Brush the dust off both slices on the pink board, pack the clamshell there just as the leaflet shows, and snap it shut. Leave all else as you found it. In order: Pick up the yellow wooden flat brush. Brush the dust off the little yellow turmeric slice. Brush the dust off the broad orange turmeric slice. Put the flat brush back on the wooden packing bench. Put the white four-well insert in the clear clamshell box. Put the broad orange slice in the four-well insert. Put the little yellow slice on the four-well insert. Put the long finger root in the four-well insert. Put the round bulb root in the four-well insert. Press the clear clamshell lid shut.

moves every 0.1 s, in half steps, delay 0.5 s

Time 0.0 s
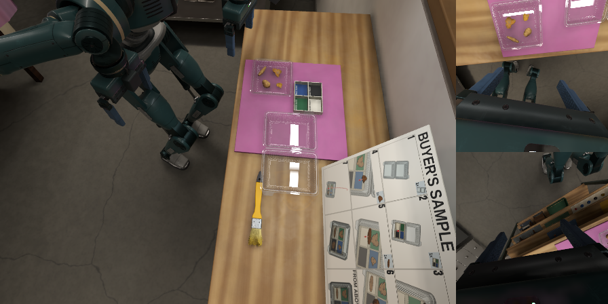C564 R441644353500600501543499590110e367602346 L508645407501600499457500410110e524606479

hold
B500499500
B501497502
B502493503
B502490505
B503486506
B504483508
B505480509
B505477511
B505474512
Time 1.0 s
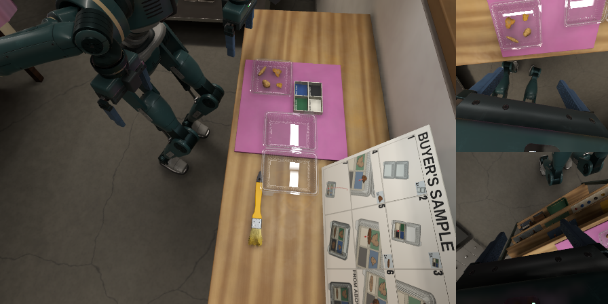C564 R441644350500600501542499591110e367602343 L508645406501600499458500409110e523606478

B506472514
B507470515
B508468515
B508465516
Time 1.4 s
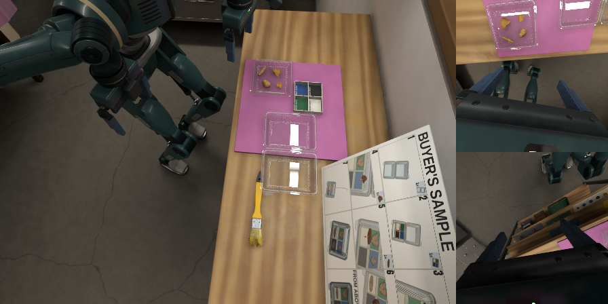C564 R442644343500600501540499592110e369602334 L507645400501600499460500408110e521606472

B509463517
B509462518
B509462518
B509461519
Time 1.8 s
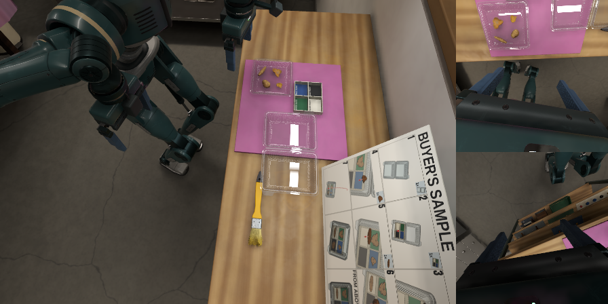C564 R445644331500600501536499593110e372602319 L507645391501600499464500407110e518606464

B509460519
B509460519
B510460519
B510460519
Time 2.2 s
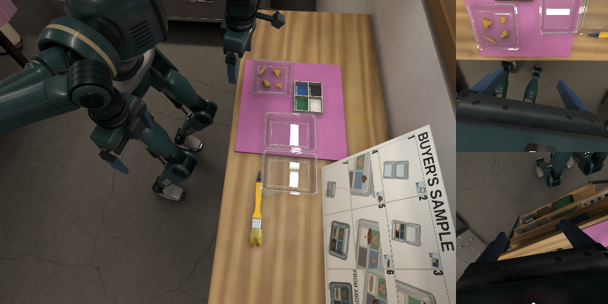C564 R448644317500600501531499595110e376602301 L508645380501600499469500405110e514606453

B509461519
B509461518
B509463517
B508465517
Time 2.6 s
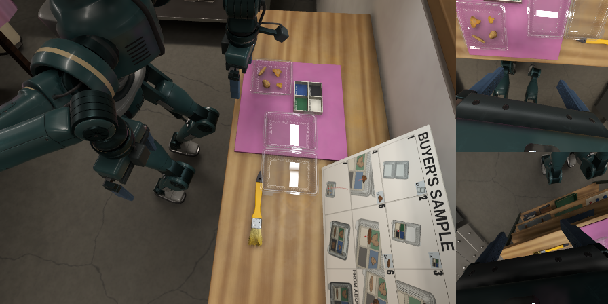C564 R453644302500600501526499597110e382602282 L509645368501600500474500403110e511606441

B507467516
B507468515
B507470514
B507473513
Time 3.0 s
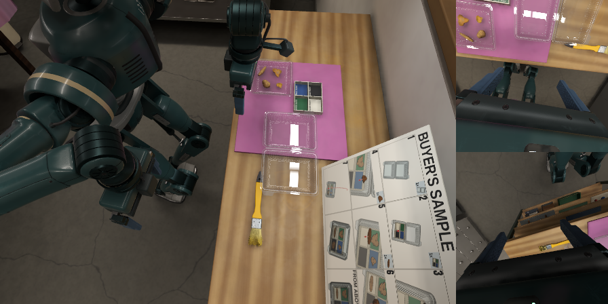C564 R457644289500600501521499598110e388602264 L510644357501600500479500402110e509606430

B506476511
B505479510
B504482509
B503484508
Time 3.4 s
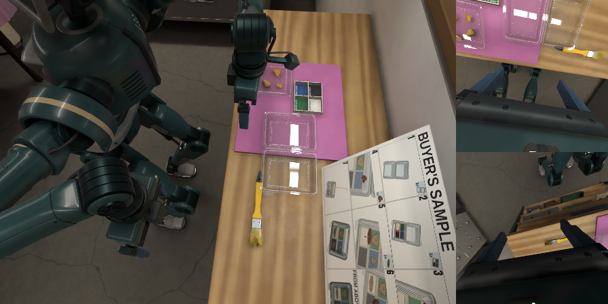C564 R462643277500600501516499599110e394602249 L512644348501600500483500401110e507606420

B502487506
B502491504
B501495502
hold
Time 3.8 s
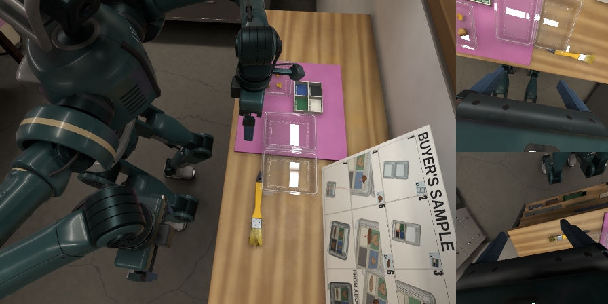C564 R467644268500600501513499599110e399602239 L514645341501600500487500401110e507606414

hold
hold
hold
hold
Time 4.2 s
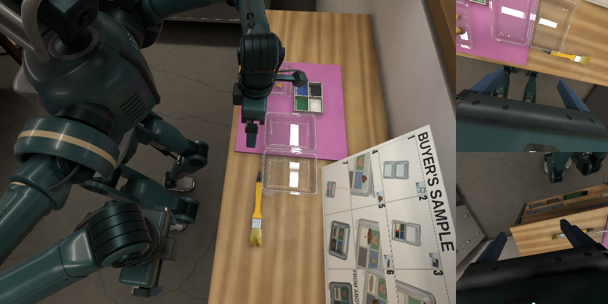C564 R469644264500600501512499599110e401602234 L515645337501600500488500401110e506606411

hold
R500502500502500499500
R502506499504500500500
R504510498506500499500
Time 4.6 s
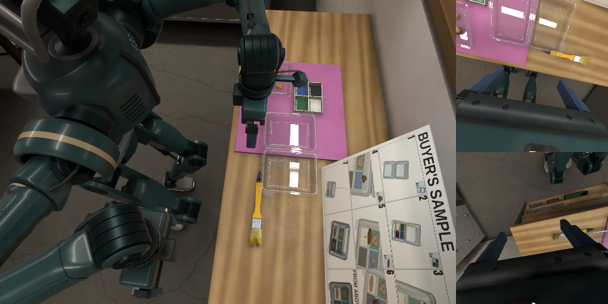C564 R469644264500600501512499599110e401602234 L514645337501600500488500401110e506606411

R504514500508502498500e503526492
R505518502511502499500e504532489
R509522505513500500500e507538488
R512524507515498499500e509542487
R516528510517496498500e513546487
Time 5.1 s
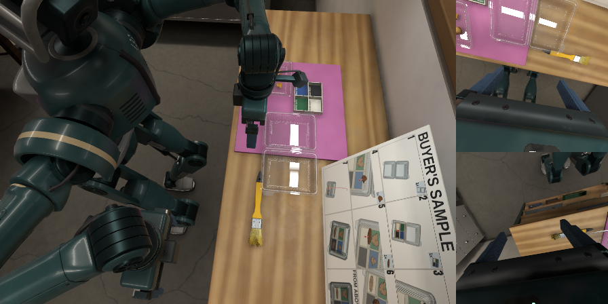C564 R469645264500600504512496599110e401603234 L514645337501600500488500401110e506606411

R519530515517496498500e519544488
R521532521516494501500e530548488
R524532526516490501500e537546489
R528532531514488502500e541542489
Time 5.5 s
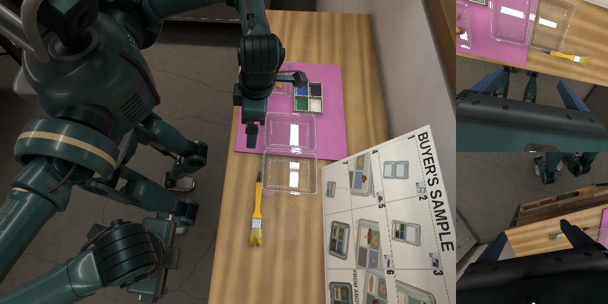C564 R471650265501599514511486598110e402611231 L515644337501600500488500401110e506606411

R529532537513486503500
R531530540511484504500
R532528542506482504500e561524497 Le499500498
R530524543504480503500e563512500
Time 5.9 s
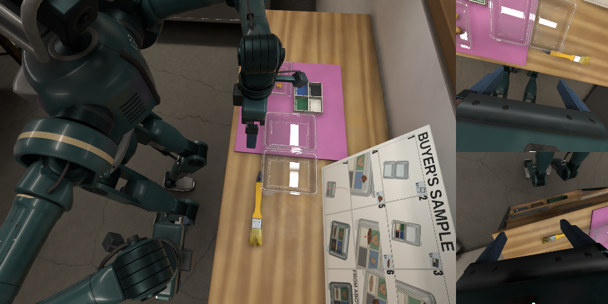C564 R476656270499597526506474596110e407621229 L515645337501600500488500401110e506606411

R533522544499476503500e571498503 Le500500500
R532522542496476504500e572492505
R526516534491480504500e563484509 Le499498503
R523514529488482504500e560478513
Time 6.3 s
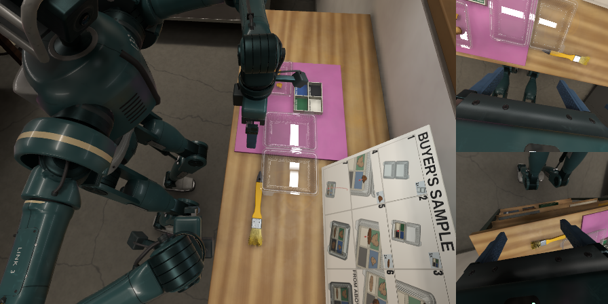C564 R481662277494595532497468595110e419628228 L515645337501600500488500401110e506606411

R521512521485482501500e554472516
R518510514483484502500e547468515
R517508507481486503500e544462516
R514504502481488503500e537460517
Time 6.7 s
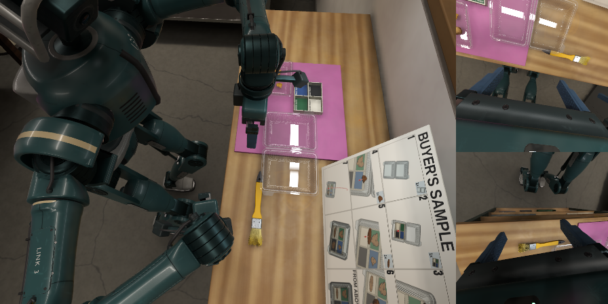C564 R488666285486595527482470594110e433627229 L515645337501600500488500401110e506605411

R514502497482490500500e531460518
R512500492482492500500e523464515
R509500491485494501500e518466514
R507500492487496500500e515472513
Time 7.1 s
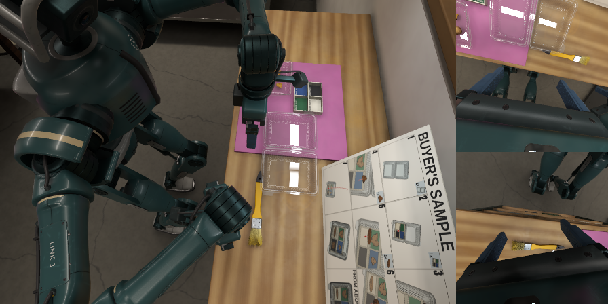C564 R492668288482597514472482594110e444620232 L514645337501600500488500401110e506605411

R507498492488498499500e509476509
R505498493491498500500e508486507
R502498495e502490504
hold
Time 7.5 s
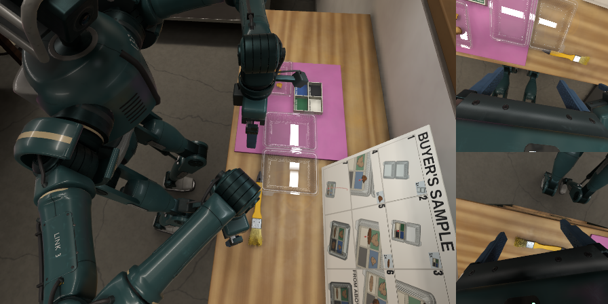C564 R494668287481598500466494594110e450612236 L514645337501600500488500401110e506605411

hold
hold
R503498505501516502460 L506512526
R504496509502536504460 L513526554
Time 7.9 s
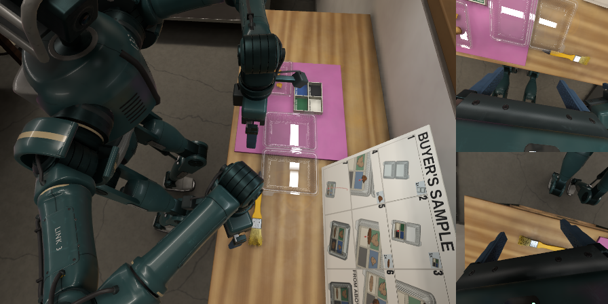C564 R495668286481598493465499594110e451609237 L515645337501600500488500401110e506605411

R509492513501556506460 L520540582
R511490517501570506460 L525548595
R511488522501578506460e502492504 L525550601
R511488522504582507460e499492503 L526552603
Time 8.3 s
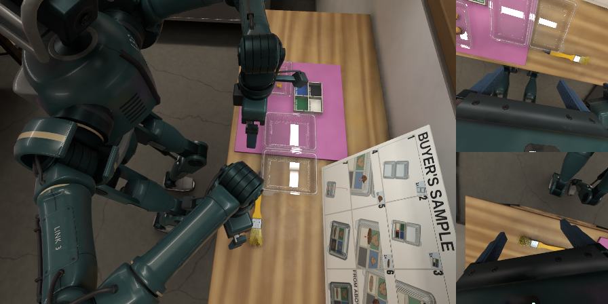C564 R495668286480598495468499595106e451608238 L515645339501600500488500401110e507606413

R512488521504582507468e496494500 L526552603
R514490520504582507500e492496497 L526552603
R516492519504580507500 L525550601501500502500
R516492519504580507500 L525550601
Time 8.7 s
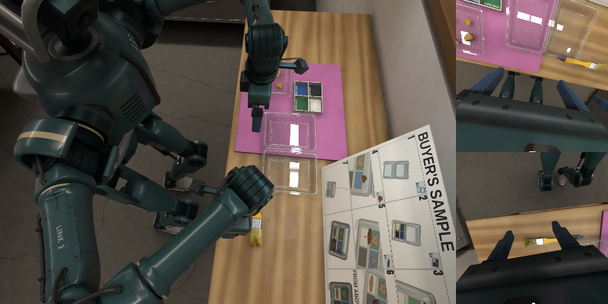C564 R497666289476597506516498599070e452608238 L520655358501600499488499401110e508613431

R516494519504580504500 L525550601
R517496521507580501500 L525550601e456520573
R519498520509580500500e471502487 L525550601
R520500517509582500500e472500489 L524548599
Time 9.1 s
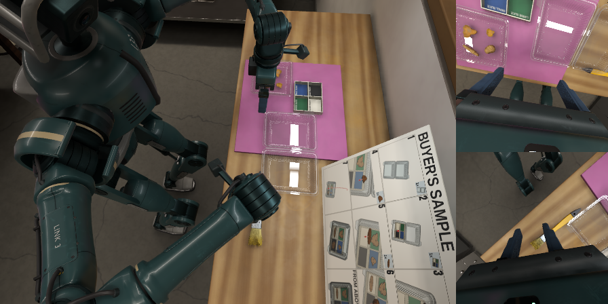C564 R500664294479595521569498573038e451607238 L525666380501600499488499401110e503620451

R521500516508582498500e473500491 L521542583
R520502514509582500500e476502492 L517532561
R520502514509582500500e482498495 L508518534
R521504512509580500500e488492499
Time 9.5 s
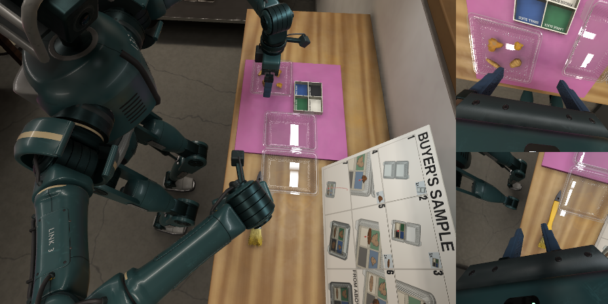C564 R504663298494594534597498522038e446608235 L531676401500600500488500401110e493625467

R521508510505580497500e496490502 L501500502
R521508510504580496500e505498502
R519508511504580494500e516494505
R518510509504582494500
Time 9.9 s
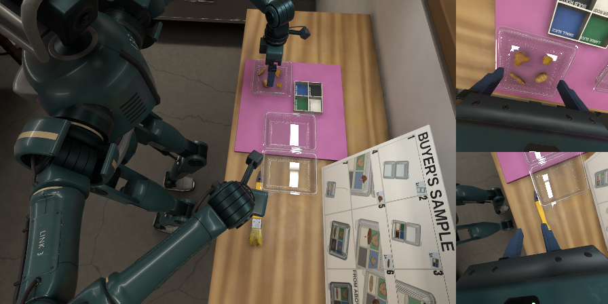C564 R509663301518591536590499457038e441608234 L534683415500600500488500401110e487628474

R517514507503582492500
R519516506503582492500
R517516507505582491500e567468545
R514516506504582494500e575470557
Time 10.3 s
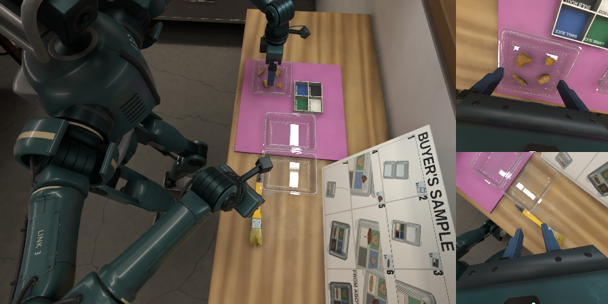C564 R512665303537590524558498419038e442606235 L534683415500600500488500401110e487628474

R512518505502582495500e579474566
R512520505501582493500e581482574
R509524505496582493500e582490580
R507526505496582496500e578500586
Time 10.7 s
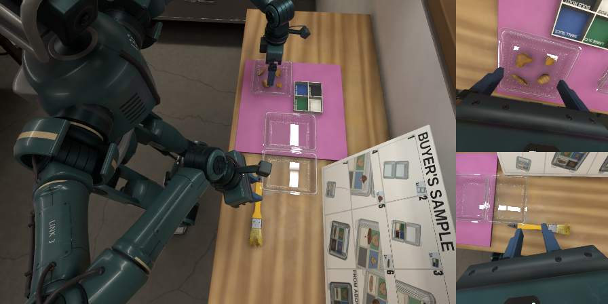C564 R516668305549587499502498400038e454600242 L534683415500600500488500401110e487628474

R505526506494582496500
R504526507494582496500
R502528508494582496500
R500528509494580496500e544528567
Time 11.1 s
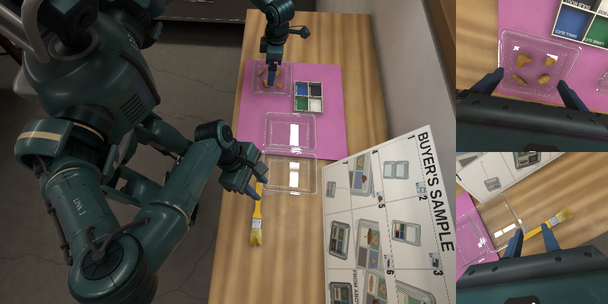C564 R518672305544585470446499416038e471596257 L534683415500600500488500401110e487628474

R500528509494576496500e535524563
R500526509494568496500e527524551
R499530507496546497500e519526533
R500532504499520498500
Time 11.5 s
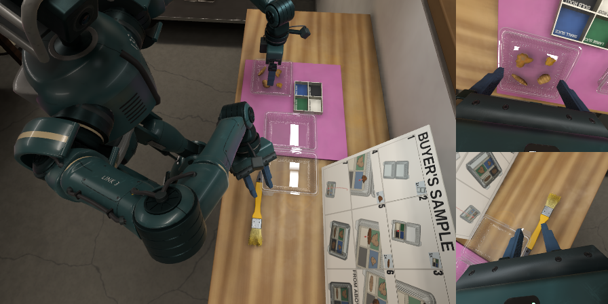C564 R519678307521581446408498461038e484601273 L534683415500600500488500401110e487628474

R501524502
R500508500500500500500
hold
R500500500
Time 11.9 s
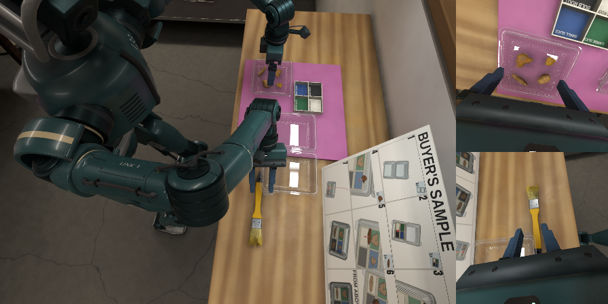C564 R520684309494579439400500509038e490606284 L534683415500600500488500401110e487628474

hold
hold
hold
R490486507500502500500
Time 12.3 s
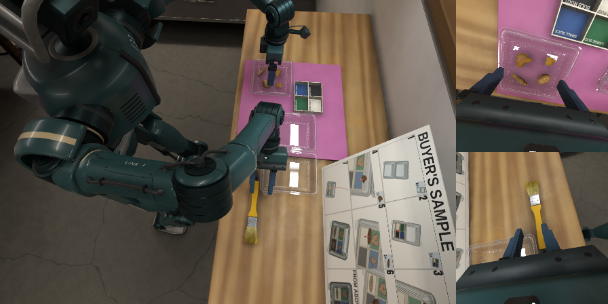C564 R519686309494579439400500510038e491608285 L534683415500600500488500401110e487628474

R479476517500504500495
R465482528500508500500
R454500538500512500500e503492521
R460516533500512500500e502470544
R473526522500508500500e496450564
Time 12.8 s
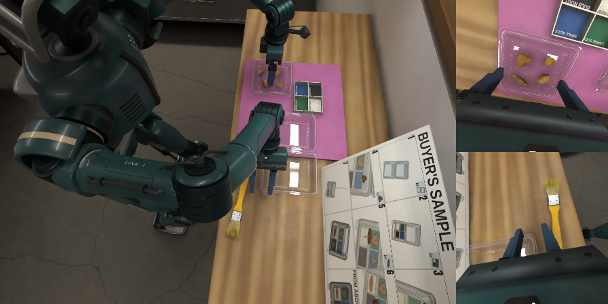C564 R519686309494579439401500510038e491607285 L534683415500600500488500401110e487628474

R487532509e497468553
R496538502e502494535
R500538500e505506524
R501534502e505508520
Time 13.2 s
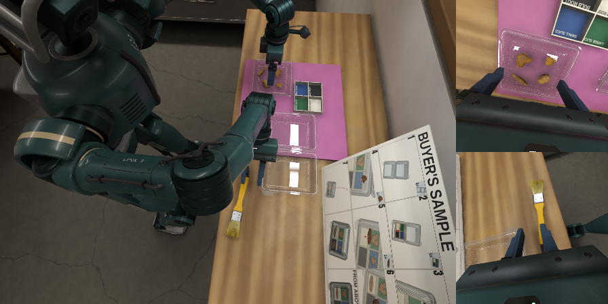C564 R511685316490579439401500517033e491604290 L534683415500600500488500401110e487628474

R501520502e502502513
hold
R500510500502500499467
hold
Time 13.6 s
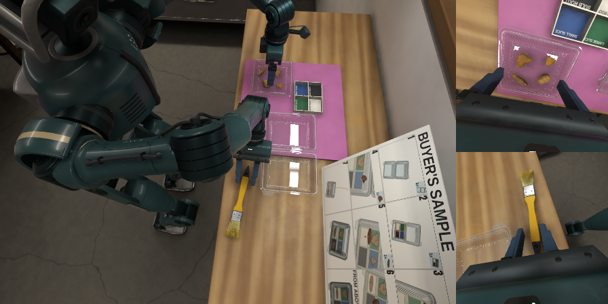C564 R509693317488579439402500519033e491600299 L534683415500600500488500401110e487628474

hold
hold
hold
hold
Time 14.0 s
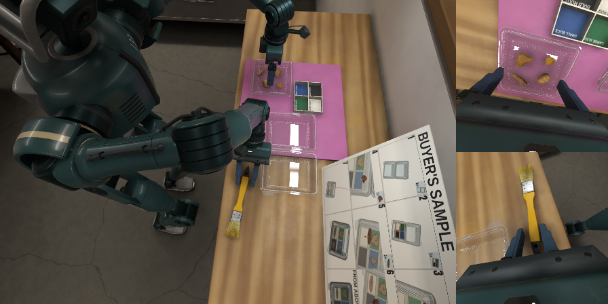C564 R509693317488578439402500519030e491600301 L534683415500600500488500401110e487628474

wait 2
R503488496 L508502489500484500460
R504464498503500501500 L516504479500466500460
R504444503504504503500 L523506466501446502460
R503442510506512504500 L525508461501436502460
R504458522516532510500 L524508463500442500460
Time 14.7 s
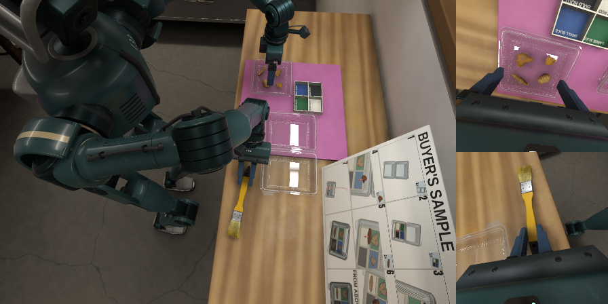C564 R509693317488578439402500519020e491600301 L534683415500600500488500401110e487628474

R503472534529550517500 L518506473499458498460
R505482542536560523500 L509504487499478498461
R510484547537564522500 L503502496500492500500
R511486550537564517500e501520470
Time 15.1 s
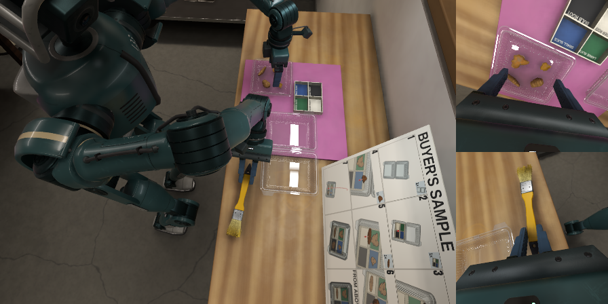C564 R509686318486580441402499521020e489595298 L538684410500600500517500401085e492629468

R514484551539562512500e492492479
R518482551542562504500e483472479
R521480552544562498500e478466473
R524480553543564497500e476470465
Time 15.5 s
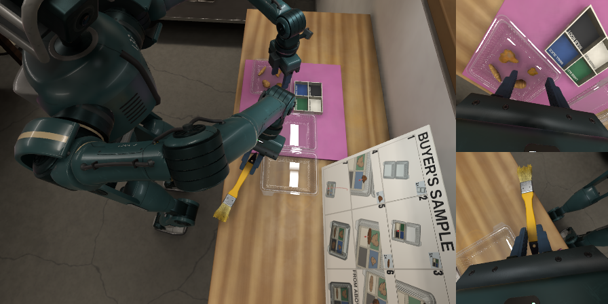C564 R511680325459586469417480552020e490600290 L541685406500600500542500409049e495630465

R527480551542564495500e475476459
R530480548540564487500e468472453
R532480547536564478500e463474447
R534478546534564474500e463488438
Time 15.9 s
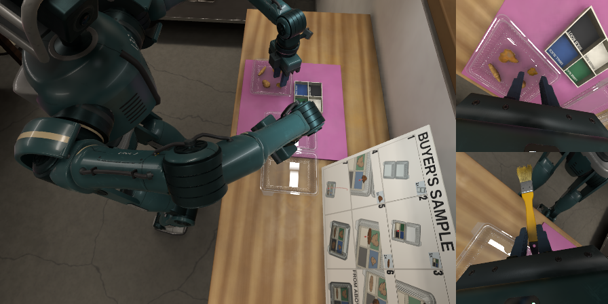C564 R514676336450585516449456574020e487596286 L541685406500600500542500409033e495630465

R535476543533564472500e468506435
R536474540531564469500e474514444 L502500499
R535474539528562466500e484532450
R532478533521560465500e499566449 L500500500
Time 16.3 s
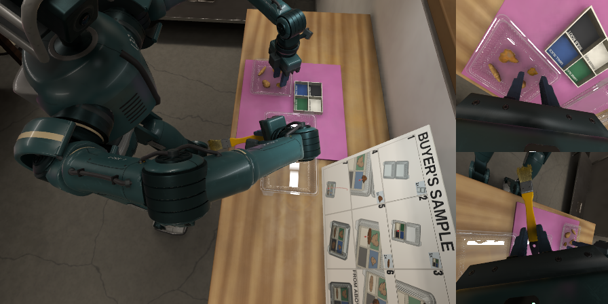C564 R521672348480575563483434573020e481591276 L541685406500600500542500409033e495630465

R530482525512558465500e512604452
R530478521511558463500e523638466
R529480517511556463500e531656496
R522486514509546469500
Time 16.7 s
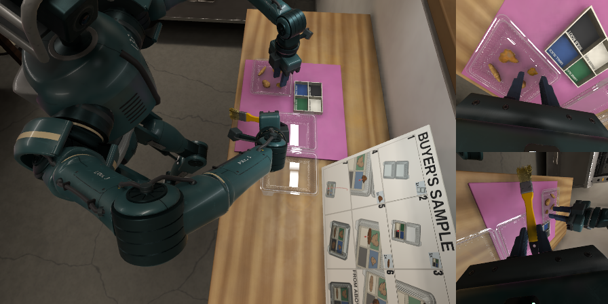C564 R528667356521560577497422562020e476594265 L541685405500600500542500409033e495630465

R512502510506528481500e519592520 Le500492500
R504506509504512489500e509560513
hold
hold
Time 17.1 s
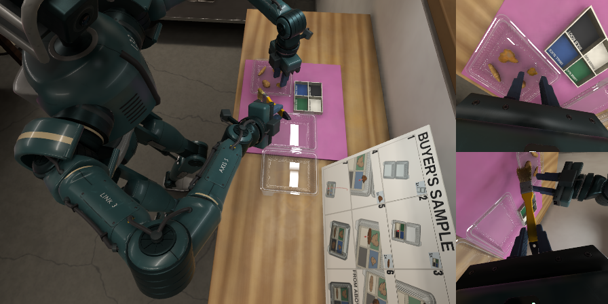C564 R536663362569540560502416554020e480619259 L541685406500600500542500409033e495630465

R500500500
hold
hold
hold
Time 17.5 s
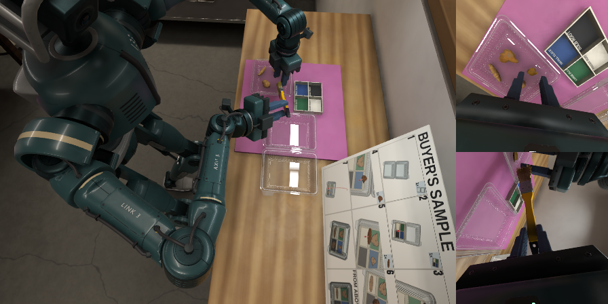C564 R537664363580532552501414552020e483632262 L541685405500600500542500409033e495629465

L500510500
L500520500
L500526500
L502526499
L500526500
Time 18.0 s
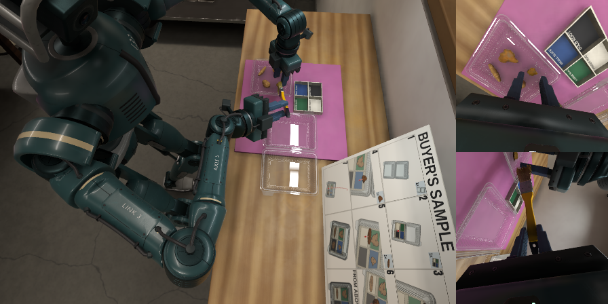C564 R537664363580532552500414552020e483632262 L541685406500600500542500409033e495629465

L500524500
L500514500
hold
L500506500500500500500
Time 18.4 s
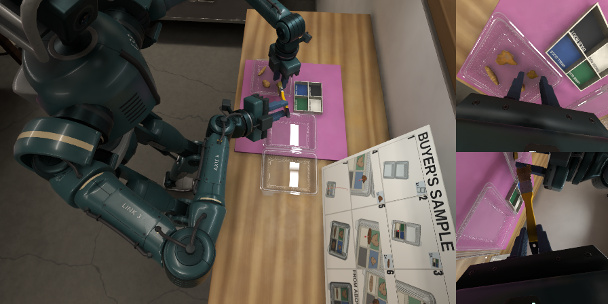C564 R537664363579532552500414552020e483632262 L541690405500600500542500409033e495631465

hold
hold
L500502500
L500498500
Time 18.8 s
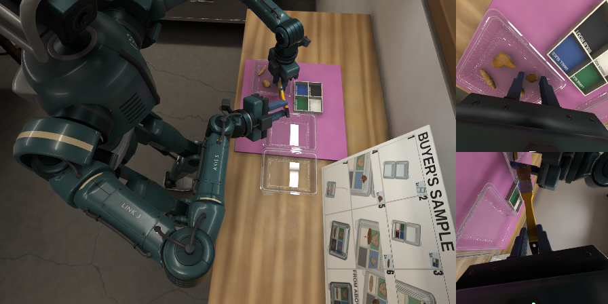C564 R537664363579531552500414552020e483632262 L541693406500600500542500409033e495632465

L500496500
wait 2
L500500500500500500497
L500500500500500500496
hold
L500500500500500500497
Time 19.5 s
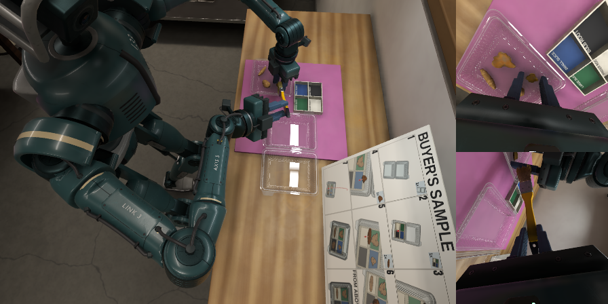C564 R537664363579532552500414552020e483632262 L541692405500600500542500409033e495632465

hold
L500500500500500500497
hold
hold
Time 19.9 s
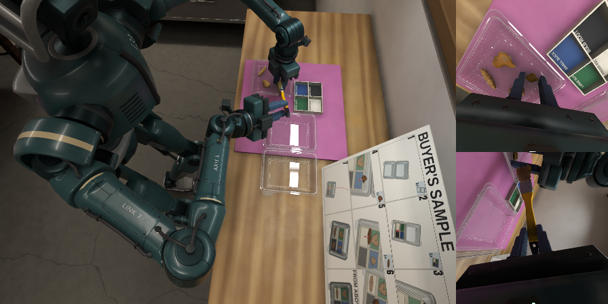C564 R537664363579532552500414552020e483632262 L541692406500600500542500409029e495632465

hold
hold
L500496500500488500500
L500492500500472500500
L499492503500454500500
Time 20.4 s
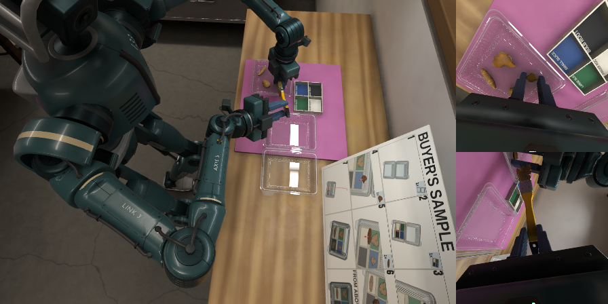C564 R537664363579532552500414552020e483632262 L541692406500600500542500409023e495632465

L499496503500442500500
L499500503500436500500
L499502503502434499500e497498504
L497500504503434501500
L499500503500434500500
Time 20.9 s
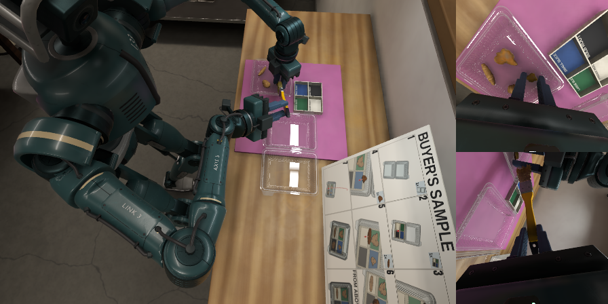C564 R537664363579532552500414552020e483632262 L541691406500600500558500418023e495632465

L499500503500436500500
L500502504500440500500
L499504503500456500500e499494503
L501508502500474500500
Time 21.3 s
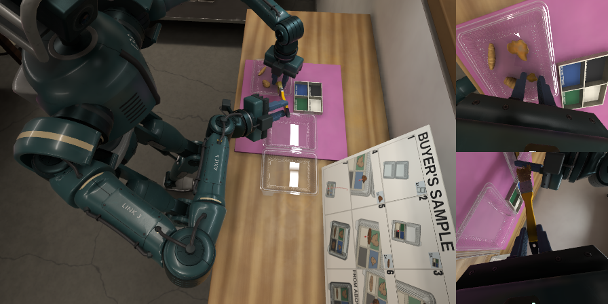C564 R537664363579532552500414552020e483631262 L541691406500600500589500454023e494632465

L500506500500488500500
hold
hold
hold
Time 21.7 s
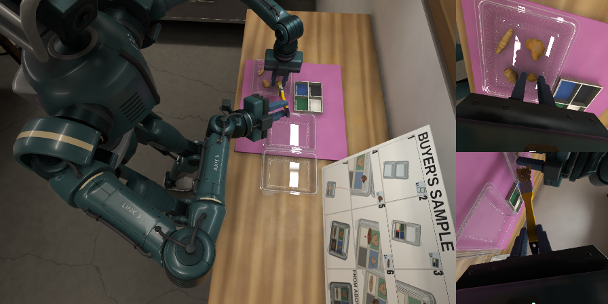C564 R537664363579532552500414552020e483632262 L540691407500600500600500494023e494632466

hold
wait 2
R506502517e508512512
R511506535e516530528
R510510547e519544538
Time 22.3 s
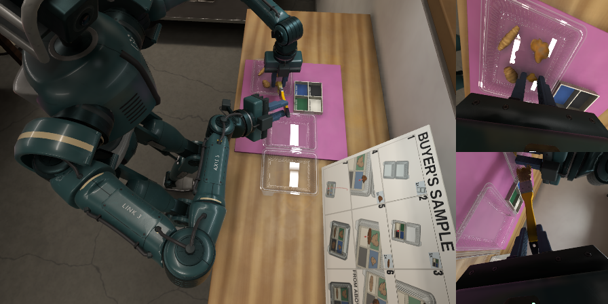C564 R537664363579532552500414552020e483632262 L541692407500600500600500499023e494632466

R505514547e516548541
R501516542
R500518531
R499516516
R500512504
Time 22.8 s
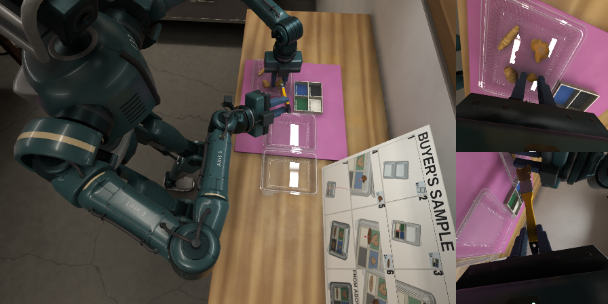C564 R539665370579532552501414552020e485637267 L540692407500600500600500499023e494632466

R501508497
R499506498
R500504504
R500504509
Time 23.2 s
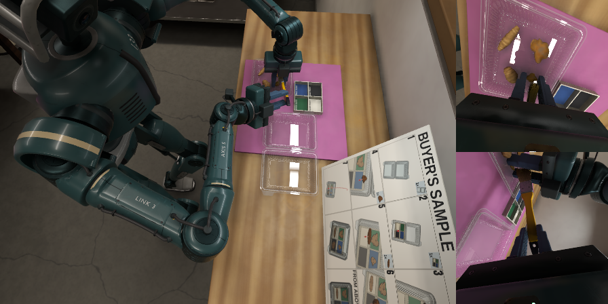C564 R539668376579531552500414552020e487643273 L541692407500600500600500499023e494632466

R500502500
R499502485
R500502482
R501500488498500501500
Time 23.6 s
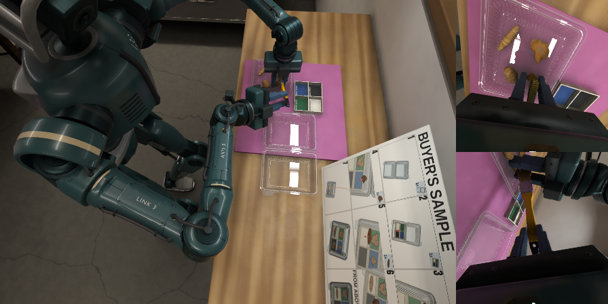C564 R539669376580531552500414551020e487644273 L540692407500600500600500499024e494632466

hold
hold
hold
R500500509
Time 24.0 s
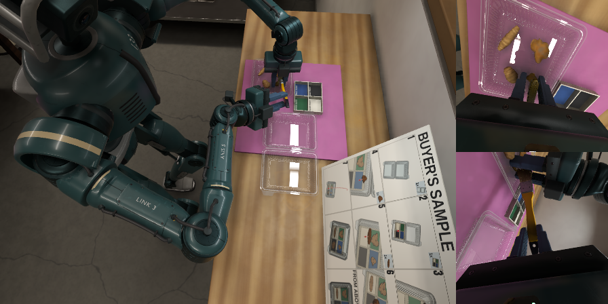C564 R539670374579531552500414551020e486645271 L540692407500600500600500499023e494632466

R500500518
R499502521e511494517
Re506494508
R499500494
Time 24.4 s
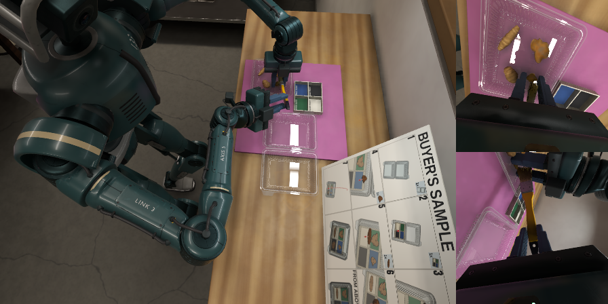C564 R539669374579531552500414551020e486644271 L540692407500600500600500499023e494632466

R500500482
R500500482
hold
R501500506
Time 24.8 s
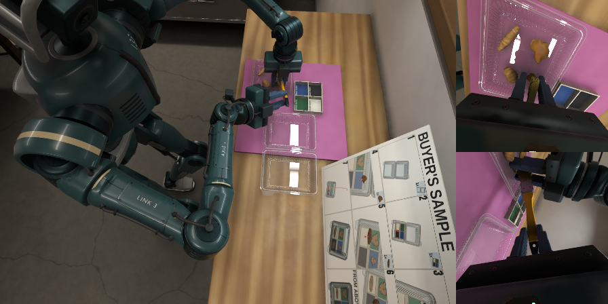C564 R539670377579531552500414551020e488644274 L540692407500600500600500499023e494632466

R500500518
R500502518
hold
R501500493
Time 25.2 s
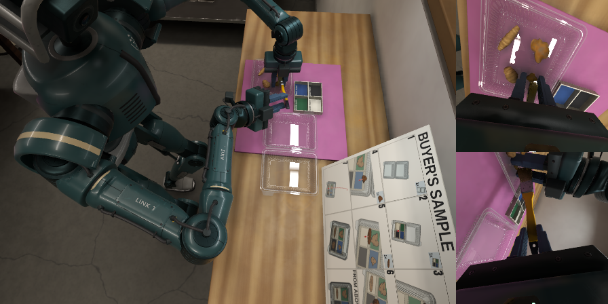C564 R539669374579531552500414551020e486644271 L540692407500600500600500499023e494632466

R501500484
R501500484
R500500491
R500500504e504492504
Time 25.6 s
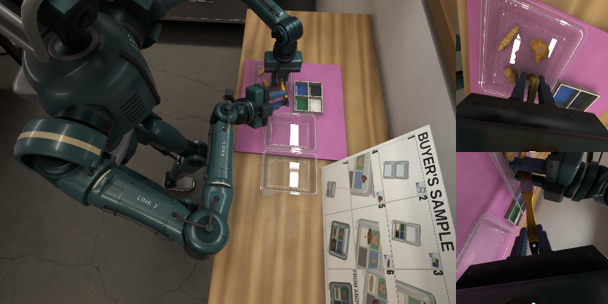C564 R539670377579531552500414551020e487645274 L540692407500600500600500499023e494632466

R499500516
R500500518
hold
R499502494
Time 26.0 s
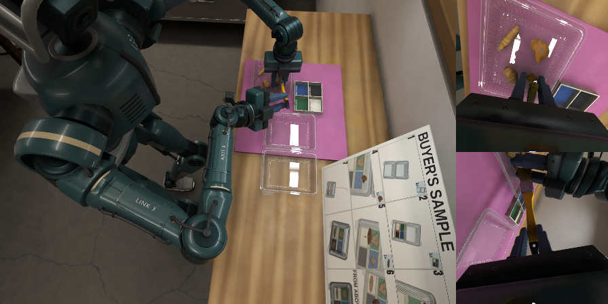C564 R539670374579531552500414551020e486644271 L540692407500600500600500499023e494632466

R498502483
R501500484
R502500490
R501500506
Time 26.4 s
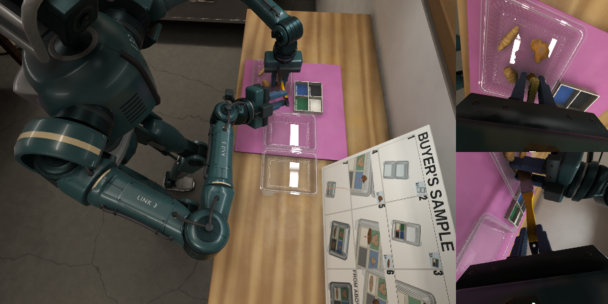C564 R539670377579532552500414552020e488644274 L540692407500600500600500499023e494632466

R500500518
R500500518
hold
R499500494
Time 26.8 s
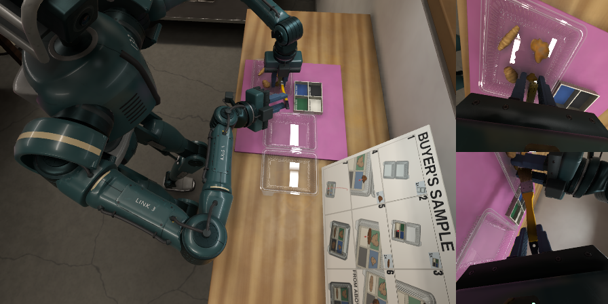C564 R539670374579531552500414551020e486644271 L540692407500600500600500499023e494632466

R499500485e495492485
R500502482
hold
R501500506
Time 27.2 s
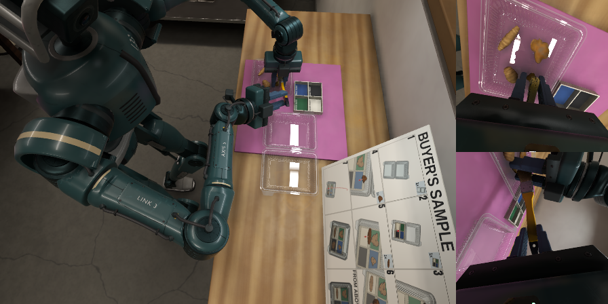C564 R539670377579532552500414551020e487645274 L540692407500600500600500499023e494632466

R500500518
R500500518
hold
R501500493
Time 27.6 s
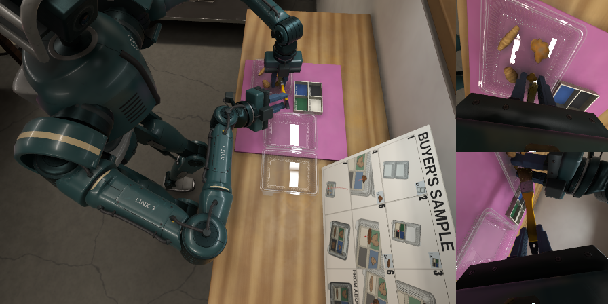C564 R539670374579531552500414551020e486644271 L541692407500600500600500499023e494632466

R501500484
R501500484
R500500491
R498500505
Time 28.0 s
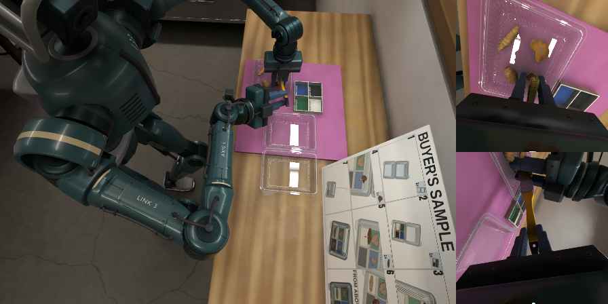C564 R539670377579532552501414551020e487644274 L540692407500600500600500499023e494632466

R499500516e509498518
R500502518e510494515
hold
R501500493
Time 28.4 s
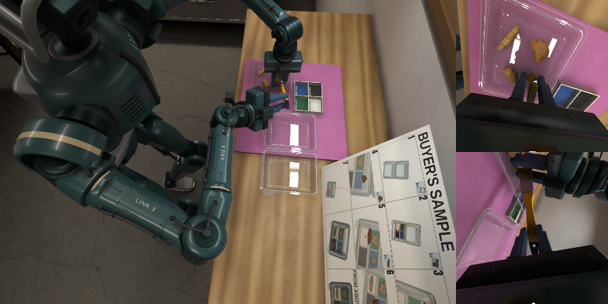C564 R539670374579531552500414551020e486644271 L540692407500600500600500499023e494632466

R501500484
R499500485
R500502491
R500502504
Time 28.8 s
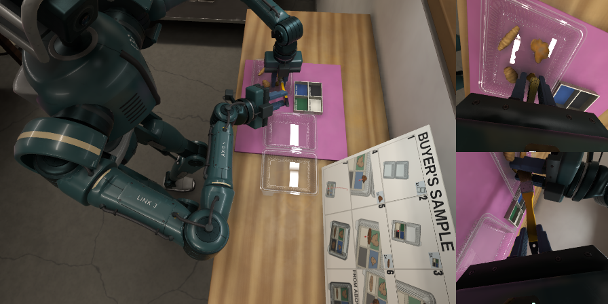C564 R539670377579531552500414551020e488644274 L540692407500600500600500499023e494632466

R499500516
R500500518
hold
R502500495
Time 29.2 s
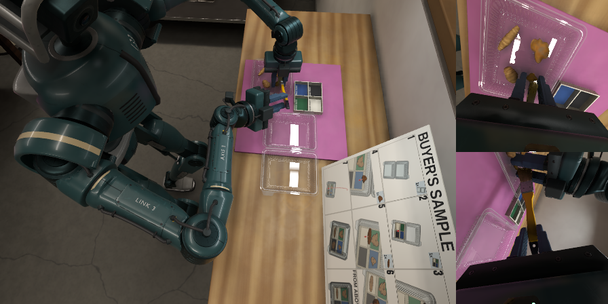C564 R539670374579531552500414551020e486644271 L540692407500600500600500499023e494632466

R499500485
R500500482
hold
R501500506
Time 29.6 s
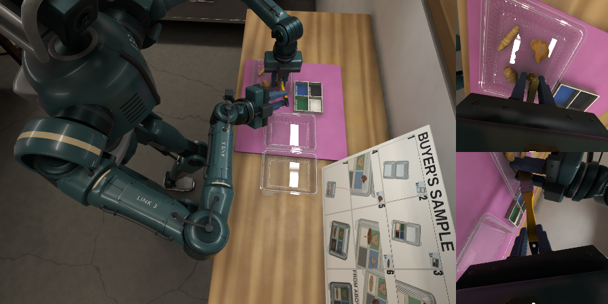C564 R539670377579532552500414551020e487644273 L540692407500600500600500499023e494632466

R500500518e509498518
R500502518e509496518
R501500511
R499492503
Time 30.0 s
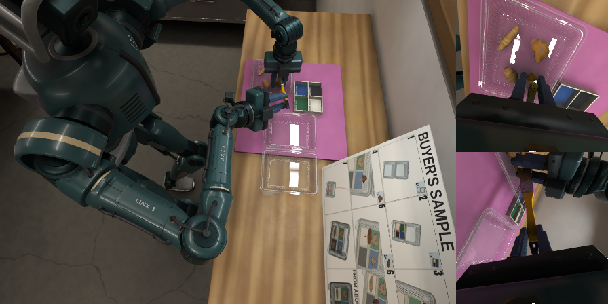C564 R539670374579531552500414551020e486644271 L540692407500600500600500499023e494632466

R500484496
R501480479
R501482466
R496484455e481482458
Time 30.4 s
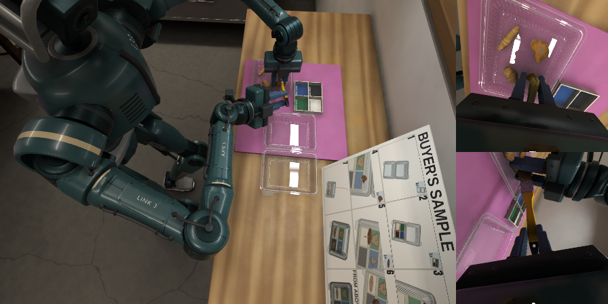C564 R539670377579532552501414551020e488644274 L541692407500600500600500499023e494632466

R492486453e479480457
R486490458
R481494467
R486500480
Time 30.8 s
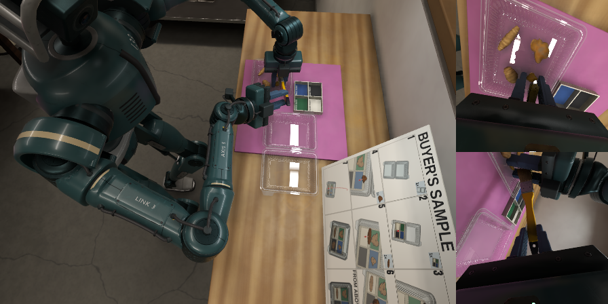C564 R539666372579532552500414552020e486642270 L541692407500600500600500499023e494632466

hold
hold
hold
hold
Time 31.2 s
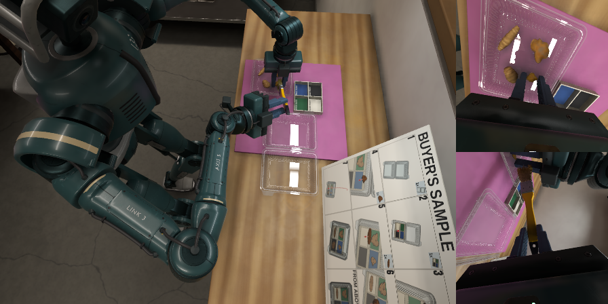C564 R536664364579532552501414551020e482639262 L540692407500600500600500499023e494632466

R512502514
R522504531
R519510544e526508543
R508514547e525510546
R500518540e519512538
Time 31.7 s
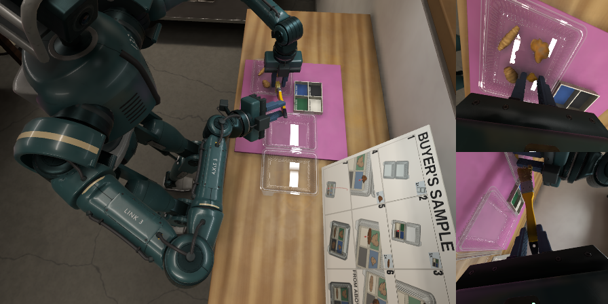C564 R536664364579532552501414551020e481639261 L540692407500600500600500499023e494632466

R500520531
R500518518
R500512504
R499508498
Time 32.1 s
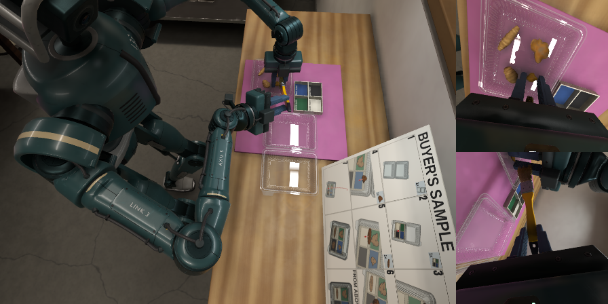C564 R539666373579532552500414551020e486641269 L540692407500600500600500499023e494632466

hold
hold
hold
R501502506
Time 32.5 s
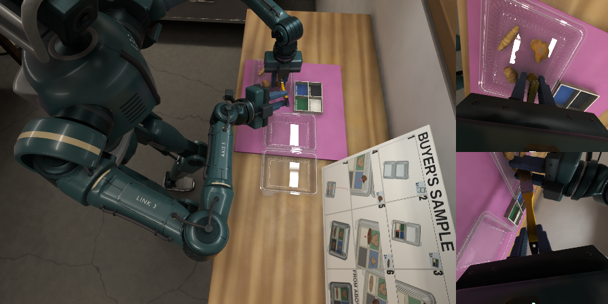C564 R539670376579531552500414551020e487644273 L540692407500600500600500499023e494632466

R500502509
R500500500
R500500487
R501500484
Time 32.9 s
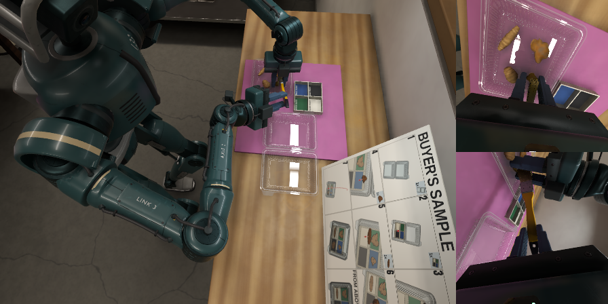C564 R539670376579531552500414551020e487645273 L540692407500600500600500499023e494632466

R502500490
R500500504
R499500516
R500502518
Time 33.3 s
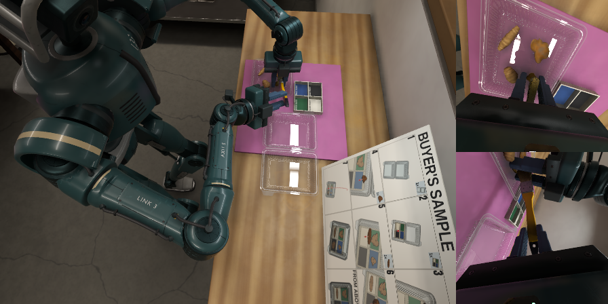C564 R539670375579531552500414551020e487645272 L540692407500600500600500499023e494632466

hold
R502502495e500492496
R499500485e496490488
R500500482e495492485
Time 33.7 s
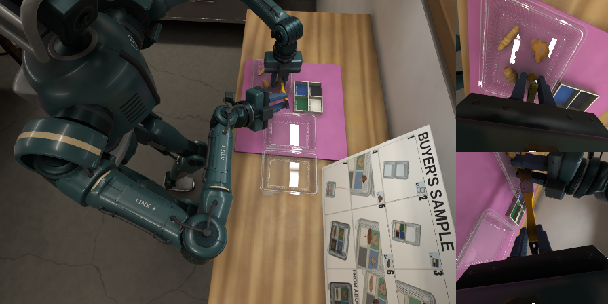C564 R539670376579531552500414551020e487645273 L541692407500600500600500499023e494632466

hold
R501502506
R500502518
R500502518
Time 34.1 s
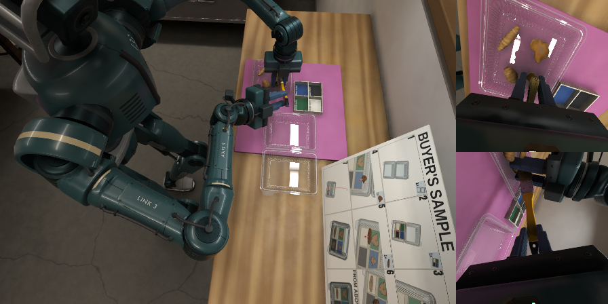C564 R539670375579531552500414551020e487644272 L540692407500600500600500499023e494632466

hold
R499500494
R499500485
R501500484
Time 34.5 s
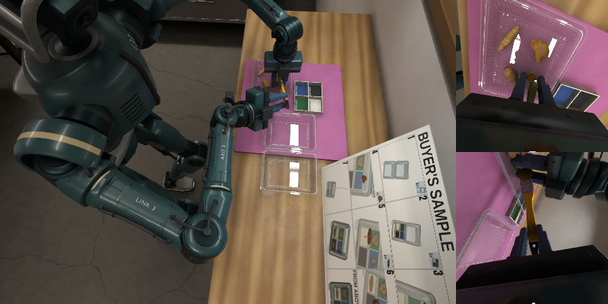C564 R539670376579531552500414551020e487644273 L540692407500600500600500499023e494632466

R502500490
R500500504
R499502516
R500502518e510496520
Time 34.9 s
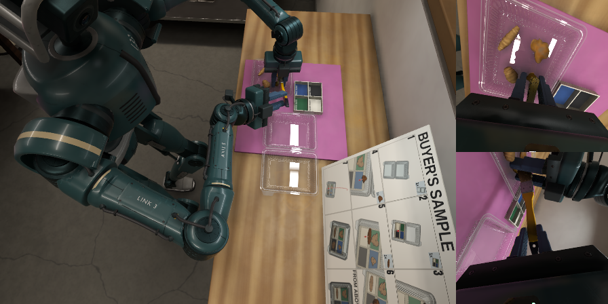C564 R539670375579531552500414551020e487645272 L540692407500600500600500499023e494632466

hold
R502500495
R501500484
R500502482
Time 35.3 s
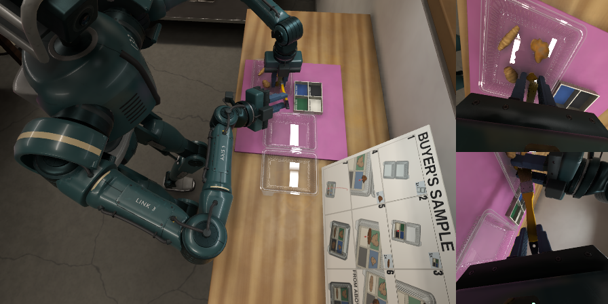C564 R539670376579531552500414551020e487645273 L540692407500600500600500499023e494632466

hold
R500500504
R499500516
R500500518
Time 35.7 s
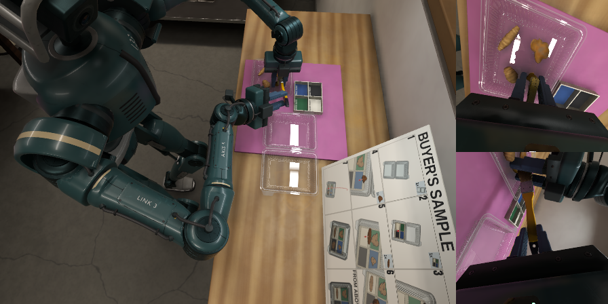C564 R539670375579531552500414551020e487644272 L540692407500600500600500499023e494632466

R501502511
R502502495
R501502484e495492485
R500500482
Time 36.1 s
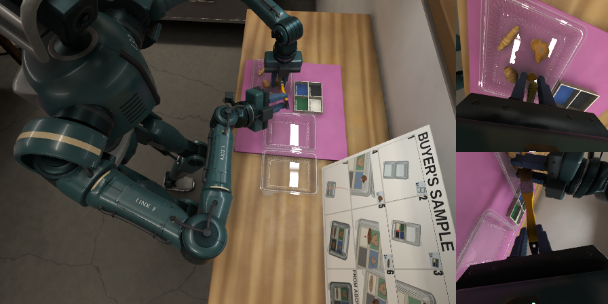C564 R539670376579531552500414551020e487645273 L540692407500600500600500499023e494632466

hold
R500502504
R499502516
R500502518
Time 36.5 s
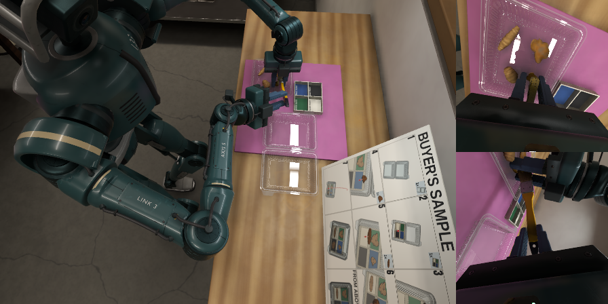C564 R539670375579531552500414551020e487645272 L540692407500600500600500499023e494632466

hold
R502500495
R501500484
R500500482
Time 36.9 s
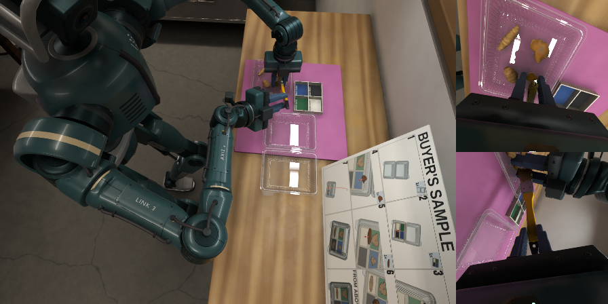C564 R539670376579531552500414551020e487644273 L540692407500600500600500499023e494632466

hold
R501500506
R500502518e511494517
R500502518
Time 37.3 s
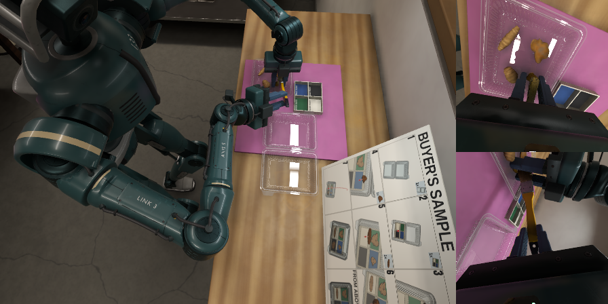C564 R539670375579531552500414551020e487645272 L540692407500600500600500499023e494632466

hold
R499502494
R499500485
R500502482
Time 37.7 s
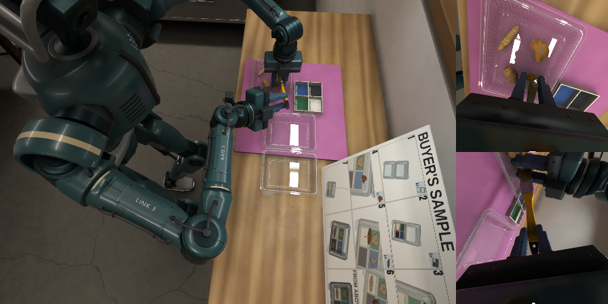C564 R539670376579531552500414551020e487644273 L540692407500600500600500499023e494632466

hold
R501500506
R500500518
R500500518
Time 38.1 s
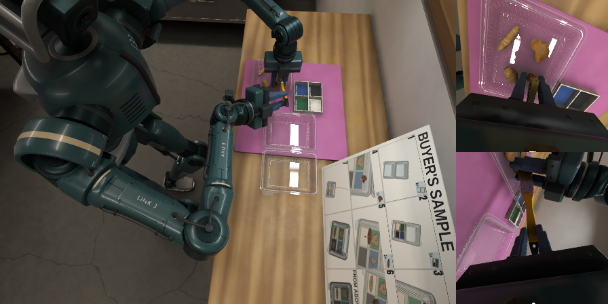C564 R539670375579531552500414551020e487645272 L540692407500600500600500499023e494632466

R501500511
R501492502
R500484496
R499480480e496480482
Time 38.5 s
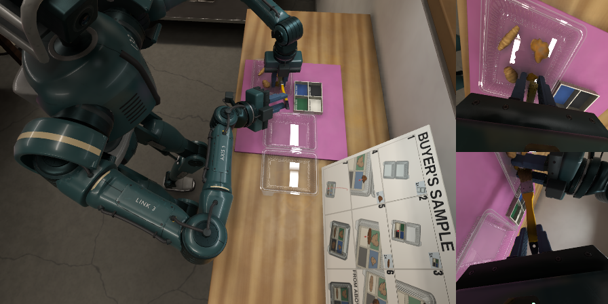C564 R539670376579531552500414551020e487644273 L540692407500600500600500499023e494632466

R498484465e488480466
R498484454e481482456
R496486451e476484452
R487490455
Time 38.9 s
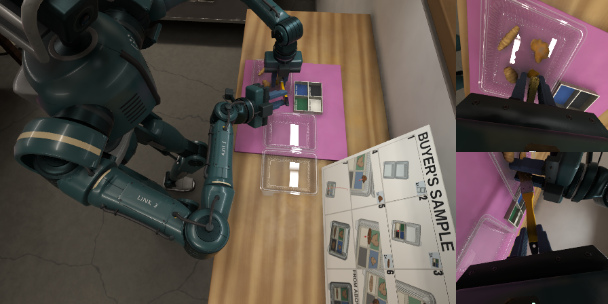C564 R539668377579532552500414552020e488644273 L541692407500600500600500499023e494632466

R481496467
R487500482
hold
hold
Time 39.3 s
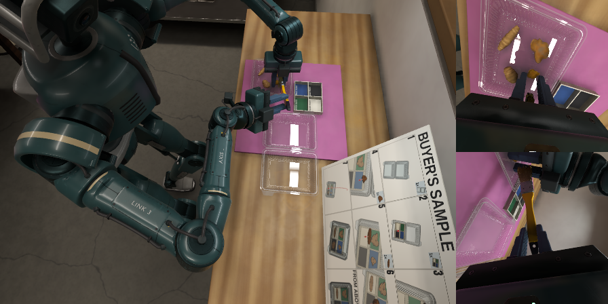C564 R538665367579532552501414551020e484640265 L540692407500600500600500499023e494632466

hold
hold
R497492484 L500500500500500500507
R494484474 L500496500
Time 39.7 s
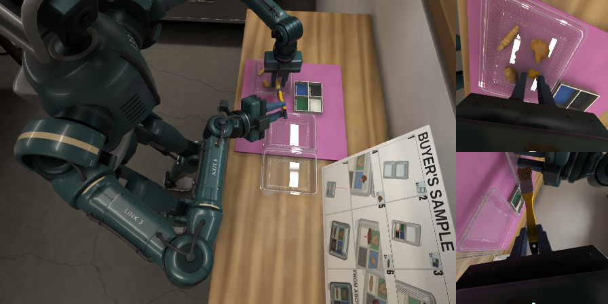C564 R536665363579532552501414551020e481640261 L541692407500600500600500499023e494632466

R488482504500506500500e509490513 L499480503
R481484547500512500500e540500558 L501464511500500500509
R482490571500514500500e551510582 L502466537500506500500
R486498567500510500500e542512582 L501478560500510500500
R493504555 L500488563500512500500
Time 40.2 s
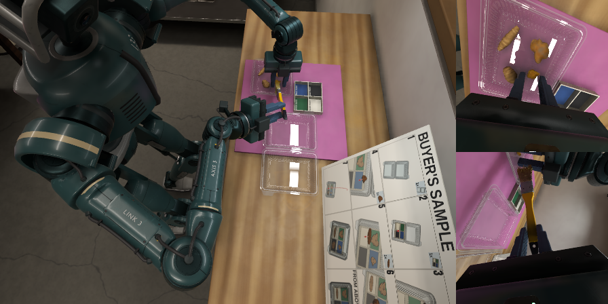C564 R535663360579532552501414551020e479638258 L540692407500600500600500499030e494632466

R499508543 L501496551500510500500
R503506523 L501500529
R502502508
hold
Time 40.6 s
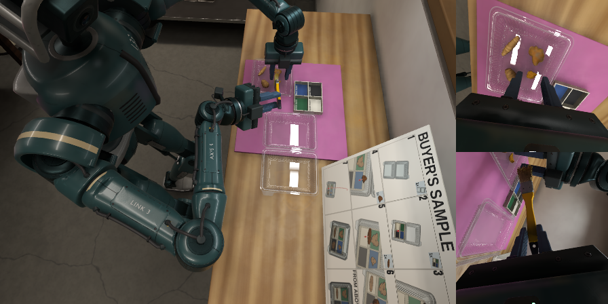C564 R532661372583532545505414551020e488639272 L541686414500600500600500495039e491629470

hold
hold
hold
hold
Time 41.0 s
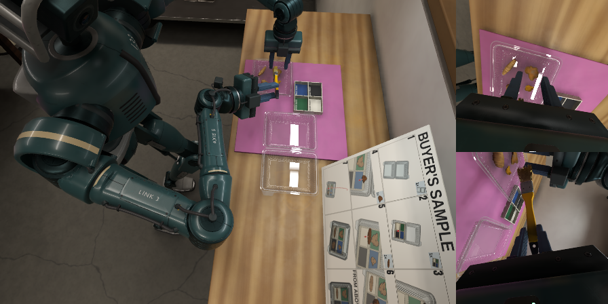C564 R532662378584532545505414551020e490641278 L541685421500600500600500491039e487629474

L500512500
L498526501
L498534501
L498532501500502500500
L498520501
hold
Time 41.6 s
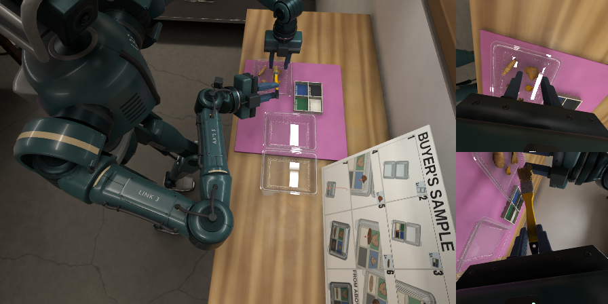C564 R532662378583532545505414551020e490641278 L541686421500600500600500491039e487629474

hold
L500500500500500500497
L500500500500500500496
hold
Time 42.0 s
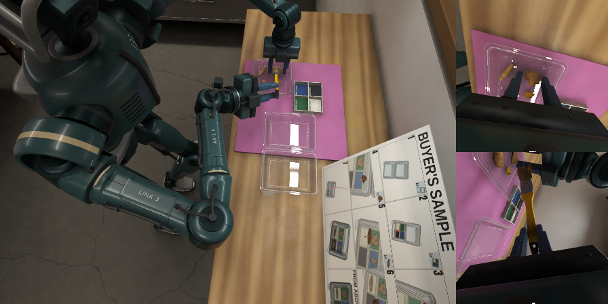C564 R532662378583532545505414551020e490641278 L540692421500600500599500490039e487632474

L500500500500500500497
hold
hold
hold
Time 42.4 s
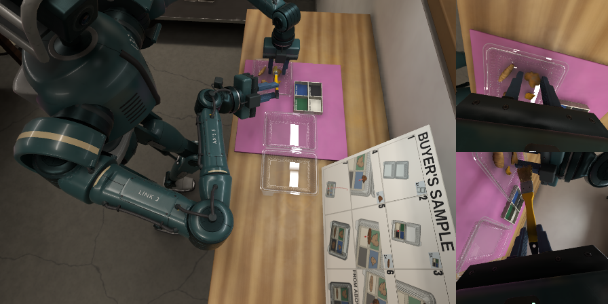C564 R532662378583532545505414551020e490641278 L540692421500600500599500490035e487632474

hold
R512508512 L500500500500500500497
R521518525 L500500500500500500496
R521520539
R513516545
R504508531
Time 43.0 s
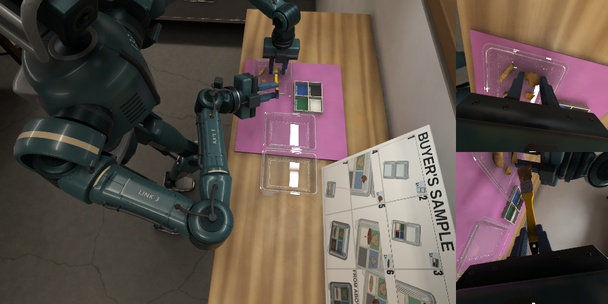C564 R532662378583532545505414551020e490641278 L540692421500600500599500490032e487632474

R500504513
R500500500
L500500500500500500503
R500500500
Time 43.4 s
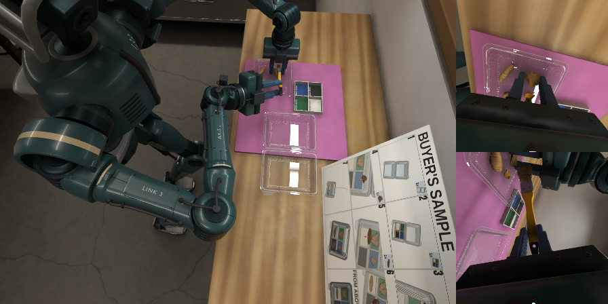C564 R536666386583532545505414551020e492644285 L540692421500600500599500490029e487632474

R501504506
R502510517
R503514519
R500514509
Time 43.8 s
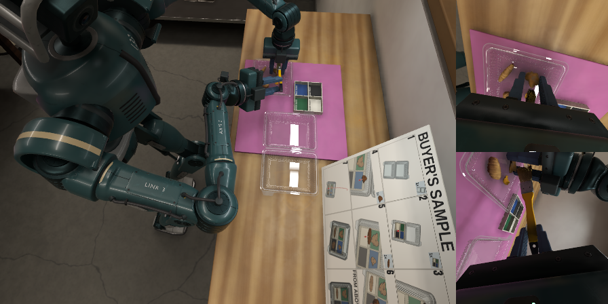C564 R536666386583532545505414551020e492645286 L540692421500600500599500490032e487632474

R500510504 L500500500500500500497
R500504513 L500500500500500500496
R500502509 L500500500
R498502487e499492489
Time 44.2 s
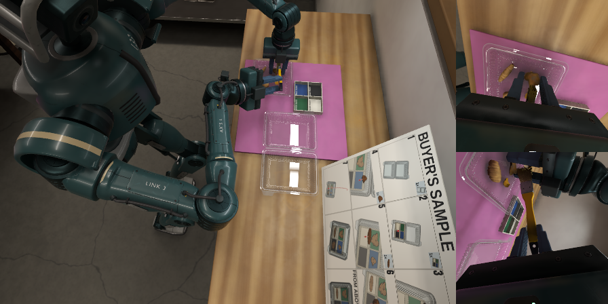C564 R536668389584532545505414551020e492647289 L540692421500600500599500490032e487632474

R500502473
R498500479
R499500498
R503500519 L500500500500500500503
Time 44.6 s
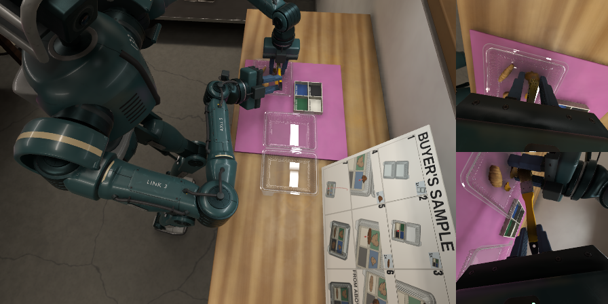C564 R536669391584531545504414551020e492648291 L540692421500600500599500490029e487632474

R503502528
R502502521
R501500502 L500500500
R499500480e498492483
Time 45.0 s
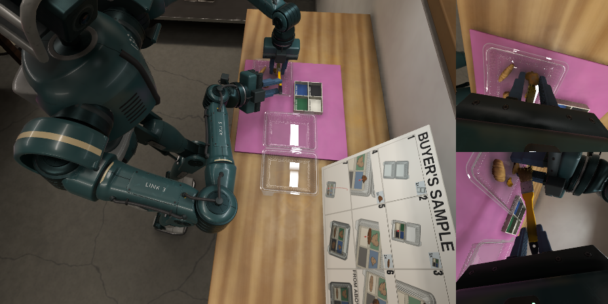C564 R536669387583531545505414551020e491647287 L540692421500600500599500490028e487631474

R497500472e497492475
R497500479
R499500498
R503500521
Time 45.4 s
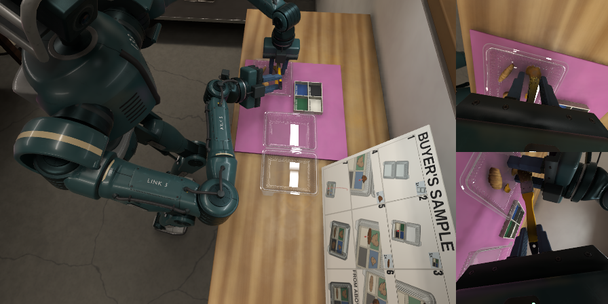C564 R536669390583531545505414551020e492648291 L540692421500600500599500490032e487631474

R503500528
R501500520
R501500502
R499500480e498494483
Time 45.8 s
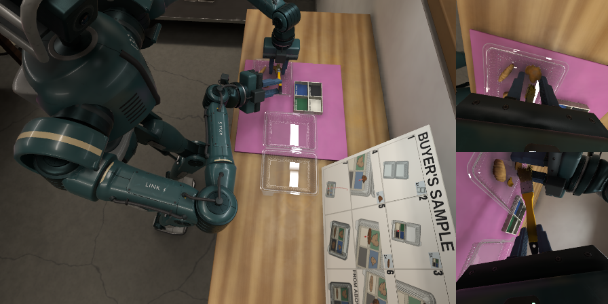C564 R536669387583532545505414551020e491647287 L540692421500600500599500490031e487632474

R497500472e497492475
R499498480
R499500498
R501500520
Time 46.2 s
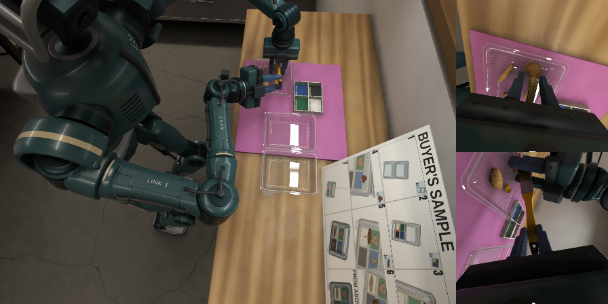C564 R536669391583532545505414551020e492648291 L540692421500600500599500490031e487631474

R503500528
R502500521
R501500502
R499500480
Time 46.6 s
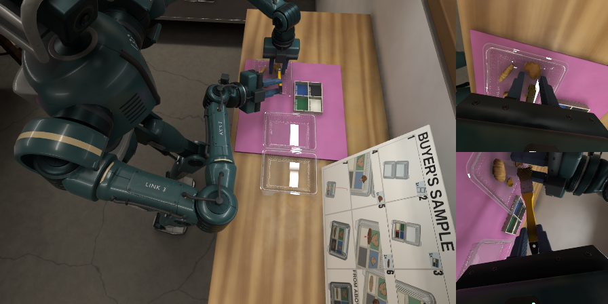C564 R536669387583532545505414551020e492647287 L540692421500600500599500490031e487632474

R497500472e496494473
R497500479
R499500498
R503500519
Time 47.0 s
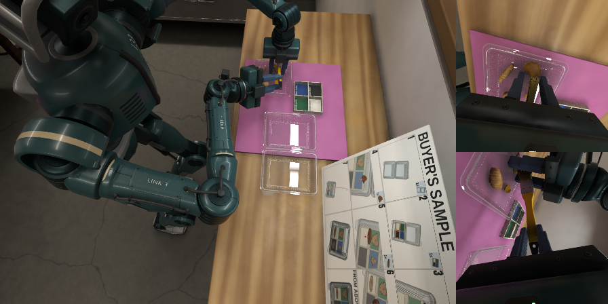C564 R536669391583532545505414551020e492648291 L540692421500600500599500490031e487632474

R503500528
R502500521
R501500502
R499500480e497494481
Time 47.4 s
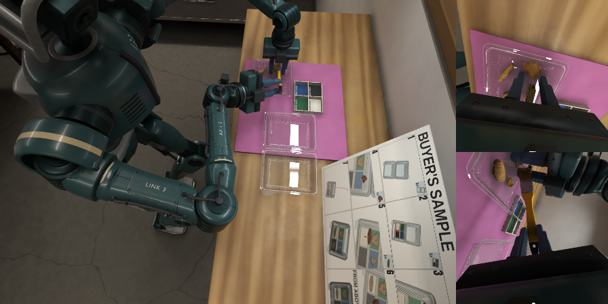C564 R536669387583531545505414551020e492647287 L540692421500600500599500490031e487632474

R497500472e497492475
R498500479
R499500498
R501500520
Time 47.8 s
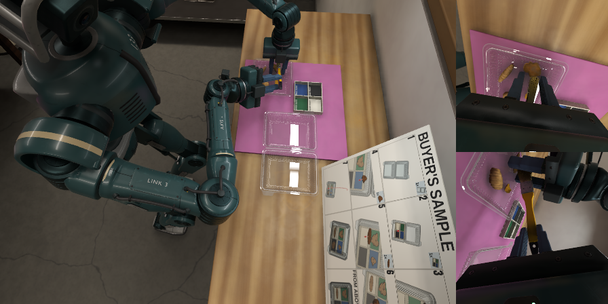C564 R536669391583532545505414551020e492648291 L540692421500600500599500490031e487632474

R503500528
R502500521
R501500502
R497500481
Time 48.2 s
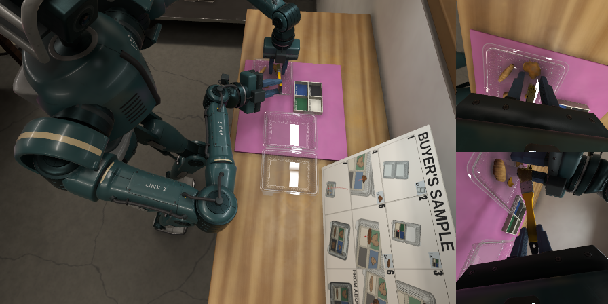C564 R536669387583531545505414551020e492647287 L540692421500600500599500490031e487632474

R497500472e496492473
R498500479
R501500497
R501500520
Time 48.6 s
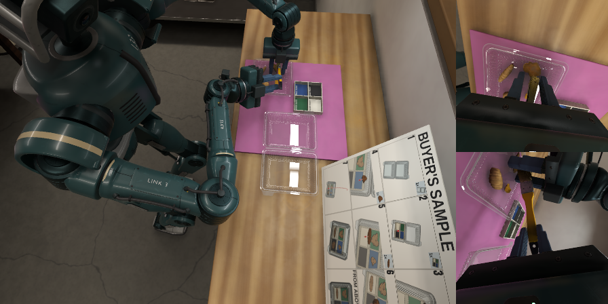C564 R536669391583532545505414551020e492648291 L540692421500600500599500490031e487632474

R503500528
R502500521
R502494508
R500486500
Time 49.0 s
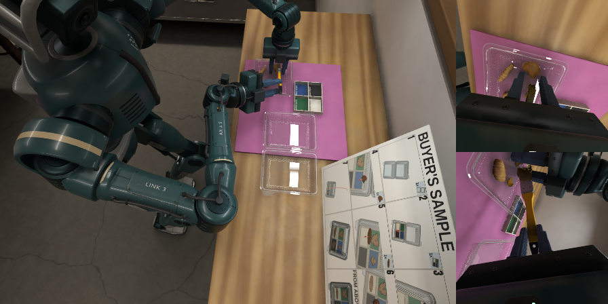C564 R536669387583531545505414551020e492647287 L540692421500600500599500490031e487632474

R498482487
R497484472e498484474
R495488458e494486461
R491490451e490488452
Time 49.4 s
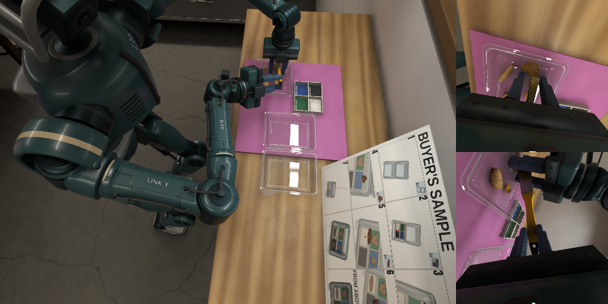C564 R536669391583532545505414551020e492648291 L540692421500600500599500490031e487632474

R487492451e487492451
R479496461
R480498477
R490500489
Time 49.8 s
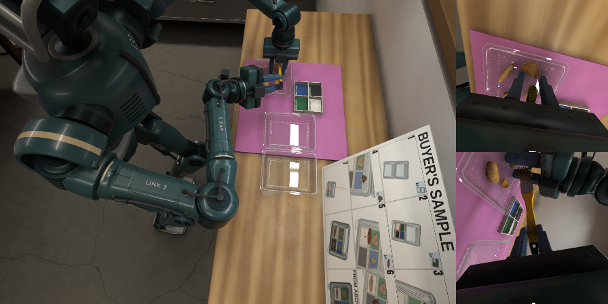C564 R535666386583532545505414551020e492645286 L540692421500600500599500490031e487632474

hold
hold
hold
hold
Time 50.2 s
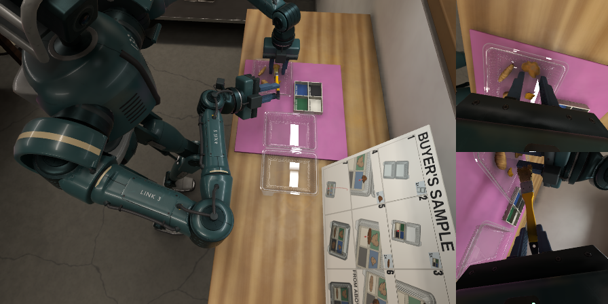C564 R532665378583532545505414551020e489644278 L540692421500600500599500490031e487632474

L500484500500500500509
L499470503
L495466513
L493474521
L495484516
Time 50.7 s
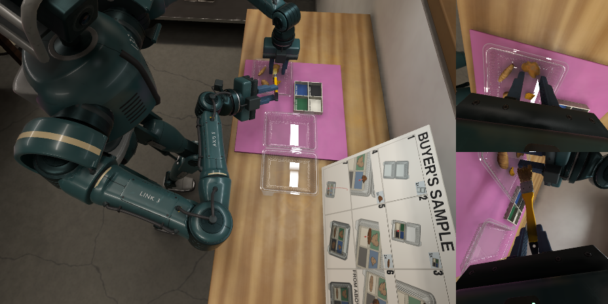C564 R532665378583532545505414551020e489644278 L540692421500600500599500490031e487632474

hold
hold
hold
hold
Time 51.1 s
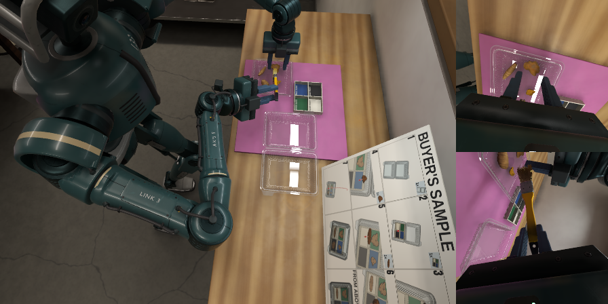C564 R532665378583532545505414551020e489644278 L540686423501600500599499490040e485630476

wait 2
L499504503500488500497
L501508506500478500496
L501516506500480500500
L500522504500486500500
L499526503500492500500
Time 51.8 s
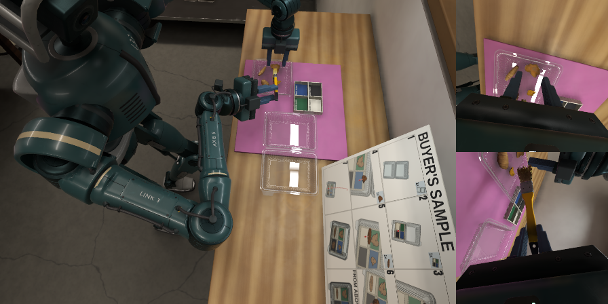C564 R532665378583532545505414551020e489644278 L539685424500600500599500490040e485629476

L501524502
L501516502
L500506500
hold
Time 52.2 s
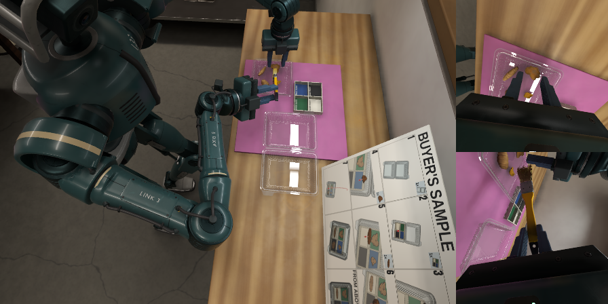C564 R532665378583532545505414551020e489644278 L539688425500600500600500503036e484631477

L500500500500500500497
L500500500500500500496
hold
hold
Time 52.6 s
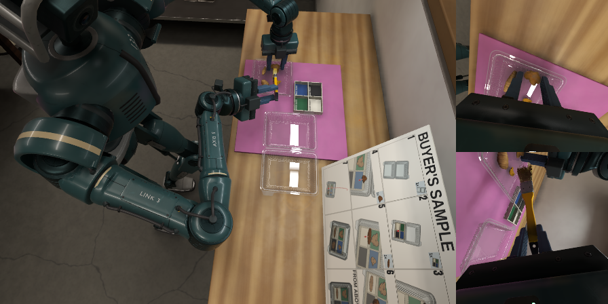C564 R532665378583532545505414551020e489644278 L539692425500600500600500504036e484632477

hold
hold
L500498500500500500497
L500498500500500500496
hold
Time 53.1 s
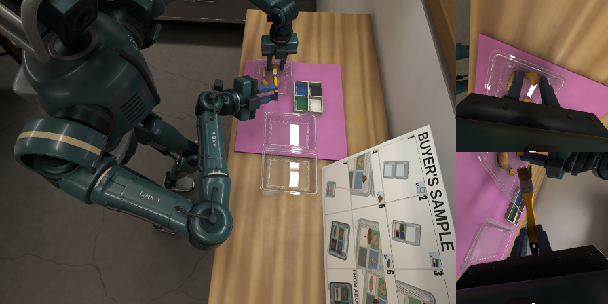C564 R532665378583532545505414551020e489644278 L539692425500600500600500504033e484632477

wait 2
L503498487500510500500
L505496482500514500500
hold
L501500497
hold
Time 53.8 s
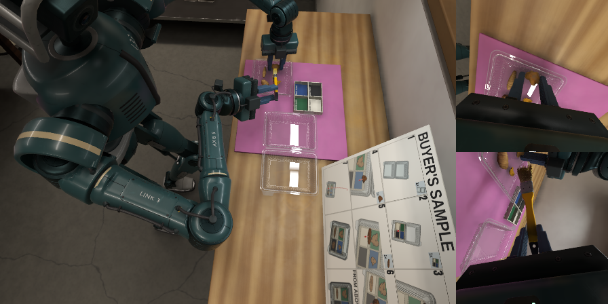C564 R532665378583532545505414551020e489644278 L539692425500600500600500504030e484632477

L501500497500502500500
L503500492500508500500
L503502487500512500500
L501506488500510500500
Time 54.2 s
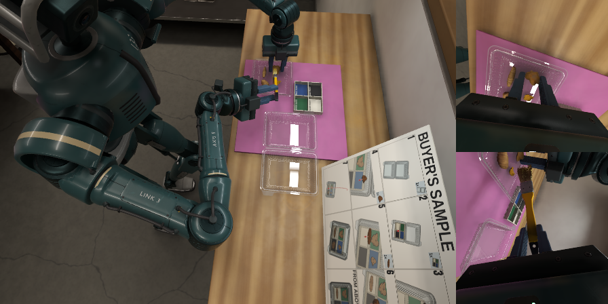C564 R532665378583532545505414551020e489644278 L540691423500600500600500498029e486632475

L501508493500508500500
hold
hold
hold
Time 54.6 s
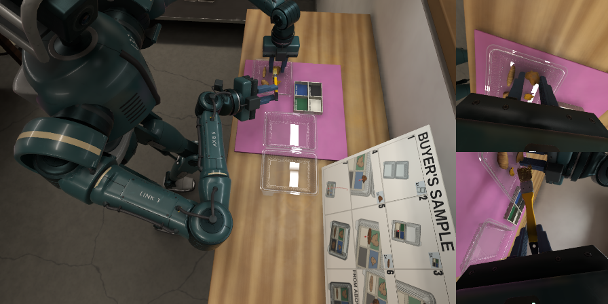C564 R532665378583532545505414551020e489644278 L540691421500600500600500492029e487632474

hold
hold
hold
hold
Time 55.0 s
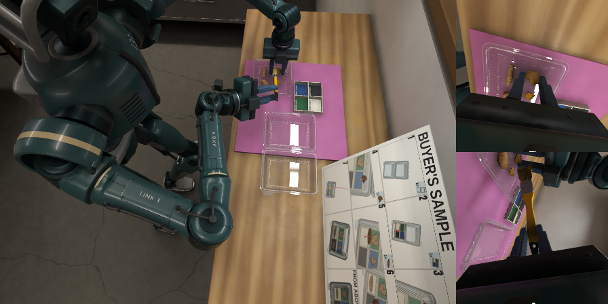C564 R532665378583532545505414551020e489644278 L540692421500600500599500490029e487632474

R513500513
R525500528
R521504543
R510508548e513504549
R504514545e510506544
R503516534e506508535
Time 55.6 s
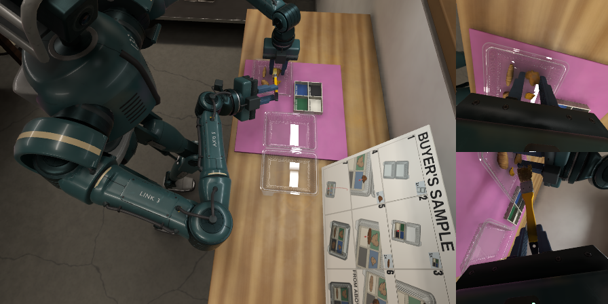C564 R533665380583532545505414551020e490645279 L540692421500600500599500490029e487632474

R502516517
R500512504
R499508507
R502504513
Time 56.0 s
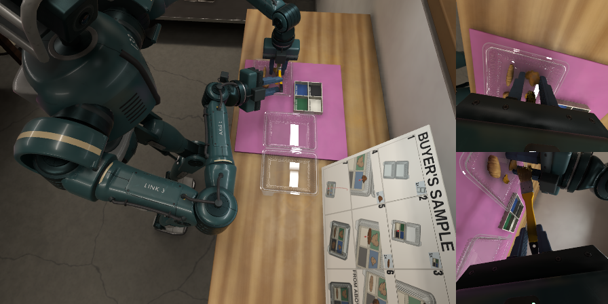C564 R536666388584531545505414551020e492646288 L540692421500600500599500490029e487632474

R499502498
R498500479
R497500475
R500500487
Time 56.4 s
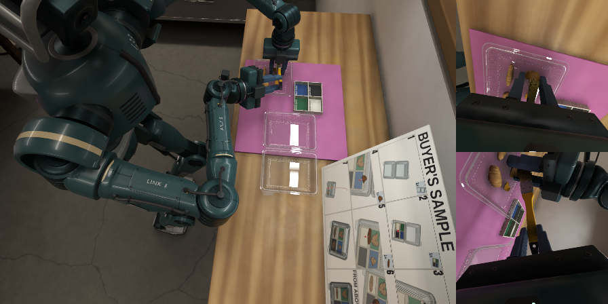C564 R536669391584531545504414551020e492648291 L540692421500600500599500490029e487632474

R500500509e504494513
R503502525e508494530
R502502526
hold
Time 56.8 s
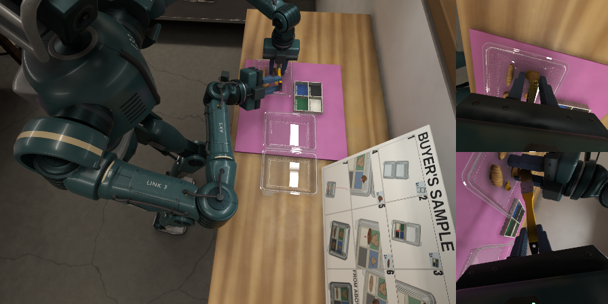C564 R536669388583531545504414551020e491648288 L540692421500600500599500490029e487632474

R500500491
R497500477
R498502474
hold
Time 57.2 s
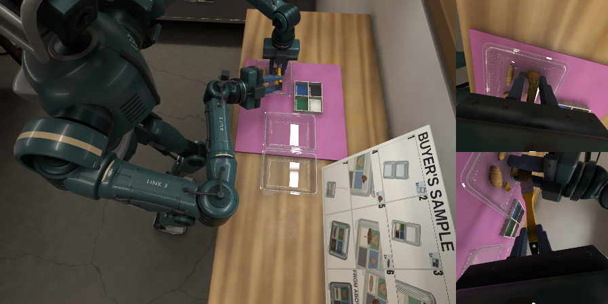C564 R536669392584531545505414551020e492647292 L540692421500600500599500490029e487632474

R502500508 L500500500
R502500526
R502502526
R501502515e505492515
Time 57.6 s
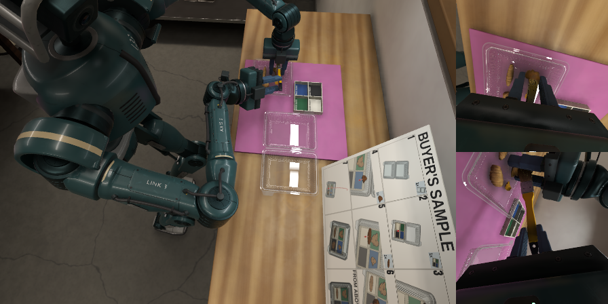C564 R536669388583531546504414551020e492648288 L540692421500600500599500490029e487632474

R500502491
R498500474
R498500474
R498500487
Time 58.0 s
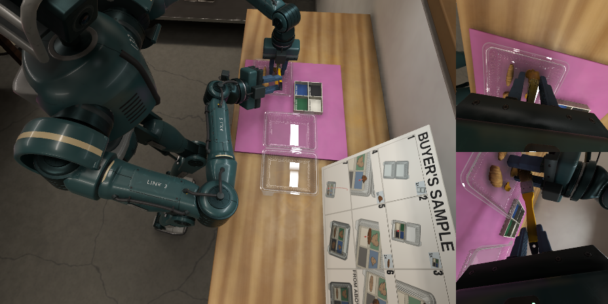C564 R536669392584531545504414551020e492649292 L540692421500600500599500490029e487632474

R501500511
R503500525
R503502525
R500502513
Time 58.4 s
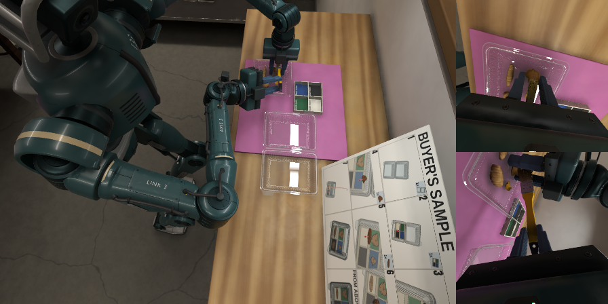C564 R536669388583531545505414551020e492648288 L540692421500600500599500490029e487632474

R498502492498500501500
R497502477e497492477
R498502474e497490477
hold
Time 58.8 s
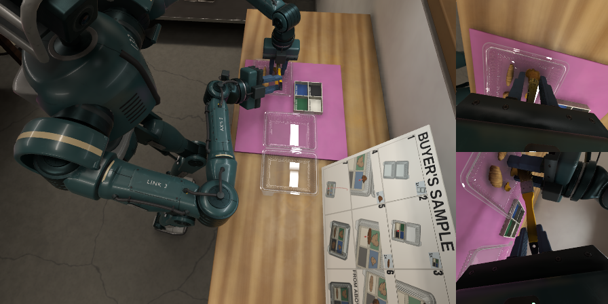C564 R536669392584531545504414551020e492648291 L540692421500600500599500490029e487632474

R500500509
R503500525
R503502525
R503502514
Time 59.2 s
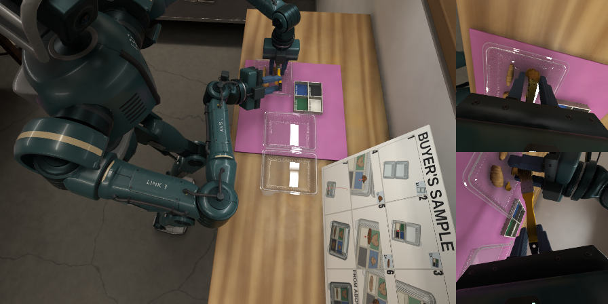C564 R536669388583531545505414551020e492648288 L540692421500600500599500490029e487632474

R499500494
R499500489
hold
hold
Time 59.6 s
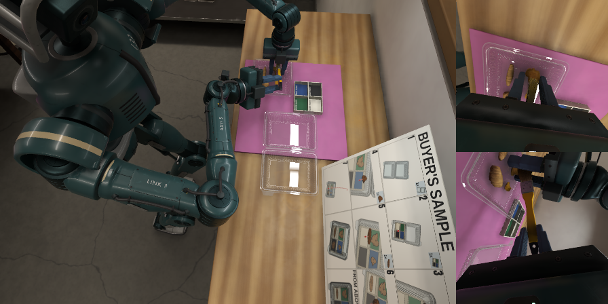C564 R536669392584531545505414551020e492648292 L540692421500600500599500490029e487632474

R498486492
R497474481
R497472462
R491482446e490484447
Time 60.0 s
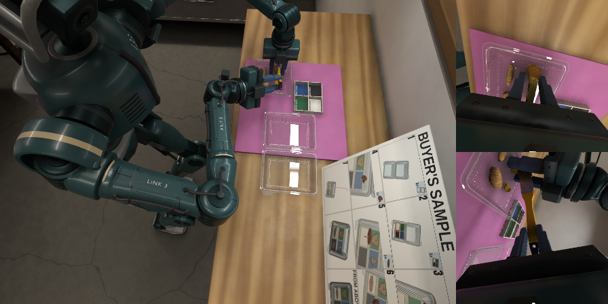C564 R536669391583531545505414551020e492648291 L540692421500600500599500490029e487632474

R482492446e486490444
R475500459e487498460
R482504478
hold
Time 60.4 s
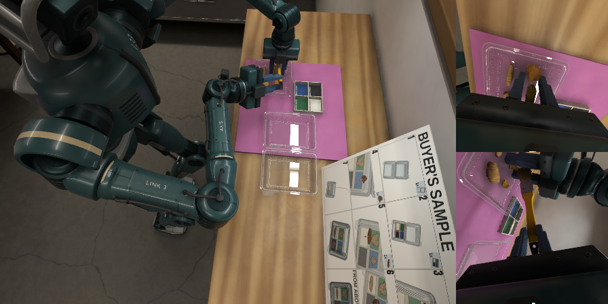C564 R536665387583532545505415552020e492646287 L540692421500600500599500490029e487632474

hold
hold
R498500501
hold
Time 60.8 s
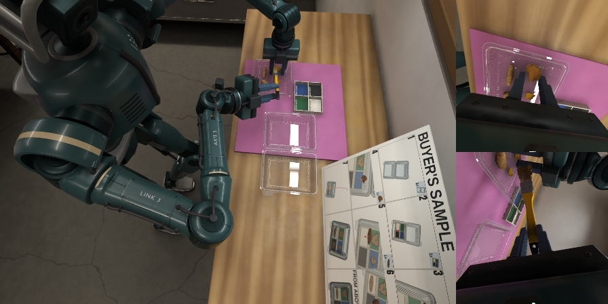C564 R532665378583532545505414552020e489645278 L540692421500600500599500490029e487633474

R500500500
hold
R500498496 L500500500500500500508
R497488477
R495478453 L500496500
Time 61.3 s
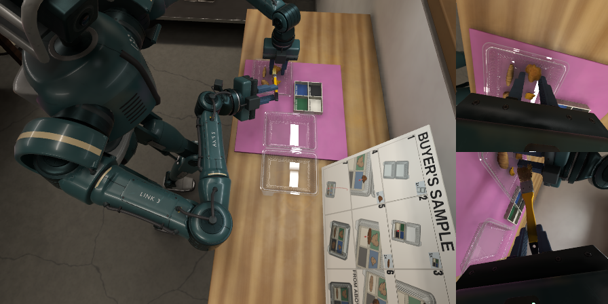C564 R531665378583532545505414552020e489645278 L540692421500600500599500490029e487633474

R488476439498490505500e470464426 L501478497
R476480438497478513500e457446408 L502462495500504500497
R460500451494458525500e443430403 L509464487500520500500
R448516468492444533500 L514478480500538500500
R455516482494450528500 L518490478500540500497
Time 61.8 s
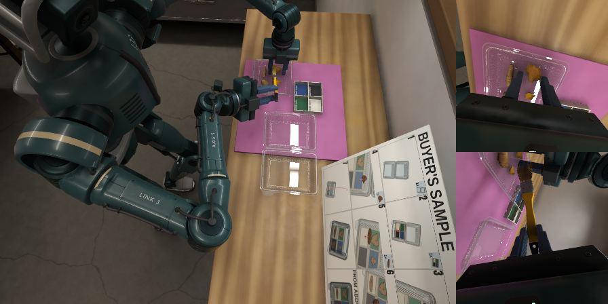C564 R531663375583532545505415552020e487644273 L540692421500600500599500490037e487632474

R468510489496464520500 L515496481500534500500
R476510492495472518500 L512500483500528500497
R476510492495472516500 L512500483500528500500
R475510490496474515500e491394518 L512500483500528500497
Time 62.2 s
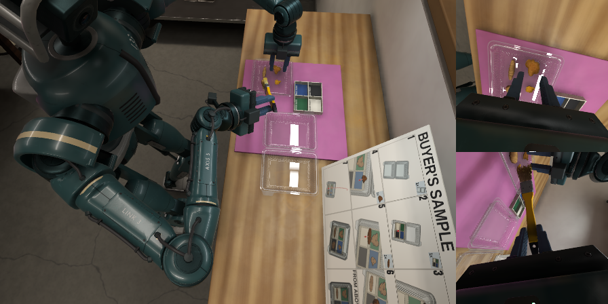C564 R525661363567543560504417555020e477630254 L541686419500600500598500481034e489630472

R482508486495478513500e492422515 L511500486500524500500
R489504487494482510500e494480501 L509500487500522500500
R487508491494482510500 L509500487500520500500
R482508491494480510500 L509500487500520500500
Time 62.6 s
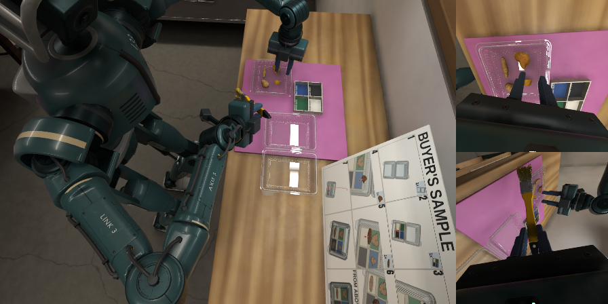C564 R517664360539555574501420559020e472616250 L545685414500600500589500454028e492630468

R482508491494480510500 L509498487499520498500
R484506490493480508500 L510498488499520498500
R483508488493478508500 L512500488500524500500
R474514479485464514500 L517500476500540500500
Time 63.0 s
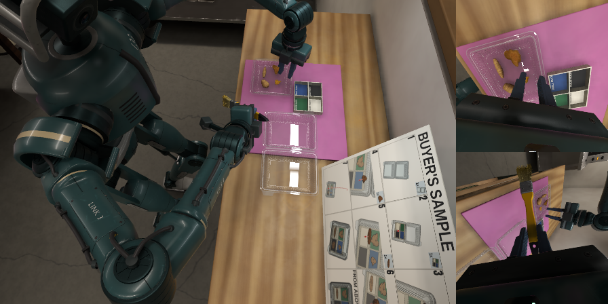C564 R514666358524560576499422562020e471609251 L547685411500600500580500440025e495630465

R465520466475446521500 L524500463498558501500e523494464
R461520457469434524500 L530500456498570501500
R462520454467432523500 L532498455500572500500
R470522452463434516500e547488559 L530498456500570500500
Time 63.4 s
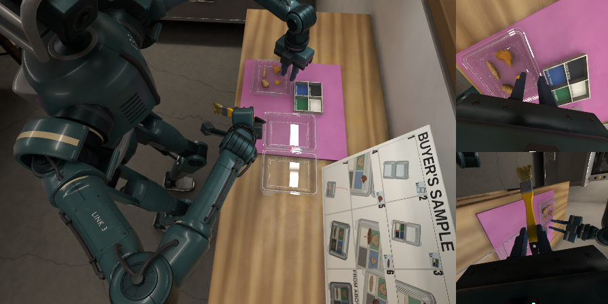C564 R511667356511565576494425565020e471617249 L549685409501600500571500430025e497630463

R477522449461434508500e545478565 L529498459499566498500
R484522445459432502500e538472564 L523498469499554498500
R492520444459432498500e535470567 L516498479500540500500
R499520443458434496500e532470569 L510500488500522500500
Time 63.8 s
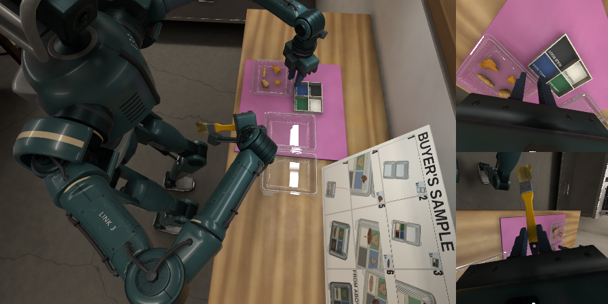C564 R503671347468577556474436573020e478620255 L555685400500600500529500404025e502630454

R505518442460434495500e526470565
R514520442461432488500e518474556
R522518445464434477500e509470540
R527516446468434471500
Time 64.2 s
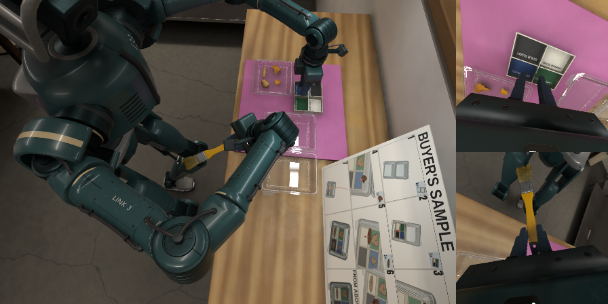C564 R499675337449584518445452569020e486615268 L559684394500600500493500400025e505630445

R529516450471434472500
R529514459474440475500
R524514468479450479500
R514524480487470487500
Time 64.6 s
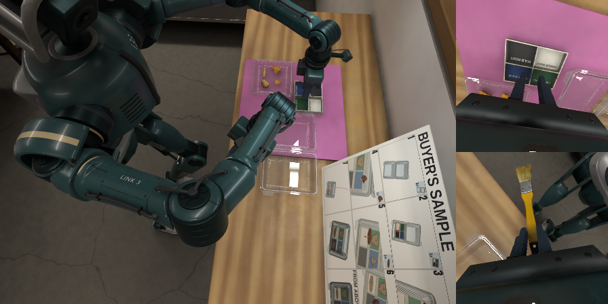C564 R501679325457586471415473545020e490609279 L560684393500600500487500401025e506630445

R506534490
R503526496
R502510499500500500500
hold
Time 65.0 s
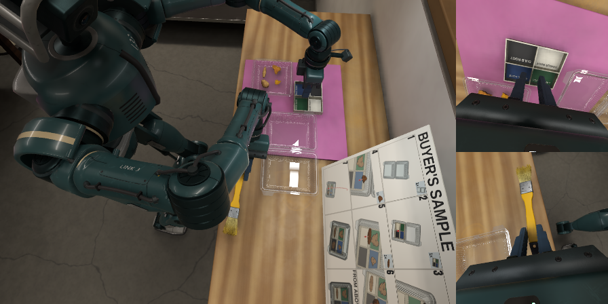C564 R507682315498580441400498501020e490605283 L560684393500600500487500401025e506630445

hold
hold
hold
hold
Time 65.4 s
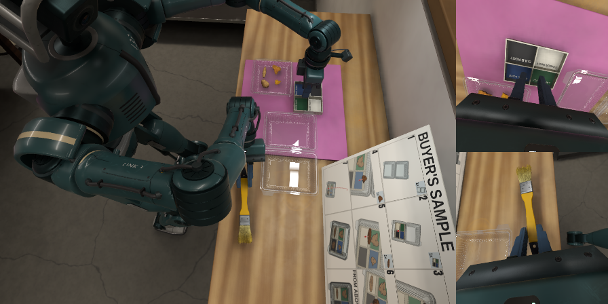C564 R508687313503579439400500496020e491607283 L560684393500600500487500401025e506630445

R500512500500500500505e503502505 L496512500500498500500
R500526500e505508511 L494526501
R500532500e506516508 L494534501500498500500
R500528500 L498532501
R500516500 L500518500
hold
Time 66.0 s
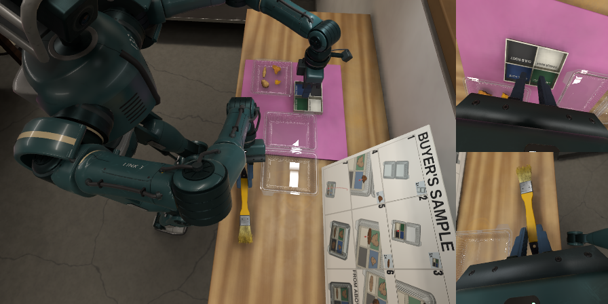C564 R508687313503579439400500496020e491608284 L560684393500600500487500401025e506630445

hold
R500500500500500500516 L500500500500500500495
hold
L500500500500500500495
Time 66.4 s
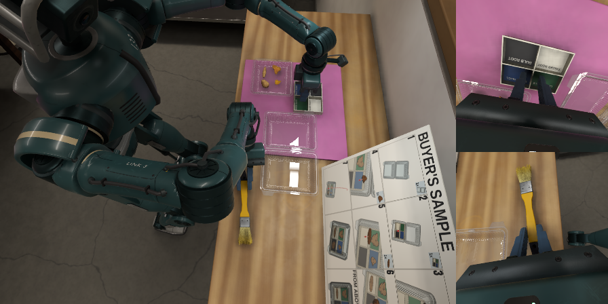C564 R508693313503579439400500496020e492611285 L559691393500600500488500401025e505633445

L500500500500500500495
L500500500500500500495
L500500500500500500495
L500500500500500500496
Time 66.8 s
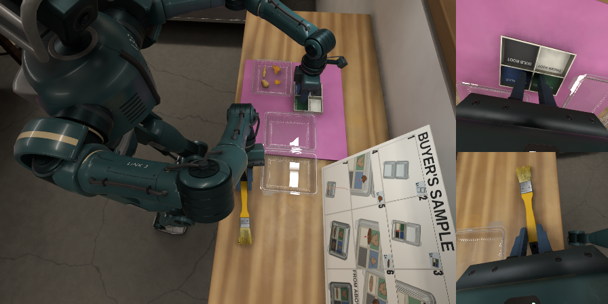C564 R508693314503579439400500496030e492611285 L559691393500600500488500401020e505633445

L500500500500500500497
hold
L500500500500500500497
hold
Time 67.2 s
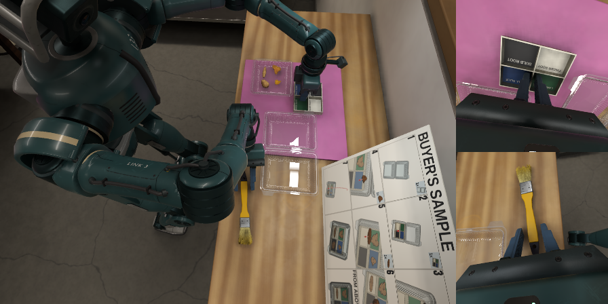C564 R508693314503579439400500496036e492611285 L559691393500600500488500401009e505633445

hold
hold
R500476500 L500476500
R497452499 L498454496500498500500
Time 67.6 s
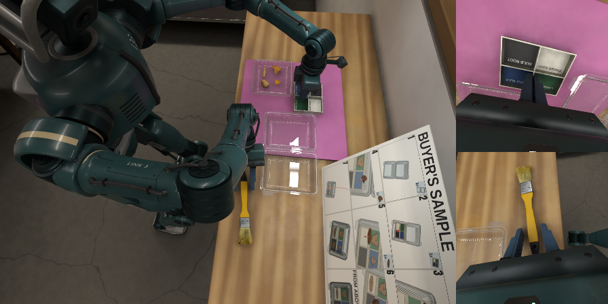C564 R508693313503579439400500496036e492611285 L559691393500600500488500401001e505633445

R485432501 L495448485500482500500
R472428503 L488464470500464500500
R466436503 L482482455500446500500e509486478
R469454504 L479494444500436500500
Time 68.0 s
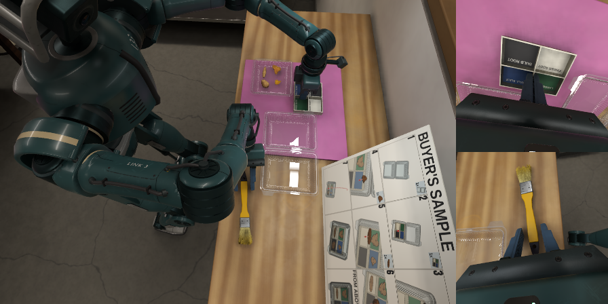C564 R508692314503579439400500496036e491610285 L559690393500600500488500401001e505632445

R479474503 L476500438501428502500
L476502438501426502500
L477502440500428500500
L477500440500428500500
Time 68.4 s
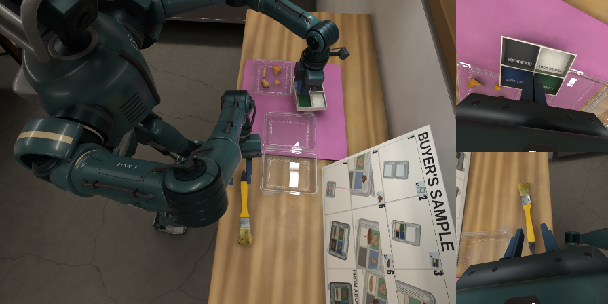C564 R503678314503579439400500496036e488601281 L557682387500600500512500401001e506629443

L477500440500428500500e507498461
L476500438500428500500e506496459
L477500440502428499500e507496454
Re498494505 L479500444500430500500e504500458
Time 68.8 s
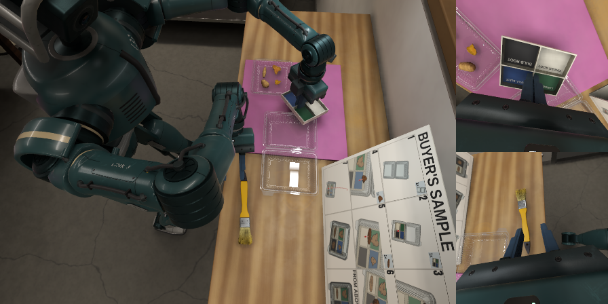C564 R501674314503579439400500496036e487599281 L552682374500600500560500420001e508629435

L482502455500444500500e502500468
L487504469500464500500
L495506485500482500500
hold
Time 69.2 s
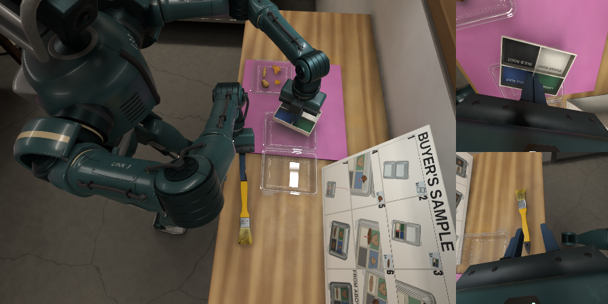C564 R501675314503579439400500496036e487600281 L547682361500600500592500460001e510629427

L500500500
hold
L500500500
hold
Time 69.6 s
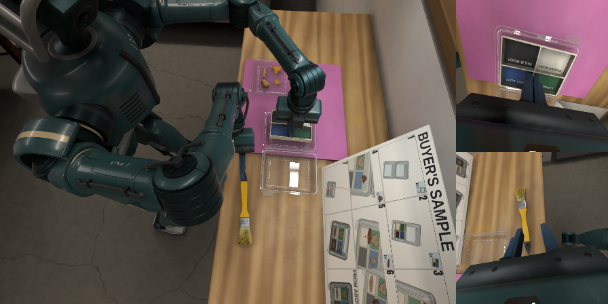C564 R501675314503579439400500496036e487598282 L544682354500600500599500489001e510629421

hold
L503510505500498500500
L506518508
L505526506
L504526503
L500528500
L500526500
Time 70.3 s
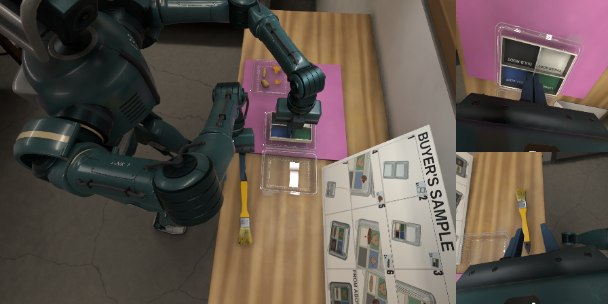C564 R501675314503579439400500496036e487598282 L544683354500600500599500489001e510630421

L500516500
L500506500500500500513
hold
hold
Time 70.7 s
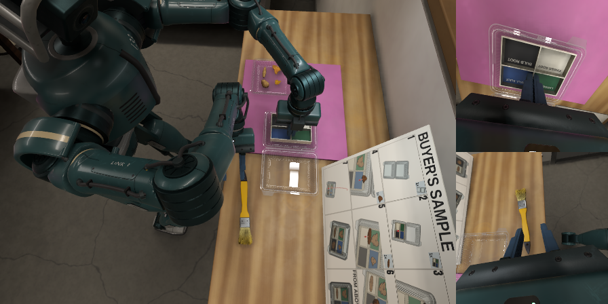C564 R501675314503579439400500496036e487598282 L545689355500600500600500490001e510632422

hold
hold
hold
L500480504
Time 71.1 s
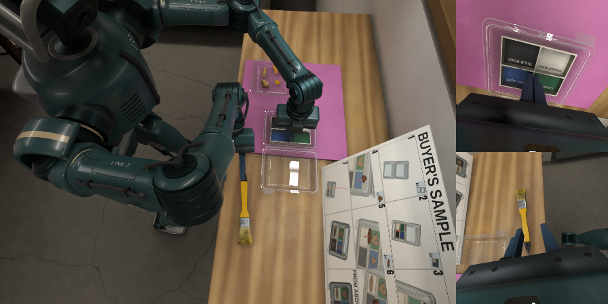C564 R501675314503579439400500496036e487598282 L545691355500600500600500490012e510634422

L499464516500500500526
L495466545500506500500
R500500500 L494482574500512500500
L493492595500514500500e486490589
L491498600500514500500
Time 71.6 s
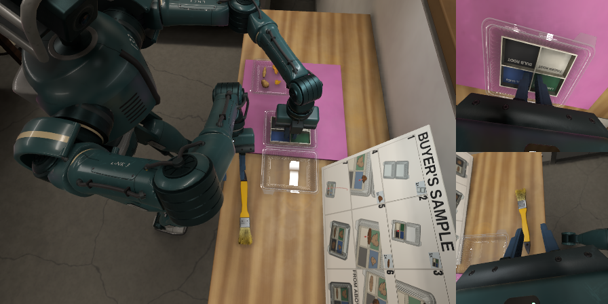C564 R501675314503579439400500496036e487599282 L545691355500600500599500490014e510633422

L492498602501516502500
L493498604501516502500
L493500604500514500500
L491500605500514500500
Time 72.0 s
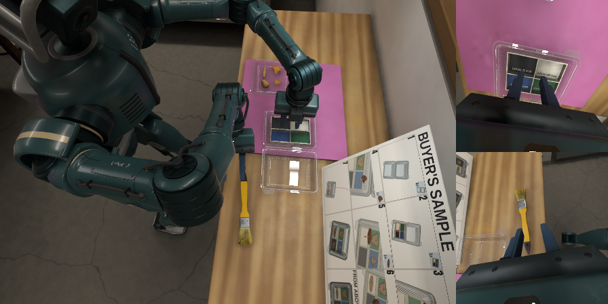C564 R501675314503579439400500496036e487599282 L544685369500600500599500483040e508631436

L490500603501514502500e458490572
L492498602501514502500
L493498599500516500500
L493500595500516500500
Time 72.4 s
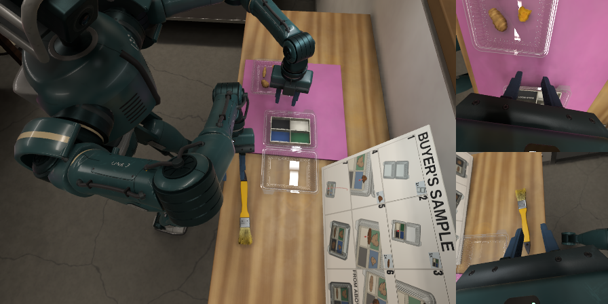C564 R501675314503579439400500496036e487599281 L543684388500600500596500474040e501631454

L494504574500510500500
L497506548501506502500
L499504525
hold
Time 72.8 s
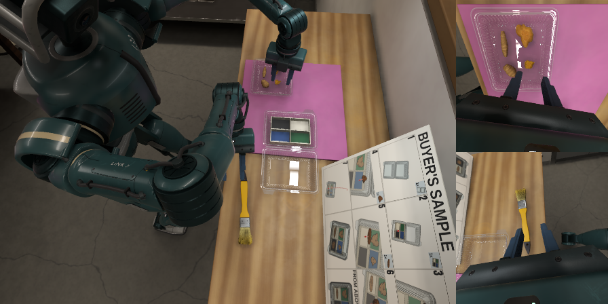C564 R501675314503579439400500496036e487599281 L541684413500600500593500462040e491630470

hold
hold
hold
hold
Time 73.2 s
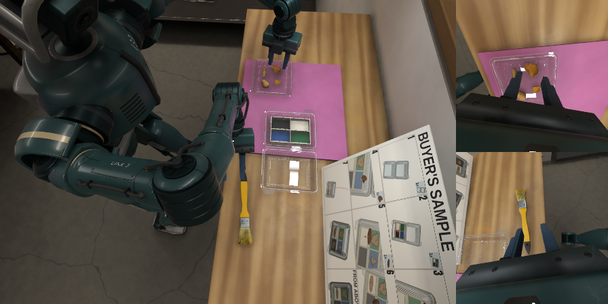C564 R501675314503579439400500496036e487599281 L540685424500600500590500457040e485630476

hold
L498514496
L499530494499500498500
L498536496
L500530500
L500520500
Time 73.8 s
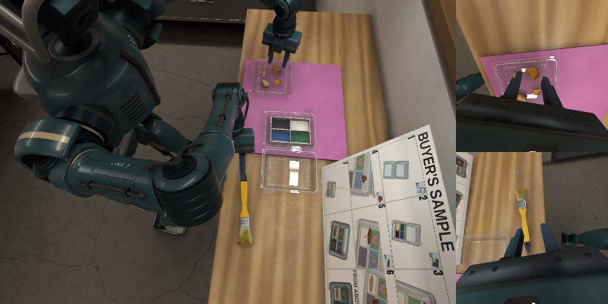C564 R501675314503579439400500496036e487599281 L540685424500600500590500457040e485630476

hold
hold
L500498500500500500497
hold
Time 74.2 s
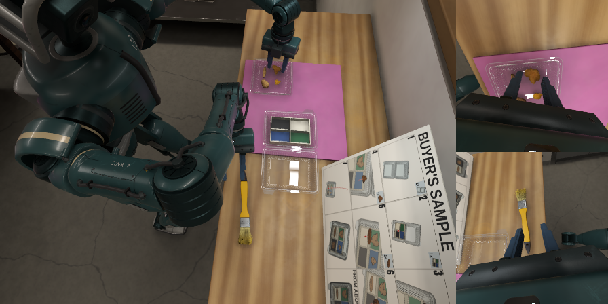C564 R501675314503579439400500496036e487599281 L540692424500600500590500457040e485632476

L500500500
L500500500500500500497
hold
L500500500500500500497
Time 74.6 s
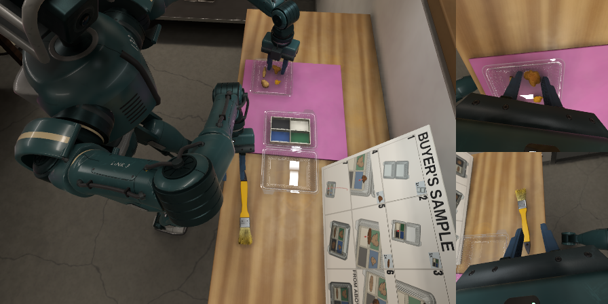C564 R501675314503579439400500496036e487599281 L540692424500600500590500457037e485633476

hold
hold
hold
hold
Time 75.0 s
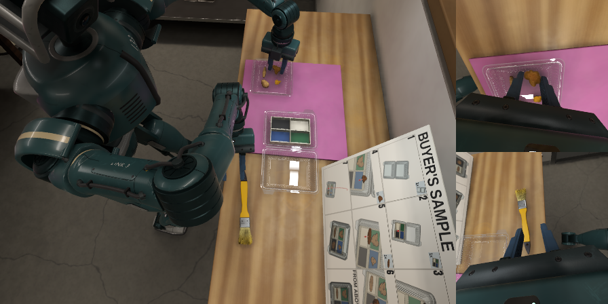C564 R501675314503579439400500496036e487599281 L540692424500600500590500457033e485633476

L499478498
L502458490
L507458461502494499500e524482477
L514472429502488499500e541488457
L518488406500484500500e556490437
L518496397500482500500e556498428
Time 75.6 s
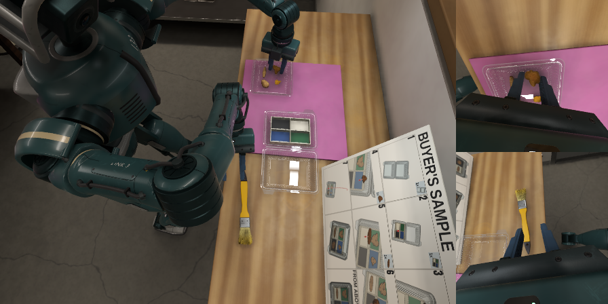C564 R501675314503579439400500496036e487599281 L540692424500600500590500457031e485632476

L518500393500482500500
L519500390500484500500
L519502390500484500500
L519500390500482500500
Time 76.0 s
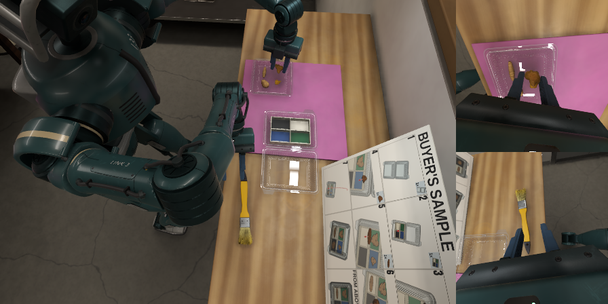C564 R501675314503579439400500496036e487599282 L542684413501600500593499462031e493630468

L520500392499482498500e531496404
L520500392499482498500
L519500395499482498500
L518504400500484500500
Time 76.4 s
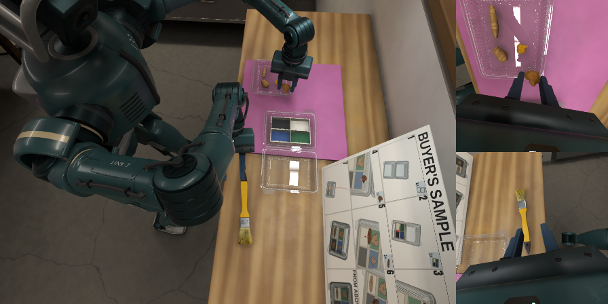C564 R501675314503579439400500496036e487599282 L546684387500600501597500476031e504630449

L515508426499488498500
L509514455499494498500
L505510482
L502504495
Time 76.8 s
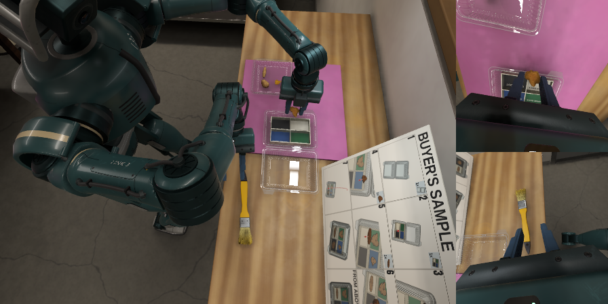C564 R501675314503579439400500496036e487598282 L550684365500600500599500489031e509630427

hold
L500500500
hold
hold
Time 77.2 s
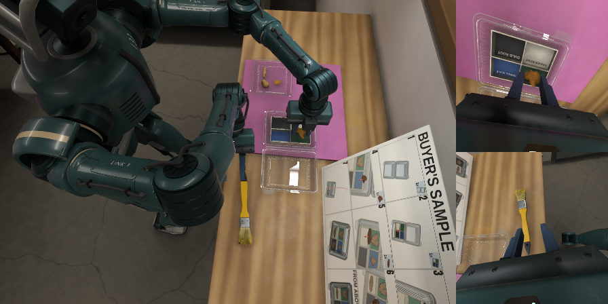C564 R501675314503579439400500496036e487598282 L552686354500600500600500495031e510631415

hold
L503510501500498500500
L503520501
L501526502500498500500
L500524500
L500516500
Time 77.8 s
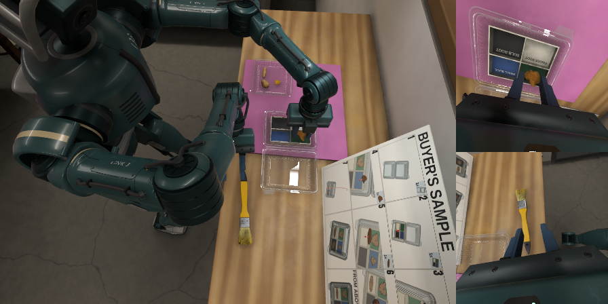C564 R501675314503579439400500496036e487598282 L553686353500600500600500495031e510631415

L499506498500500500504
hold
hold
hold
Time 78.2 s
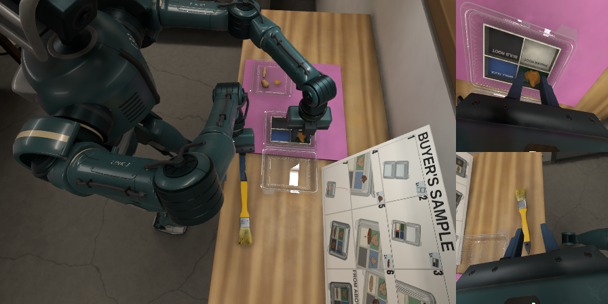C564 R501675314503579439400500496036e487598282 L553691354500600500600500496031e509634415

hold
hold
L500480504
L499462512500500500495e502476517
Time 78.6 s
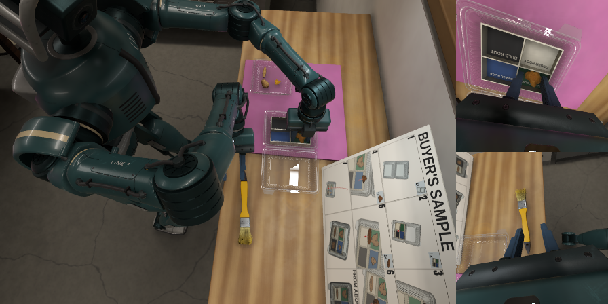C564 R501675314503579439400500496036e487598282 L553692353500600500600500496035e509634415

L492462538500498500500e502474546
L484476568500496500500
L480488590501494502500
L480494599501492502500
L477500603500494500500
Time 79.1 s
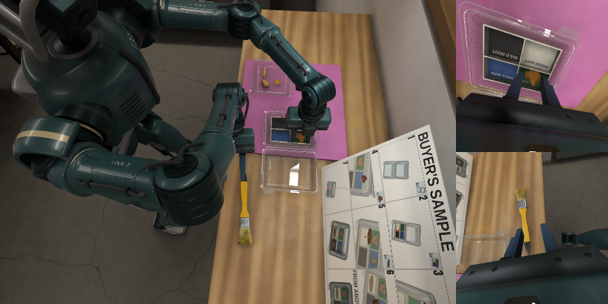C564 R501675314503579439400500496036e487598282 L553688354501600500600499496031e510632416

L476500601500494500500
L477500603501494502500e465498593
L478500600499494503500e462494586
L477500598499494503500e458496581
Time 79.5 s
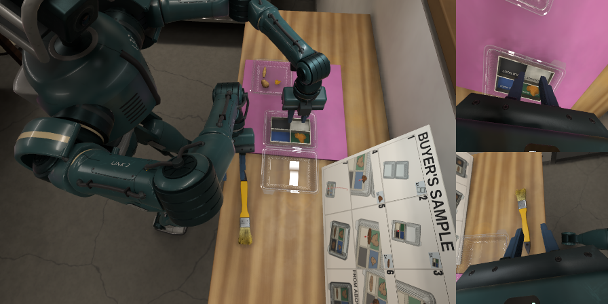C564 R501675314503579439400500496036e487599282 L549684371501600500600499500030e508630435

L479500593501494502500e456500573
L484502572500494500500e464500553
L488506548e475498535
L494504525
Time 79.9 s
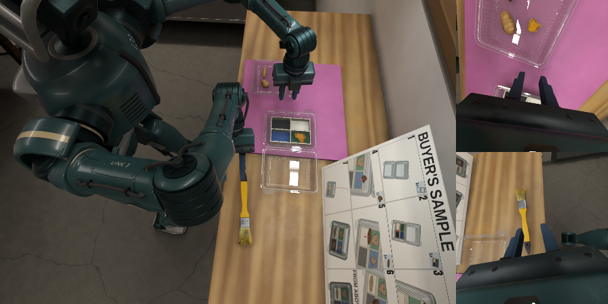C564 R501675314503579439400500496036e487598282 L544684395500600500600500505030e501630455

hold
L500500500
hold
hold
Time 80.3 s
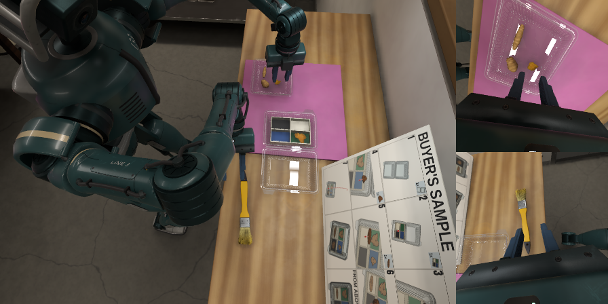C564 R501675314503579439400500496036e487598282 L540685409500600499600500508030e493630467

hold
hold
L500514500
L500528500
L500534500
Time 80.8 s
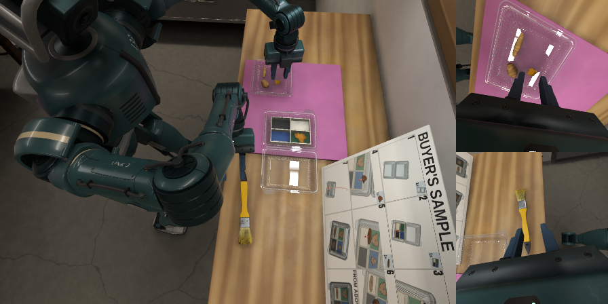C564 R501675314503579439400500496036e487599282 L540685409500600500600500508030e493630468

L500530500
L500518500
L500506500
hold
L500500500501500502497
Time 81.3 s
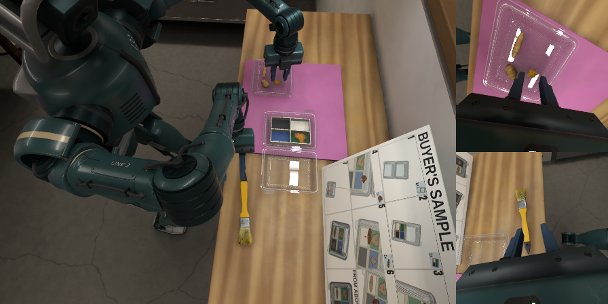C564 R501675314503579439400500496036e487599282 L540689409500600500600500508030e493632468

L500500500501500502496
hold
L500500500500500500497
hold
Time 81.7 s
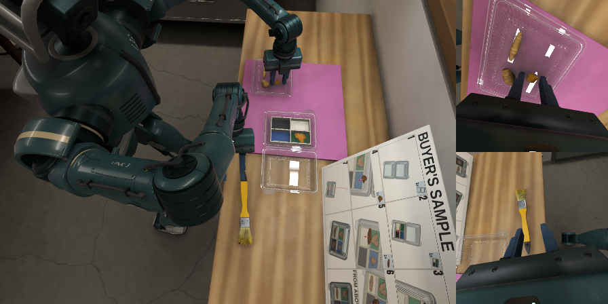C564 R501675314503579439400500496036e487599282 L540692409500600500600500508030e493633468

hold
hold
hold
L499478498
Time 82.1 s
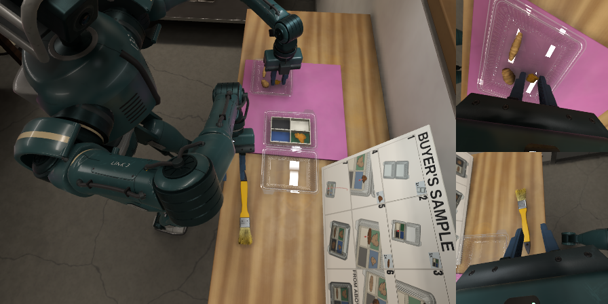C564 R501675314503579439400500496036e487599282 L540692409499600500600501508023e493633467

L500458491502502499500
L498458465501508497500
L496474437500514500500
L498486414500520500500
L496496402500524500500e541494433
L495500395500524500500
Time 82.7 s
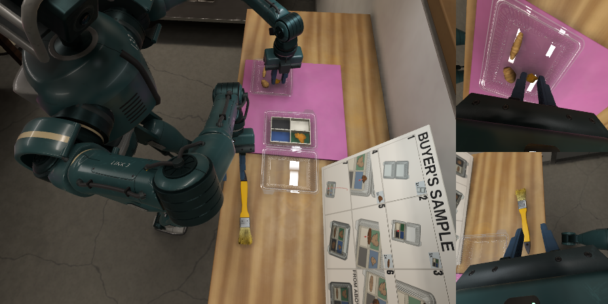C564 R501675314503579439400500496036e487599282 L540688409500600500600500508023e493631467

L495500395500524500500
L495500395498524501500
L495502395498524501500
L494502398500524500500
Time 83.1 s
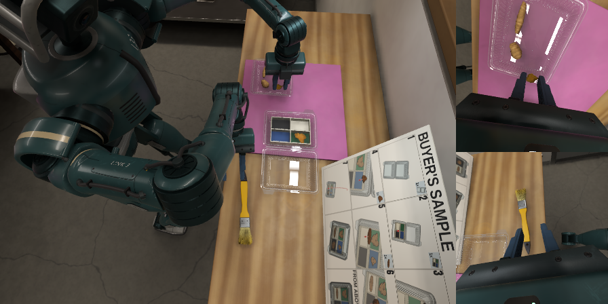C564 R501675314503579439400500496036e487599282 L540684389500600500600500492023e500630456

L495502409499522498500e516494419
L498508432499516498500
L499514458499508498500
L499512480498504501500
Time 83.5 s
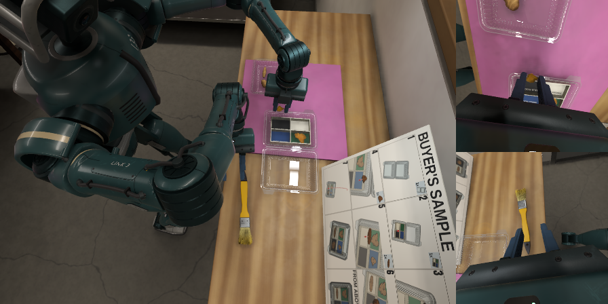C564 R501675314503579439400500496036e487599282 L539684370499600500597501477023e507631438

hold
hold
hold
L500500500
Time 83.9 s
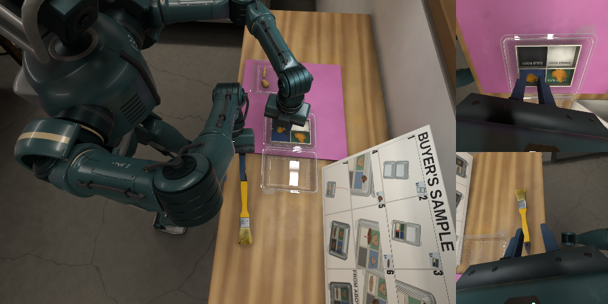C564 R501675314503579439400500496036e487599282 L538686355500600501594500465023e510631424

hold
hold
L502510499
L501518497
L501524497
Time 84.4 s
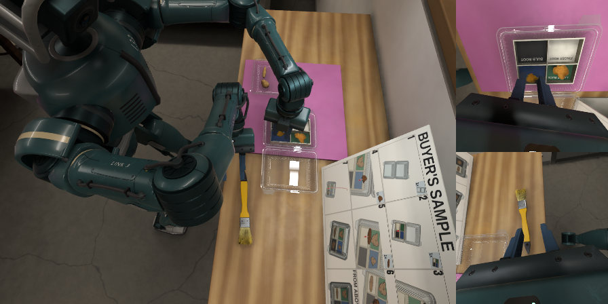C564 R501675314503579439400500496036e487599281 L538686354500600500594500465023e510631424

L500522500
L501514502
L501504502500498500504
L500500500
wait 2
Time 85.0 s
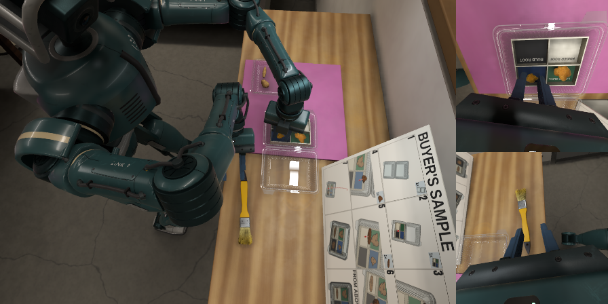C564 R501675314503579439400500496036e487599281 L538690354500600500594500465023e510634423

hold
hold
L499480507
L498460519500500500492
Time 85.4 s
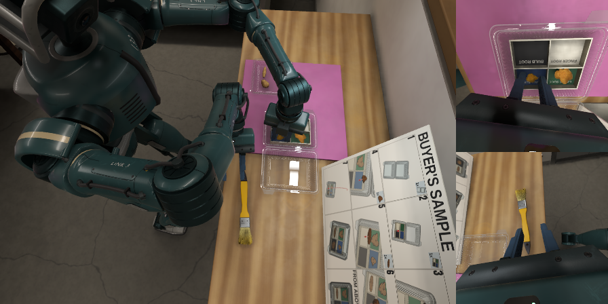C564 R501675314503579439400500496036e487599281 L538691354500600500594500466027e510634424

L494462552
L488480584500498500500
L486494607500496500500e479490602
L485496614500494500500
L484498617
L483500615501496502500
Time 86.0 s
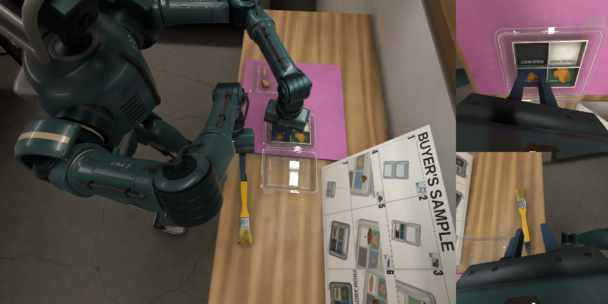C564 R501675314503579439400500496036e487599281 L538686357500600500594500466020e509631429

L485500614501496502500
L485498614503496501500
L484498613502496499500
L486500607500496500500e434492575
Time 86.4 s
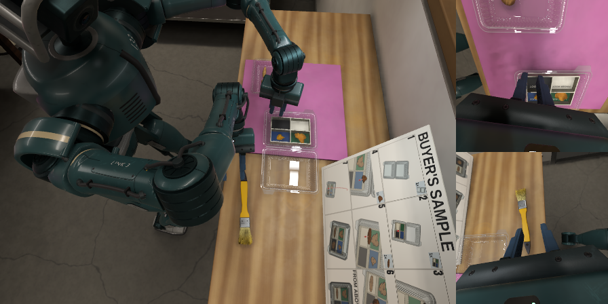C564 R501675314503579439400500496036e487599282 L535684379501600500595499469019e503630451

L489504586
L491504558501498502500
L496504529
L500502509
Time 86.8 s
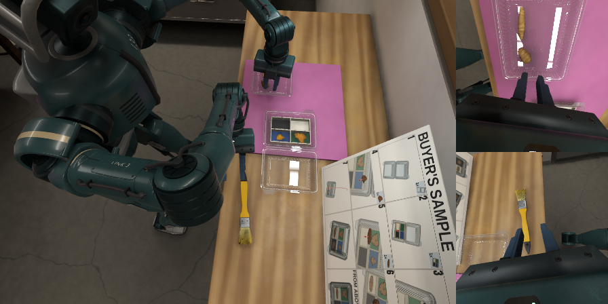C564 R501675314503579439400500496036e487599282 L532684403500600500596500471019e491631470

hold
hold
L500500500
hold
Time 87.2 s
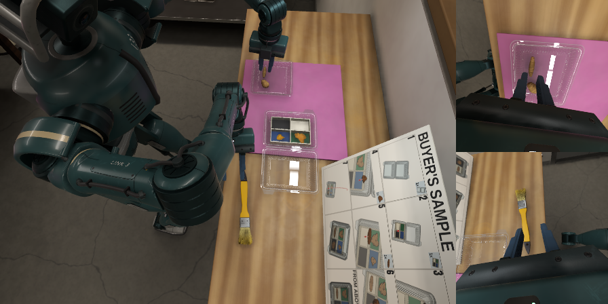C564 R501675314503579439400500496036e487599282 L529685420500600500596500473019e482630479

hold
L500514500
L500528500
L501534502
L501530502
L500520500
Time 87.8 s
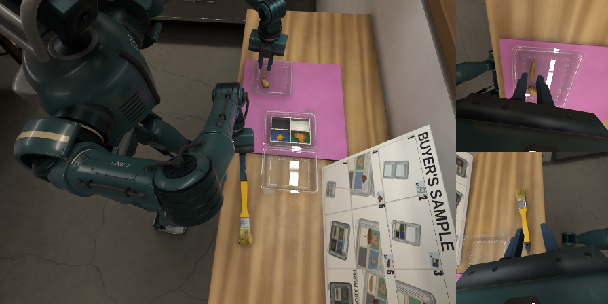C564 R501675314503579439400500496036e487599282 L529685420500600500596500473019e482630479

hold
hold
L500500500499500498497
hold
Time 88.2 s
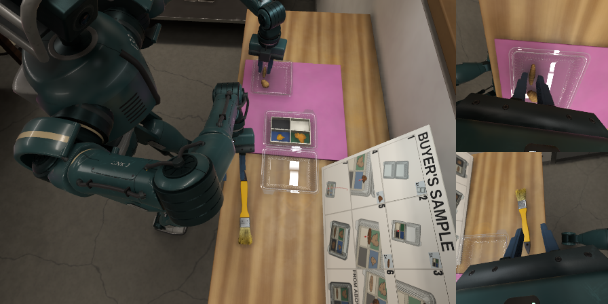C564 R501675314503579439400500496036e487599282 L529691420500600500596500473019e482632479

L500500500500500500496
hold
L500498500500500500497
hold
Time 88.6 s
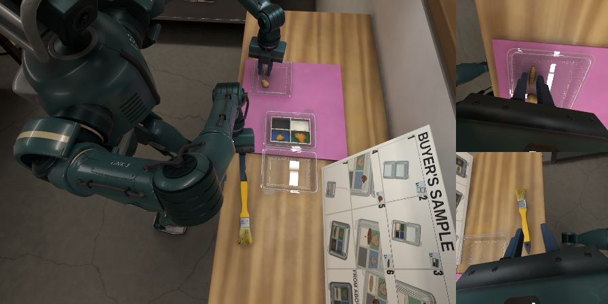C564 R501675314503579439400500496036e487598282 L529692420501600500596500473016e482632479

L500500500500500500497
hold
hold
hold
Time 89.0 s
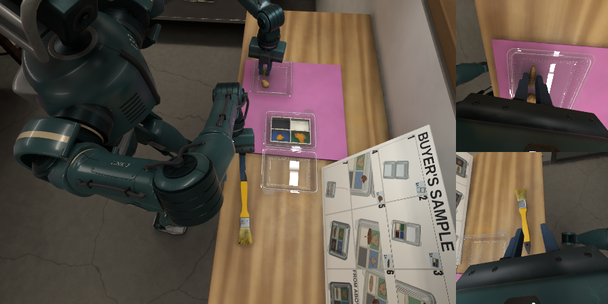C564 R501675314503579439400500496036e487599282 L529692420500600500596500473012e482632479

L499478498
L502458495500502500496
L512458479500516500509
L519472457500534500500
L529488432500552500500e551494450
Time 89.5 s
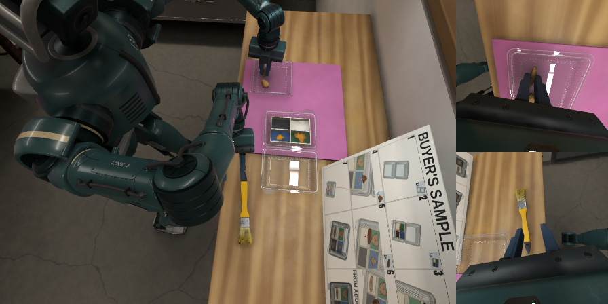C564 R501675314503579439400500496036e487599282 L529692420500600500596500473011e482632479

L536496415500566500500e561494434
L540500405500572500509e565496419
L542500404500574500500e559502415
L542500404499572498509e552500412
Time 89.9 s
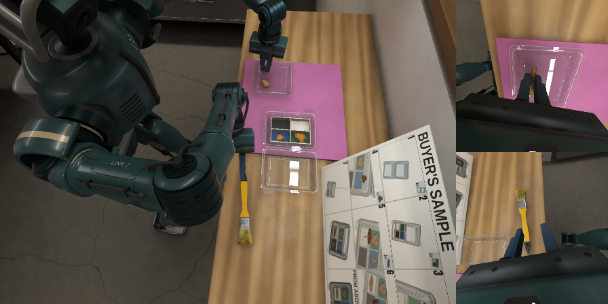C564 R501675314503579439400500496036e487598282 L531685417500600500594500466010e486630476

L540502405497572499500e545500411
L540500405497574499500
L539500407499574498500
L537500413499570498500
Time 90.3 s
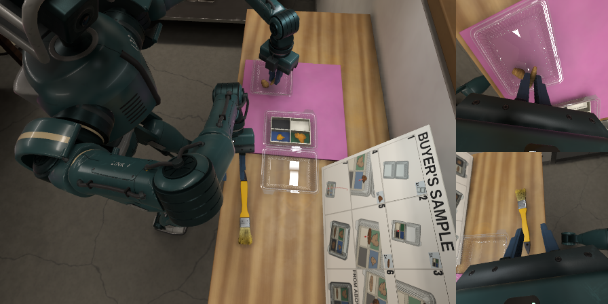C564 R501674314503579439400500496036e487598282 L538684399500600501567501426011e499630459

L534502423500562500500
L524508448500542500500
L515512468499522498500
L507510488499508498500
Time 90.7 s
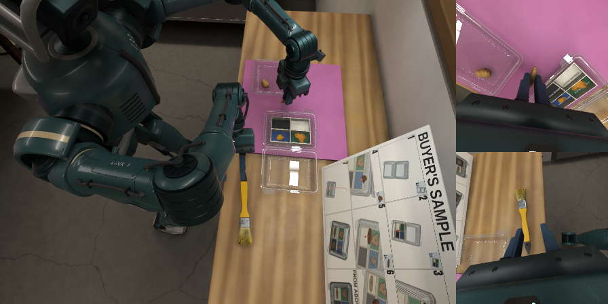C564 R501675314503579439400500496036e487598282 L547684379500600500520500402011e507630440

hold
hold
hold
L500500500
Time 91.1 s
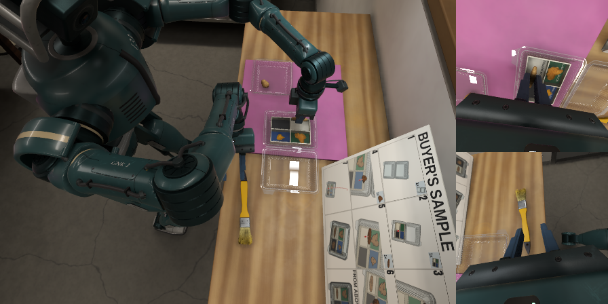C564 R501675314503579439400500496036e487598282 L553685364500600500481500402011e510631426

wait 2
L501510502
L502520504
L502528504
L501524502
L501516502
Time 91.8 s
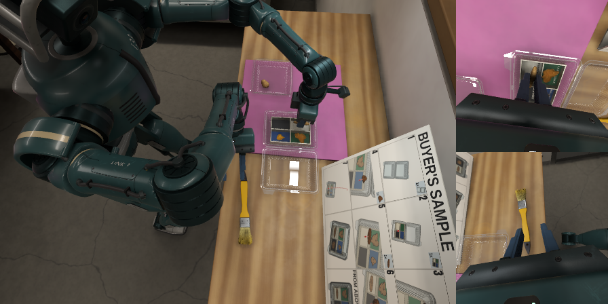C564 R501675314503579439400500496036e487598282 L553686364500600500480500402011e510631425

L500506500500500500510
L500500500500500500504
hold
hold
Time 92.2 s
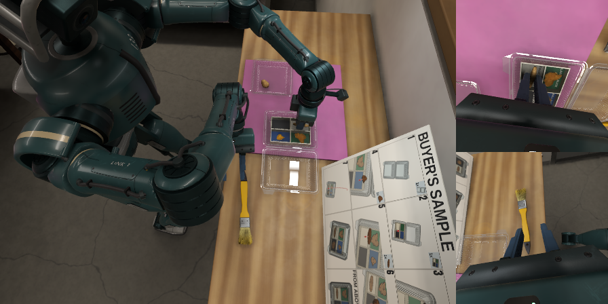C564 R501675314503579439400500496036e487598282 L554691365500600500480500402011e509633425

hold
hold
hold
L498480505e500482509
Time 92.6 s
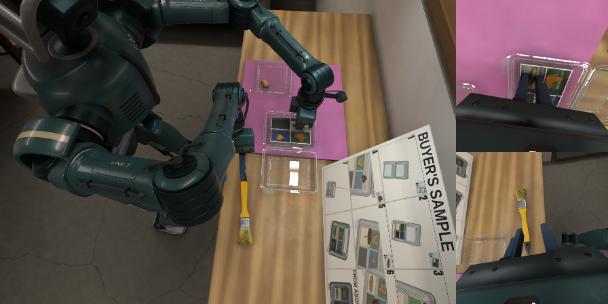C564 R501675314503579439400500496036e487598282 L554691365500600500480500402015e509634425

L494462514500498500524
L478462537500484500500
L462480563500466500500
L452490584500456500500
L447496591500454500500
L444498594501454502500
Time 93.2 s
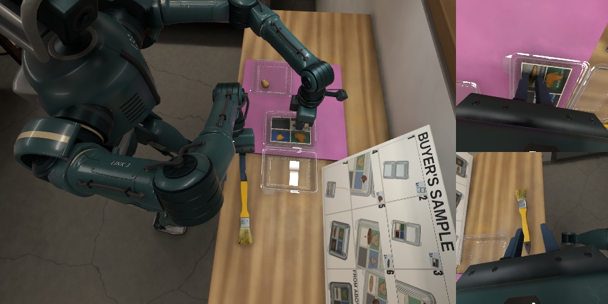C564 R501675314503579439400500496036e487599282 L553687366500600500481500402015e509631427

L443500597501454502500e453498599
L444500594501454502500e448496593
L448500588501456502500e445498583
L458504570501466502500e453502563
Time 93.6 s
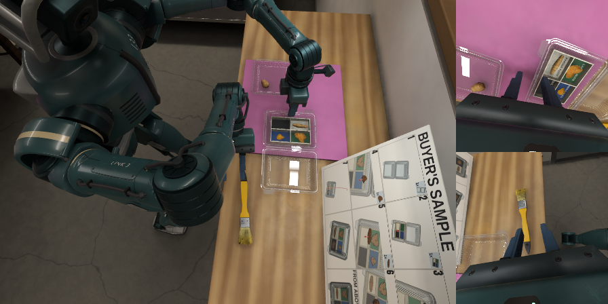C564 R501675314503579439400500496036e487599282 L542684384501600500513500401039e505630446

L474506546501478502500e467502541
L486506522e482500522
hold
L500500500500500500500
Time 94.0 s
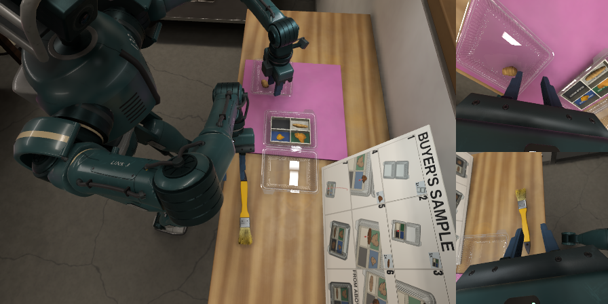C564 R501675314503579439400500496036e487598282 L533684401501600500540500408039e494630466

hold
hold
hold
hold
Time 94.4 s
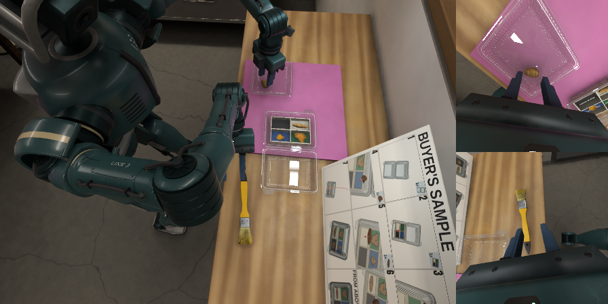C564 R501675314503579439400500496036e487599281 L529685407500600500549500413039e490630471

L499514498
L499528498
L500536500
L500532500
L500520500498500501500
hold
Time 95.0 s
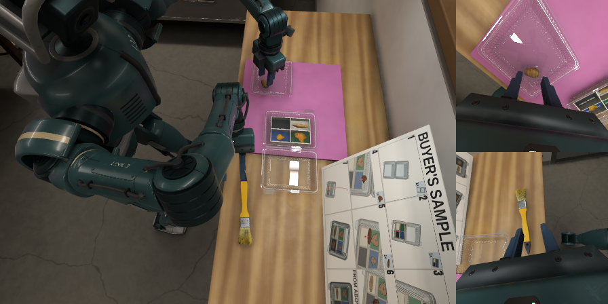C564 R501675314503579439400500496036e487599281 L529686407500600500549500413039e490630471

hold
hold
L500498500500500500497
L500500500500500500496
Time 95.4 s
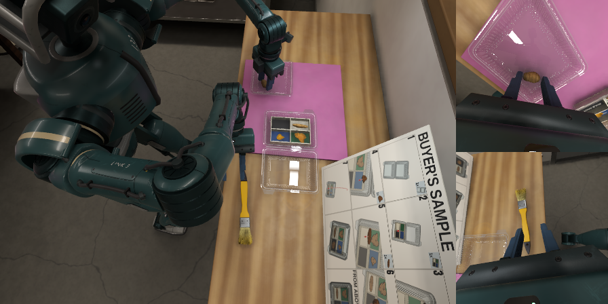C564 R501675314503579439400500496036e487599281 L529692407500600500549500413039e490633471

L500500500
L500500500500500500497
hold
L500500500500500500497
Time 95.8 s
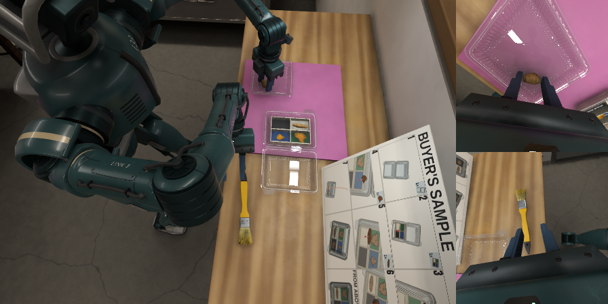C564 R501675314503579439400500496036e487599281 L529692407500600500549500413036e490633471

hold
hold
hold
hold
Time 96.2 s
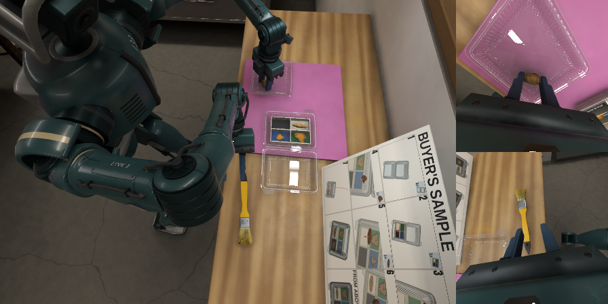C564 R501675314503579439400500496036e487599281 L529692407500600500549500413032e490633471

L501478497
L501458493500496500500
L506458472502482499500
L512472447502464499500
L519488421501446502500e546492439
L522496404501436502500
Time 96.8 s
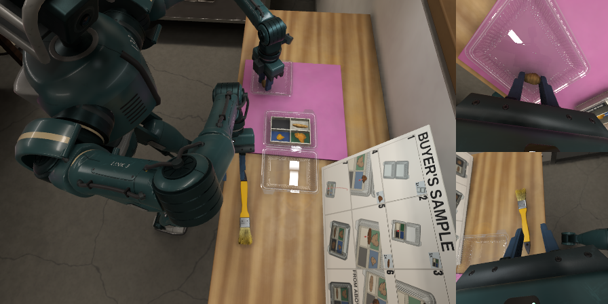C564 R501675314503579439400500496036e487599281 L529692407500600500549500413030e490632471

L524500395500430500500
L525502392500428500500
L524500404499432498500
L520502414501438497500
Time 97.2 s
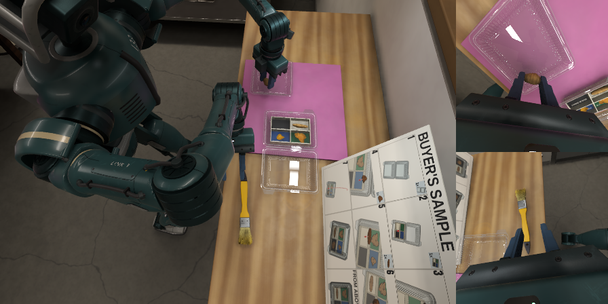C564 R501675314503579439400500496036e487599282 L531684399500600500564500423030e496630463

L515508439501456497500e516496443
L508512462500478500500e509498464
L505508484498492501500
hold
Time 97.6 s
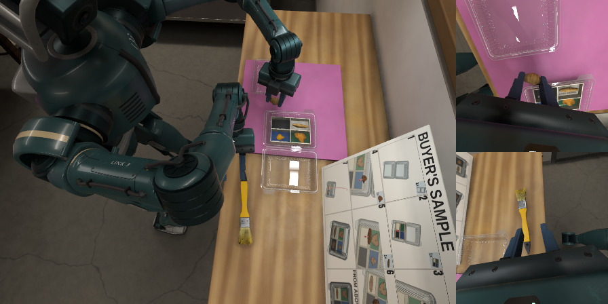C564 R501675314503579439400500496036e487598282 L536684377499600500593501464030e506631444

L500500500499500498500
hold
hold
hold
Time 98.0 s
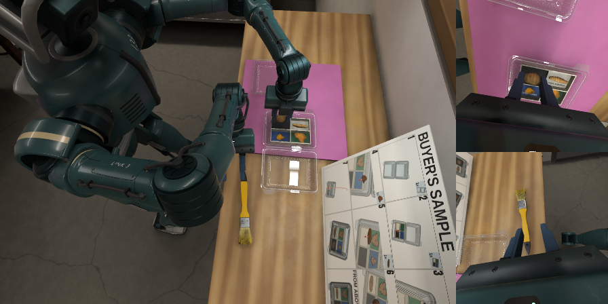C564 R501675314503579439400500496036e487599281 L539686366499600500600501490030e508631434

hold
L503510501
L503520501
L503526501
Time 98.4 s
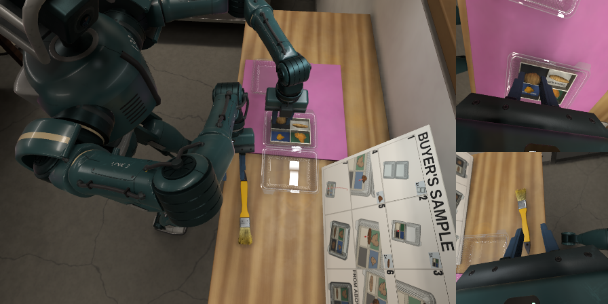C564 R501675314503579439400500496036e487599281 L539686366500600500600500490030e508631435

L500524500
L500516500
L500506500500500500504
hold
hold
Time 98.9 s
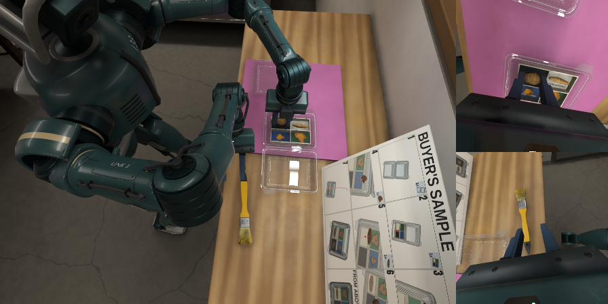C564 R501675314503579439400500496036e487599281 L539690366500600500600500490030e508633435

hold
hold
hold
R507502501496488497464 L500476500
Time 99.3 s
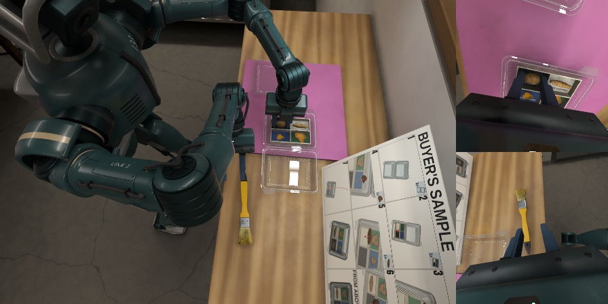C564 R501675314503579439400500496036e487599281 L539691366500600500600500490034e508634435

R514504502493474495500 L501452502
R523506506488458493500 L503438516
R531508509484446490500 L505438538
R537508511483438488500 L508446570
R537508513482434486500e503484525 L510456593e476476574
R536508514482434486500e502484526 L512462606e470478579
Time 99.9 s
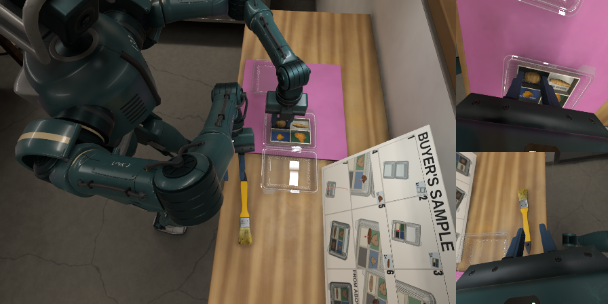C564 R502675314509577437401502487022e487599283 L539687366500600500600500490034e508632435

R534510515482436486500 L513464607e467482574
R532510515483438488500 L513466607e465488569
R528508515484444490500 L513464607e461490566
R520512513488460493500 L514464609e460486560
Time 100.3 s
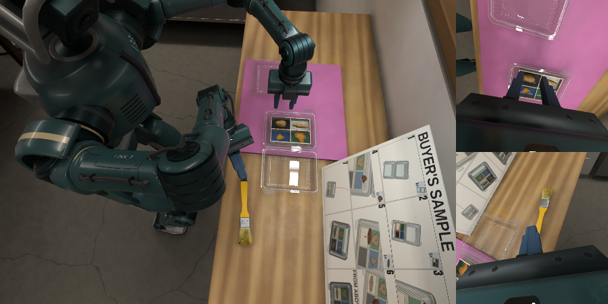C564 R510677316542567440416505446000e488597288 L541675379500600500600500490034e505627446

R511516508493478495500 L514466605
R505514502499490498500 L510472589
L508478565
R500500500500500500500 L503488534
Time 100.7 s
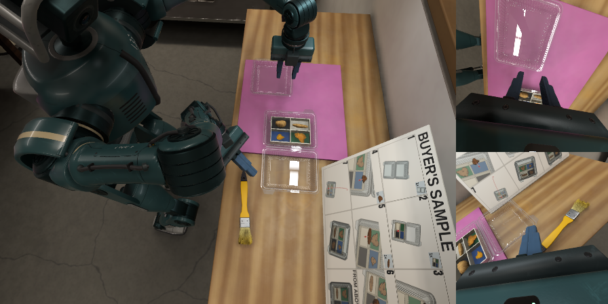C564 R516679319571556457448501415000e488595291 L543668402500600500600500490034e498624461

L502496513
hold
hold
hold
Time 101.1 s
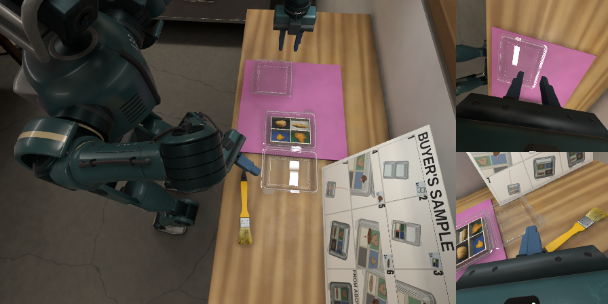C564 R518681320576553464457500410000e488596292 L546661422500600500600500490034e491622470

hold
hold
R498522501
R496546502
R499556503
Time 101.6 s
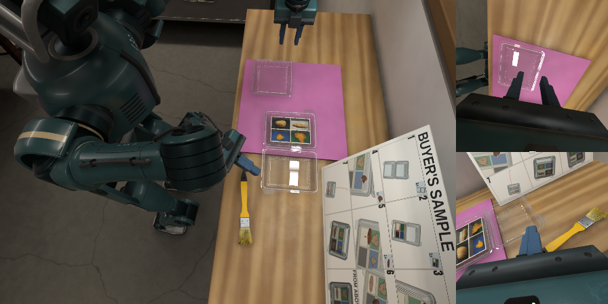C564 R518681320576553464457500410000e488596292 L546661422500600500600500490034e490622471

R504548504
R512528501
R520508499e503514483
R516486497e497506470
R508470498e492488470
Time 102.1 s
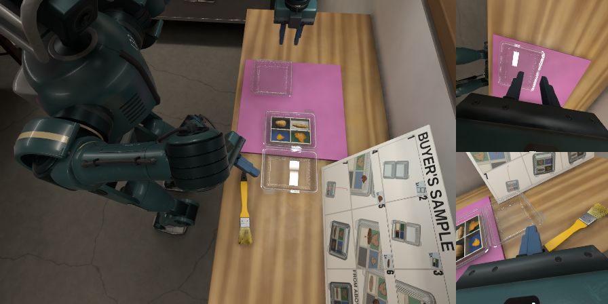C564 R518687321576553464457500410000e491602295 L546661422500600500600500490034e490622471

R504452503
R502442508
R503434519
R503430530
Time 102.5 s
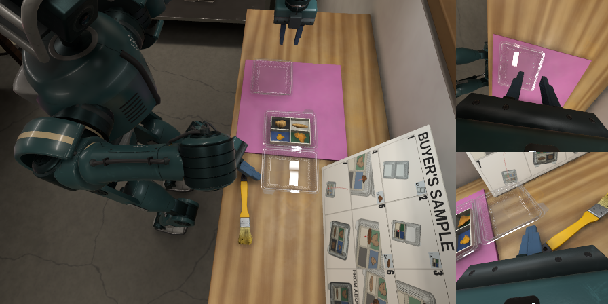C564 R521692321576553463457500410000e492606293 L546661422500600500600500490034e490621471

R505432542
R505442551
R506454562
R507464568
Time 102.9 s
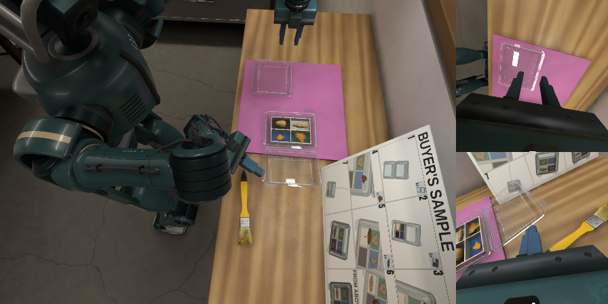C564 R521682322576553464457500410000e489598290 L546661422500600500600500490034e490621471

R508478574
R507490577
R507498577504500503500
R504496572504500509500e502506546
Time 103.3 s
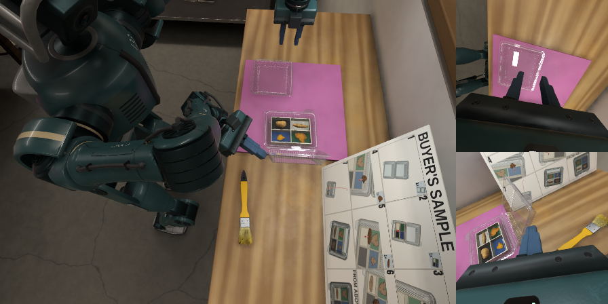C564 R522667333576553464457500410000e487592295 L546661422500600500600500490034e490621471

R501480560511500523500
R497464553519500539500
R500458545526500548500
R511462539525500550500
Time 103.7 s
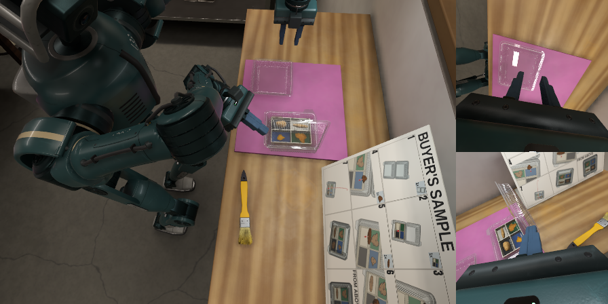C564 R523664347576553463457500410000e488593307 L546661422500600500600500490034e490621471

R534478528523500551500
R558498514525500550500
R571510503525500550500
R572512500524498548500
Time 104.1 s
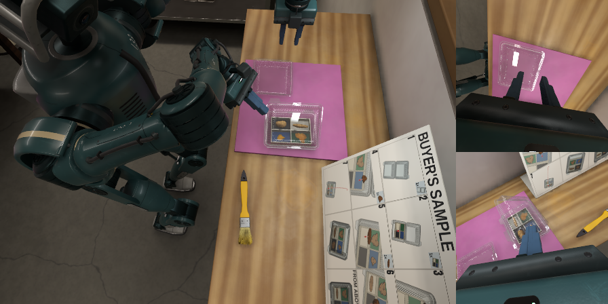C564 R523658361560575471456500410000e488593306 L546661422500600500600500490034e490621471

R565514501522498545500
R555518502519500539500
R534528501512500525500
R518536500
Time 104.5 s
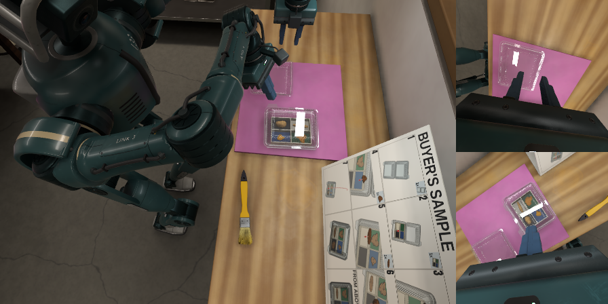C564 R532656365532593484456500410000e492601302 L546661422500600500600500490034e490621471

R506526499
hold
hold
hold
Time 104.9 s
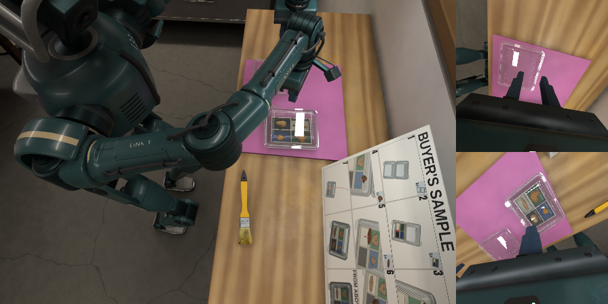C564 R545660366499600500457499410000e495612310 L546661422500600500600500490034e490621471

hold
hold
hold
R504518503e500502504
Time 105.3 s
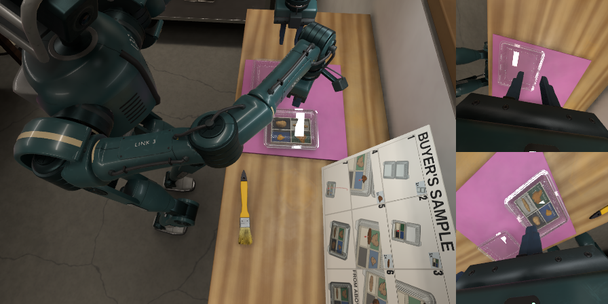C564 R545663366499600500457500410000e495614310 L546661422500600500600500490034e490621471

R505536506
R505548506
R502546504
R501538502
R500526500
R500520500
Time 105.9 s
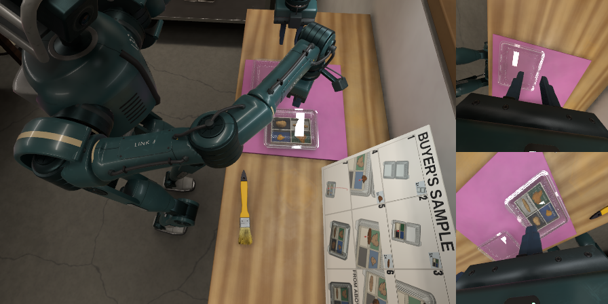C564 R546666366500600500457500410000e495615311 L546661422500600500600500490034e490621471

R500518500
R500518500
R500518500
hold
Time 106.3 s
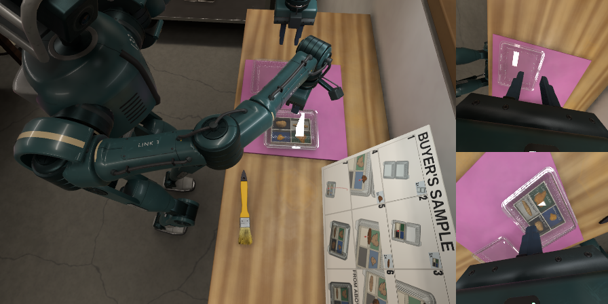C564 R546674367500600500457500410000e496619311 L546661422500600500600500490034e490621471

hold
hold
R499482498
R498462496
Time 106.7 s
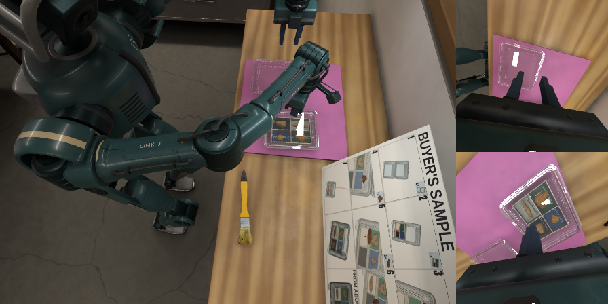C564 R546678367500600500457500410000e496621311 L546661422500600500600500490034e490621471

R496446497
R496444496e496464496
R497446495
R498458496
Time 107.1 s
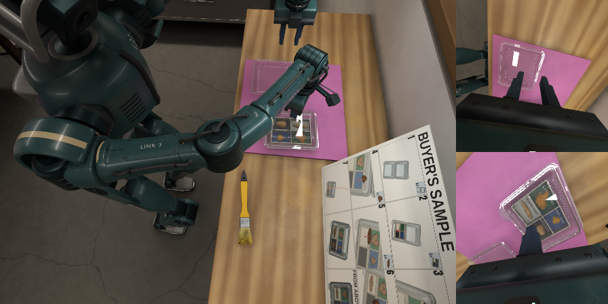C564 R546679367500600500457500410000e496621311 L546661422500600500600500490034e490621471

R499476498
hold
hold
hold
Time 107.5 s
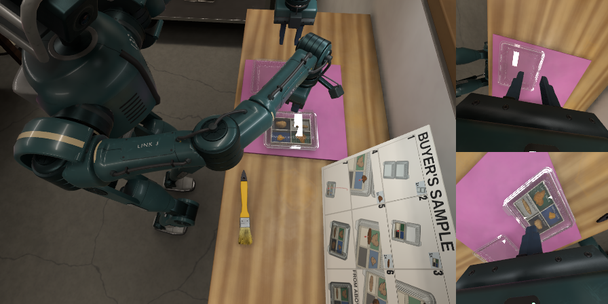C564 R546668366500600500457500410000e495614310 L546661422500600500600500490034e490621471

R500500500
hold
hold
R493498477500500500540
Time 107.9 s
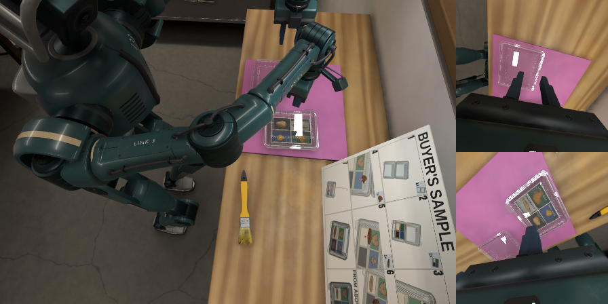C564 R545663365500600500457500410000e495613310 L546661422500600500600500490034e490621471

R486498449500500500540
R481496420502500499540
R475494405502500499540e486488395
R474494397e476484392
R473494395e470490399
R473494395498500501500
R473494400
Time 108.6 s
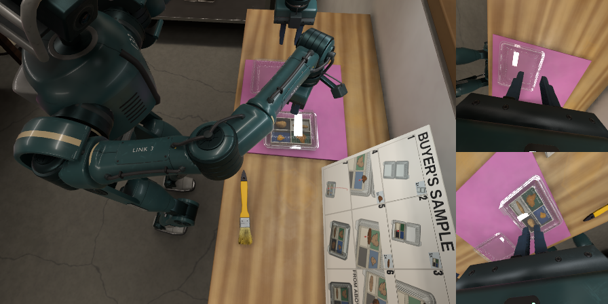C564 R543663356500600500457500410019e495612298 L546661422500600500600500490034e490621471

R477494418
R483496439
R492498466
hold
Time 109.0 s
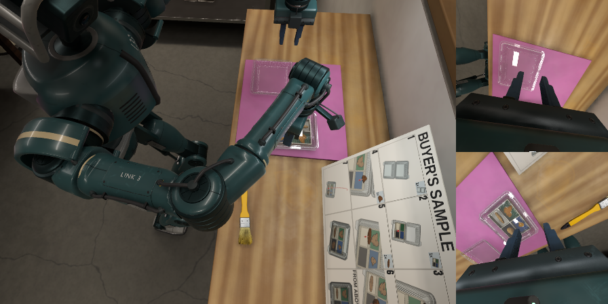C564 R537662334501600500457501410050e489610276 L546661422500600500600500490034e490622471

hold
hold
hold
hold
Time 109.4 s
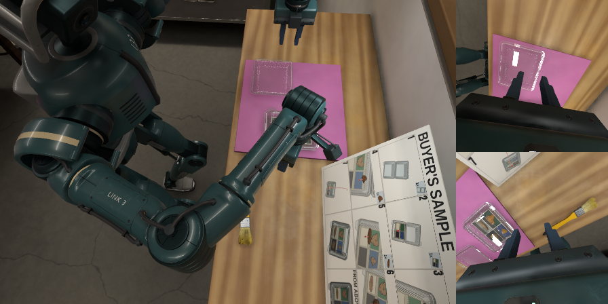C564 R534661321500600500457500410050e483611265 L546661422500600500600500490034e490622471

hold
hold
hold
hold
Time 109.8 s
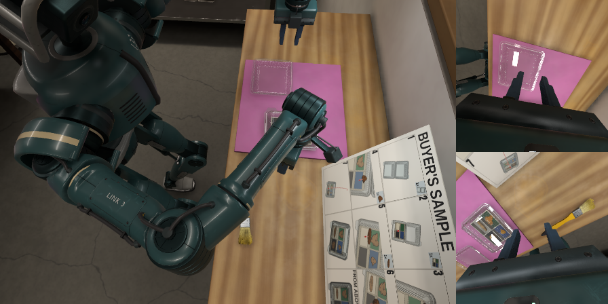C564 R534661321500600500457500410050e483611265 L546661422500600500600500490034e490622471

hold
hold
hold
hold
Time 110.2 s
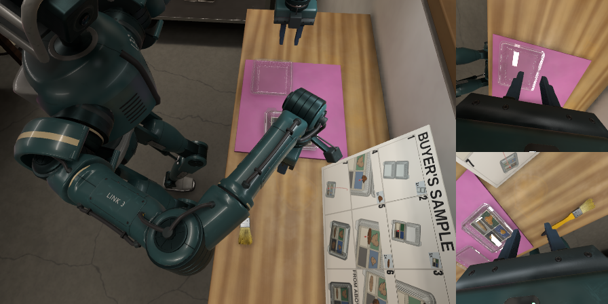C564 R534661321500600500457500410050e483611265 L546661422500600500600500490034e490622471

hold
hold
hold
hold
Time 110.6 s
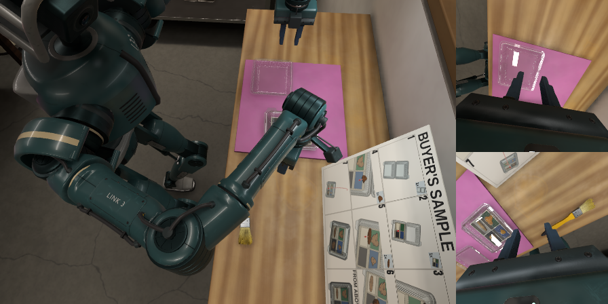C564 R534661321500600500457500410050e483611265 L546661422500600500600500490034e490622471

done
